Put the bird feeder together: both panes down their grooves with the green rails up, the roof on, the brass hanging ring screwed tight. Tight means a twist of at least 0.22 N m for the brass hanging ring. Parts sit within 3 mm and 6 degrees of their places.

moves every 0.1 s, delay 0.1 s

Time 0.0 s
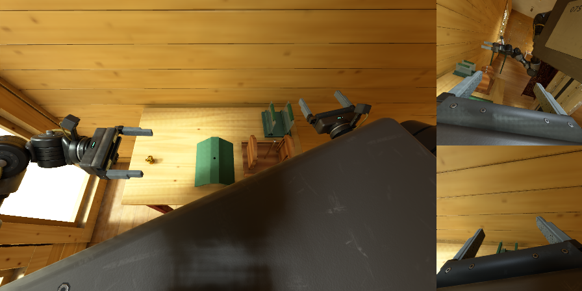C563 R581615354484510598598487517110e584632229 L454602297600507500501488401110e366608236 E476563

hold
B499500497
B498500488
B496500475
R502500499 B494500462
L502500500 B491500451
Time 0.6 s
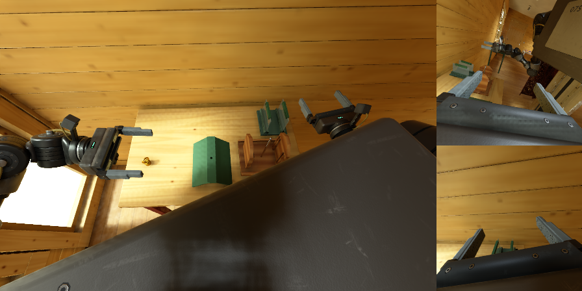C563 R582615354484510598598487517110e584632230 L454602297600507501501488401110e366608234 E476563

B490501442
B488501434
R501500499 B487501427
B486501423
L501499500 B486501420
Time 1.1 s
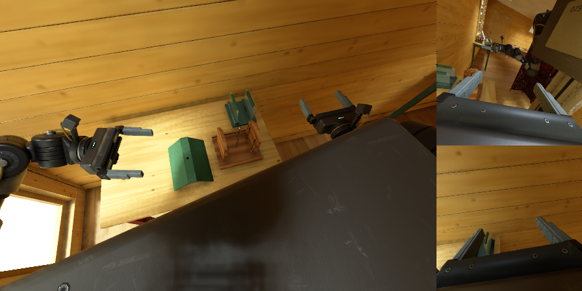C563 R582615354484511598598487517110e584632229 L454602297600507500501488401110e366608236 E476563

B486501420
B487501422
B487501425
B488501430
B489501438
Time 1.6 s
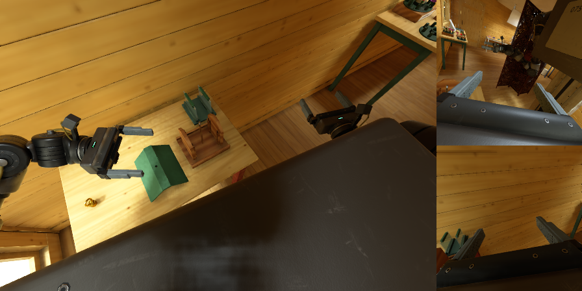C563 R582615354484511598598487518110e583632231 L454602297600507500501488401110e366608233 E476563

B491501447
B492501457
R498500500 L498501500 B494500468
B496500480
R498499501
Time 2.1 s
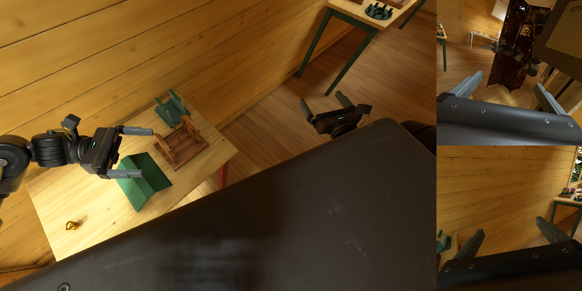C563 R582615354484510598598487518110e583632230 L454602297600507500501489401110e366608235 E476563

L499500500
L499500500
hold
R500500500
hold
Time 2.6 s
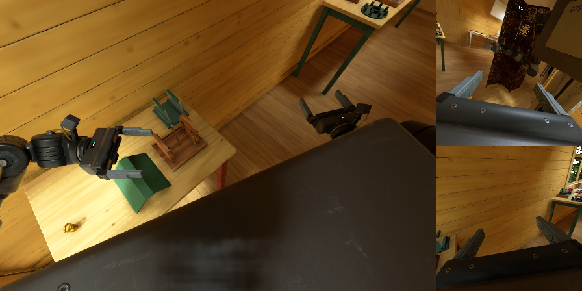C563 R582615354484510598598487518110e584632229 L454602297600507501501488401110e366608236 E476563

hold
hold
R496505504499499500500 L496496499500499500500
R491511509497498500500 L491491496500498500500
R481520517494496500500 L482483493500495500500
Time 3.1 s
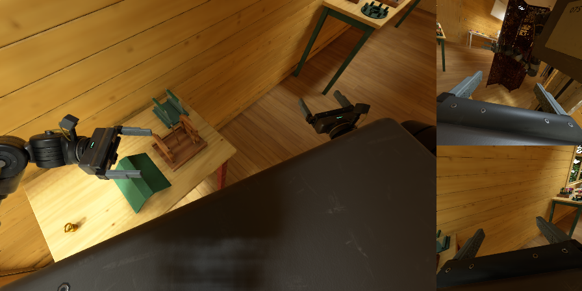C563 R580617356483512598597488519110e583633231 L452601296600507502503489401110e365607234 E476563

R472528524492494500500 L473476490500493500500
R463532529490493499500 L464470489500491500500
R457533530490493499500 L459468488500490500500
R452532530490493499500 L457468487500489500500
R450530528491493499500 L458471484500489499500
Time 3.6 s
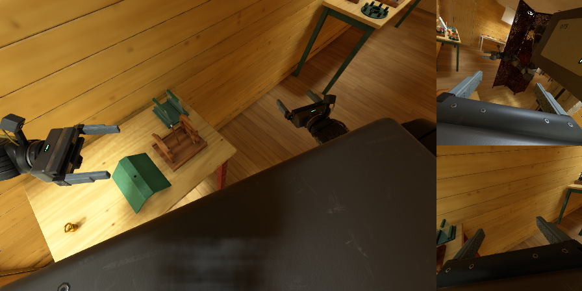C563 R562631369473526593595491531110e579639247 L436587291598508517518488402110e356599217 E476563

R448526526491494498500e471511537 L461480482500489499500
R447523524491494498500e467510535 L465490483500490499500
R444520523491495498500 L476502488
R442518522492495498460 L487509495500497500500
R441515520492495498460 L496509500
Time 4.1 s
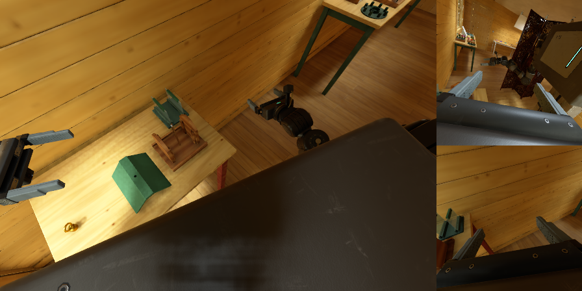C563 R539642380466538586591492540110e567643261 L422583285595507529530488405110e352591200 E476563

R441512519493494498460e477501529
R440509516493495498460e493498531
R439507513493495498460e504497535 L501500499
R439505511493495498466e505494539
R438504510493495498500e504492545
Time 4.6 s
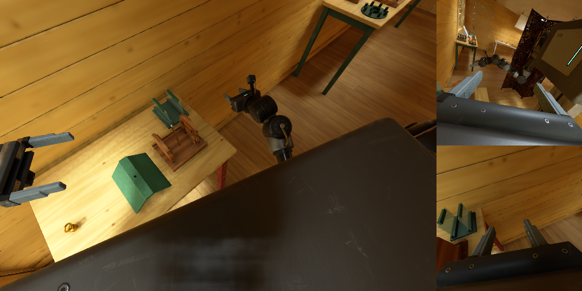C563 R510646388460549577587495548053e558643275 L421585285595508530531488406110e352591198 E476563

R438502508493496497500e500489548
R438501506493496497500e496486551
R438498504493495497500e490482552
R437497503493495497500e483479552
R437496501493495497500e476476549
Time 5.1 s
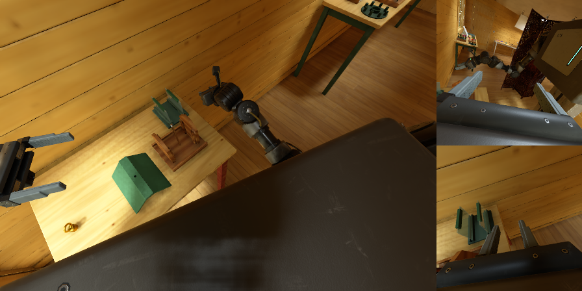C563 R480647392458559568584497555040e557637298 L421585285595508530531488406110e352591198 E476563

R437496499493495497500e468475543
R437496497493494497500
R437496494493494496500
R436499492493494496500
R438503491493495496500
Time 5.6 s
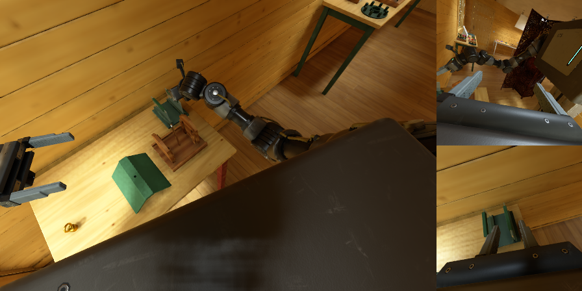C563 R450646391456569558578498562040e540626316 L421585285595508530531488406110e352591198 E476563

R446514491494495496500
R457523492495496497500e461482501
R474525495497497498500
R488521497
R498513499
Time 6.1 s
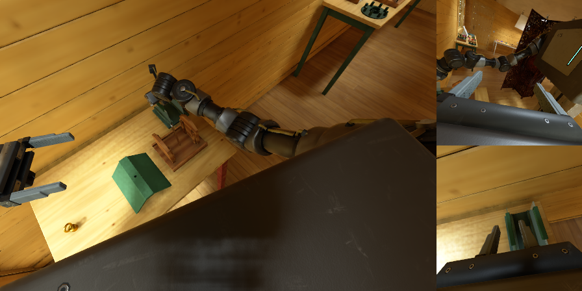C563 R429655387457576549574499567040e519616320 L421585285595508530531488405110e352591198 E476563

hold
hold
hold
hold
R501504500499500500500
R502509499
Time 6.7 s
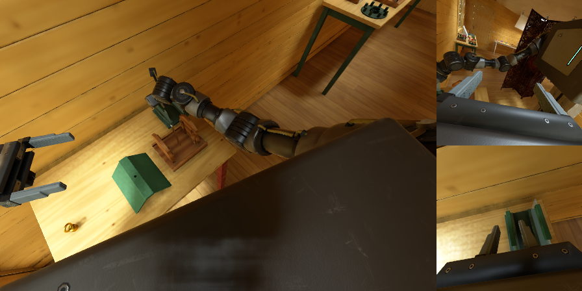C563 R429657387456576549574499567040e519616319 L421585285595508530531488405110e352591198 E476563

R502516499
R501520499
R501519500
R500514499
R500507499
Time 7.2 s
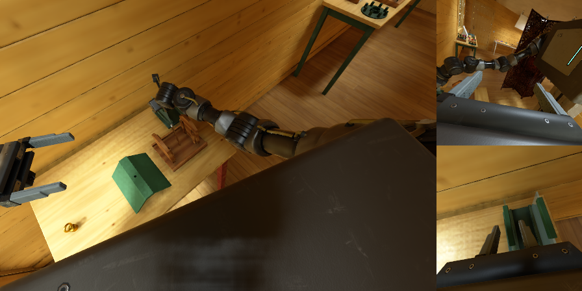C563 R429664387457576548574500567040e518617319 L421585285595508530531488405110e352591198 E476563

hold
hold
R501500500500500500460
hold
hold
hold
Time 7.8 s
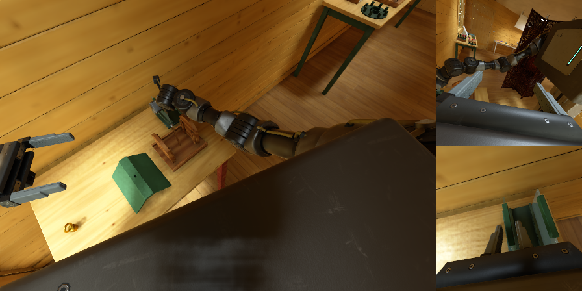C563 R429665387456576548574500567020e518617319 L421585285595508530531488405110e352591198 E476563

hold
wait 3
R500493500
R500484500
R500469499500499501500e502501500
R501458497500497500500e502502500
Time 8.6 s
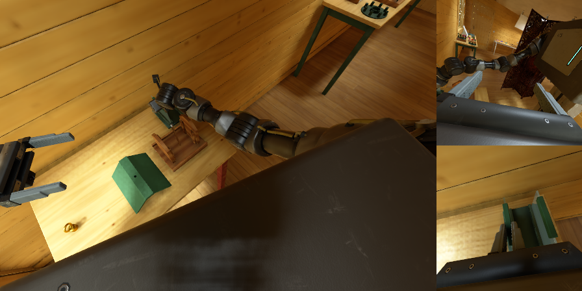C563 R429663387457576548574500567011e519617319 L421585285595508530531488405110e352591198 E476563

R504451491500490500500e503503499
R507450486500484500500e503501501
R510456482500480500500e498500498
R511462481500479500500e492497499
R511471480499478500500e487492501
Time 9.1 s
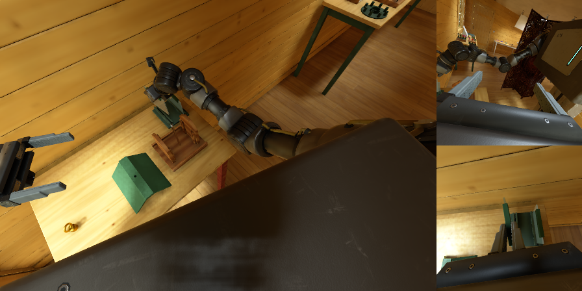C563 R432641382448576540561500579011e520617319 L421585285595508530531488405110e352591198 E476563

R511475481499478500500
R509479483500480500500e488484510
R507481484501482501500e515478533
R508485484500483500500e542470553
R513488482498481499500e551464557
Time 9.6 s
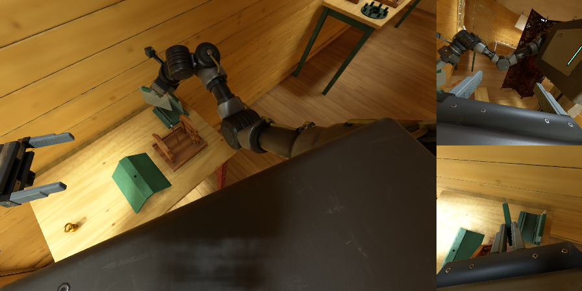C563 R436628373437575521530498595011e522609329 L421585285595507530531488405110e353591198 E476563

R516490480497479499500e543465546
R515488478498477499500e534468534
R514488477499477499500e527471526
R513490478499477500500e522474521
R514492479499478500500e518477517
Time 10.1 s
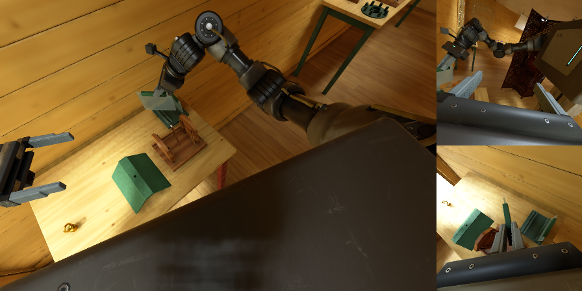C563 R442623364435576500500499600011e535597343 L421585285595508530531488405110e352591198 E476563

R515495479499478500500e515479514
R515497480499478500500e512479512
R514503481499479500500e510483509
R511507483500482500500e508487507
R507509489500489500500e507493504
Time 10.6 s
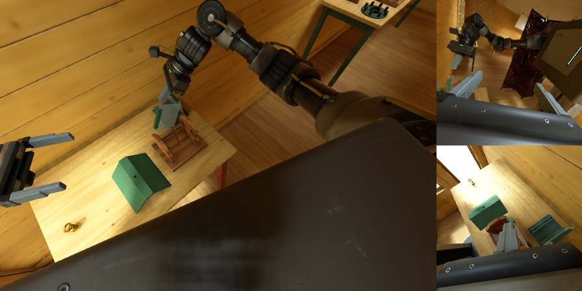C563 R449622354440576475462500592000e543587350 L421585285595508530531488405110e352591198 E476563

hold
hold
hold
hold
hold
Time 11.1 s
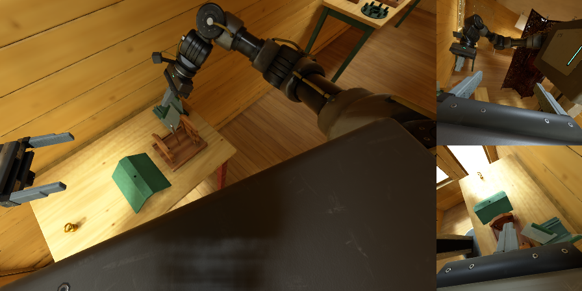C563 R450624352441576471456500590000e544586350 L421585285595508530531488405110e352591198 E476563

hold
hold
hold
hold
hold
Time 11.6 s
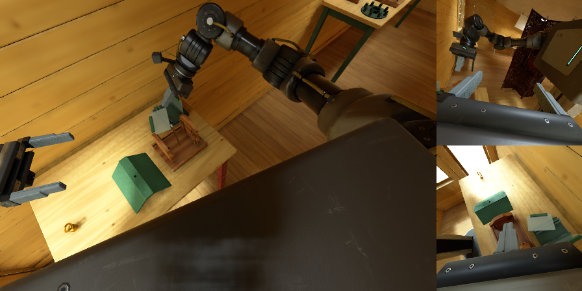C563 R450623352441576471456500590000e544586350 L421585285595508530531488405110e352591198 E476563

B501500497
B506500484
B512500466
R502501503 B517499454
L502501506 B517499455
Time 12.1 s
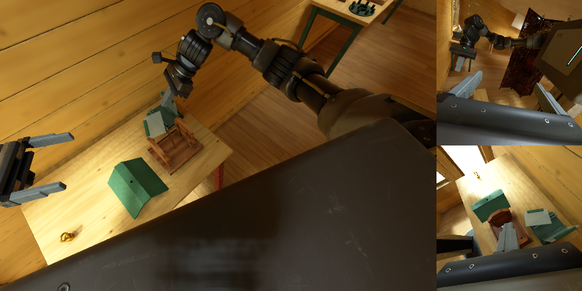C563 R450623352441576472456500590000e545586351 L421585285595507530531489405110e352591199 E476563

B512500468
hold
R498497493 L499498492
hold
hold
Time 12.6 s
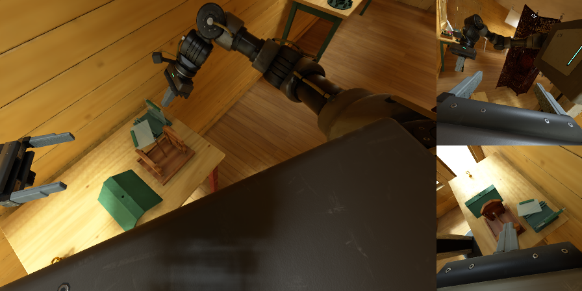C563 R450623352441576471456500590000e544586351 L421585285595508530530488405110e352591199 E476563

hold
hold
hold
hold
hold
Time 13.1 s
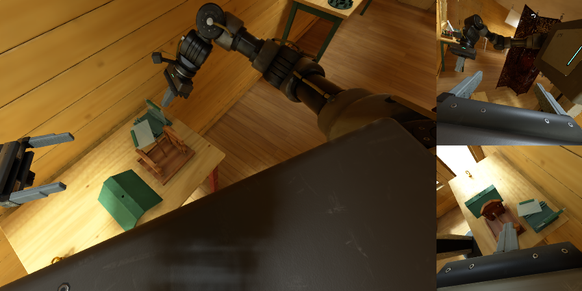C563 R450624352441576471456500590000e544586350 L421585285595508530531488405110e352591198 E476563

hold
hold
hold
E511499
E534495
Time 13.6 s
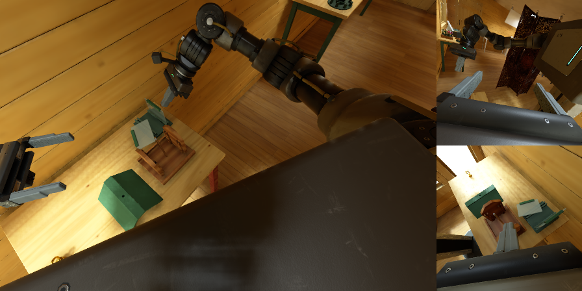C563 R450624352441576471456500590000e544586350 L421585285595508530530488405110e352591198 E476563

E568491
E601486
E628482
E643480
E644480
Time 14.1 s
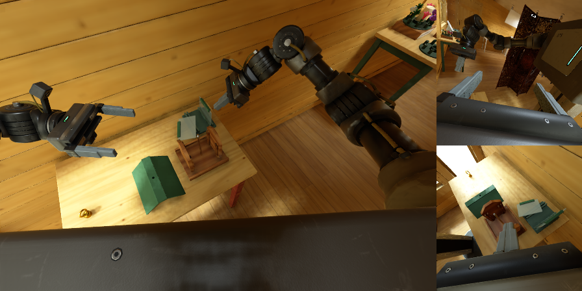C559 R505625360435576499498500600000e590587319 L450586311599508487488488401110e351592262 E501559

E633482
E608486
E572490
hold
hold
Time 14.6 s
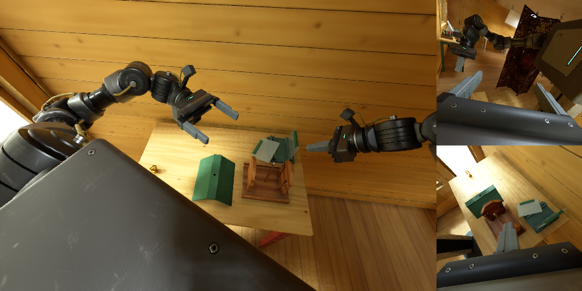C555 R577626331446576537556500583000e623588249 L505587323573508432433488426110e395593339 E536554

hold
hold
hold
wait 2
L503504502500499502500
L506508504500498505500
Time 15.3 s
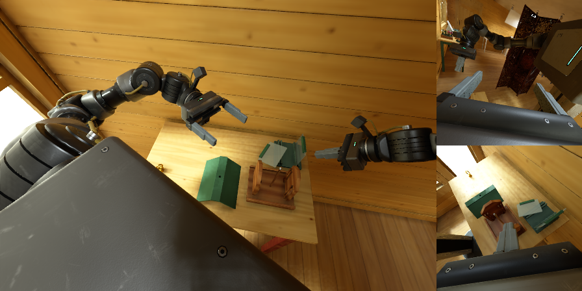C554 R579626330447576538557500582000e623588247 L506588323572508431432488428110e397593341 E537554

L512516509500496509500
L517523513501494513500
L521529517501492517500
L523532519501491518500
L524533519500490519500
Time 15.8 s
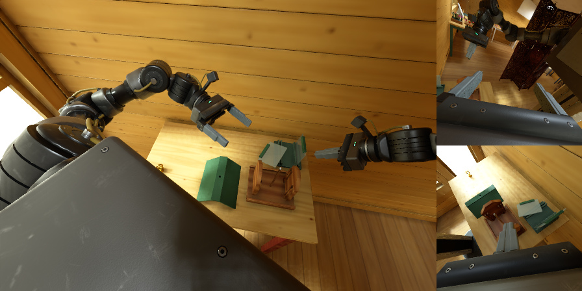C554 R579626330447576538557500582000e623588247 L513597328575522437442476422110e402594345 E537554

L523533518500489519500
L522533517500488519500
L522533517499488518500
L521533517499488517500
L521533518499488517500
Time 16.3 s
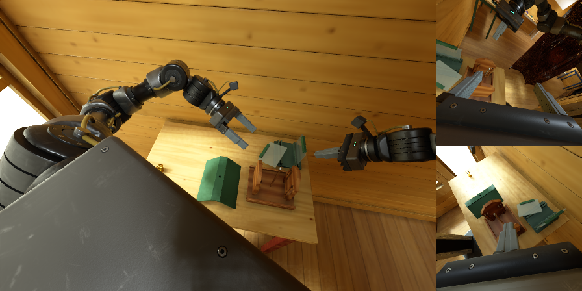C554 R579626330447576538557500582000e623588247 L524613337575544451466461414110e414596350 E537554

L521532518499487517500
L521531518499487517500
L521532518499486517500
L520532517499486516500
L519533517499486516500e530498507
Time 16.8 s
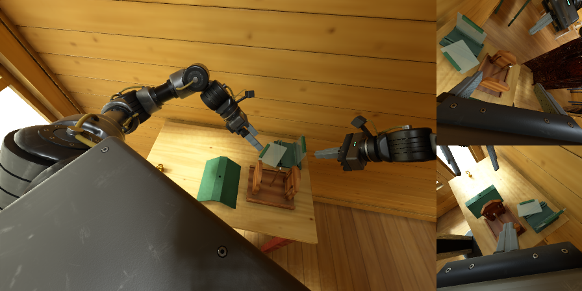C554 R579626330447576538557500582000e623588247 L534629345569564465497454411110e429599354 E537554

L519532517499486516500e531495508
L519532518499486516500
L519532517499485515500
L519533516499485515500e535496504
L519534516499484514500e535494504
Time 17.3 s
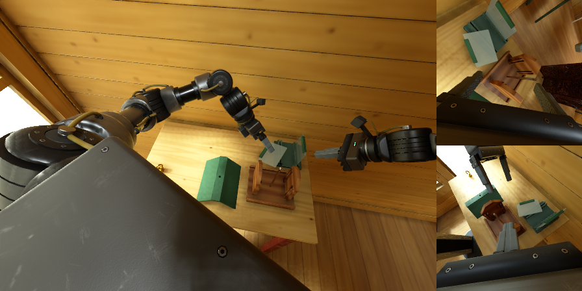C554 R579626330447576538557500582000e623588247 L544645354557579478530455416110e444598356 E537554

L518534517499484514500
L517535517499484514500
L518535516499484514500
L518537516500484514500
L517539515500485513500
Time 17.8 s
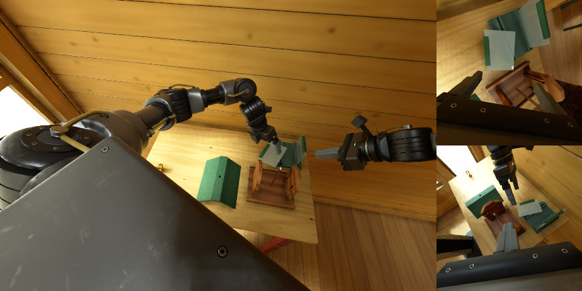C554 R579626330447576538557500582000e623588247 L553662362541590488560463429110e463597356 E537554

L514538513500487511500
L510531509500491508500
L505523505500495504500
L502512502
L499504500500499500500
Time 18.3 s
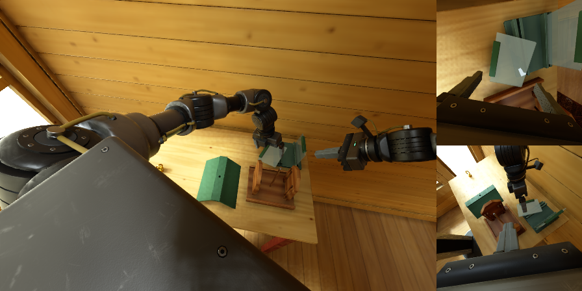C554 R579626330447576538557500582000e623588247 L557677367529595493575473440110e481597350 E537554

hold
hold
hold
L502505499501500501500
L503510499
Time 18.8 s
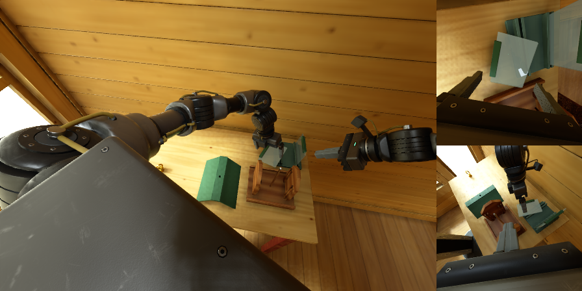C554 R579626330447576538557500582000e623588247 L558677366529595494576473440110e482597350 E537554

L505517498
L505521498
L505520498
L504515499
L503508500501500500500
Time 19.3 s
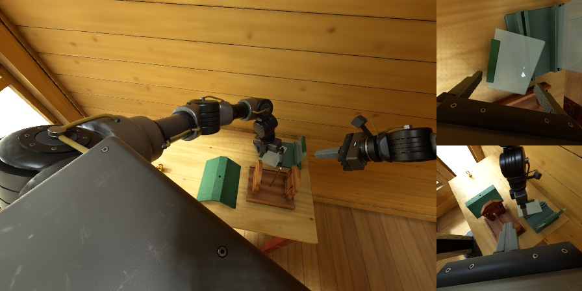C554 R579626330447576538557500582000e623588247 L560685366529596494576474440110e486599347 E537554

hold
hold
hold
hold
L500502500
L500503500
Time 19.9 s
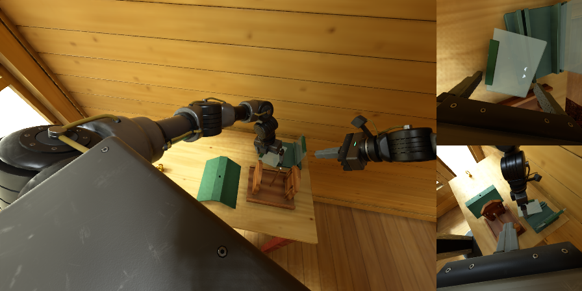C554 R579626330447576538557500582000e623588247 L561687366529596495576474440110e488600346 E537554

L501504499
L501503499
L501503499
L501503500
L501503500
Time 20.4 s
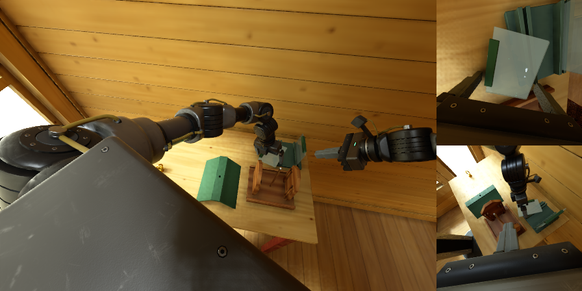C554 R579626330447576538557500582000e623588247 L561689365529596495576474440110e489600345 E537554

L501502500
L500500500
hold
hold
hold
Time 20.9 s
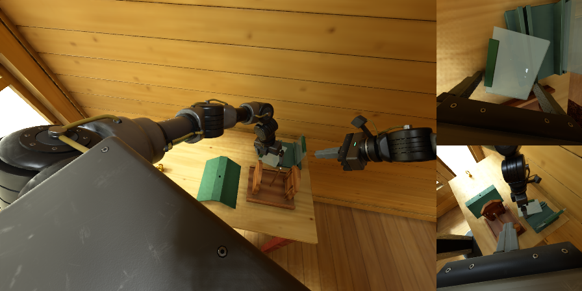C554 R579626330447576538557500582000e623588247 L561689365528596495576474440110e489600345 E537554

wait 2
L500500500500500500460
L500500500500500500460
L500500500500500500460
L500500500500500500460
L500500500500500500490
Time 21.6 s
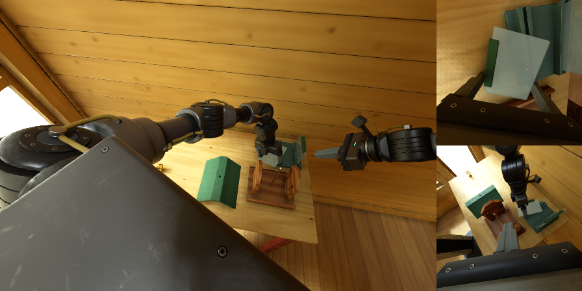C554 R579626330447576538557500582000e623588247 L561689366529596495576474440097e489600345 E537554

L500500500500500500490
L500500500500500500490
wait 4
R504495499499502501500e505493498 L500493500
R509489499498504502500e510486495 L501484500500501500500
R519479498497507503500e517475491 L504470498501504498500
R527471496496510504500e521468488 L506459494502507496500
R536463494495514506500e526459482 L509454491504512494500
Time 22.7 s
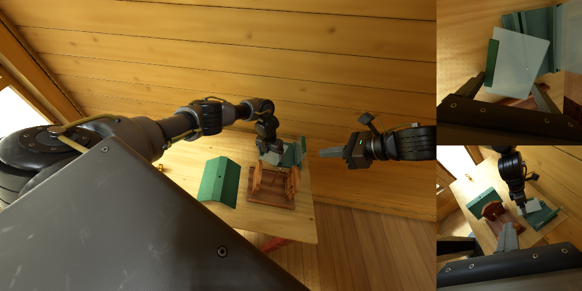C554 R582623329447575538561503579000e626584245 L561684365529596495575474439097e488599346 E537554

R539460494494515507540e524456481 L513456489506515492500
R541458494493516508500e522451481 L516461488507517491500
R543459494493517508500e519452481 L516465487508517490500
R544461494493517508500e515455481 L515469488509517491500
R544465494493517508500e510464484 L515471488510517491500
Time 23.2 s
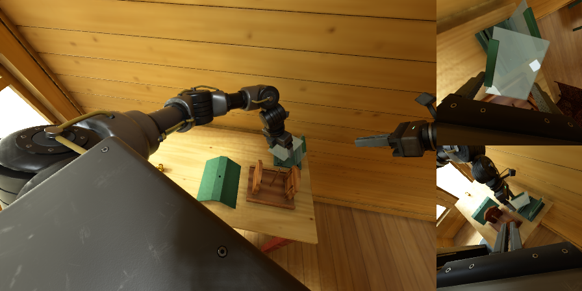C554 R603602327449573544579520558020e638558234 L568662360541591496552473419097e479594353 E537554

R540473494494515508500e507471486 L515473488510516491500
R536483495494514507500e505481491 L515474488511516491500
R525497497496510505500e501492493 L515475488511515491500
R514507499e500502497 L516476488512515491500
R505508500 L515477489513514492500
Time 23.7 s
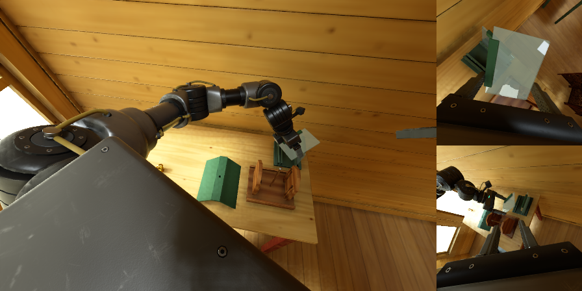C554 R619593325451572549586533538040e641550230 L575651355552585499527483405097e477592355 E537554

R501504500 L515478489514514492500
R499501500500500500500 L515478489514514492500
R499500499 L514479489514513492500
L514479489515513493500
L514480489516512493500
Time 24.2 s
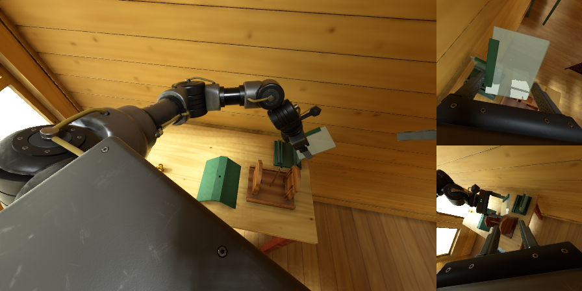C554 R620595324451572549587534537040e641551230 L583639349564576505501505400097e477589356 E537554

R500500500 L515481488517512493500
L514481489517511494500
L514482489517511495500
L514482490517510495500
L513483489518510495500
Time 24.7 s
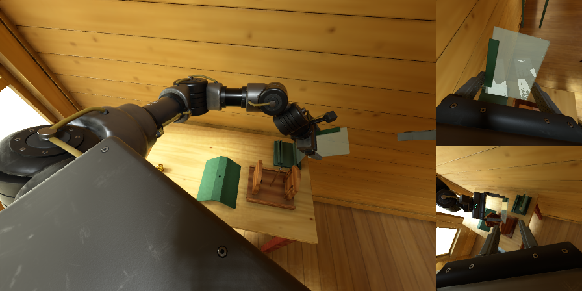C554 R620595324451572549587534537040e641551230 L590630344573567512484533407097e479587356 E537554

L513483489518509495500
L513484489519509495500
L514486489519508496500
L513487490519508497500
L513487490519508497500
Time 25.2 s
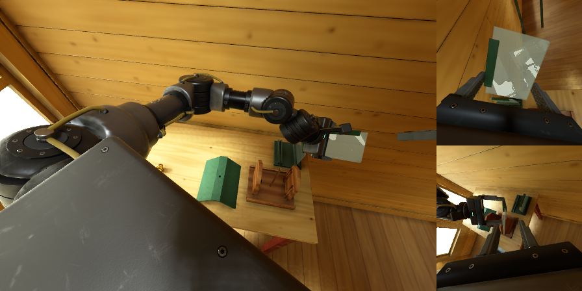C554 R620595324451572549587534537040e641551230 L596623338580557520475561425097e483585356 E537554

L513487490520507497500
L512489489520506497500
L512490489520506498500
L512492489520505499500e520477498
L513495490521505499500e526464498
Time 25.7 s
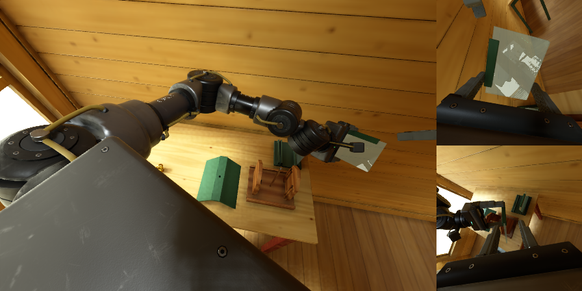C554 R620595324451572549587534537040e641551230 L602617334584546527470583452097e490580355 E537554

L513497490521504499500e531458495
L511503491519504500500e531465490
L509508492517503501500e531471486
L506513495512502501500e526478486
L503514497507501500500e523484486
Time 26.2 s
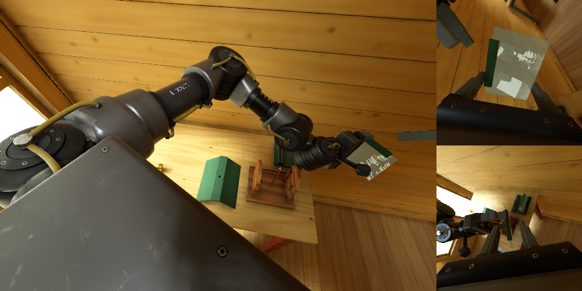C554 R620595324451572549587534537040e641551230 L608619329587536535468593483097e504564350 E537554

L501510499
hold
hold
L499499500500500500500
hold
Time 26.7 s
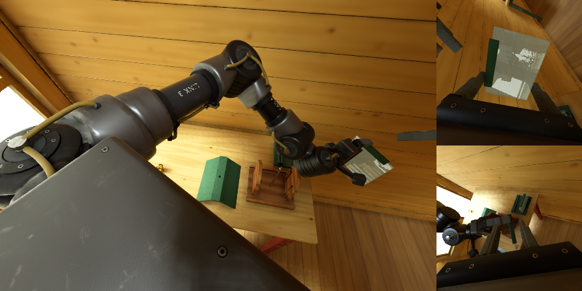C554 R620595324451572549587534537040e641551230 L608622329587534536468594486097e507562348 E537554

L500499500
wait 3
R498504500
R496509499
R494515498500501500500 L500500500
R493518497
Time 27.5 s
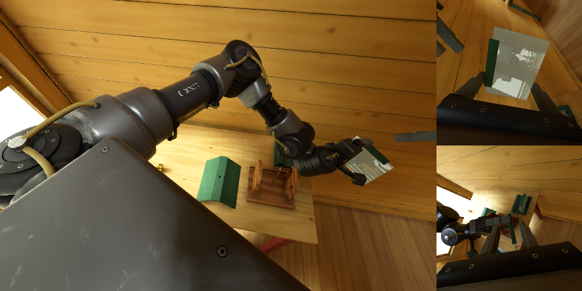C554 R620597324451572549587534537040e641553229 L608622329587534536468594486097e508562348 E537554

R493520497
R493521497
R493521497
R492521497499500500500
R494517497
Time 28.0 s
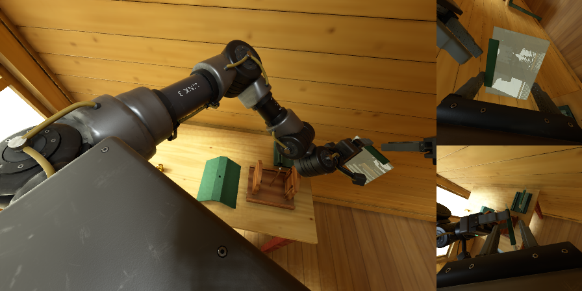C554 R616606323451572549587534536040e641559227 L608622329587534536468594486097e507562348 E537554

R495513498
R497507498
R498503499
hold
R500500500500500500460
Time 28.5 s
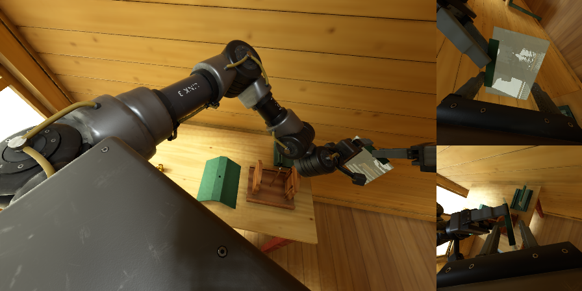C554 R614612322451572549587534536040e641562226 L608622329587534536468594486097e507562348 E537554

hold
hold
hold
hold
hold
hold
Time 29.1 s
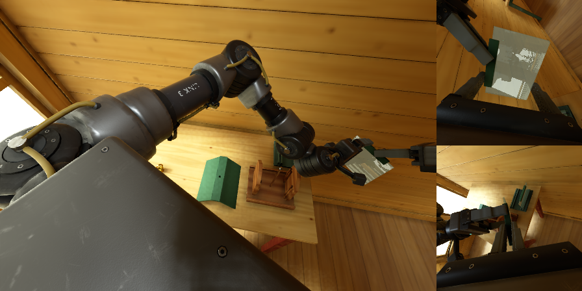C554 R615612322451572549587535536011e641562226 L608622329587534536468594486097e507562348 E537554

hold
L499500500500500500513
hold
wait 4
L498499499
L494497497
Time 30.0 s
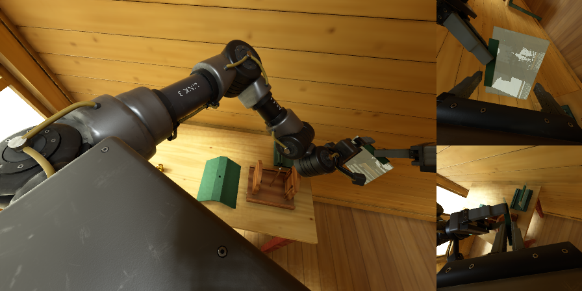C554 R615612322451572549587534536011e641562226 L608622329587534536468594486110e507562348 E537554

L488495495
R499499500 L482493492
L478491491
L477490490e497482504
L479491492e499480502
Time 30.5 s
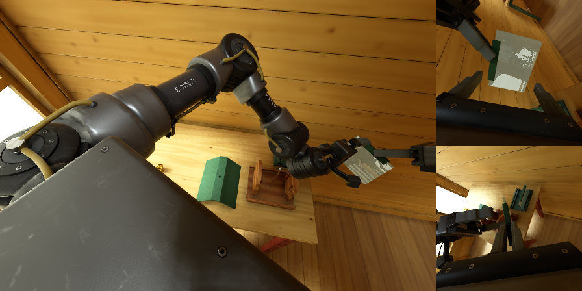C554 R615612322451572549587534536011e641562226 L601619326587534536468594486110e505559350 E537554

L484494493e502485501
L488495498
L490493505500499500500
L485487515500497500500
L478480525500496500500
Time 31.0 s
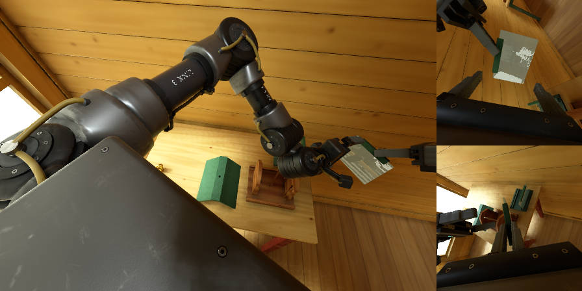C554 R614612322451572549587534536011e641562227 L593615326586534537469594486110e502552353 E537554

L471473534500495500500
L466468540500494500500
L466467542500494500500
L467467544500494500500
L469468546500494500500
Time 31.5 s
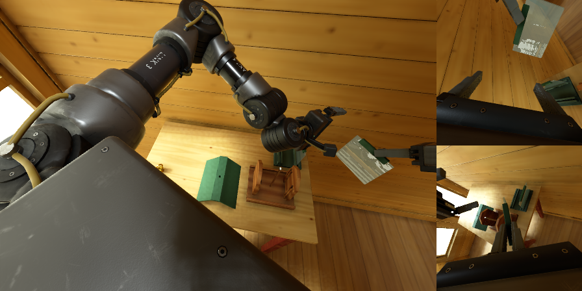C554 R615612322451572549587534536011e641562226 L578600344583534545470594483110e480545363 E537554

L469470546500494500500
L467470546500494500500e450482509
L465471545500493500500e450486506
L461472543500493500500e450486504
L458474540500493500500e450486501
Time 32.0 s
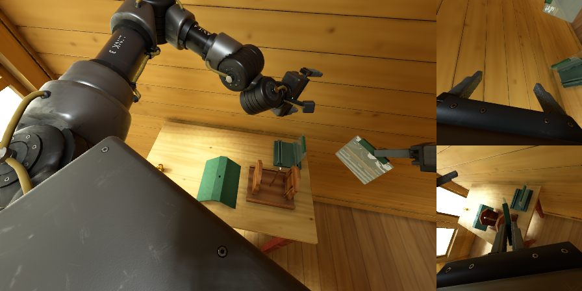C554 R615612322451572549587534536011e641562226 L562586366577534553472594480110e456537367 E537554

L457478538501494500500e448486498
L458484537500494500500e450494497
L466493530500495500500e459502497
L478504520500496500500
L490509511
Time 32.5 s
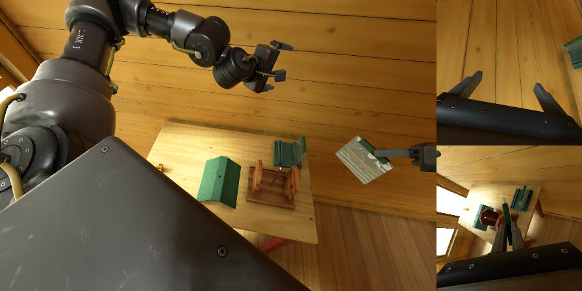C554 R615612322451572549587534536011e642562227 L545580381573534559474594478110e438534367 E537554

hold
L500501501
hold
hold
hold
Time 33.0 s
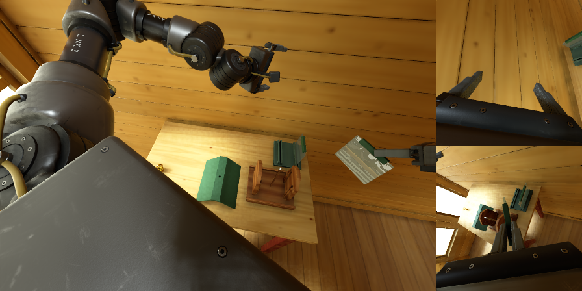C554 R614612322451572549587534536011e641562227 L544582383572534560474594478110e434537367 E537554

hold
R495500502501498499500
R488501503502496498500
R476501505503491496500
R466502506504488495500
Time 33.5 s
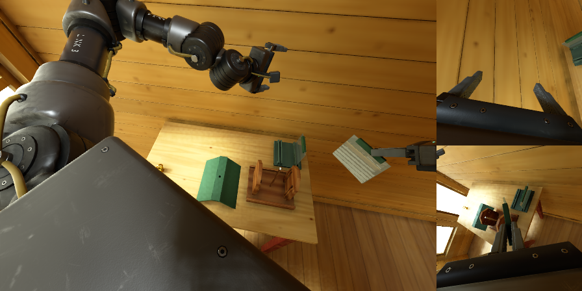C554 R610612323451573548586531541011e640563228 L544582383572534560474594478110e434537367 E537554

R457502509505484494500
R452504510505483494500
R451505511505482493500
R451507510506482493500
R451508510506481494500
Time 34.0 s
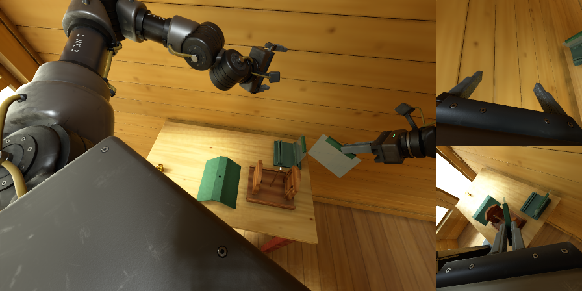C554 R591614327447574540575520563011e637563237 L544582383572534560474594478110e434537366 E537554

R450510509507481494500
R451512510507482494500
R452516510507482494500
R456520509506484495500
R462524508505486496500
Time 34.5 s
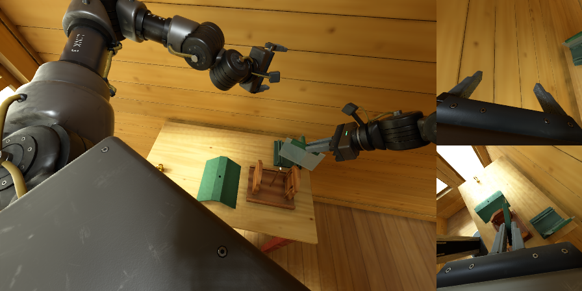C554 R567620332443576532553505584011e628565250 L544582383572534560474594478110e434537367 E537554

R475523505503491498500
R488518502502495499500
R497510500 L501500499
hold
hold
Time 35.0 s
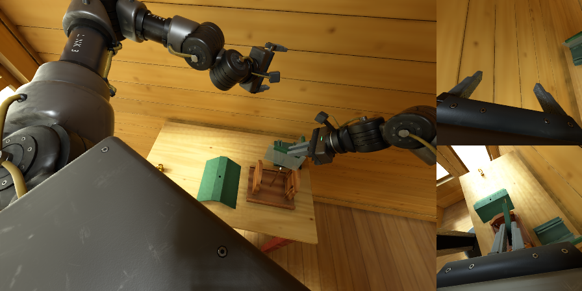C554 R558628334442577528543500590011e622569257 L544582383572534560474594478110e434537367 E537554

hold
hold
hold
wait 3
R500501499
R500503499
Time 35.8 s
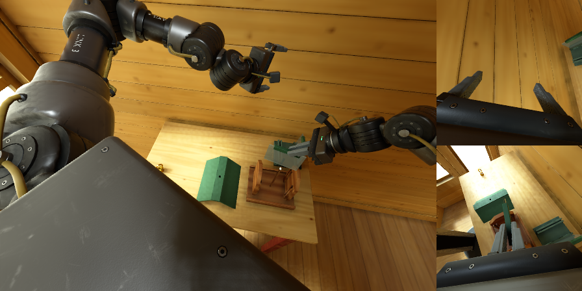C554 R559628334442577528543500590011e622569257 L544582383572534560474594478110e434537367 E537554

R500505499499500500500
R500506499
R500507499
R500507500
R500506500
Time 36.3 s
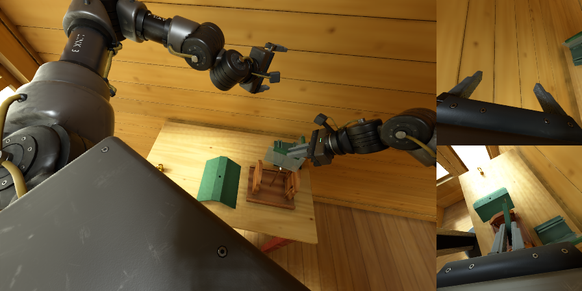C554 R559631334442577528544500590011e622570257 L544582383572534560474594478110e434537367 E537554

R500506500
R500506499
R500506499
R500506500
R500506501500499500500
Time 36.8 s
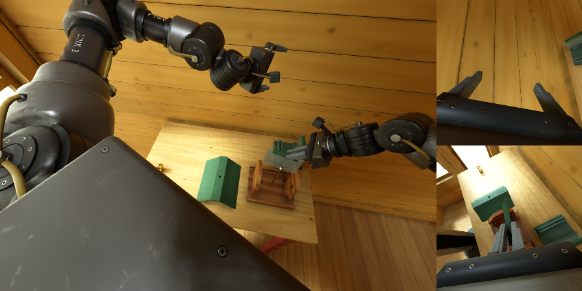C554 R559634334442577527543500590011e621572257 L544582383572534560474594478110e434537367 E537554

R500506502500498500500
R500505503500496500500
R500504503500494500500
R501503503500493500500
R502503503500494500500
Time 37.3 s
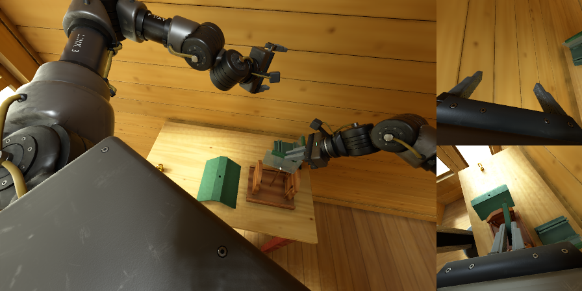C554 R559637335441577524538501593011e618572260 L544582383572534560474594478110e434537367 E537554

R501503504501494500500
R501503504500494500500
R501503504500493500500
R500503504500493500500
R500504504500494500500
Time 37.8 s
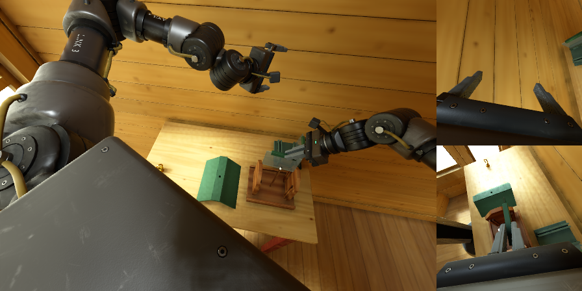C554 R559638337438577518529500596011e615570264 L544582383572534560474594478110e434537367 E537554

R500504503500494500500
R501504503500495500500
R501505502500496500500
R501506501
R500506500
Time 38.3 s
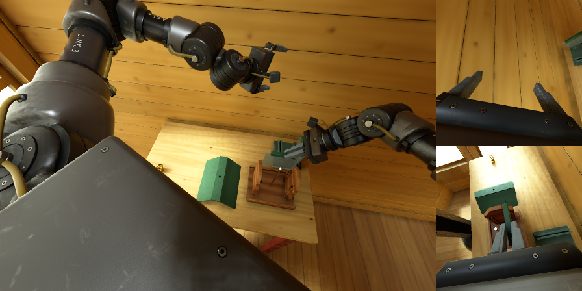C554 R560640338437577512520501598011e610568269 L544582383572534560474594478110e434537367 E537554

R500506500
R500505500
hold
hold
hold
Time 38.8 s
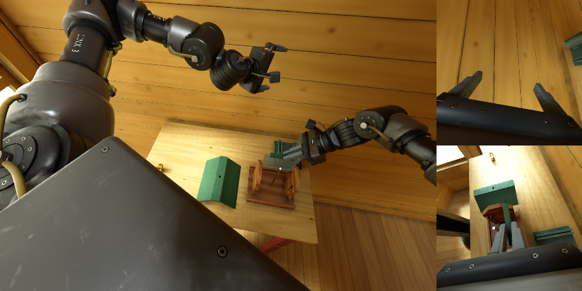C554 R560643338437577512519501598011e608569270 L544582383572534560474594478110e434537367 E537554

R500504499
R500510499
R500520499
R500527500
R500531500
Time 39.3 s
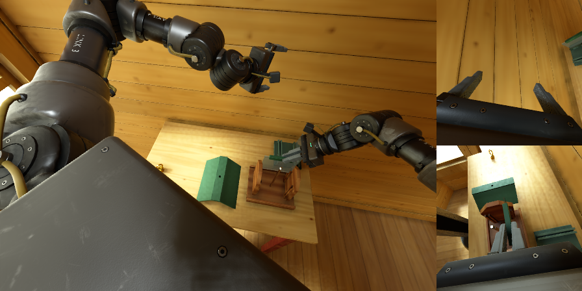C554 R560648338437577512519501598011e607572270 L544582383572534560474594478110e434537367 E537554

R500533500
R500530500
R500525500
R500517500501500499500
R500511500
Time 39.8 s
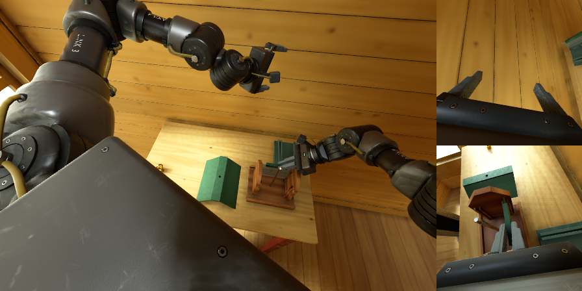C554 R560663338437577512519500598011e600580272 L544582383572534560474594478110e434537366 E537554

hold
hold
R500500500500500500500
hold
hold
R500500500500500500514
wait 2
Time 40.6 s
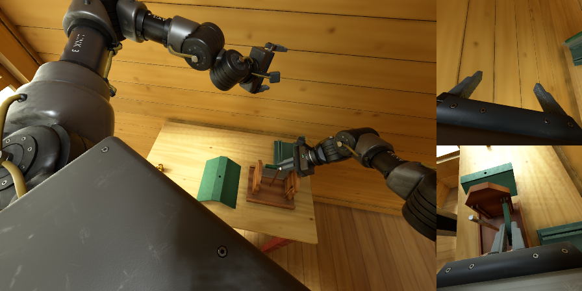C554 R560664338437577512519500598012e599581272 L544582383572534560474594478110e434537367 E537554

hold
hold
hold
R500496499
R500490499
R502480501500502500500
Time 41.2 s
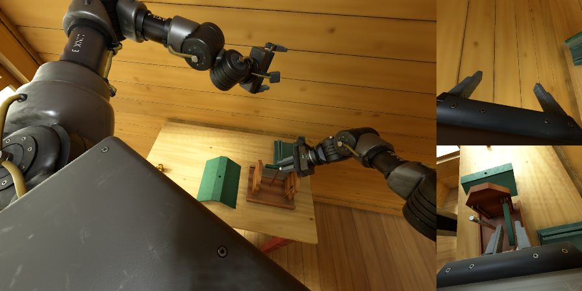C554 R560663338437577512519500598025e601580272 L544582383572534560474594478110e434537366 E537554

R504470504500505500500
R507467508500510500500
R510471512500515500500
R513478514500519500500
R514484516500521500500
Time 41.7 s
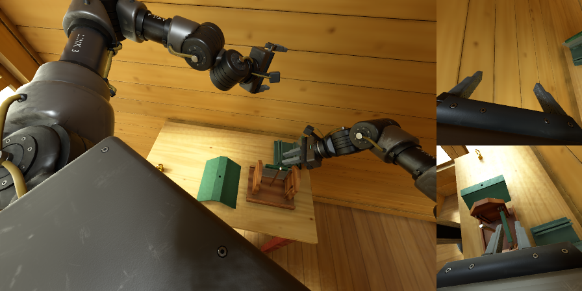C554 R563650343441577523537500593025e610575267 L544582383572534560474594478110e434537367 E537554

R515487516500521501500
R515490516500521501500
R516491515501521500500e510510488
R516493515501521500500
R516494515501521500515
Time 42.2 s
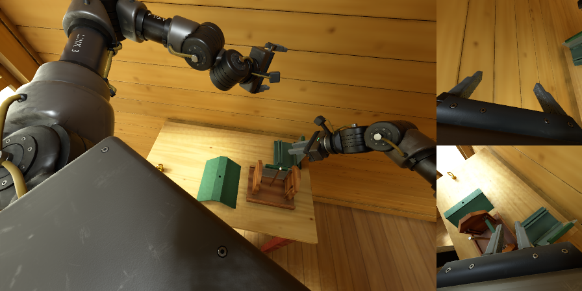C554 R570645349451577541564500577025e615577262 L544582383572534560474594478110e434537367 E537554

R516495515500521500500
R516497515500521500500
R516498515500521500500
R516499515501520500500
R516499514501520500500
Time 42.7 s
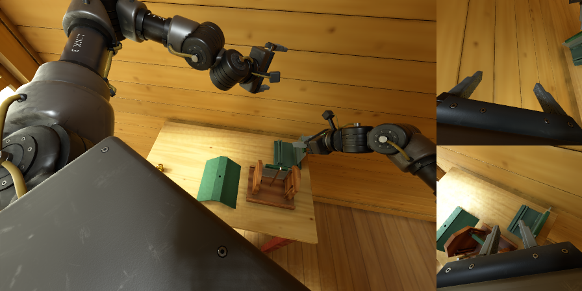C554 R578643357468576556586500550040e616581259 L544582383572534560474594478110e434537367 E537554

R516501513501521500500
R516502513500521500500
R517504513500521500500
R517505514500521500500
R516509513500521499500
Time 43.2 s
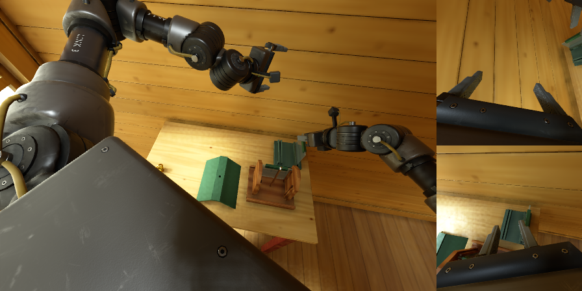C554 R586644363488576564598500518040e614583260 L544582383572534560474594478110e434537367 E537554

R517513513501521499500
R516519512501520500500
R515526510500518500500
R511528508500514500500
R506524504
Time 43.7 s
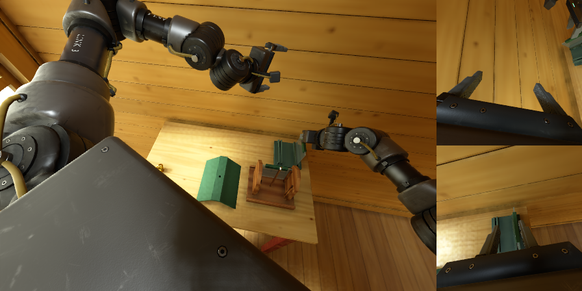C554 R593653369509576564599500486040e607588264 L544582383572534560474594478110e434537367 E537554

R502515502501503499500
R500507500
hold
R501500500500500500500
R500500500
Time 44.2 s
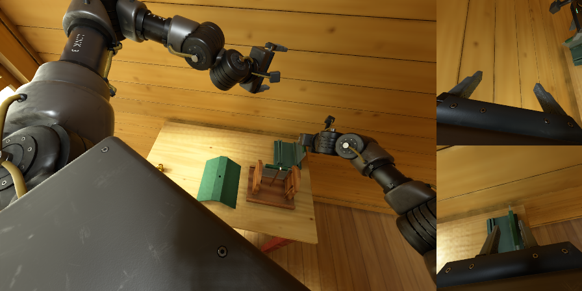C554 R594658370513575564598500481040e602591265 L544582383572534560474594478110e434537367 E537554

hold
hold
hold
R500503499
R500508499
R499516499
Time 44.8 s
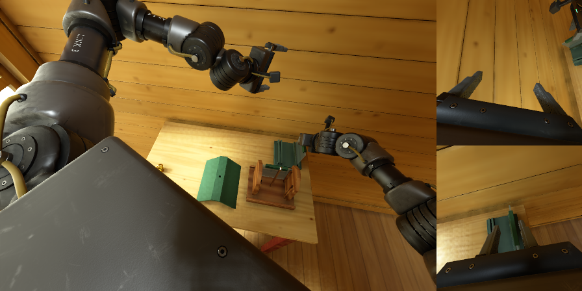C554 R594658370513575564598500481040e602592265 L544582383572534560474594478110e434537367 E537554

R499520499
R499519499
R500515499
hold
hold
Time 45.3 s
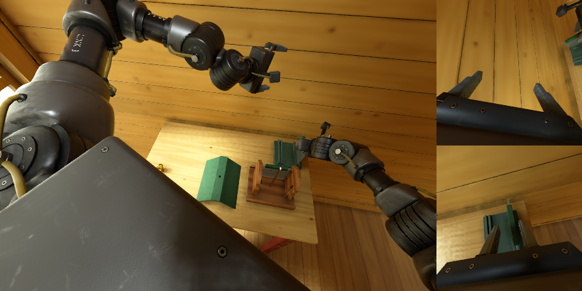C554 R594666370513576564598500481040e599595265 L544582383572534560474594478110e434537366 E537554

hold
R500500500500500500460
hold
hold
hold
hold
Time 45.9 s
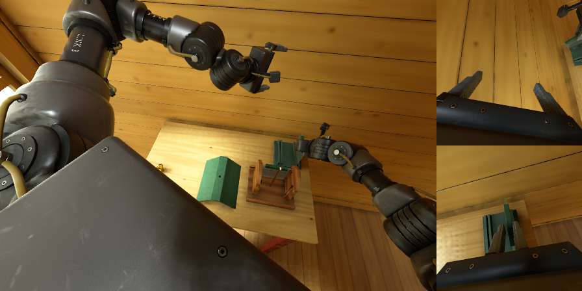C554 R594667370512576564598500481011e599595265 L544582383572534560474594478110e434537367 E537554

hold
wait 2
R500493499
R500484499
R499469499500499500500
R497458497500497500500
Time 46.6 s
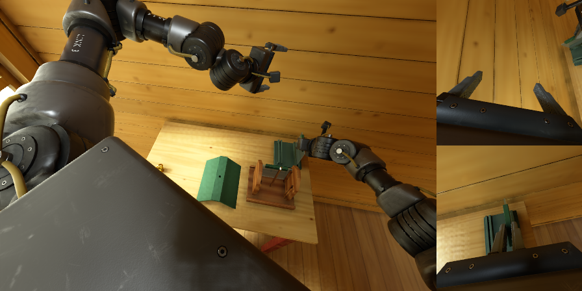C554 R594663369512576564598500481011e600594265 L544582383572534560474594478110e434537366 E537554

R493448492500493500500
R488444486500488500500
R483444480500483500500
R480447476499480501500
R478452475499479501500
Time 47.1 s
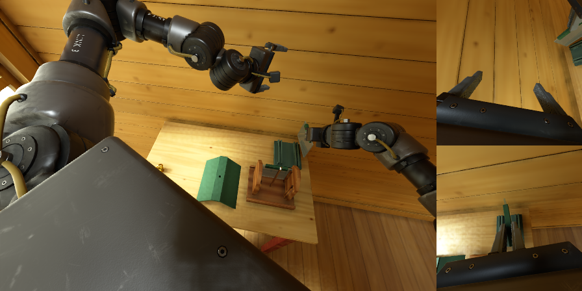C554 R589639364502575566600499499011e612584261 L544582383572534560474594478110e434537366 E537554

R477456475499478500500
R477461474500477500500
R477464473500477500500
R477468473500478501500
R477471473499478501500
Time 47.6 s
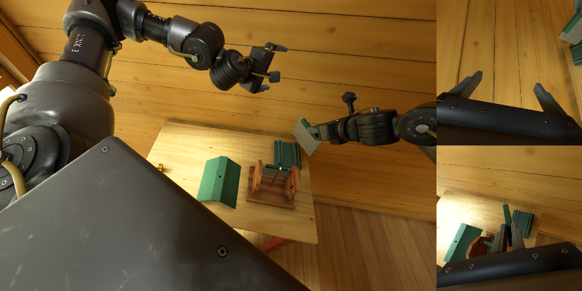C554 R578619351479575562594499534011e622574255 L544582383572534560474594478110e434537366 E537554

R477475472499478500500
R477478473499477500500e506490495
R477482472500477500500
R478487472500478501500
R479493472500478501500
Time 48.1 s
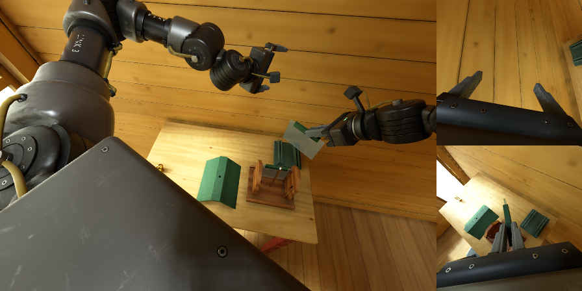C554 R567608337456576549574499567011e627567252 L544582383572534560474594478110e434537367 E537554

R479500472499478501500
R479514472499478500500
R480528473500479500500
R485541480500484500500
R491545487500490500500
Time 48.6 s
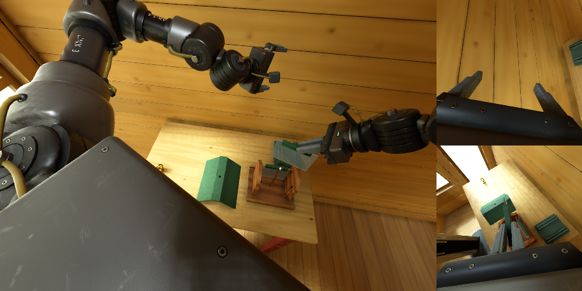C554 R558616325443576531547500588011e627572250 L544582383572534560474594478110e434537367 E537554

R496538494
R498526497
R499512499500500500500
R499505499
hold
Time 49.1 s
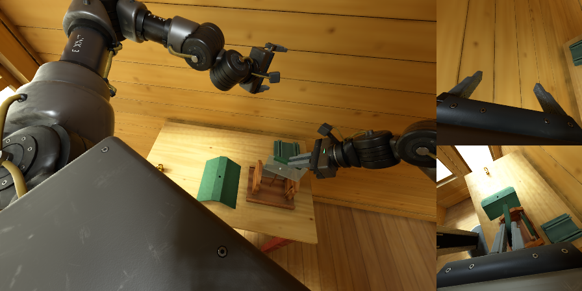C554 R556628323442576528544500590011e625578249 L544582383572534560474594478110e434537367 E537554

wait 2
R501501500
R500503500
R500505500500500501500
R499506500
R500506500
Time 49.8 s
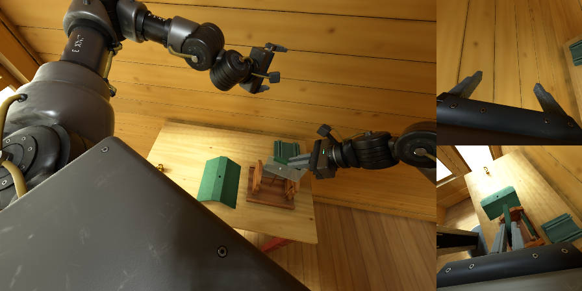C554 R556629323441576528544500590011e625579249 L544582383572534560474594478110e434537367 E537554

R500506500
R500506500
R500507500
R500507500
R500506499
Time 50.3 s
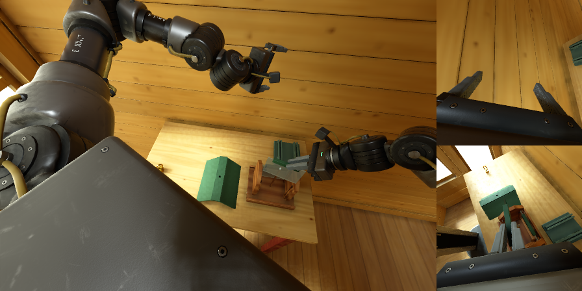C554 R556633323441576528544500590011e625581249 L544582383572534560474594478110e434537367 E537554

R500506499
R500506499500498500500
R500506499500497500500
R499505498500495500500
R499505496500493500500
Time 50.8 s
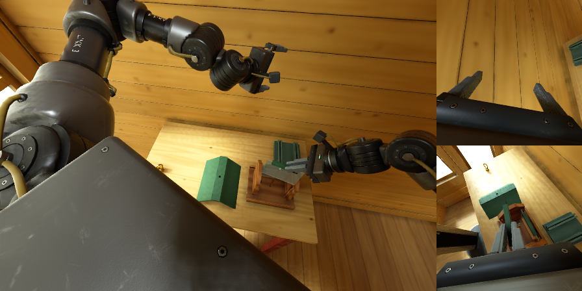C554 R556636323440575527542500591011e624582249 L544582383572534560474594478110e434537367 E537554

R500504496500492500500
R500503496500493500500
R500503497500493500500
R499503497500494500500
R499504496500493500500
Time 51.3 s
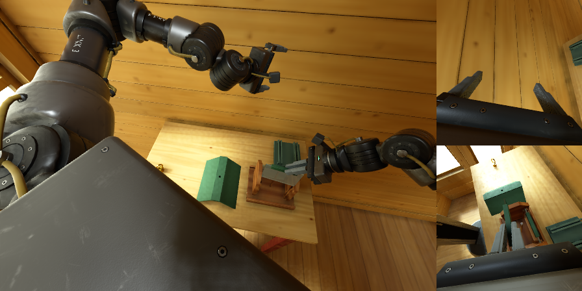C554 R556638321437575519530500595011e623581252 L544582383572534560474594478110e434537367 E537554

R499504496500492500500
R499505496500493500500
R500505497500494500500
R500506498
R500506499
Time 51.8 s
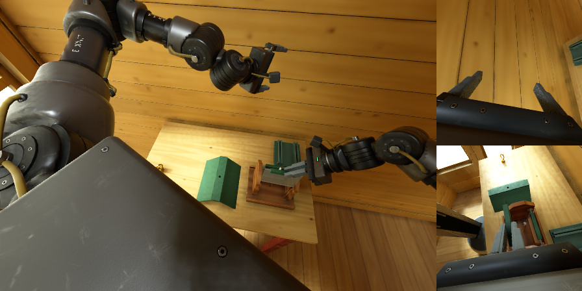C554 R556640320436575513520500598011e622580253 L544582383572534560474594478110e434537367 E537554

R500506499
R500506499
R500504500
hold
hold
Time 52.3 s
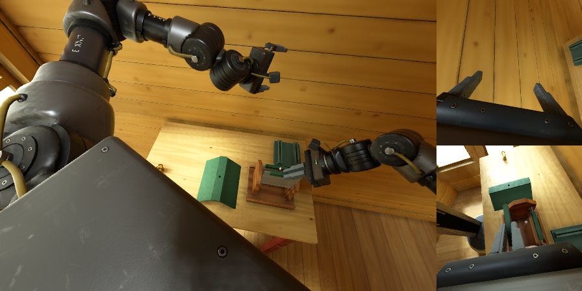C554 R556643320436575512519500598011e621581254 L544582383572534560474594478110e434537367 E537554

hold
R500504499
R500510499
R500520499
R500527500
R500531500
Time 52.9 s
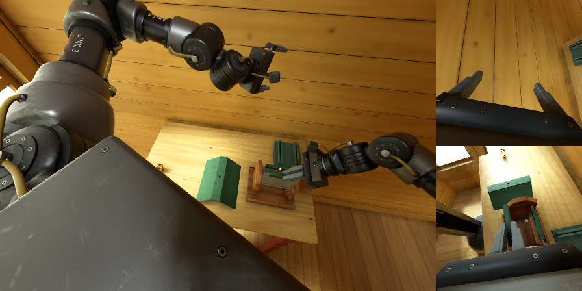C554 R556647320436576512519500598011e620583254 L544582383572534560474594478110e434537367 E537554

R500532500
R500530500500500499500
R500525500
R500518500
R500511500500500500500
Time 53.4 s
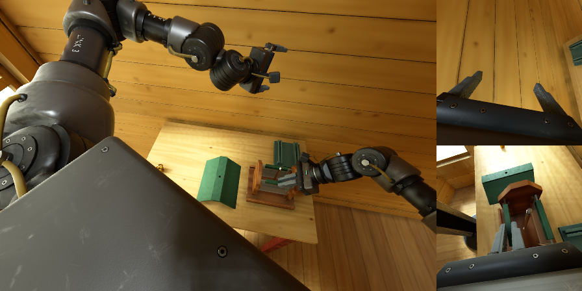C554 R556661320436576512519500598011e616590254 L544582383572534560474594478110e434537367 E537554

R500505500
R500502499
hold
hold
R500501499499500500514
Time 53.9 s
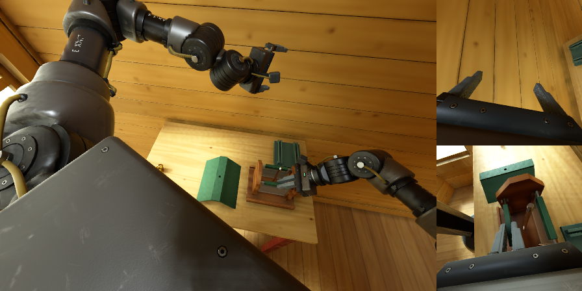C554 R556664320436576512519500598011e615591255 L544582383572534560474594478110e434537367 E537554

hold
hold
hold
hold
hold
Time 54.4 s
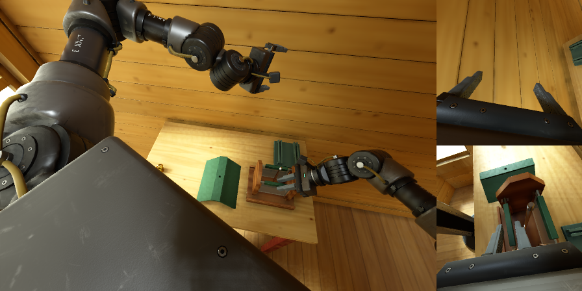C554 R556664319436576511519501598025e615591255 L544582383572534560474594478110e434537367 E537554

R500496500
R500489500
R500477500
R500463500
R500452501
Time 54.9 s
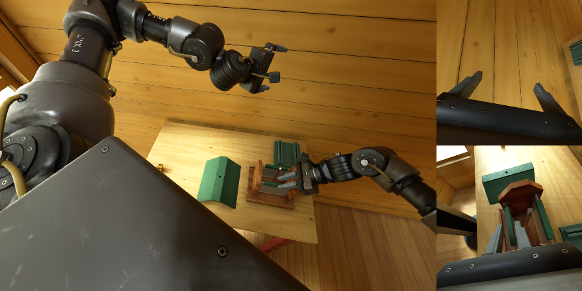C554 R555659319436576512519501598025e616589254 L544582383572534560474594478110e434537366 E537554

R500447500
R500453500
R500465500
R500479500
hold
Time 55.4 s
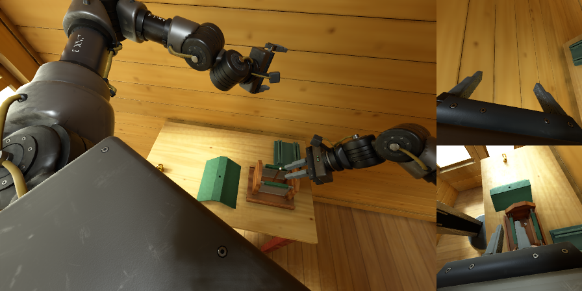C554 R556637320436576512519501598025e622578254 L544582383572534560474594478110e434537367 E537554

R500498500
hold
hold
hold
B496500505
B486500519
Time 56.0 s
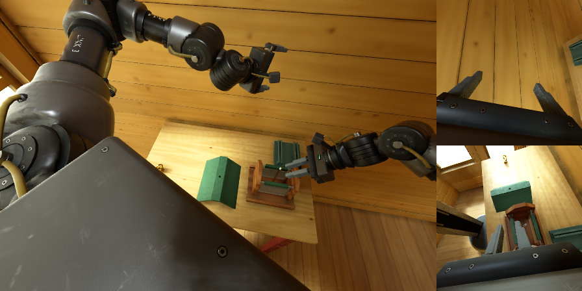C554 R556637320436576511519501598025e622577254 L544582383572534560474594478110e434537367 E537554

L498499499 B475499537
R496497497 B470498549
R493497497 L491496496 B473498546
B485499527
R503502502500500500500 L504502502
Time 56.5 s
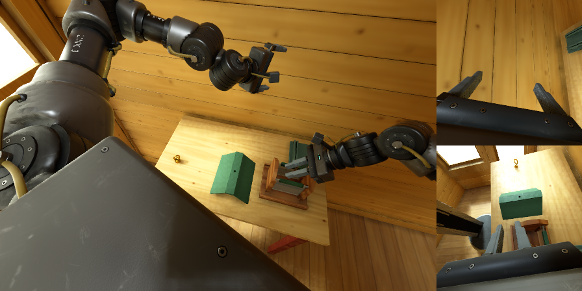C554 R556636320436576512519501598025e623577255 L544582383572534560474594478110e435537367 E537554

R510504503 L513505505
hold
hold
hold
hold
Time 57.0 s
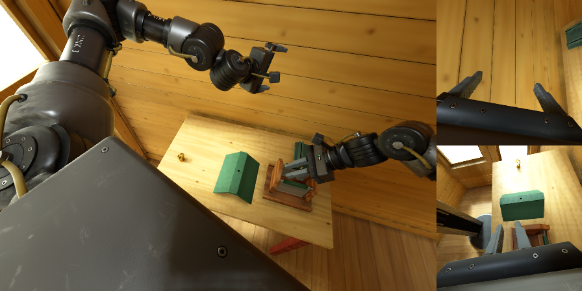C554 R555637319436576511519501598025e621577254 L543582383572535560474594478110e433537366 E537554

hold
hold
hold
R501500500
hold
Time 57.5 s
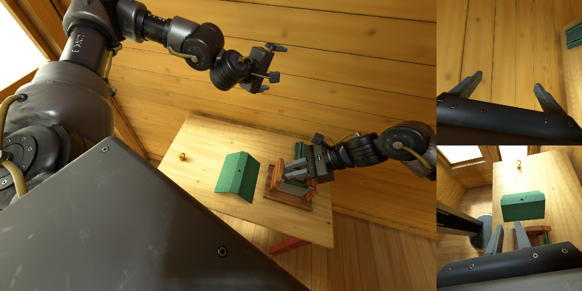C554 R555637319436576511519501598025e621577254 L543582383572535560474594478110e433537366 E537554

R497499499500501500500 L496500499
R497500501500503500500 L494503499498499499500
R496502504500507501500 L490508500494497498500
R492502507501511501500 L482512499490495496500
R487503509501516501500 L474517501487494494500
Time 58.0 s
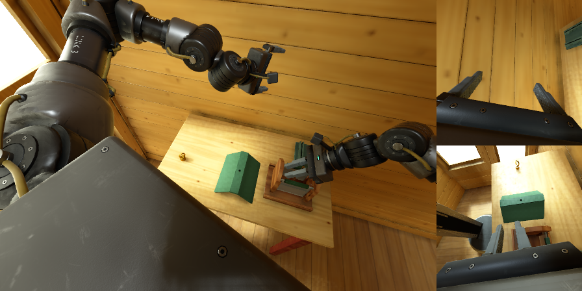C554 R554637320436575515524501597025e622580253 L541584382571536560476593473110e431538366 E537554

R484503510501519501500 L469520503485492492500
R482504511501521502500 L469522509484491492500
R483504512501521502500 L471523514483491492500
R485505512501521502500 L473524518483491493500
R486506512502521502500 L471524520483490493500e473509491
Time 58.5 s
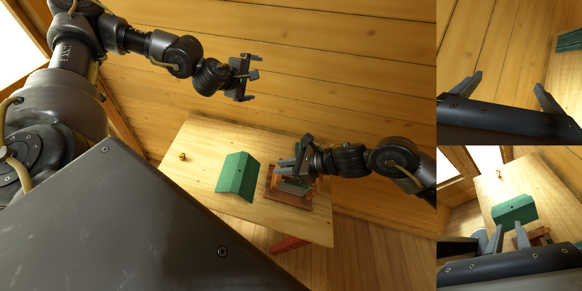C554 R548638325442574534551501586025e621587250 L529593385569542560491586450110e420545364 E537554

R485506511502521502500 L468524518484489493500e474508490
R484505511502521501500 L464523514484489492500e471508488
R484506511502521501530 L461524509484489492460
R484507511502521501500 L458525505484489492460
R486508511502521501500 L457525503484489493460
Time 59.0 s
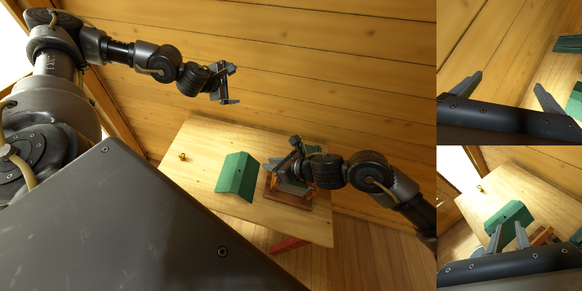C554 R540642331457571556579500561029e614599250 L511605393564550558514567427110e402550357 E537554

R485508510502521501500 L457525501485488493460
R486509510502522501500 L457525498485488493460
R486510510502522500500 L456526493485488493469
R487510510502521500500 L455527487485488493500
R486511509502521500500 L455527480485487493500
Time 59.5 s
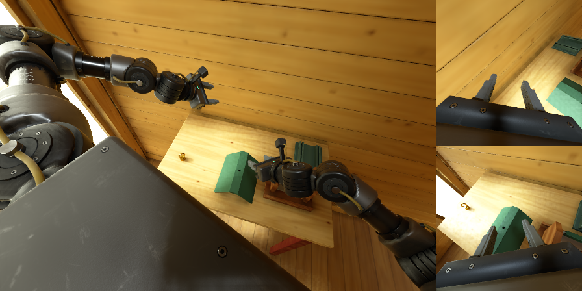C554 R533645336476569568595500532055e604607252 L492617393559557557534546418046e390554348 E537554

R486513509502521500500 L456528472485487493500
R486514509503521500500 L459528466486487493500
R487516508503521500500 L461530465486486493500
R487519508502521499500 L464532468486486493500
R488524508502521499500 L466534474486486493500
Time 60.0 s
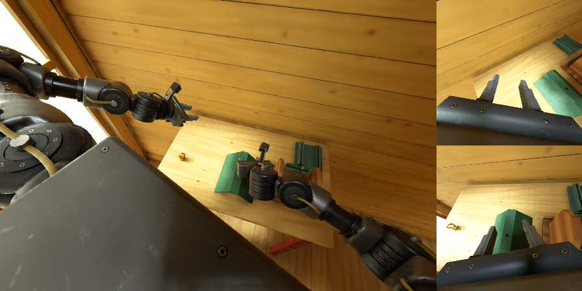C554 R527652341501566575600500498055e590612258 L471630380554564554556521420043e376556335 E537554

R488531507502519499500 L468536481488487494500
R491532506502515500500 L473533489490490495500
R495527503501509500500 L483527494494494497500
R499518501 L492518498497497499500
R500509500500501500500
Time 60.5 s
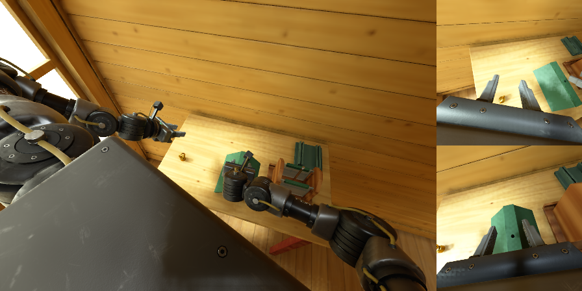C554 R522665344523564573596500471055e575611266 L458646372551569552571501430043e374556331 E537554

R500503500 L501502500
L501500499500500500500
R500500499
hold
hold
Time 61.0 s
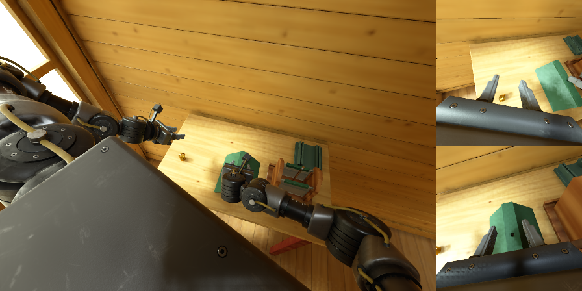C554 R522668344523564573595500470055e574611266 L457648371550569552572500431043e374557332 E537554

hold
hold
R500504500
R500509500
R500516500
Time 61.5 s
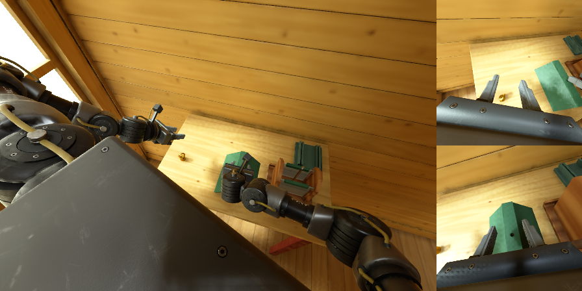C554 R522668344523564573595500470055e573611266 L457648371550569552572500431043e374557332 E537554

R501520499
R501519499
R500514500
R499507500
R500503500
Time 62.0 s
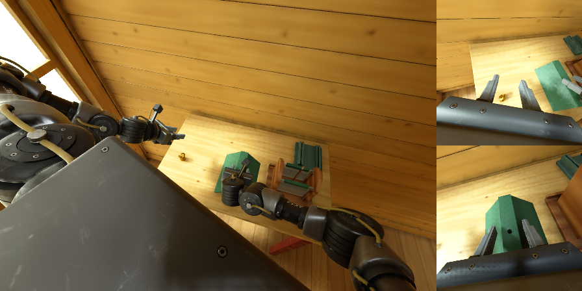C554 R522676344523564573595500470055e570612266 L457648371550569552572500431043e374557332 E537554

hold
R501500500500500500460
R500500500500500500460
R500499500500500500460
R500499500500500500460
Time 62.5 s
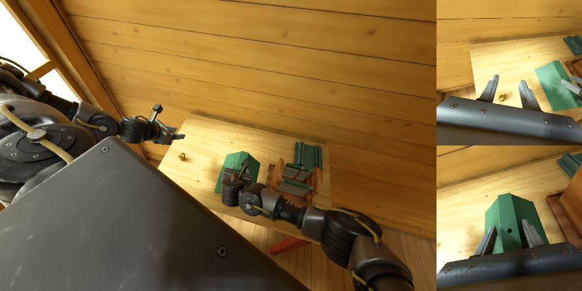C554 R522677344523564573595500470041e570612266 L457648371550569552572500431043e374557332 E537554

R500501499500500500490
R501501500500500500490
R501501500500500500490
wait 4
R500495500
R499486500
R496471501500497500500
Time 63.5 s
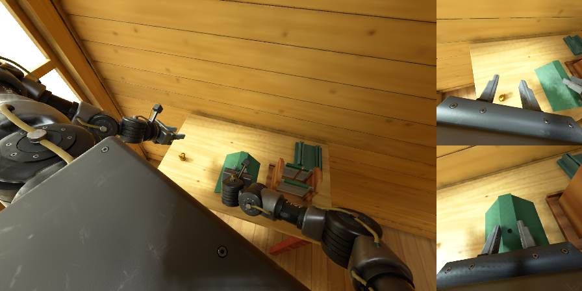C554 R522676344523564573595500470035e571612266 L457648371550569552572500431043e374557332 E537554

R492459501500493500500
R489448502500489500500
R487443502500486500500
R486442502500483500500
R487446502500481500500
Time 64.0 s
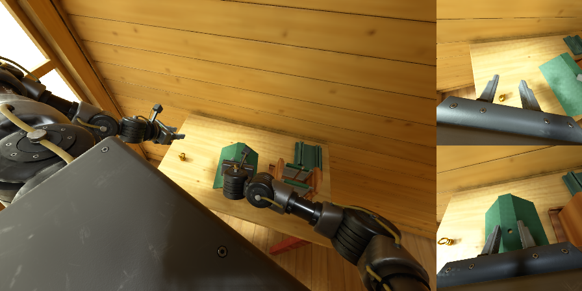C554 R517654345512565575599500485035e578610265 L457648371550569552572500431043e374557332 E537554

R489451501500479500500e502515486
R492457501501479500500e495518485
R494467500501479501500e492515488
R495473500501480500500
R499483499500480500500
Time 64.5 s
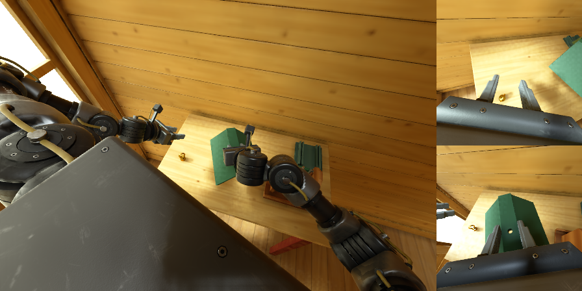C554 R513634345488565575599500516035e577616260 L457648371550569552572500431043e374557332 E537554

R502490498500480500500
R508496497499479500500
R512498495500479500500
R519499494500479500500e526491496
R523500493500479500500
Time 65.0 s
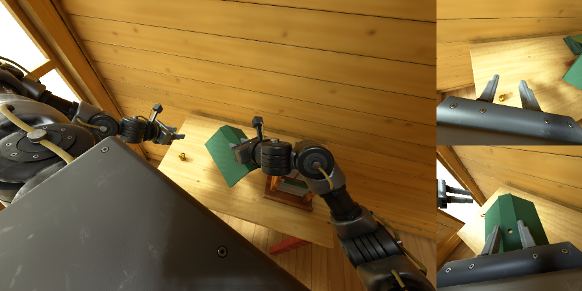C554 R515630344461565565586500552035e585613259 L457648371550569552572500431043e374557332 E537554

R528499492500479500500
R533499491500480500500
R538499491500479500500
R542500490500479500500e536475496
R548500489500479500500e538469496
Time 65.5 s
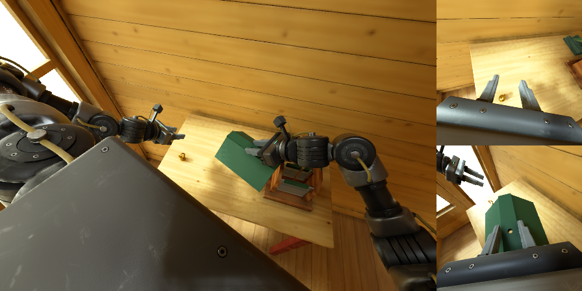C554 R530630340441565548563499578035e601605257 L457648371550569552572500431043e374557332 E537554

R553499487500480501500e540463495
R556498487499482501500e539456496
R558499487499484500500e537451496
R558502488500488500500e530457496
R556507489500491500500e522465495
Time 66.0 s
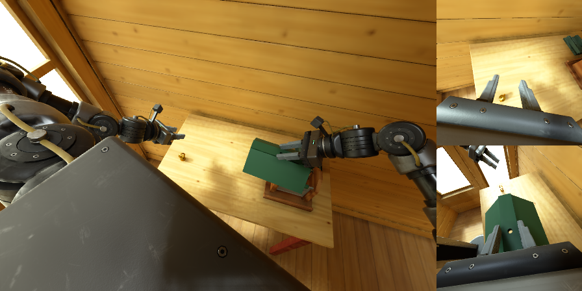C554 R556630334429565527536500593035e618585255 L457648371550569552572500431043e374557332 E537554

R548517491500495500500e514478495
R539525493
R524525496
R512520498
R503511499
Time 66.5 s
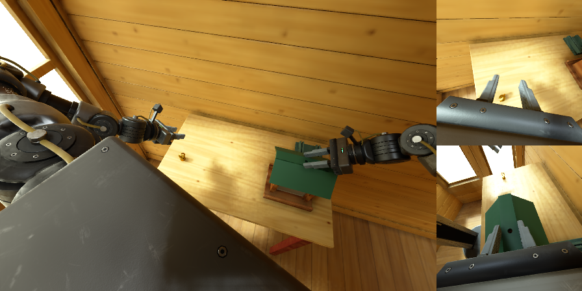C554 R575639331427564523530500595035e621580254 L457648371550569552572500431043e374557332 E537554

hold
hold
hold
hold
R500500500
R499502500
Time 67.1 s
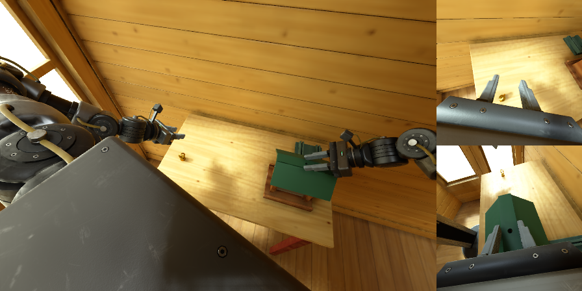C554 R575641330427565523531500595035e621581254 L457648371550569552572500431043e374557332 E537554

R499504500500500501500
R499506500
R500506500
R500506499
R500506499
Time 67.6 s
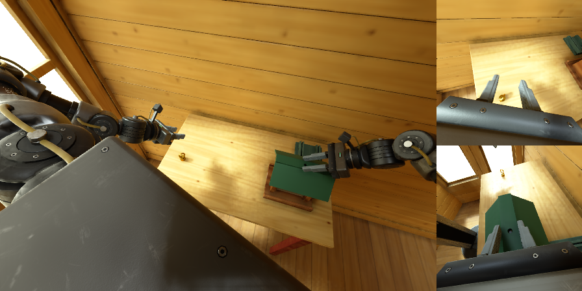C554 R575643330427564523530501595035e620582254 L457648371550569552572500431043e374557332 E537554

R500506499
R501506500
R501506500
R501506500
R500500500
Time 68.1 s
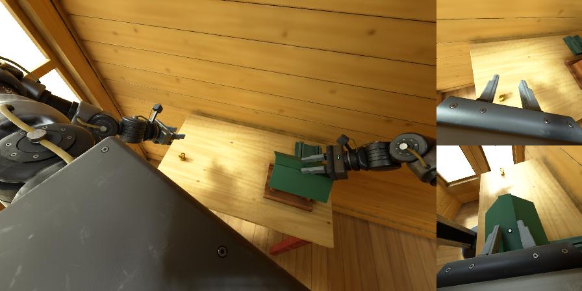C554 R575646331426564523530500595035e620583255 L457648371550569552572500431043e374557332 E537554

hold
hold
hold
hold
hold
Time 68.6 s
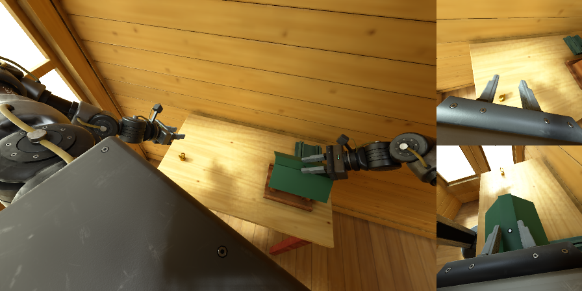C554 R575646330427564523530501595035e619583254 L457648371550569552572500431043e374557332 E537554

R501500500
R501502500
R501505500
R501507500
R501500500500500500500
hold
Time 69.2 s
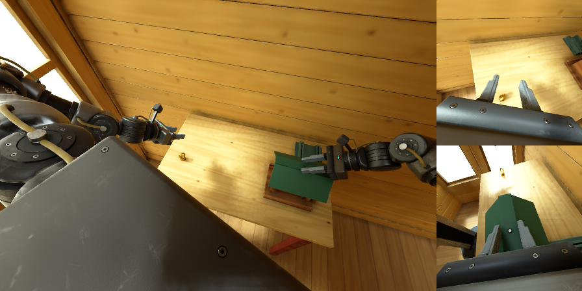C554 R575646331426563523530500595035e620583255 L457648372550569552572500431043e375557333 E537554

hold
hold
hold
hold
hold
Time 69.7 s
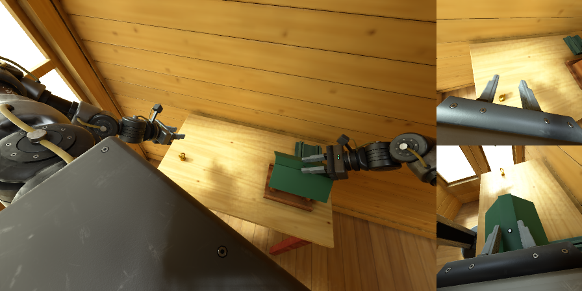C554 R575646331426564523530500595035e620583255 L457648371550569552572500431043e374557332 E537554

R500500500500500499500
R499500500
hold
R499501500
R500503500
R500504500
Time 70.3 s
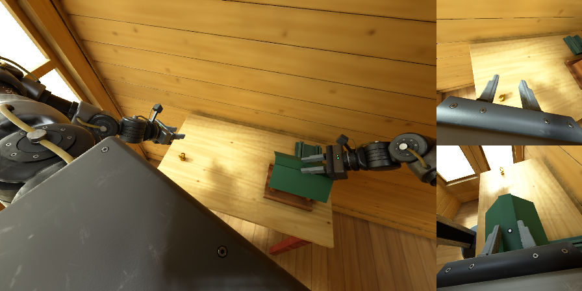C554 R575646331427564523530500595035e619583254 L457648371550569552572500431043e374557332 E537554

R500505499
R499505499
R500505499
R500505500
R500504500
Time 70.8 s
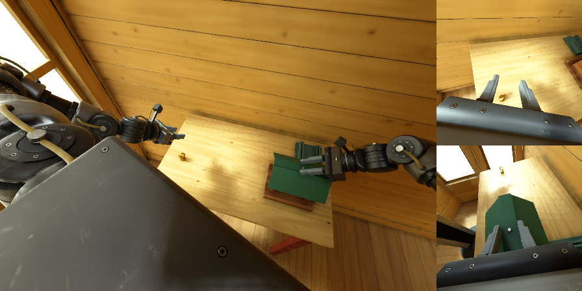C554 R575648330427564523530500595035e619584255 L457648371550569552572500431043e374557332 E537554

hold
hold
R500502500500500500519
hold
hold
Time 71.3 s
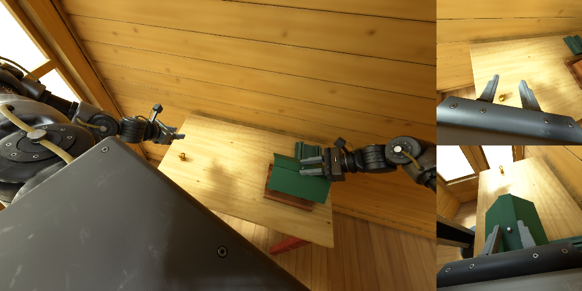C554 R575649331427564523530500595037e618584255 L457648371550569552572500431043e374557332 E537554

hold
R500498500
R500491499 L500501499498500502500
R502483498500501500500 L500503499496500504500
R511473492500503500500 L500506499493500507500
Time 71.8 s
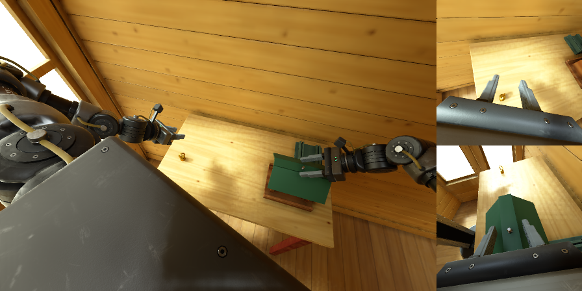C554 R575648330427564523530500595054e619584255 L457648371549571551572500431043e374557332 E537554

R523468483500505500500 L499510498490500509500
R537469474500507500500 L499513497487500512500
R545476467500508500500 L498515496486500514500
R550485464500510501500 L497516497485500515500
R550492464500510501500 L497517497485500514500
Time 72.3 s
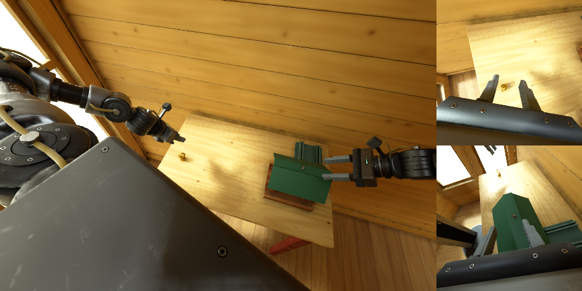C554 R592634319431564532542500591054e634580235 L456655370533588534572500430043e380557339 E537554

R551499463500510501500 L497518497485500514500
R549505465500510500500 L496520496485500515500
R545515468500509500500 L496522497485500515500
R538521473500507500500 L497524497486500515500
R525523482500505500500 L497529497487500513500
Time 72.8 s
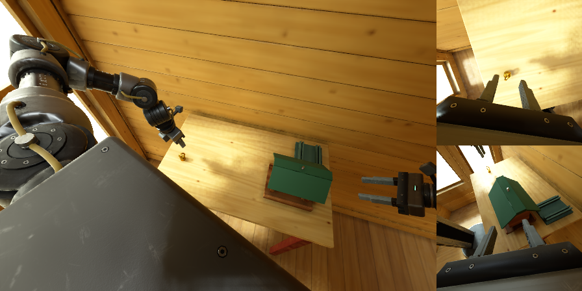C554 R614638303436564543555500583054e641580214 L454665369511599511572500431043e397560353 E537554

R513519491 L498531497489500511500
R503511498 L498528498492500507500
R500504500 L499520499496500504500
L499510499
hold
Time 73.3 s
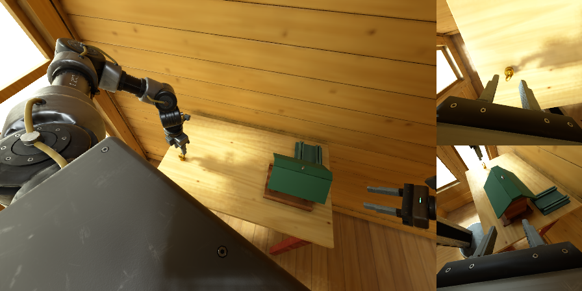C554 R617643300437564544557500582054e641582212 L454676368500600500572500431043e408565358 E537554

hold
L500500500
hold
hold
hold
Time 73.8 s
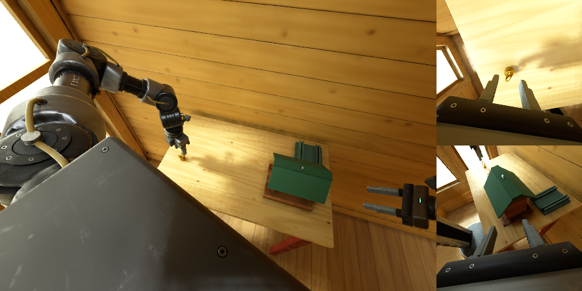C554 R617643300437564544557500582054e641582212 L454676368500600500572500431043e409565359 E537554

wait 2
L500500500500501500500
L500500500500503500500
L500502500500506500500
L500503499500508500500
L499504499500509500500
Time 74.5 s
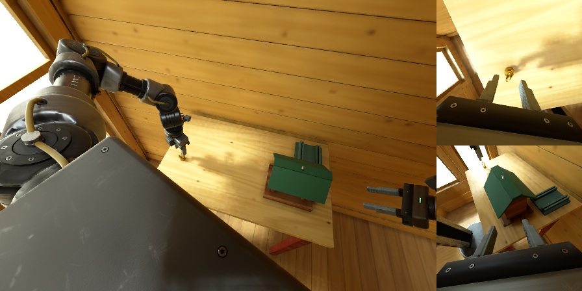C554 R617643300437564544557500582054e641582212 L454676368500600500570500428043e409565359 E537554

L499504499500510500500
L500505499500510500500
L500507499500510500500
L500509500500509500500
L499511500500509500500
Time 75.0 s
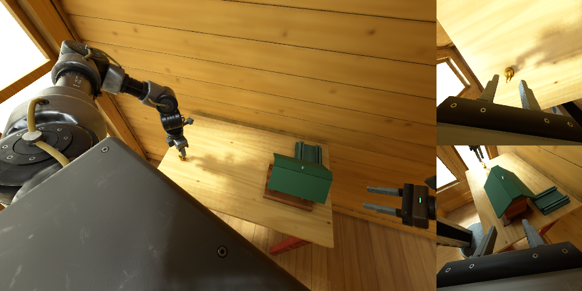C554 R617643300437564544557500582054e641582212 L454679367500600500556500417043e410567359 E537554

L500515500500509500500
L500518499500508500500
L500518499500506500500
L500513500
L499508500
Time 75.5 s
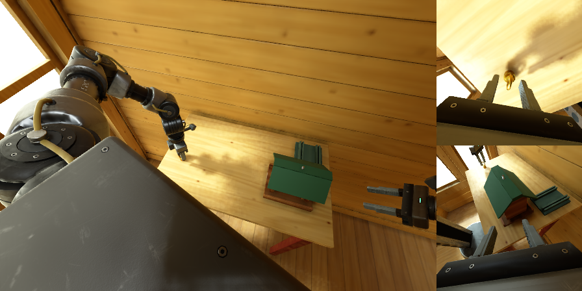C554 R617643300437564544557500582054e641582212 L454686367500600500545500411043e413570360 E537554

hold
hold
L500499500500500500460
L500499500500500500460
L500500500500500500460
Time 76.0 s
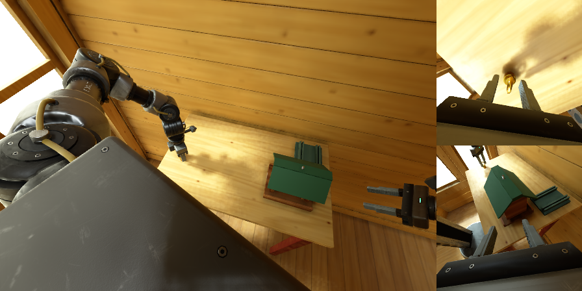C554 R617643300437564544557500582054e641582212 L453688367500600500545500411043e413572360 E537554

L500500500
L500500500500500500471
hold
hold
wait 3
L500493500
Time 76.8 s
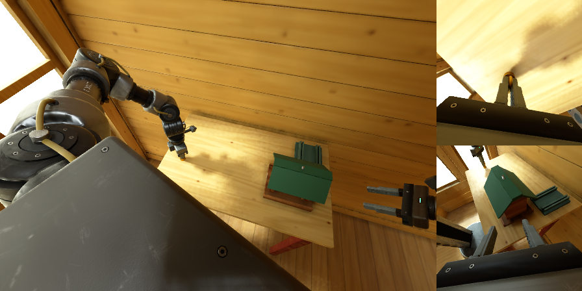C554 R617643300437564544557500582054e641582212 L453688367500600500545500411007e413571360 E537554

L502485499
L510472497500501500500
L520462494500503500500
L532458490500504500500
L540460487500505500500
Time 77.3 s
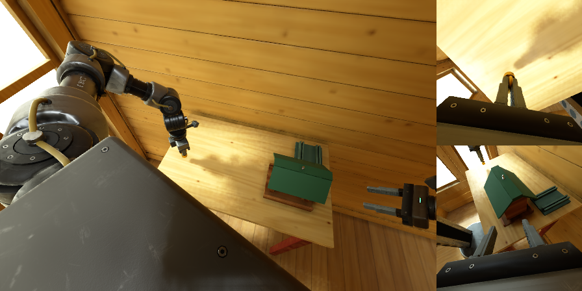C554 R617643300437564544557500582054e641582212 L458677366500600500543500410007e412567360 E537554

L548463485500506500500
L550467485500507501500e542487515
L552470484500508501500e548486515
L552472483500507500500e550487512
L553473483500507500500e552488509
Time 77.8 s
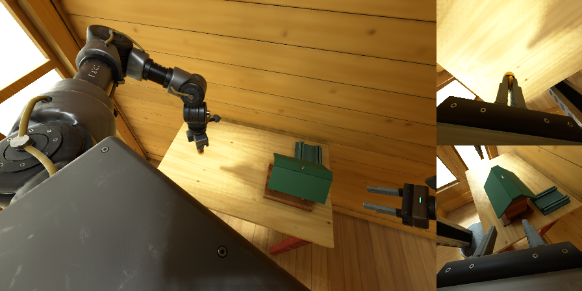C554 R617643300437564544557500582054e641582212 L481660359500600500533500405007e427560366 E537554

Re499502501 L554474483500507500500e554487507
L555476483500508500500e556486504
L555478483499508500500
L555478483499507500500
L556479482500507500500
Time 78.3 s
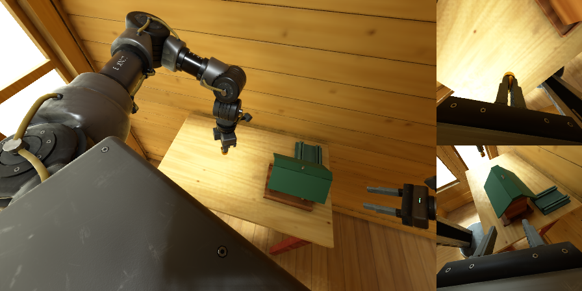C554 R617643300437564544557500582054e640583212 L507648351500600500521500402007e453554369 E537554

L556480482500507500500e558478490
L557481482500508499500e559474485
L557482482500508499500e557479481
L556483481500508500500
L557484482500508500500
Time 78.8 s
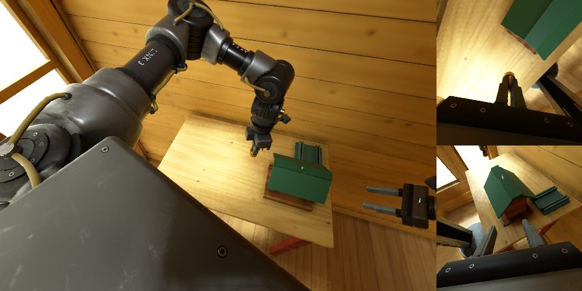C554 R617644300437564544557500582054e640583212 L534640342500600500508500400007e480545363 E537554

L557485483500508499500
L558488482500508499500
L558491482500508499500e552487463
L555496482501507500500e550489460
L549500485501507500500
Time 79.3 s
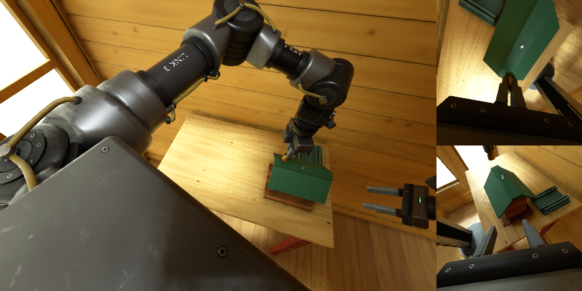C554 R617643300437564544557500582054e640583212 L564634333500600500494500400007e510540346 E537554

L535506489
L520509494500503499500
L507508498
hold
L499500501
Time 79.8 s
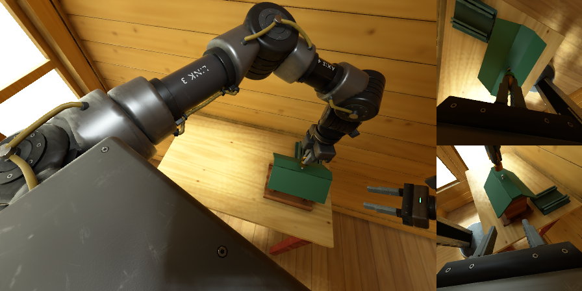C554 R617643300437564544557500582054e640583212 L574636330500600500489500401007e518542338 E537554

hold
hold
hold
hold
hold
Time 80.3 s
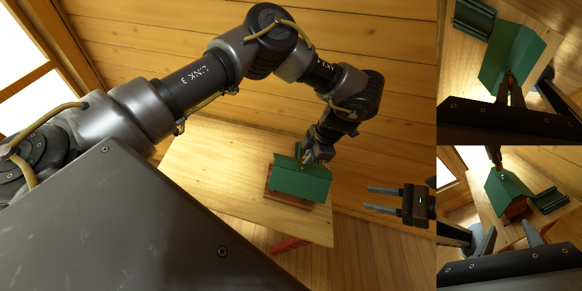C554 R617643300437564544557500582054e640583212 L574637330500600500489500401007e518542338 E537554

hold
hold
L502501500
L504503500
L504504500
L504504500
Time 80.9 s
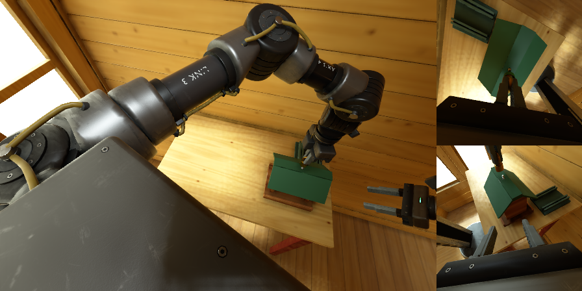C554 R617643300437564544557500582054e640583212 L575637330500600500489500401007e519543337 E537554

L504504500
L503505500
L502505501
L501505501
L501506500
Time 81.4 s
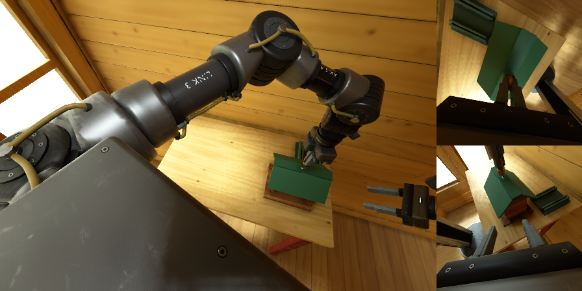C554 R617643300437564544557500582054e640583212 L577639330500600500489500401007e520545336 E537554

L500506500
L500506500
L499506500
L499507500
hold
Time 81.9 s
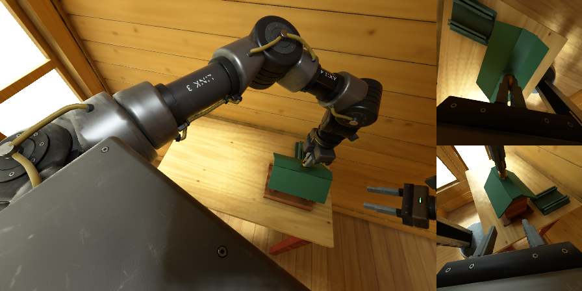C554 R617643300437564544557500582054e641583212 L577641330500600500489500401007e521546336 E537554

L500500501
hold
hold
hold
hold
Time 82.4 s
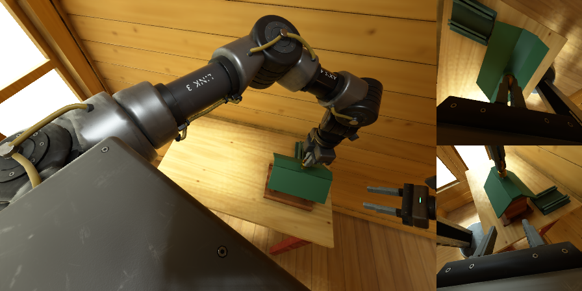C554 R617643300437564544557500582054e640583212 L577641330500600500489500401007e521546335 E537554

hold
L499501500
L499501501
L499502502
L498502501
hold
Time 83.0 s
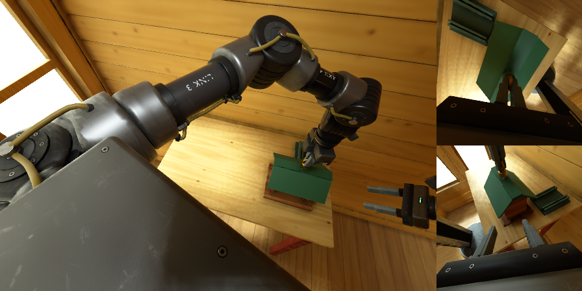C554 R617643300437564544557500582054e640583212 L577641331501600500489500401007e521546336 E537554

L498502499
hold
L499502498
hold
L500502498
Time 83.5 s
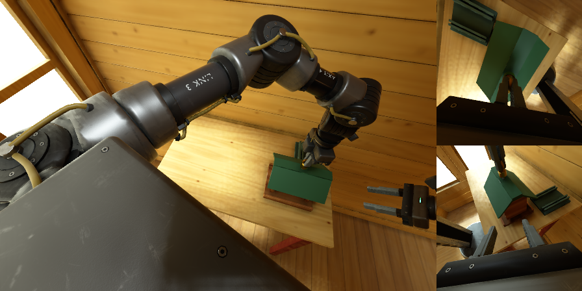C554 R617643300437564544557500582054e640583212 L577642330500600500489500401007e521547336 E537554

L502500499
L502500500
L502501500
L502501501
L502501502
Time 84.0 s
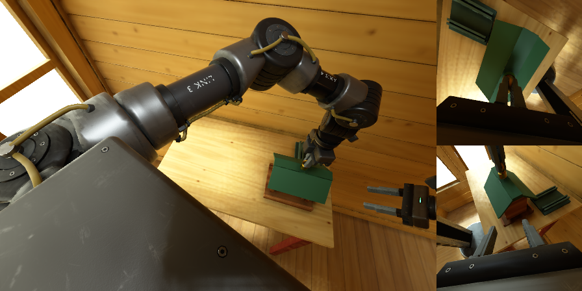C554 R617643300437564544557500582054e641583212 L577642330500600500489500401007e522547335 E537554

hold
L500501502
L499501502
hold
L499501502
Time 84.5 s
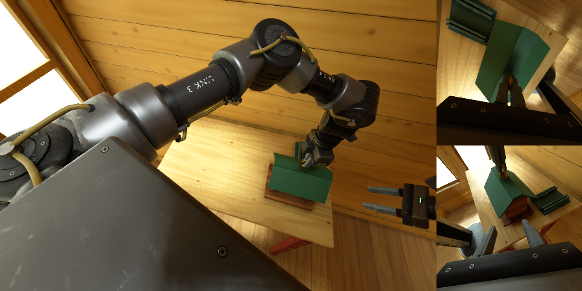C554 R617643300437564544557500582054e640583212 L577643331501600500489500401007e521547336 E537554

L499501501
L499502501
L499503501
hold
hold
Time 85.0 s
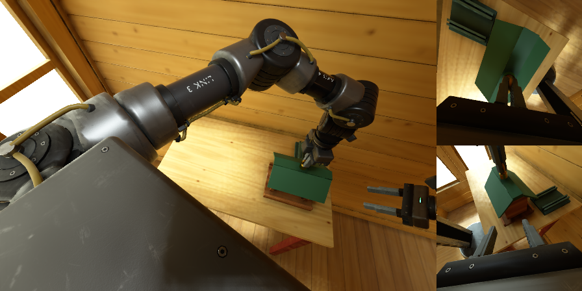C554 R617643300437564544557500582054e640583212 L577643331501600500489500401007e521548336 E537554

hold
L499503501500510501500
L499502501500529501500
L499502501500547500500
L499502501501556500500
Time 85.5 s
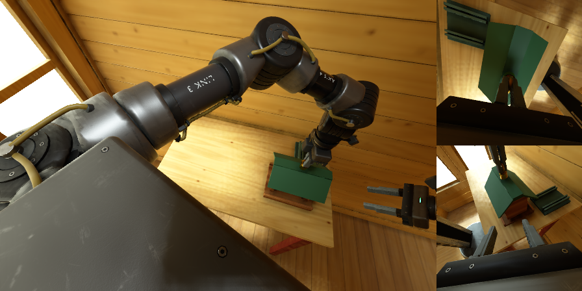C554 R617643300437564544557500582054e640583212 L577643331501600500459500409007e522545335 E537554

L499502501501558500500
L499502501501558500500
L499502501501558500500
L500502501501557500500
L500501501501554500500
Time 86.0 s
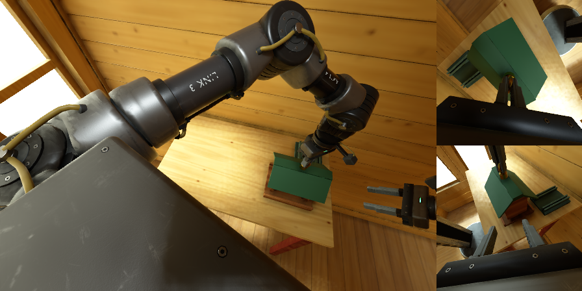C554 R617643300437564544557500582054e640583212 L577643331500600500404500471007e523540332 E537554

L500502501501537500500
L500502501501514500539
L500502501501483500500
L500502501501461500500
L500501501500447500500
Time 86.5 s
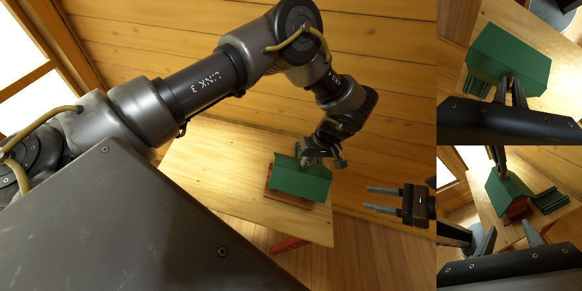C554 R617643300437564544557500582054e640583212 L577643331500600500400500497020e524537330 E537554

L500499501500444500500
L499499500500445500500
L499500499500445500500
L500501500500444500500
L500502500500444500500
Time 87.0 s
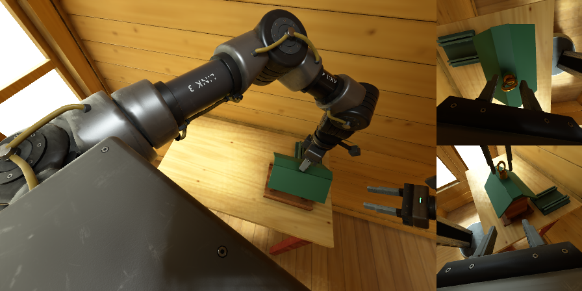C554 R617643300437564544557500582054e640583212 L577643331500600500449500414046e522545335 E537554

L500501500500444500500
L499501500500445500500
L500500500500445500500
L500500500500445500500
L500500499500445500500
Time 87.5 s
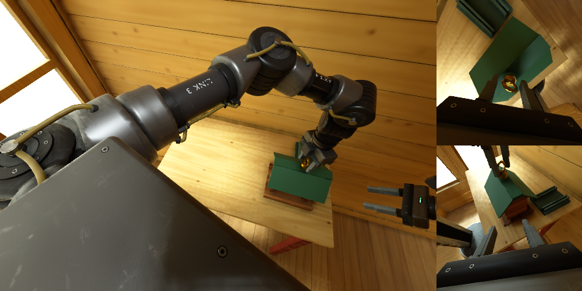C554 R617643300437564544557500582054e640583212 L577644331500600500529500404046e520551336 E537554

L500500500500445500500
L500500500500445500500
L500500500500445500500
L499500499500445500500
L500500500500445500500
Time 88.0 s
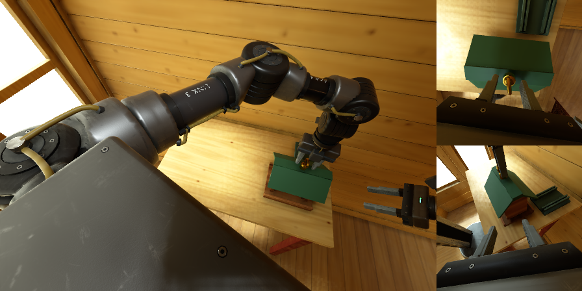C554 R617643300437564544557500582054e640583212 L577644331500600500594500465046e519557337 E537554

L500500500500445500500
L500500500500444500500
L499500500500444500500
L499500500500445500500
L499500500500445500500
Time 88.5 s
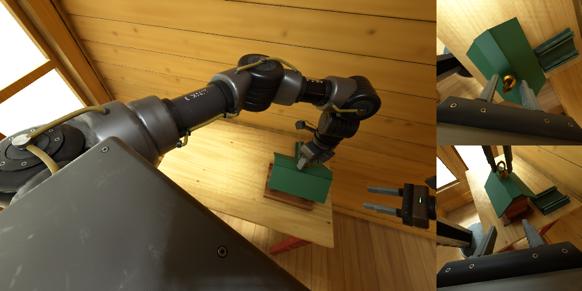C554 R617643300437564544557500582054e640583212 L577644331500600500585500553046e519563337 E537554

L500500500500444500500
L500500500500445500500
L500500500500445500500
L500500500499444500500
L500500500499444500500
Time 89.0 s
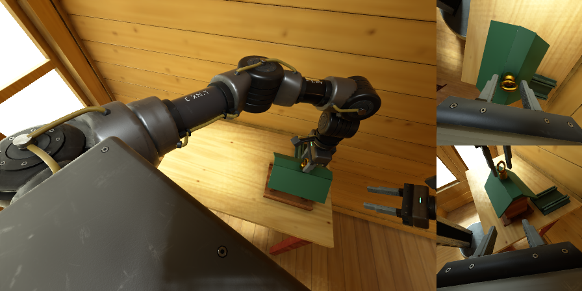C554 R617643300437564544557500582054e640583212 L577644331500600500500500600046e519564337 E537554

L500500500500445500500
L500500500500445500500
L500499500500450500460
L500499500500468500460
L499500500500487500460
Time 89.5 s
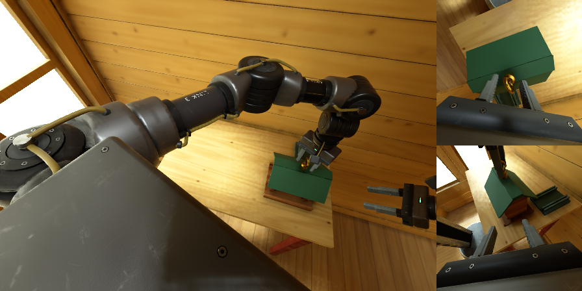C554 R617643300437564544557500582054e640583212 L577644331500600500428500569038e519563336 E537554

L499500500500498500463
hold
L500502500
hold
hold
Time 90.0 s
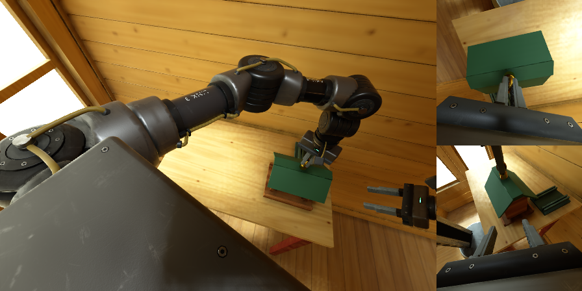C554 R617643300437564544557500582054e640583212 L577643331500600500426500568007e519563337 E537554

hold
hold
L499502500500506500500
L499502500500525500500
L500502500500543500500
L500502500500554500500
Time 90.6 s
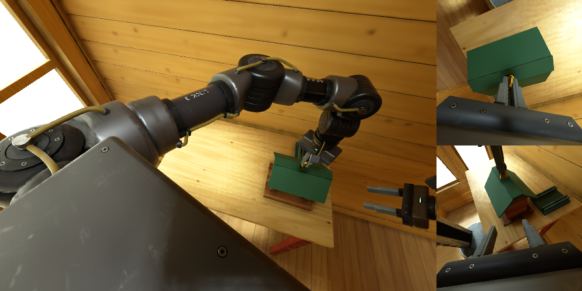C554 R617643300437564544557500582054e640583212 L577643331500600500441500580007e519563337 E537554

L499502500500556500500
L499502500500557500500
L499502500500557500500
L499502500500557500500
L499502500500557500500
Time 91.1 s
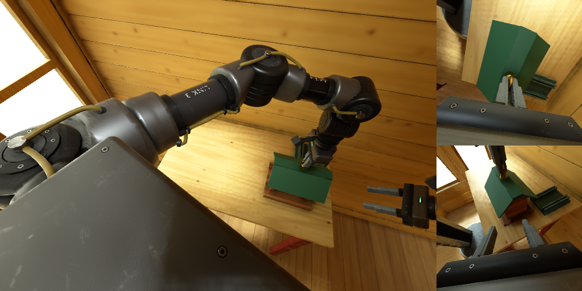C554 R617643300437564544557500582054e640583212 L577643331500600500527500596007e520559337 E537554

L500502500500557500500
L500502501500557500500
L500502501500557500500
L500502501500557500500
L500502501500557500500
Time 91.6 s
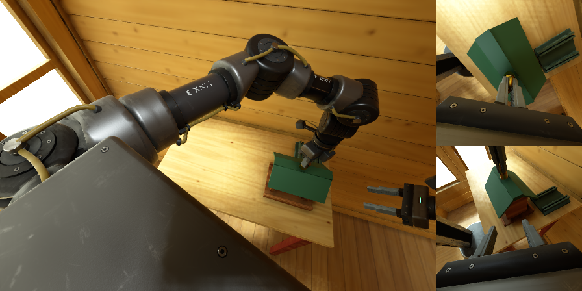C554 R617643300437564544557500582054e641583212 L577643331500600500596500528007e521553337 E537554

L500502501500557500500
L500502501500557500500
L500503501500557500500
L500502501500556500500
L500502501500557500500
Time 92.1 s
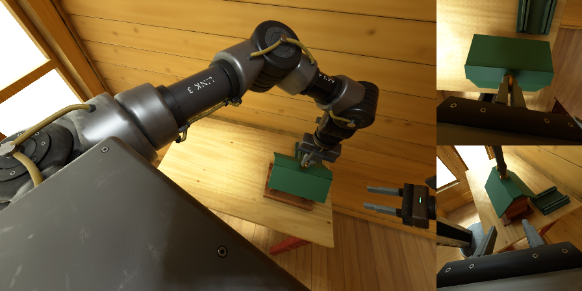C554 R617643300437564544557500582054e641583212 L577643331500600500580500440007e522547335 E537554

L500502501500557500500
L500502501500557500500
L500503500500557500500
L500502500500557500500
L500502500500556500500
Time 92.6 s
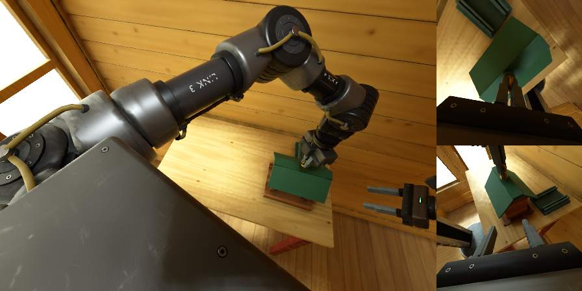C554 R617643300437564544557500582054e641583212 L577644331500600500510500400007e523542333 E537554

L500502500500556500500
L500502500500557500500
L500502500500557500500
L500502500500556500500
L500502500500556500500
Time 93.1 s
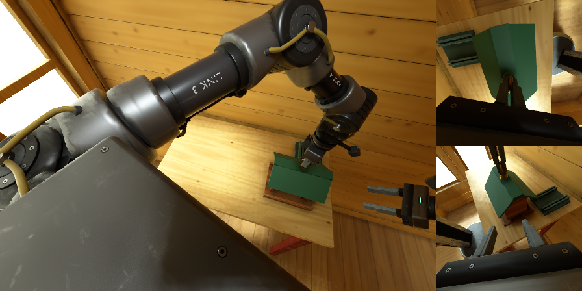C554 R617643300437564544557500582054e640583212 L577644331500600500421500439007e525535328 E537554

L500502500500555500500
L500502500500540500500
L500502500500520500539
L500502500500490500500
L500502500500465500500
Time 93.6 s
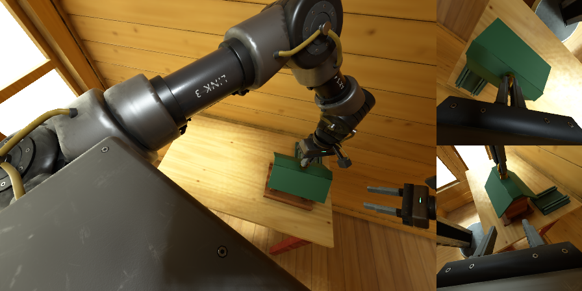C554 R617643300437564544557500582054e640583212 L577644331500600500401500487007e527532325 E537554

L500502500500449500500
L500501500500445500500
L500500500500445500500
L500499500500445500500
L499499500500445500500
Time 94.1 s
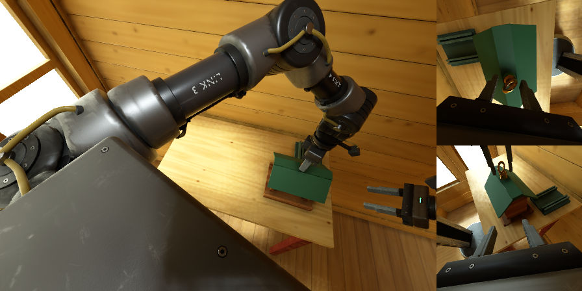C554 R617643300437564544557500582054e640583212 L577644331500600500443500418046e525537329 E537554

L500499500500445500500
L500500500500445500500
L500500500500445500500
L500500500500445500500
L499500500500445500500
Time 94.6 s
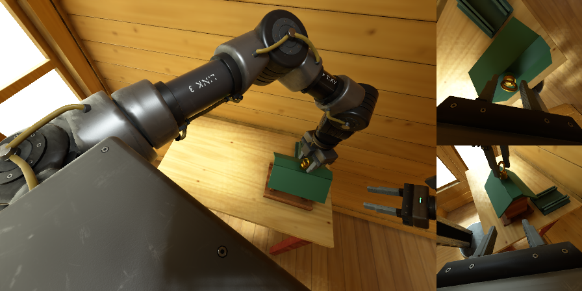C554 R617643300437564544557500582054e640583212 L577644331500600500539500408046e522545334 E537554

L499500500500444500500
L500500500500445500500
L500500500500445501500
L500500499500445501500
L500500499500445500500
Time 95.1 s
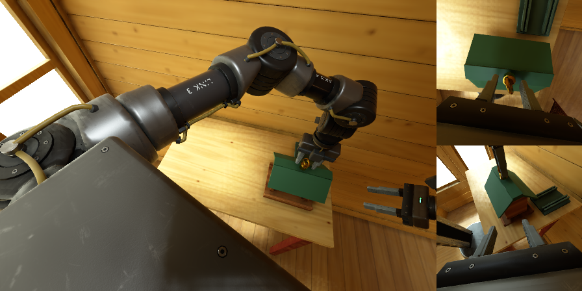C554 R617643300437564544557500582054e640583212 L577644331500600500597500475046e521552336 E537554

L500500500500445500500
L499500500500445500500
L499500500500445500500
L500500500500445500500
L500500500500445500500
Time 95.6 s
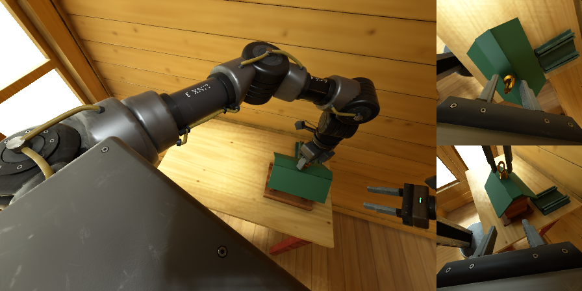C554 R617643300437564544557500582054e640583212 L577644331500600500578500562046e519559337 E537554

L500500500500445500500
L500500500500444500500
L499500500500445500500
L500500500500445500500
L499500500500444500500
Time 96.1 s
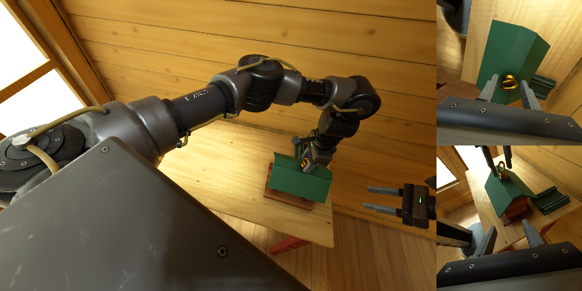C554 R617643300437564544557500582054e640583212 L577644331500600500499500600046e519564337 E537554

L500500500500444500500
L500500500500444500500
L500500500500445500500
L500499500500449500460
L500499500500465500460
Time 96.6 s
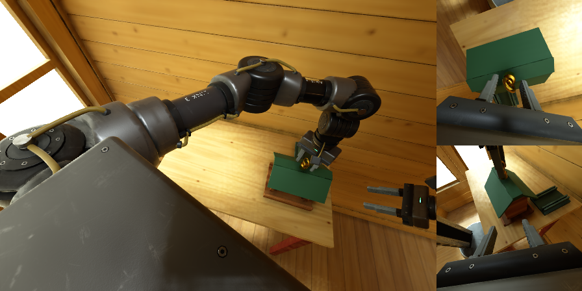C554 R617643300437564544557500582054e640583212 L577644331500600500426500567046e519564337 E537554

L500500500500484500460
hold
L499500499
L499500500500500500500
hold
L499501500
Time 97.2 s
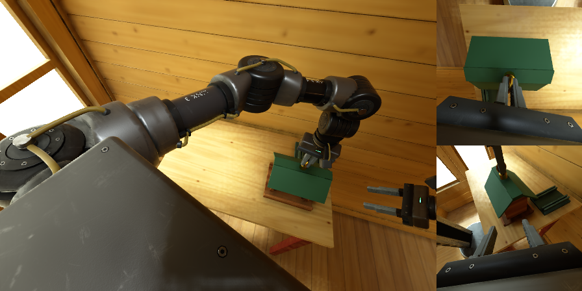C554 R617643300437564544557500582054e640583212 L577644331500600500413500549007e519563337 E537554

hold
L499502500
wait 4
L499501500500511500500
L499501500500531500500
L499502500500547500500
L499502500500554500500
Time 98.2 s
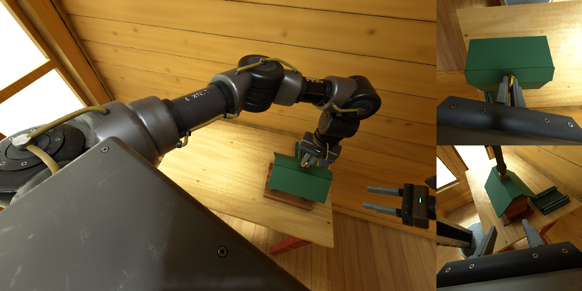C554 R617643300437564544557500582054e640583212 L577644331500600500427500568007e519562337 E537554

L499502500500556500500
L499501500500557500500
L499501500500556500500
L499502500500556500500
L499502501500556500500
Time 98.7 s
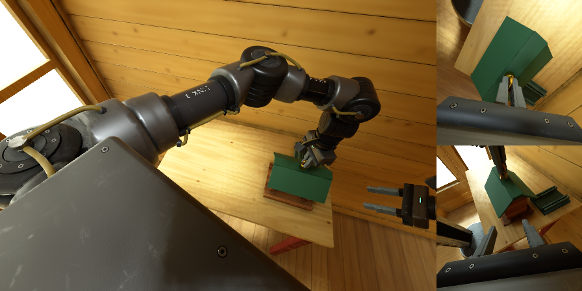C554 R617643300437564544557500582054e640583212 L577644331500600500500500600007e519559337 E537554

L499502501500557500500
L499502501500556500500
L499502501500556500500
L499502501500556500500
L499502501500556500500
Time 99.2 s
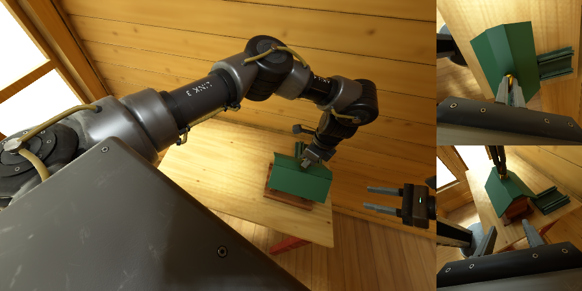C554 R617643300437564544557500582054e640583212 L577644331500600500585500553007e521553336 E537554

L499502502500556500500
L500502502500556500500
L500502502500556500500
L500502502500556500500
L500502502500556500500
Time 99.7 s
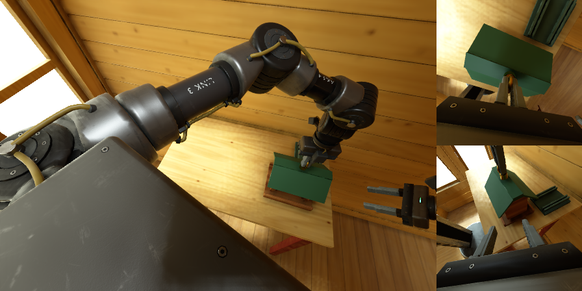C554 R617643300437564544557500582054e641583213 L577644331500600500596500473007e522548335 E537554

L500502502500556500500
L500502501500556500500
L501502501500556500500
L501502501500556500500
L501502501500557500500
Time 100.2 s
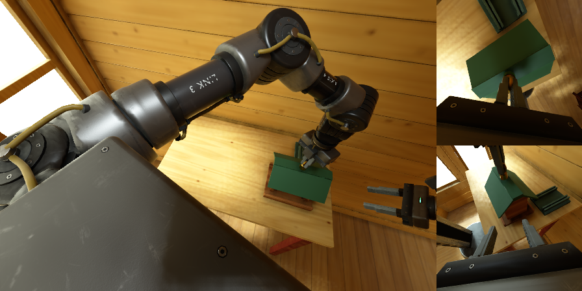C554 R617643300437564544557500582054e641583212 L577644331500600500538500408007e523542333 E537554

L501502501500557500500
L501502501500557500500
L501502500500556500500
L501502500500556500500
L501502500500556500500
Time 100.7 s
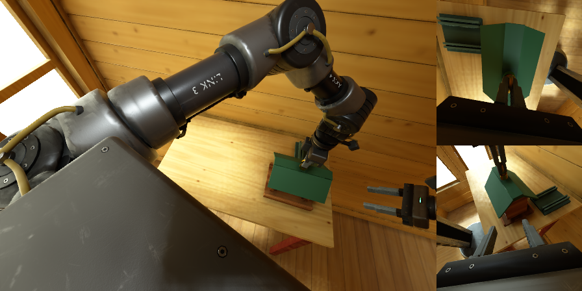C554 R617643300437564544557500582054e641583212 L577644331500600500449500414007e525536329 E537554

L501501500500556500500
L500501500500555500500
L500502500500541500500
L500502499500521500539
L500501499500492500500
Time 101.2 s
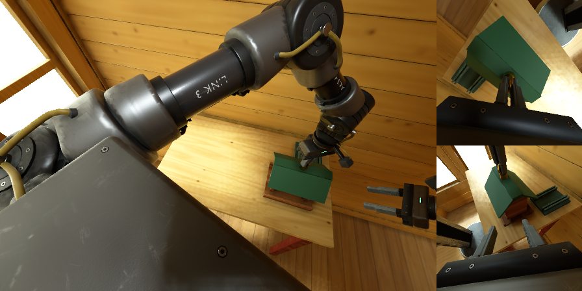C554 R617643300437564544557500582054e640583212 L577644331500600500401500483007e527532324 E537554

L500501499500467500500
L500501500500450500500
L500501501500445500500
L500500501500444500500
L500500500500444500500
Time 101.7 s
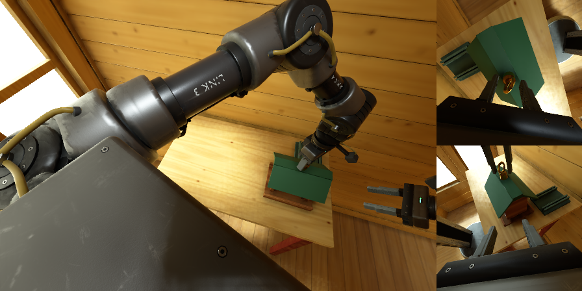C554 R617643300437564544557500582054e640583212 L577644331500600500421500439046e525536328 E537554

L500500499500445500500
L500499500500445500500
L500499500500445500500
L500499500501444500500
L500500500501444500500
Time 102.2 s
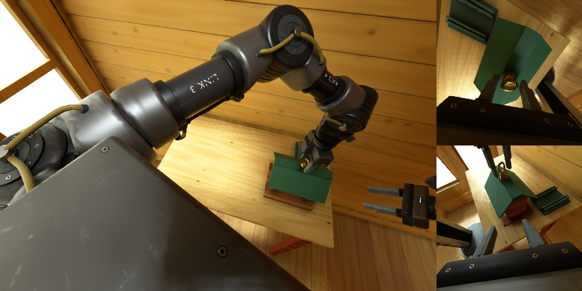C554 R617643300437564544557500582054e640583212 L577644331500600500510500401046e522543333 E537554

L499500500500445500500
L499500500500445500500
L500500500500445500500
L500500500500445500500
L500501500500445500500
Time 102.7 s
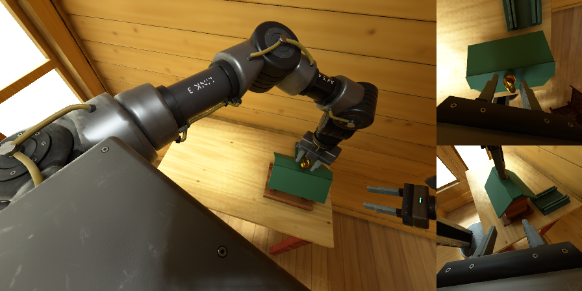C554 R617643300437564544557500582054e640583212 L577644331500600500585500448046e521551336 E537554

L500500500500444500500
L500500500500444500500
L499500500500444500500
L499500499500445500500
L500500500500445500500
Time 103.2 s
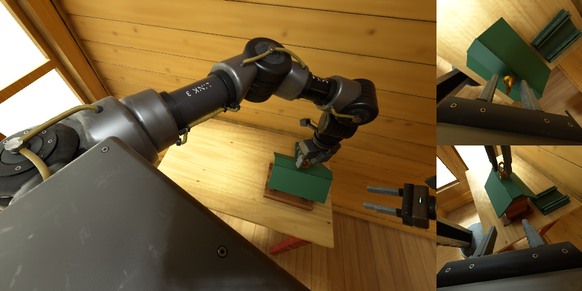C554 R617643300437564544557500582054e640583212 L577644331500600500596500528046e520556337 E537554

L500500500500445500500
L500500500500445500500
L500500500500445500500
L500500500500445500500
L500500500500445500500
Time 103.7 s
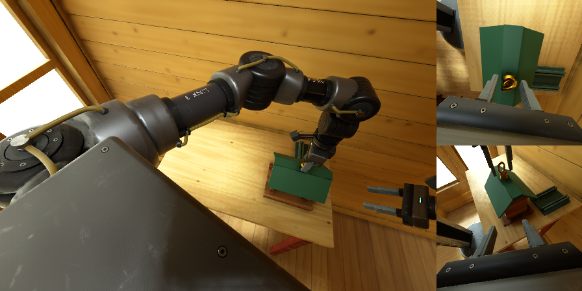C554 R617643300437564544557500582054e640583212 L577644331500600500528500596046e519563337 E537554

L499500500500445500500
L500500500500445500500
L500500500500444500500
L500500499500444500500
L499500500500447500460
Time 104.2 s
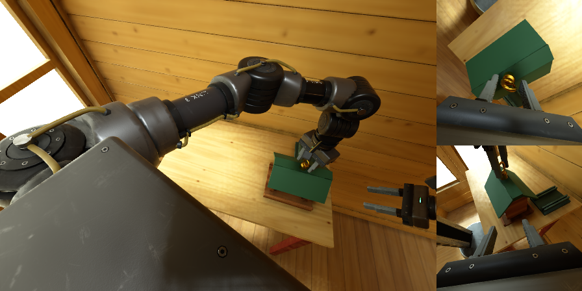C554 R617643300437564544557500582054e640583212 L577644331500600500440500580046e519564336 E537554

L499500500500464500460
L500499500500483500460
L500499500500496500473
hold
L500501500500500500500
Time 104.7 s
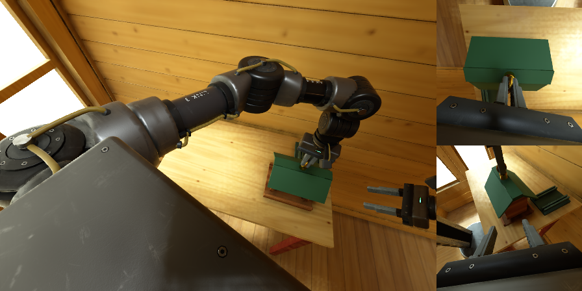C554 R617643300437564544557500582054e640583212 L577644331500600500413500549007e519564337 E537554

hold
L500502500
hold
hold
hold
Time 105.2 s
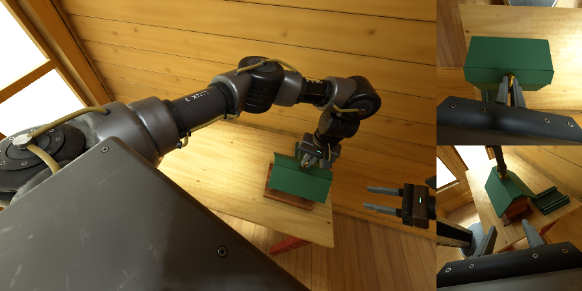C554 R617643300437564544557500582054e640583212 L577644331500600500413500549007e519564337 E537554

hold
L500501500500509500500
L500501500500529500500
L500502500500546500500
L499502500500554500500
L499502500500555500500
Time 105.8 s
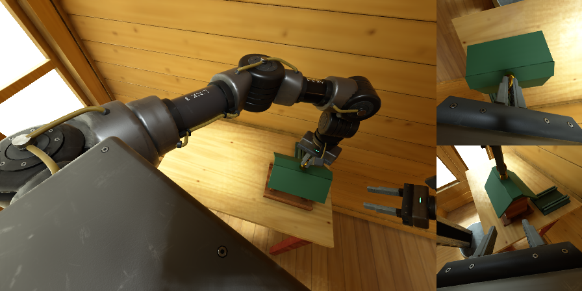C554 R617643300437564544557500582054e640583212 L577644331500600500439500579007e519562337 E537554

L499501500500557500500
L499502500500556500500
L499502500500556500500
L499502500500555500500
L499502501500556500500
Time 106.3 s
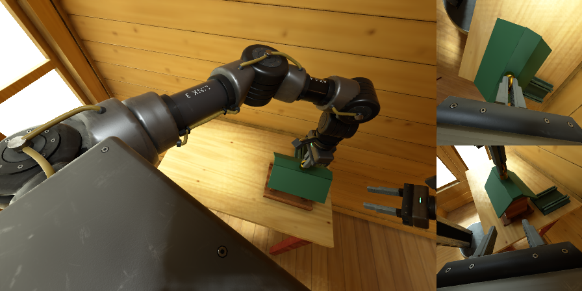C554 R617643300437564544557500582054e640583212 L577644331500600500517500599007e520558337 E537554

L499502501500556500500
L499502501500556500500
L500502501500555500500
L500502501500555500500
L500502501500556500500
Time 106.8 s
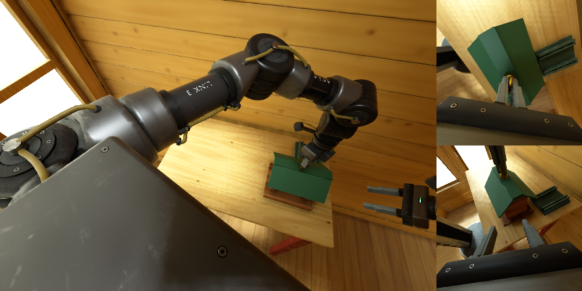C554 R617643300437564544557500582054e640583212 L577644331500600500588500547007e521553337 E537554

L500502501500556500500
L500502501500556500500
L500502501500556500500
L500502501500556500500
L500502501500555500500
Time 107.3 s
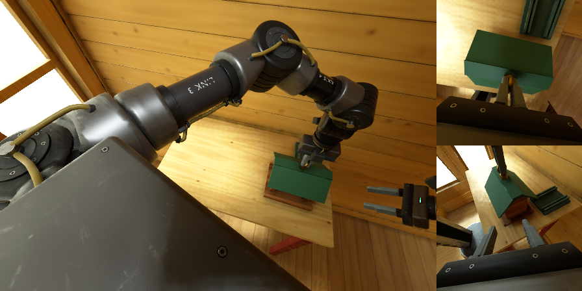C554 R617643300437564544557500582054e641583212 L577644331500600500591500458007e522547335 E537554

L500502501500556500500
L500502501500555500500
L500502501500556500500
L500502501500555500500
L500502501500555500500
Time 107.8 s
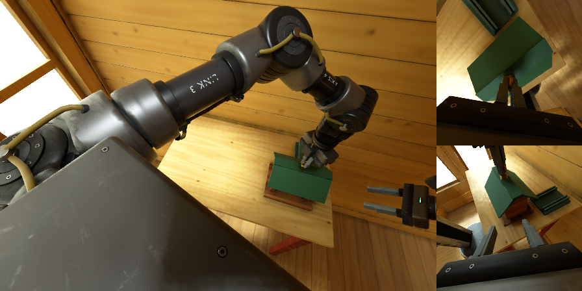C554 R617643300437564544557500582054e640583212 L577644331500600500522500402007e523541332 E537554

L500502500500555500500
L500502500500556500500
L500502500500556500500
L500502500500556500500
L500502500500556500500
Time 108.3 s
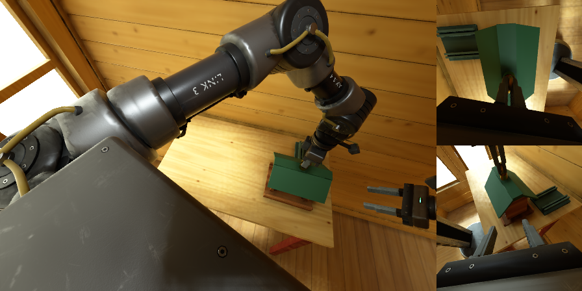C554 R617643300437564544557500582054e640583212 L577644331500600500436500423007e526536328 E537554

L500502500500556500500
L500502500500544500500
L500502500500524500539
L500502500500495500500
L500502500500468500500
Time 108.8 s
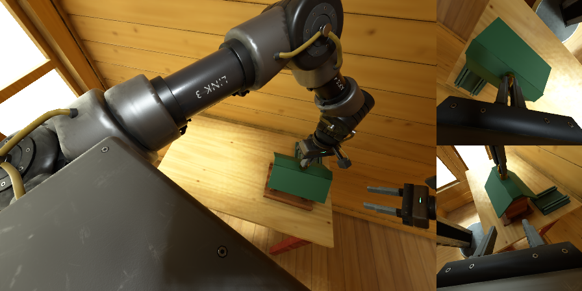C554 R617643300437564544557500582054e640583212 L577644331500600500401500488007e527532325 E537554

L500501500500451500500
L500499500500445500500
L500499500500444500500
L500499500500444500500
L500499500500445500500
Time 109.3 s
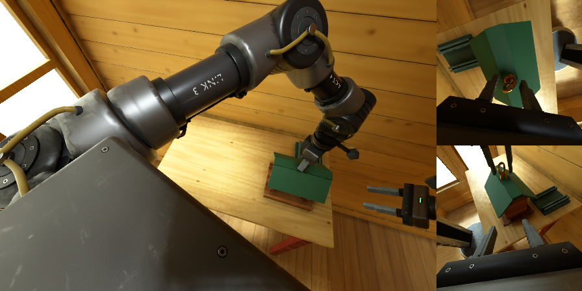C554 R617643300437564544557500582054e640583212 L577644331500600500440500420046e524538330 E537554

L500499500500445500500
L500500500500445500500
L499500500500445500500
L499500500500445500500
L500500500500445500500
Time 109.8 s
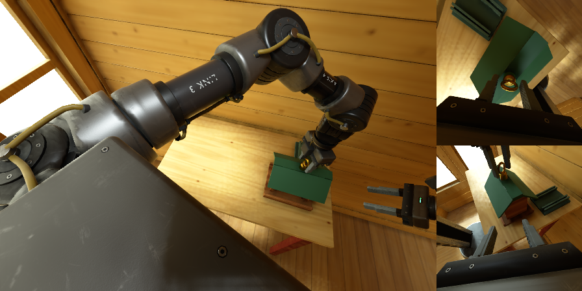C554 R617643300437564544557500582054e640583212 L577644331500600500518500402046e522544334 E537554

L500500500500445500500
L500500499500445500500
L500500500500445500500
L499500500500445501500
L500500500500445501500
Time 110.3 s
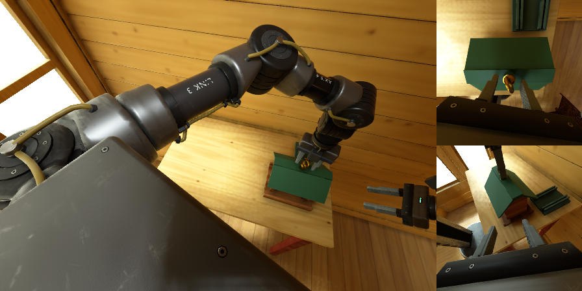C554 R617643300437564544557500582054e640583212 L577644331501600500589499454046e520551336 E537554

L500500499500444500500
L500501500500444500500
L500500500500445500500
L499500500500445500500
L500500500500445500500
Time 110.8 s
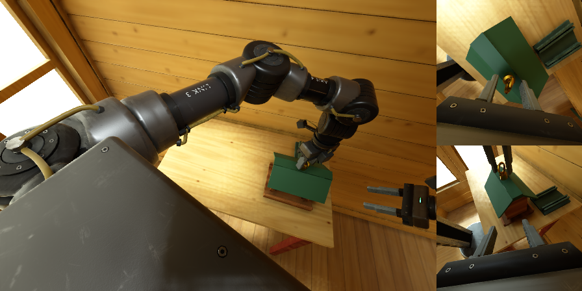C554 R617643300437564544557500582054e640583212 L577644331500600500590500543046e520558337 E537554

L499500500500445500500
L500500500500444500500
L500500500500444500500
L500500500500444500500
L499500500500445500500
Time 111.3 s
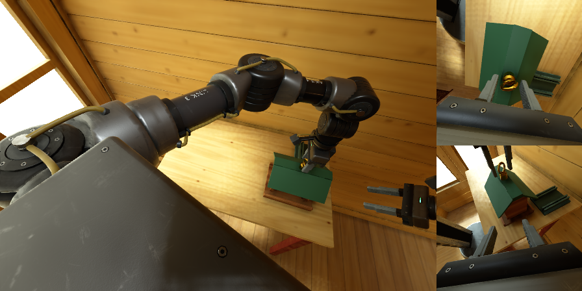C554 R617643300437564544557500582054e640583212 L577644331500600500520500598046e519563337 E537554

L500500500500445500500
L500500500500445500500
L500500500500444500500
L500499500500446500460
L500499500500461500460
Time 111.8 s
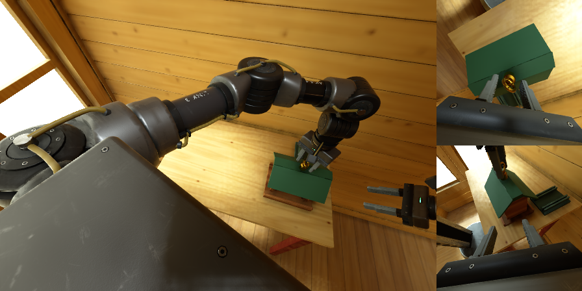C554 R617643300437564544557500582054e640583212 L577644331500600500434500576046e519564337 E537554

L500500500500481500460
L499500500500495500471
hold
L499500500
hold
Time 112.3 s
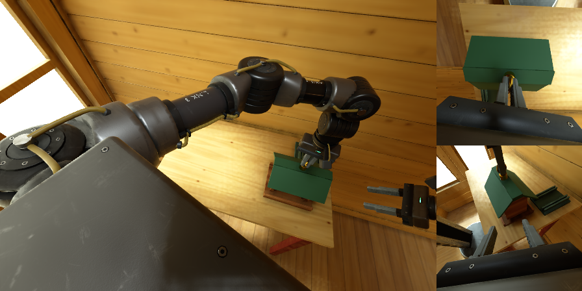C554 R617643300437564544557500582054e640583212 L577644331500600500413500548007e519564337 E537554

L499501500
hold
L499502500
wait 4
L499502500500508500500
L499502500500527500500
L499503500500545500500
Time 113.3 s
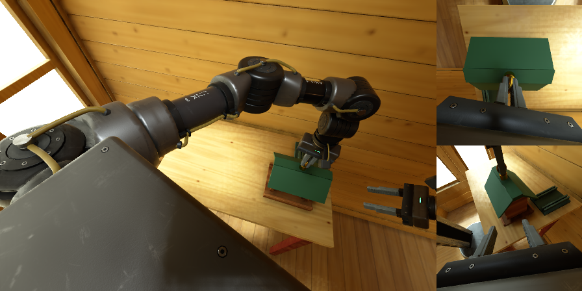C554 R617643300437564544557500582054e640583212 L577644331500600500420500560007e519563337 E537554

L499503500500554500500
L499504500500557500500
L499504500500557500500
L499504500500558500500
L499504500500558500500
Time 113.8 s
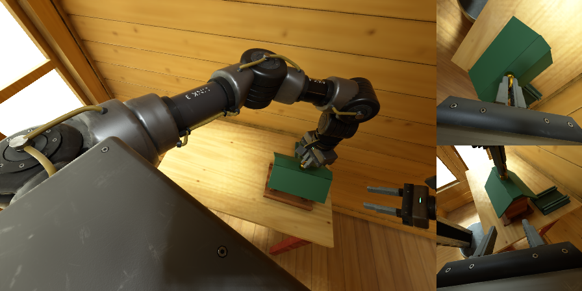C554 R617643300437564544557500582054e640583212 L577644331500600500488500599007e520560337 E537554

L499504501500558500500
L499504501500558500500
L499504501500557500500
L499504501500557500500
L499505501500558500500
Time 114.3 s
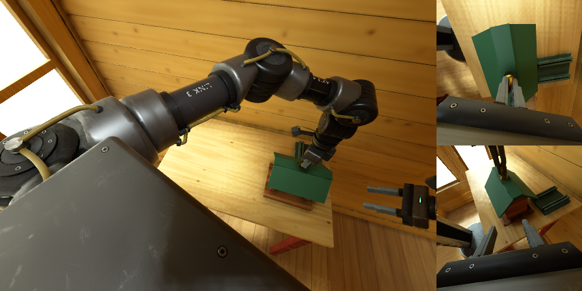C554 R617643300437564544557500582054e640583213 L577644331500600500573500568007e520556337 E537554

L499505501500558500500
L499505501500558500500
L500505501500558500500
L500504501500558500500
L500505501500557500500
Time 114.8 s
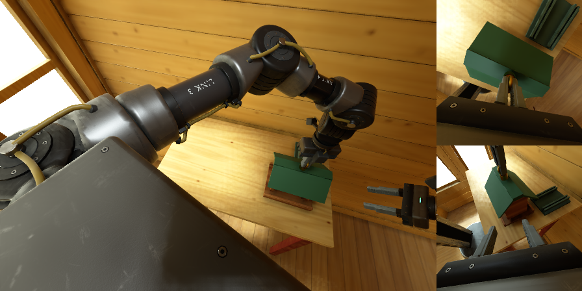C554 R617643300437564544557500582054e641583213 L577645331500600500596500472007e522549335 E537554

L500505501500557500500
L500505501500557500500
L500504501500557500500
L500505501500554500500
L500505501500546500500
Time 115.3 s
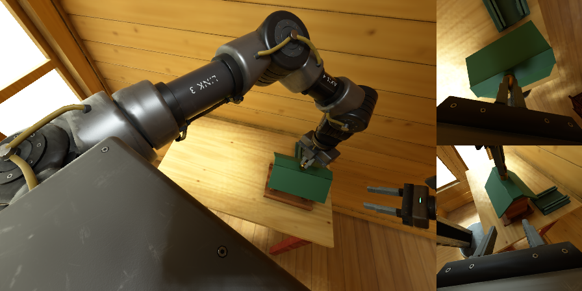C554 R617643300437564544557500582054e641583212 L577645331500600500544500410007e523544333 E537554

L501504501500536500500
L501504501500526500500
L501505501500519500500
L501505501500514500500
L501504501500511500500
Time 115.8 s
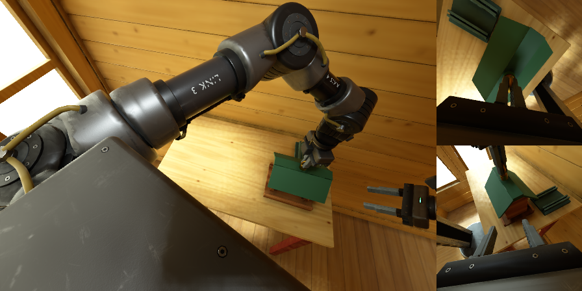C554 R617643300437564544557500582054e641583213 L577645331500600500496500400007e524540331 E537554

L501504501500510500500
L501504500500510500500
L501504500500510500500
L501505500500510500500
L501504500500510500500
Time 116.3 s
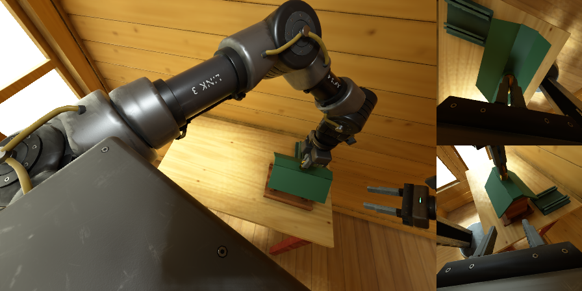C554 R617643300437564544557500582054e641583212 L577645331500600500481500402007e525539330 E537554

L501504500500509500500
L501505500500507500500
L501504500500506500500
L501501501500500500500
hold
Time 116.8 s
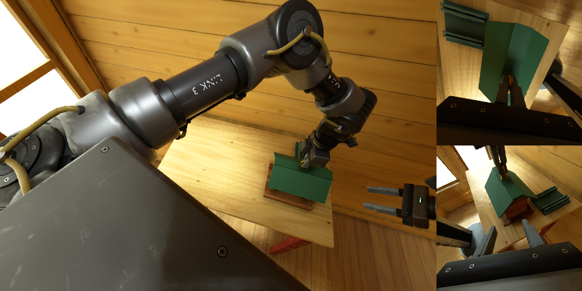C554 R617643300437564544557500582054e641583212 L577645331500600500472500404007e525538330 E537554

hold
hold
hold
L501501501500499500539
hold
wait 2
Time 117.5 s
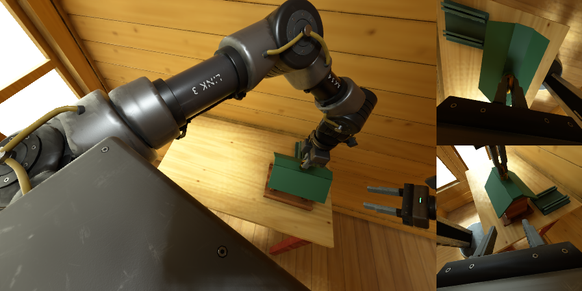C554 R617643300437564544557500582054e640583212 L577645331500600500473500404018e525538330 E537554

L500500499e499503502
hold
hold
L499497500
L499492500
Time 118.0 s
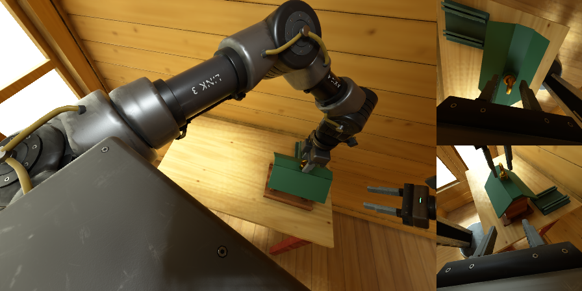C554 R617643300437564544557500582054e640583212 L577645331500600500473500404046e524539330 E537554

L500482500e495493505
L500473500e492491508
L494467498e487488513
L485465494e483480515
L475469489
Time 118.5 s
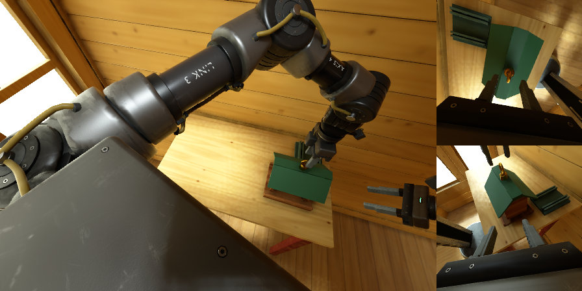C554 R617643300437564544557500582054e640583212 L575634330500600500473500404046e521535333 E537554

L469475486500500500540
L465483484500500500540
L465487484500500500539
L470490487
L478493490
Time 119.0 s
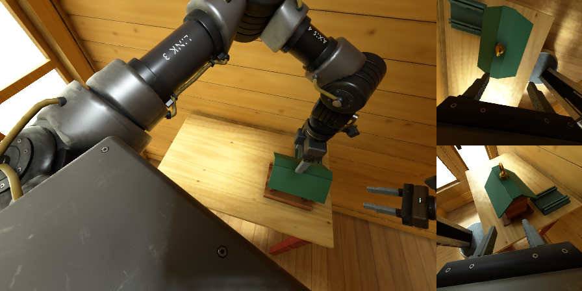C554 R617643300437564544557500582054e640583212 L561624323500600501473501404086e511525341 E537554

L488496494
L495498497499500501500
hold
L500500500
hold
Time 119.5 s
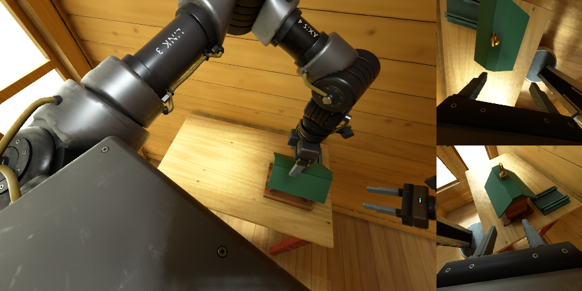C554 R617643300437564544557500582054e640583212 L556622321500600500473500404090e507523344 E537554

hold
hold
hold
hold
hold
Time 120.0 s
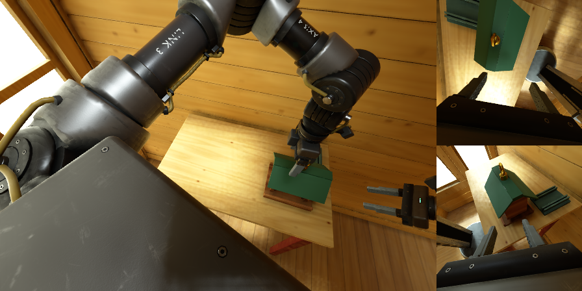C554 R617643300437564544557500582054e640583212 L556622321500600500473500404090e507523344 E537554

hold
hold
hold
hold
hold
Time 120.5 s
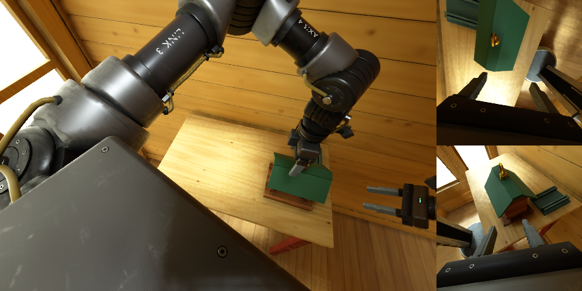C554 R617643300437564544557500582054e640583212 L556622321500600500473500404090e507523344 E537554

done
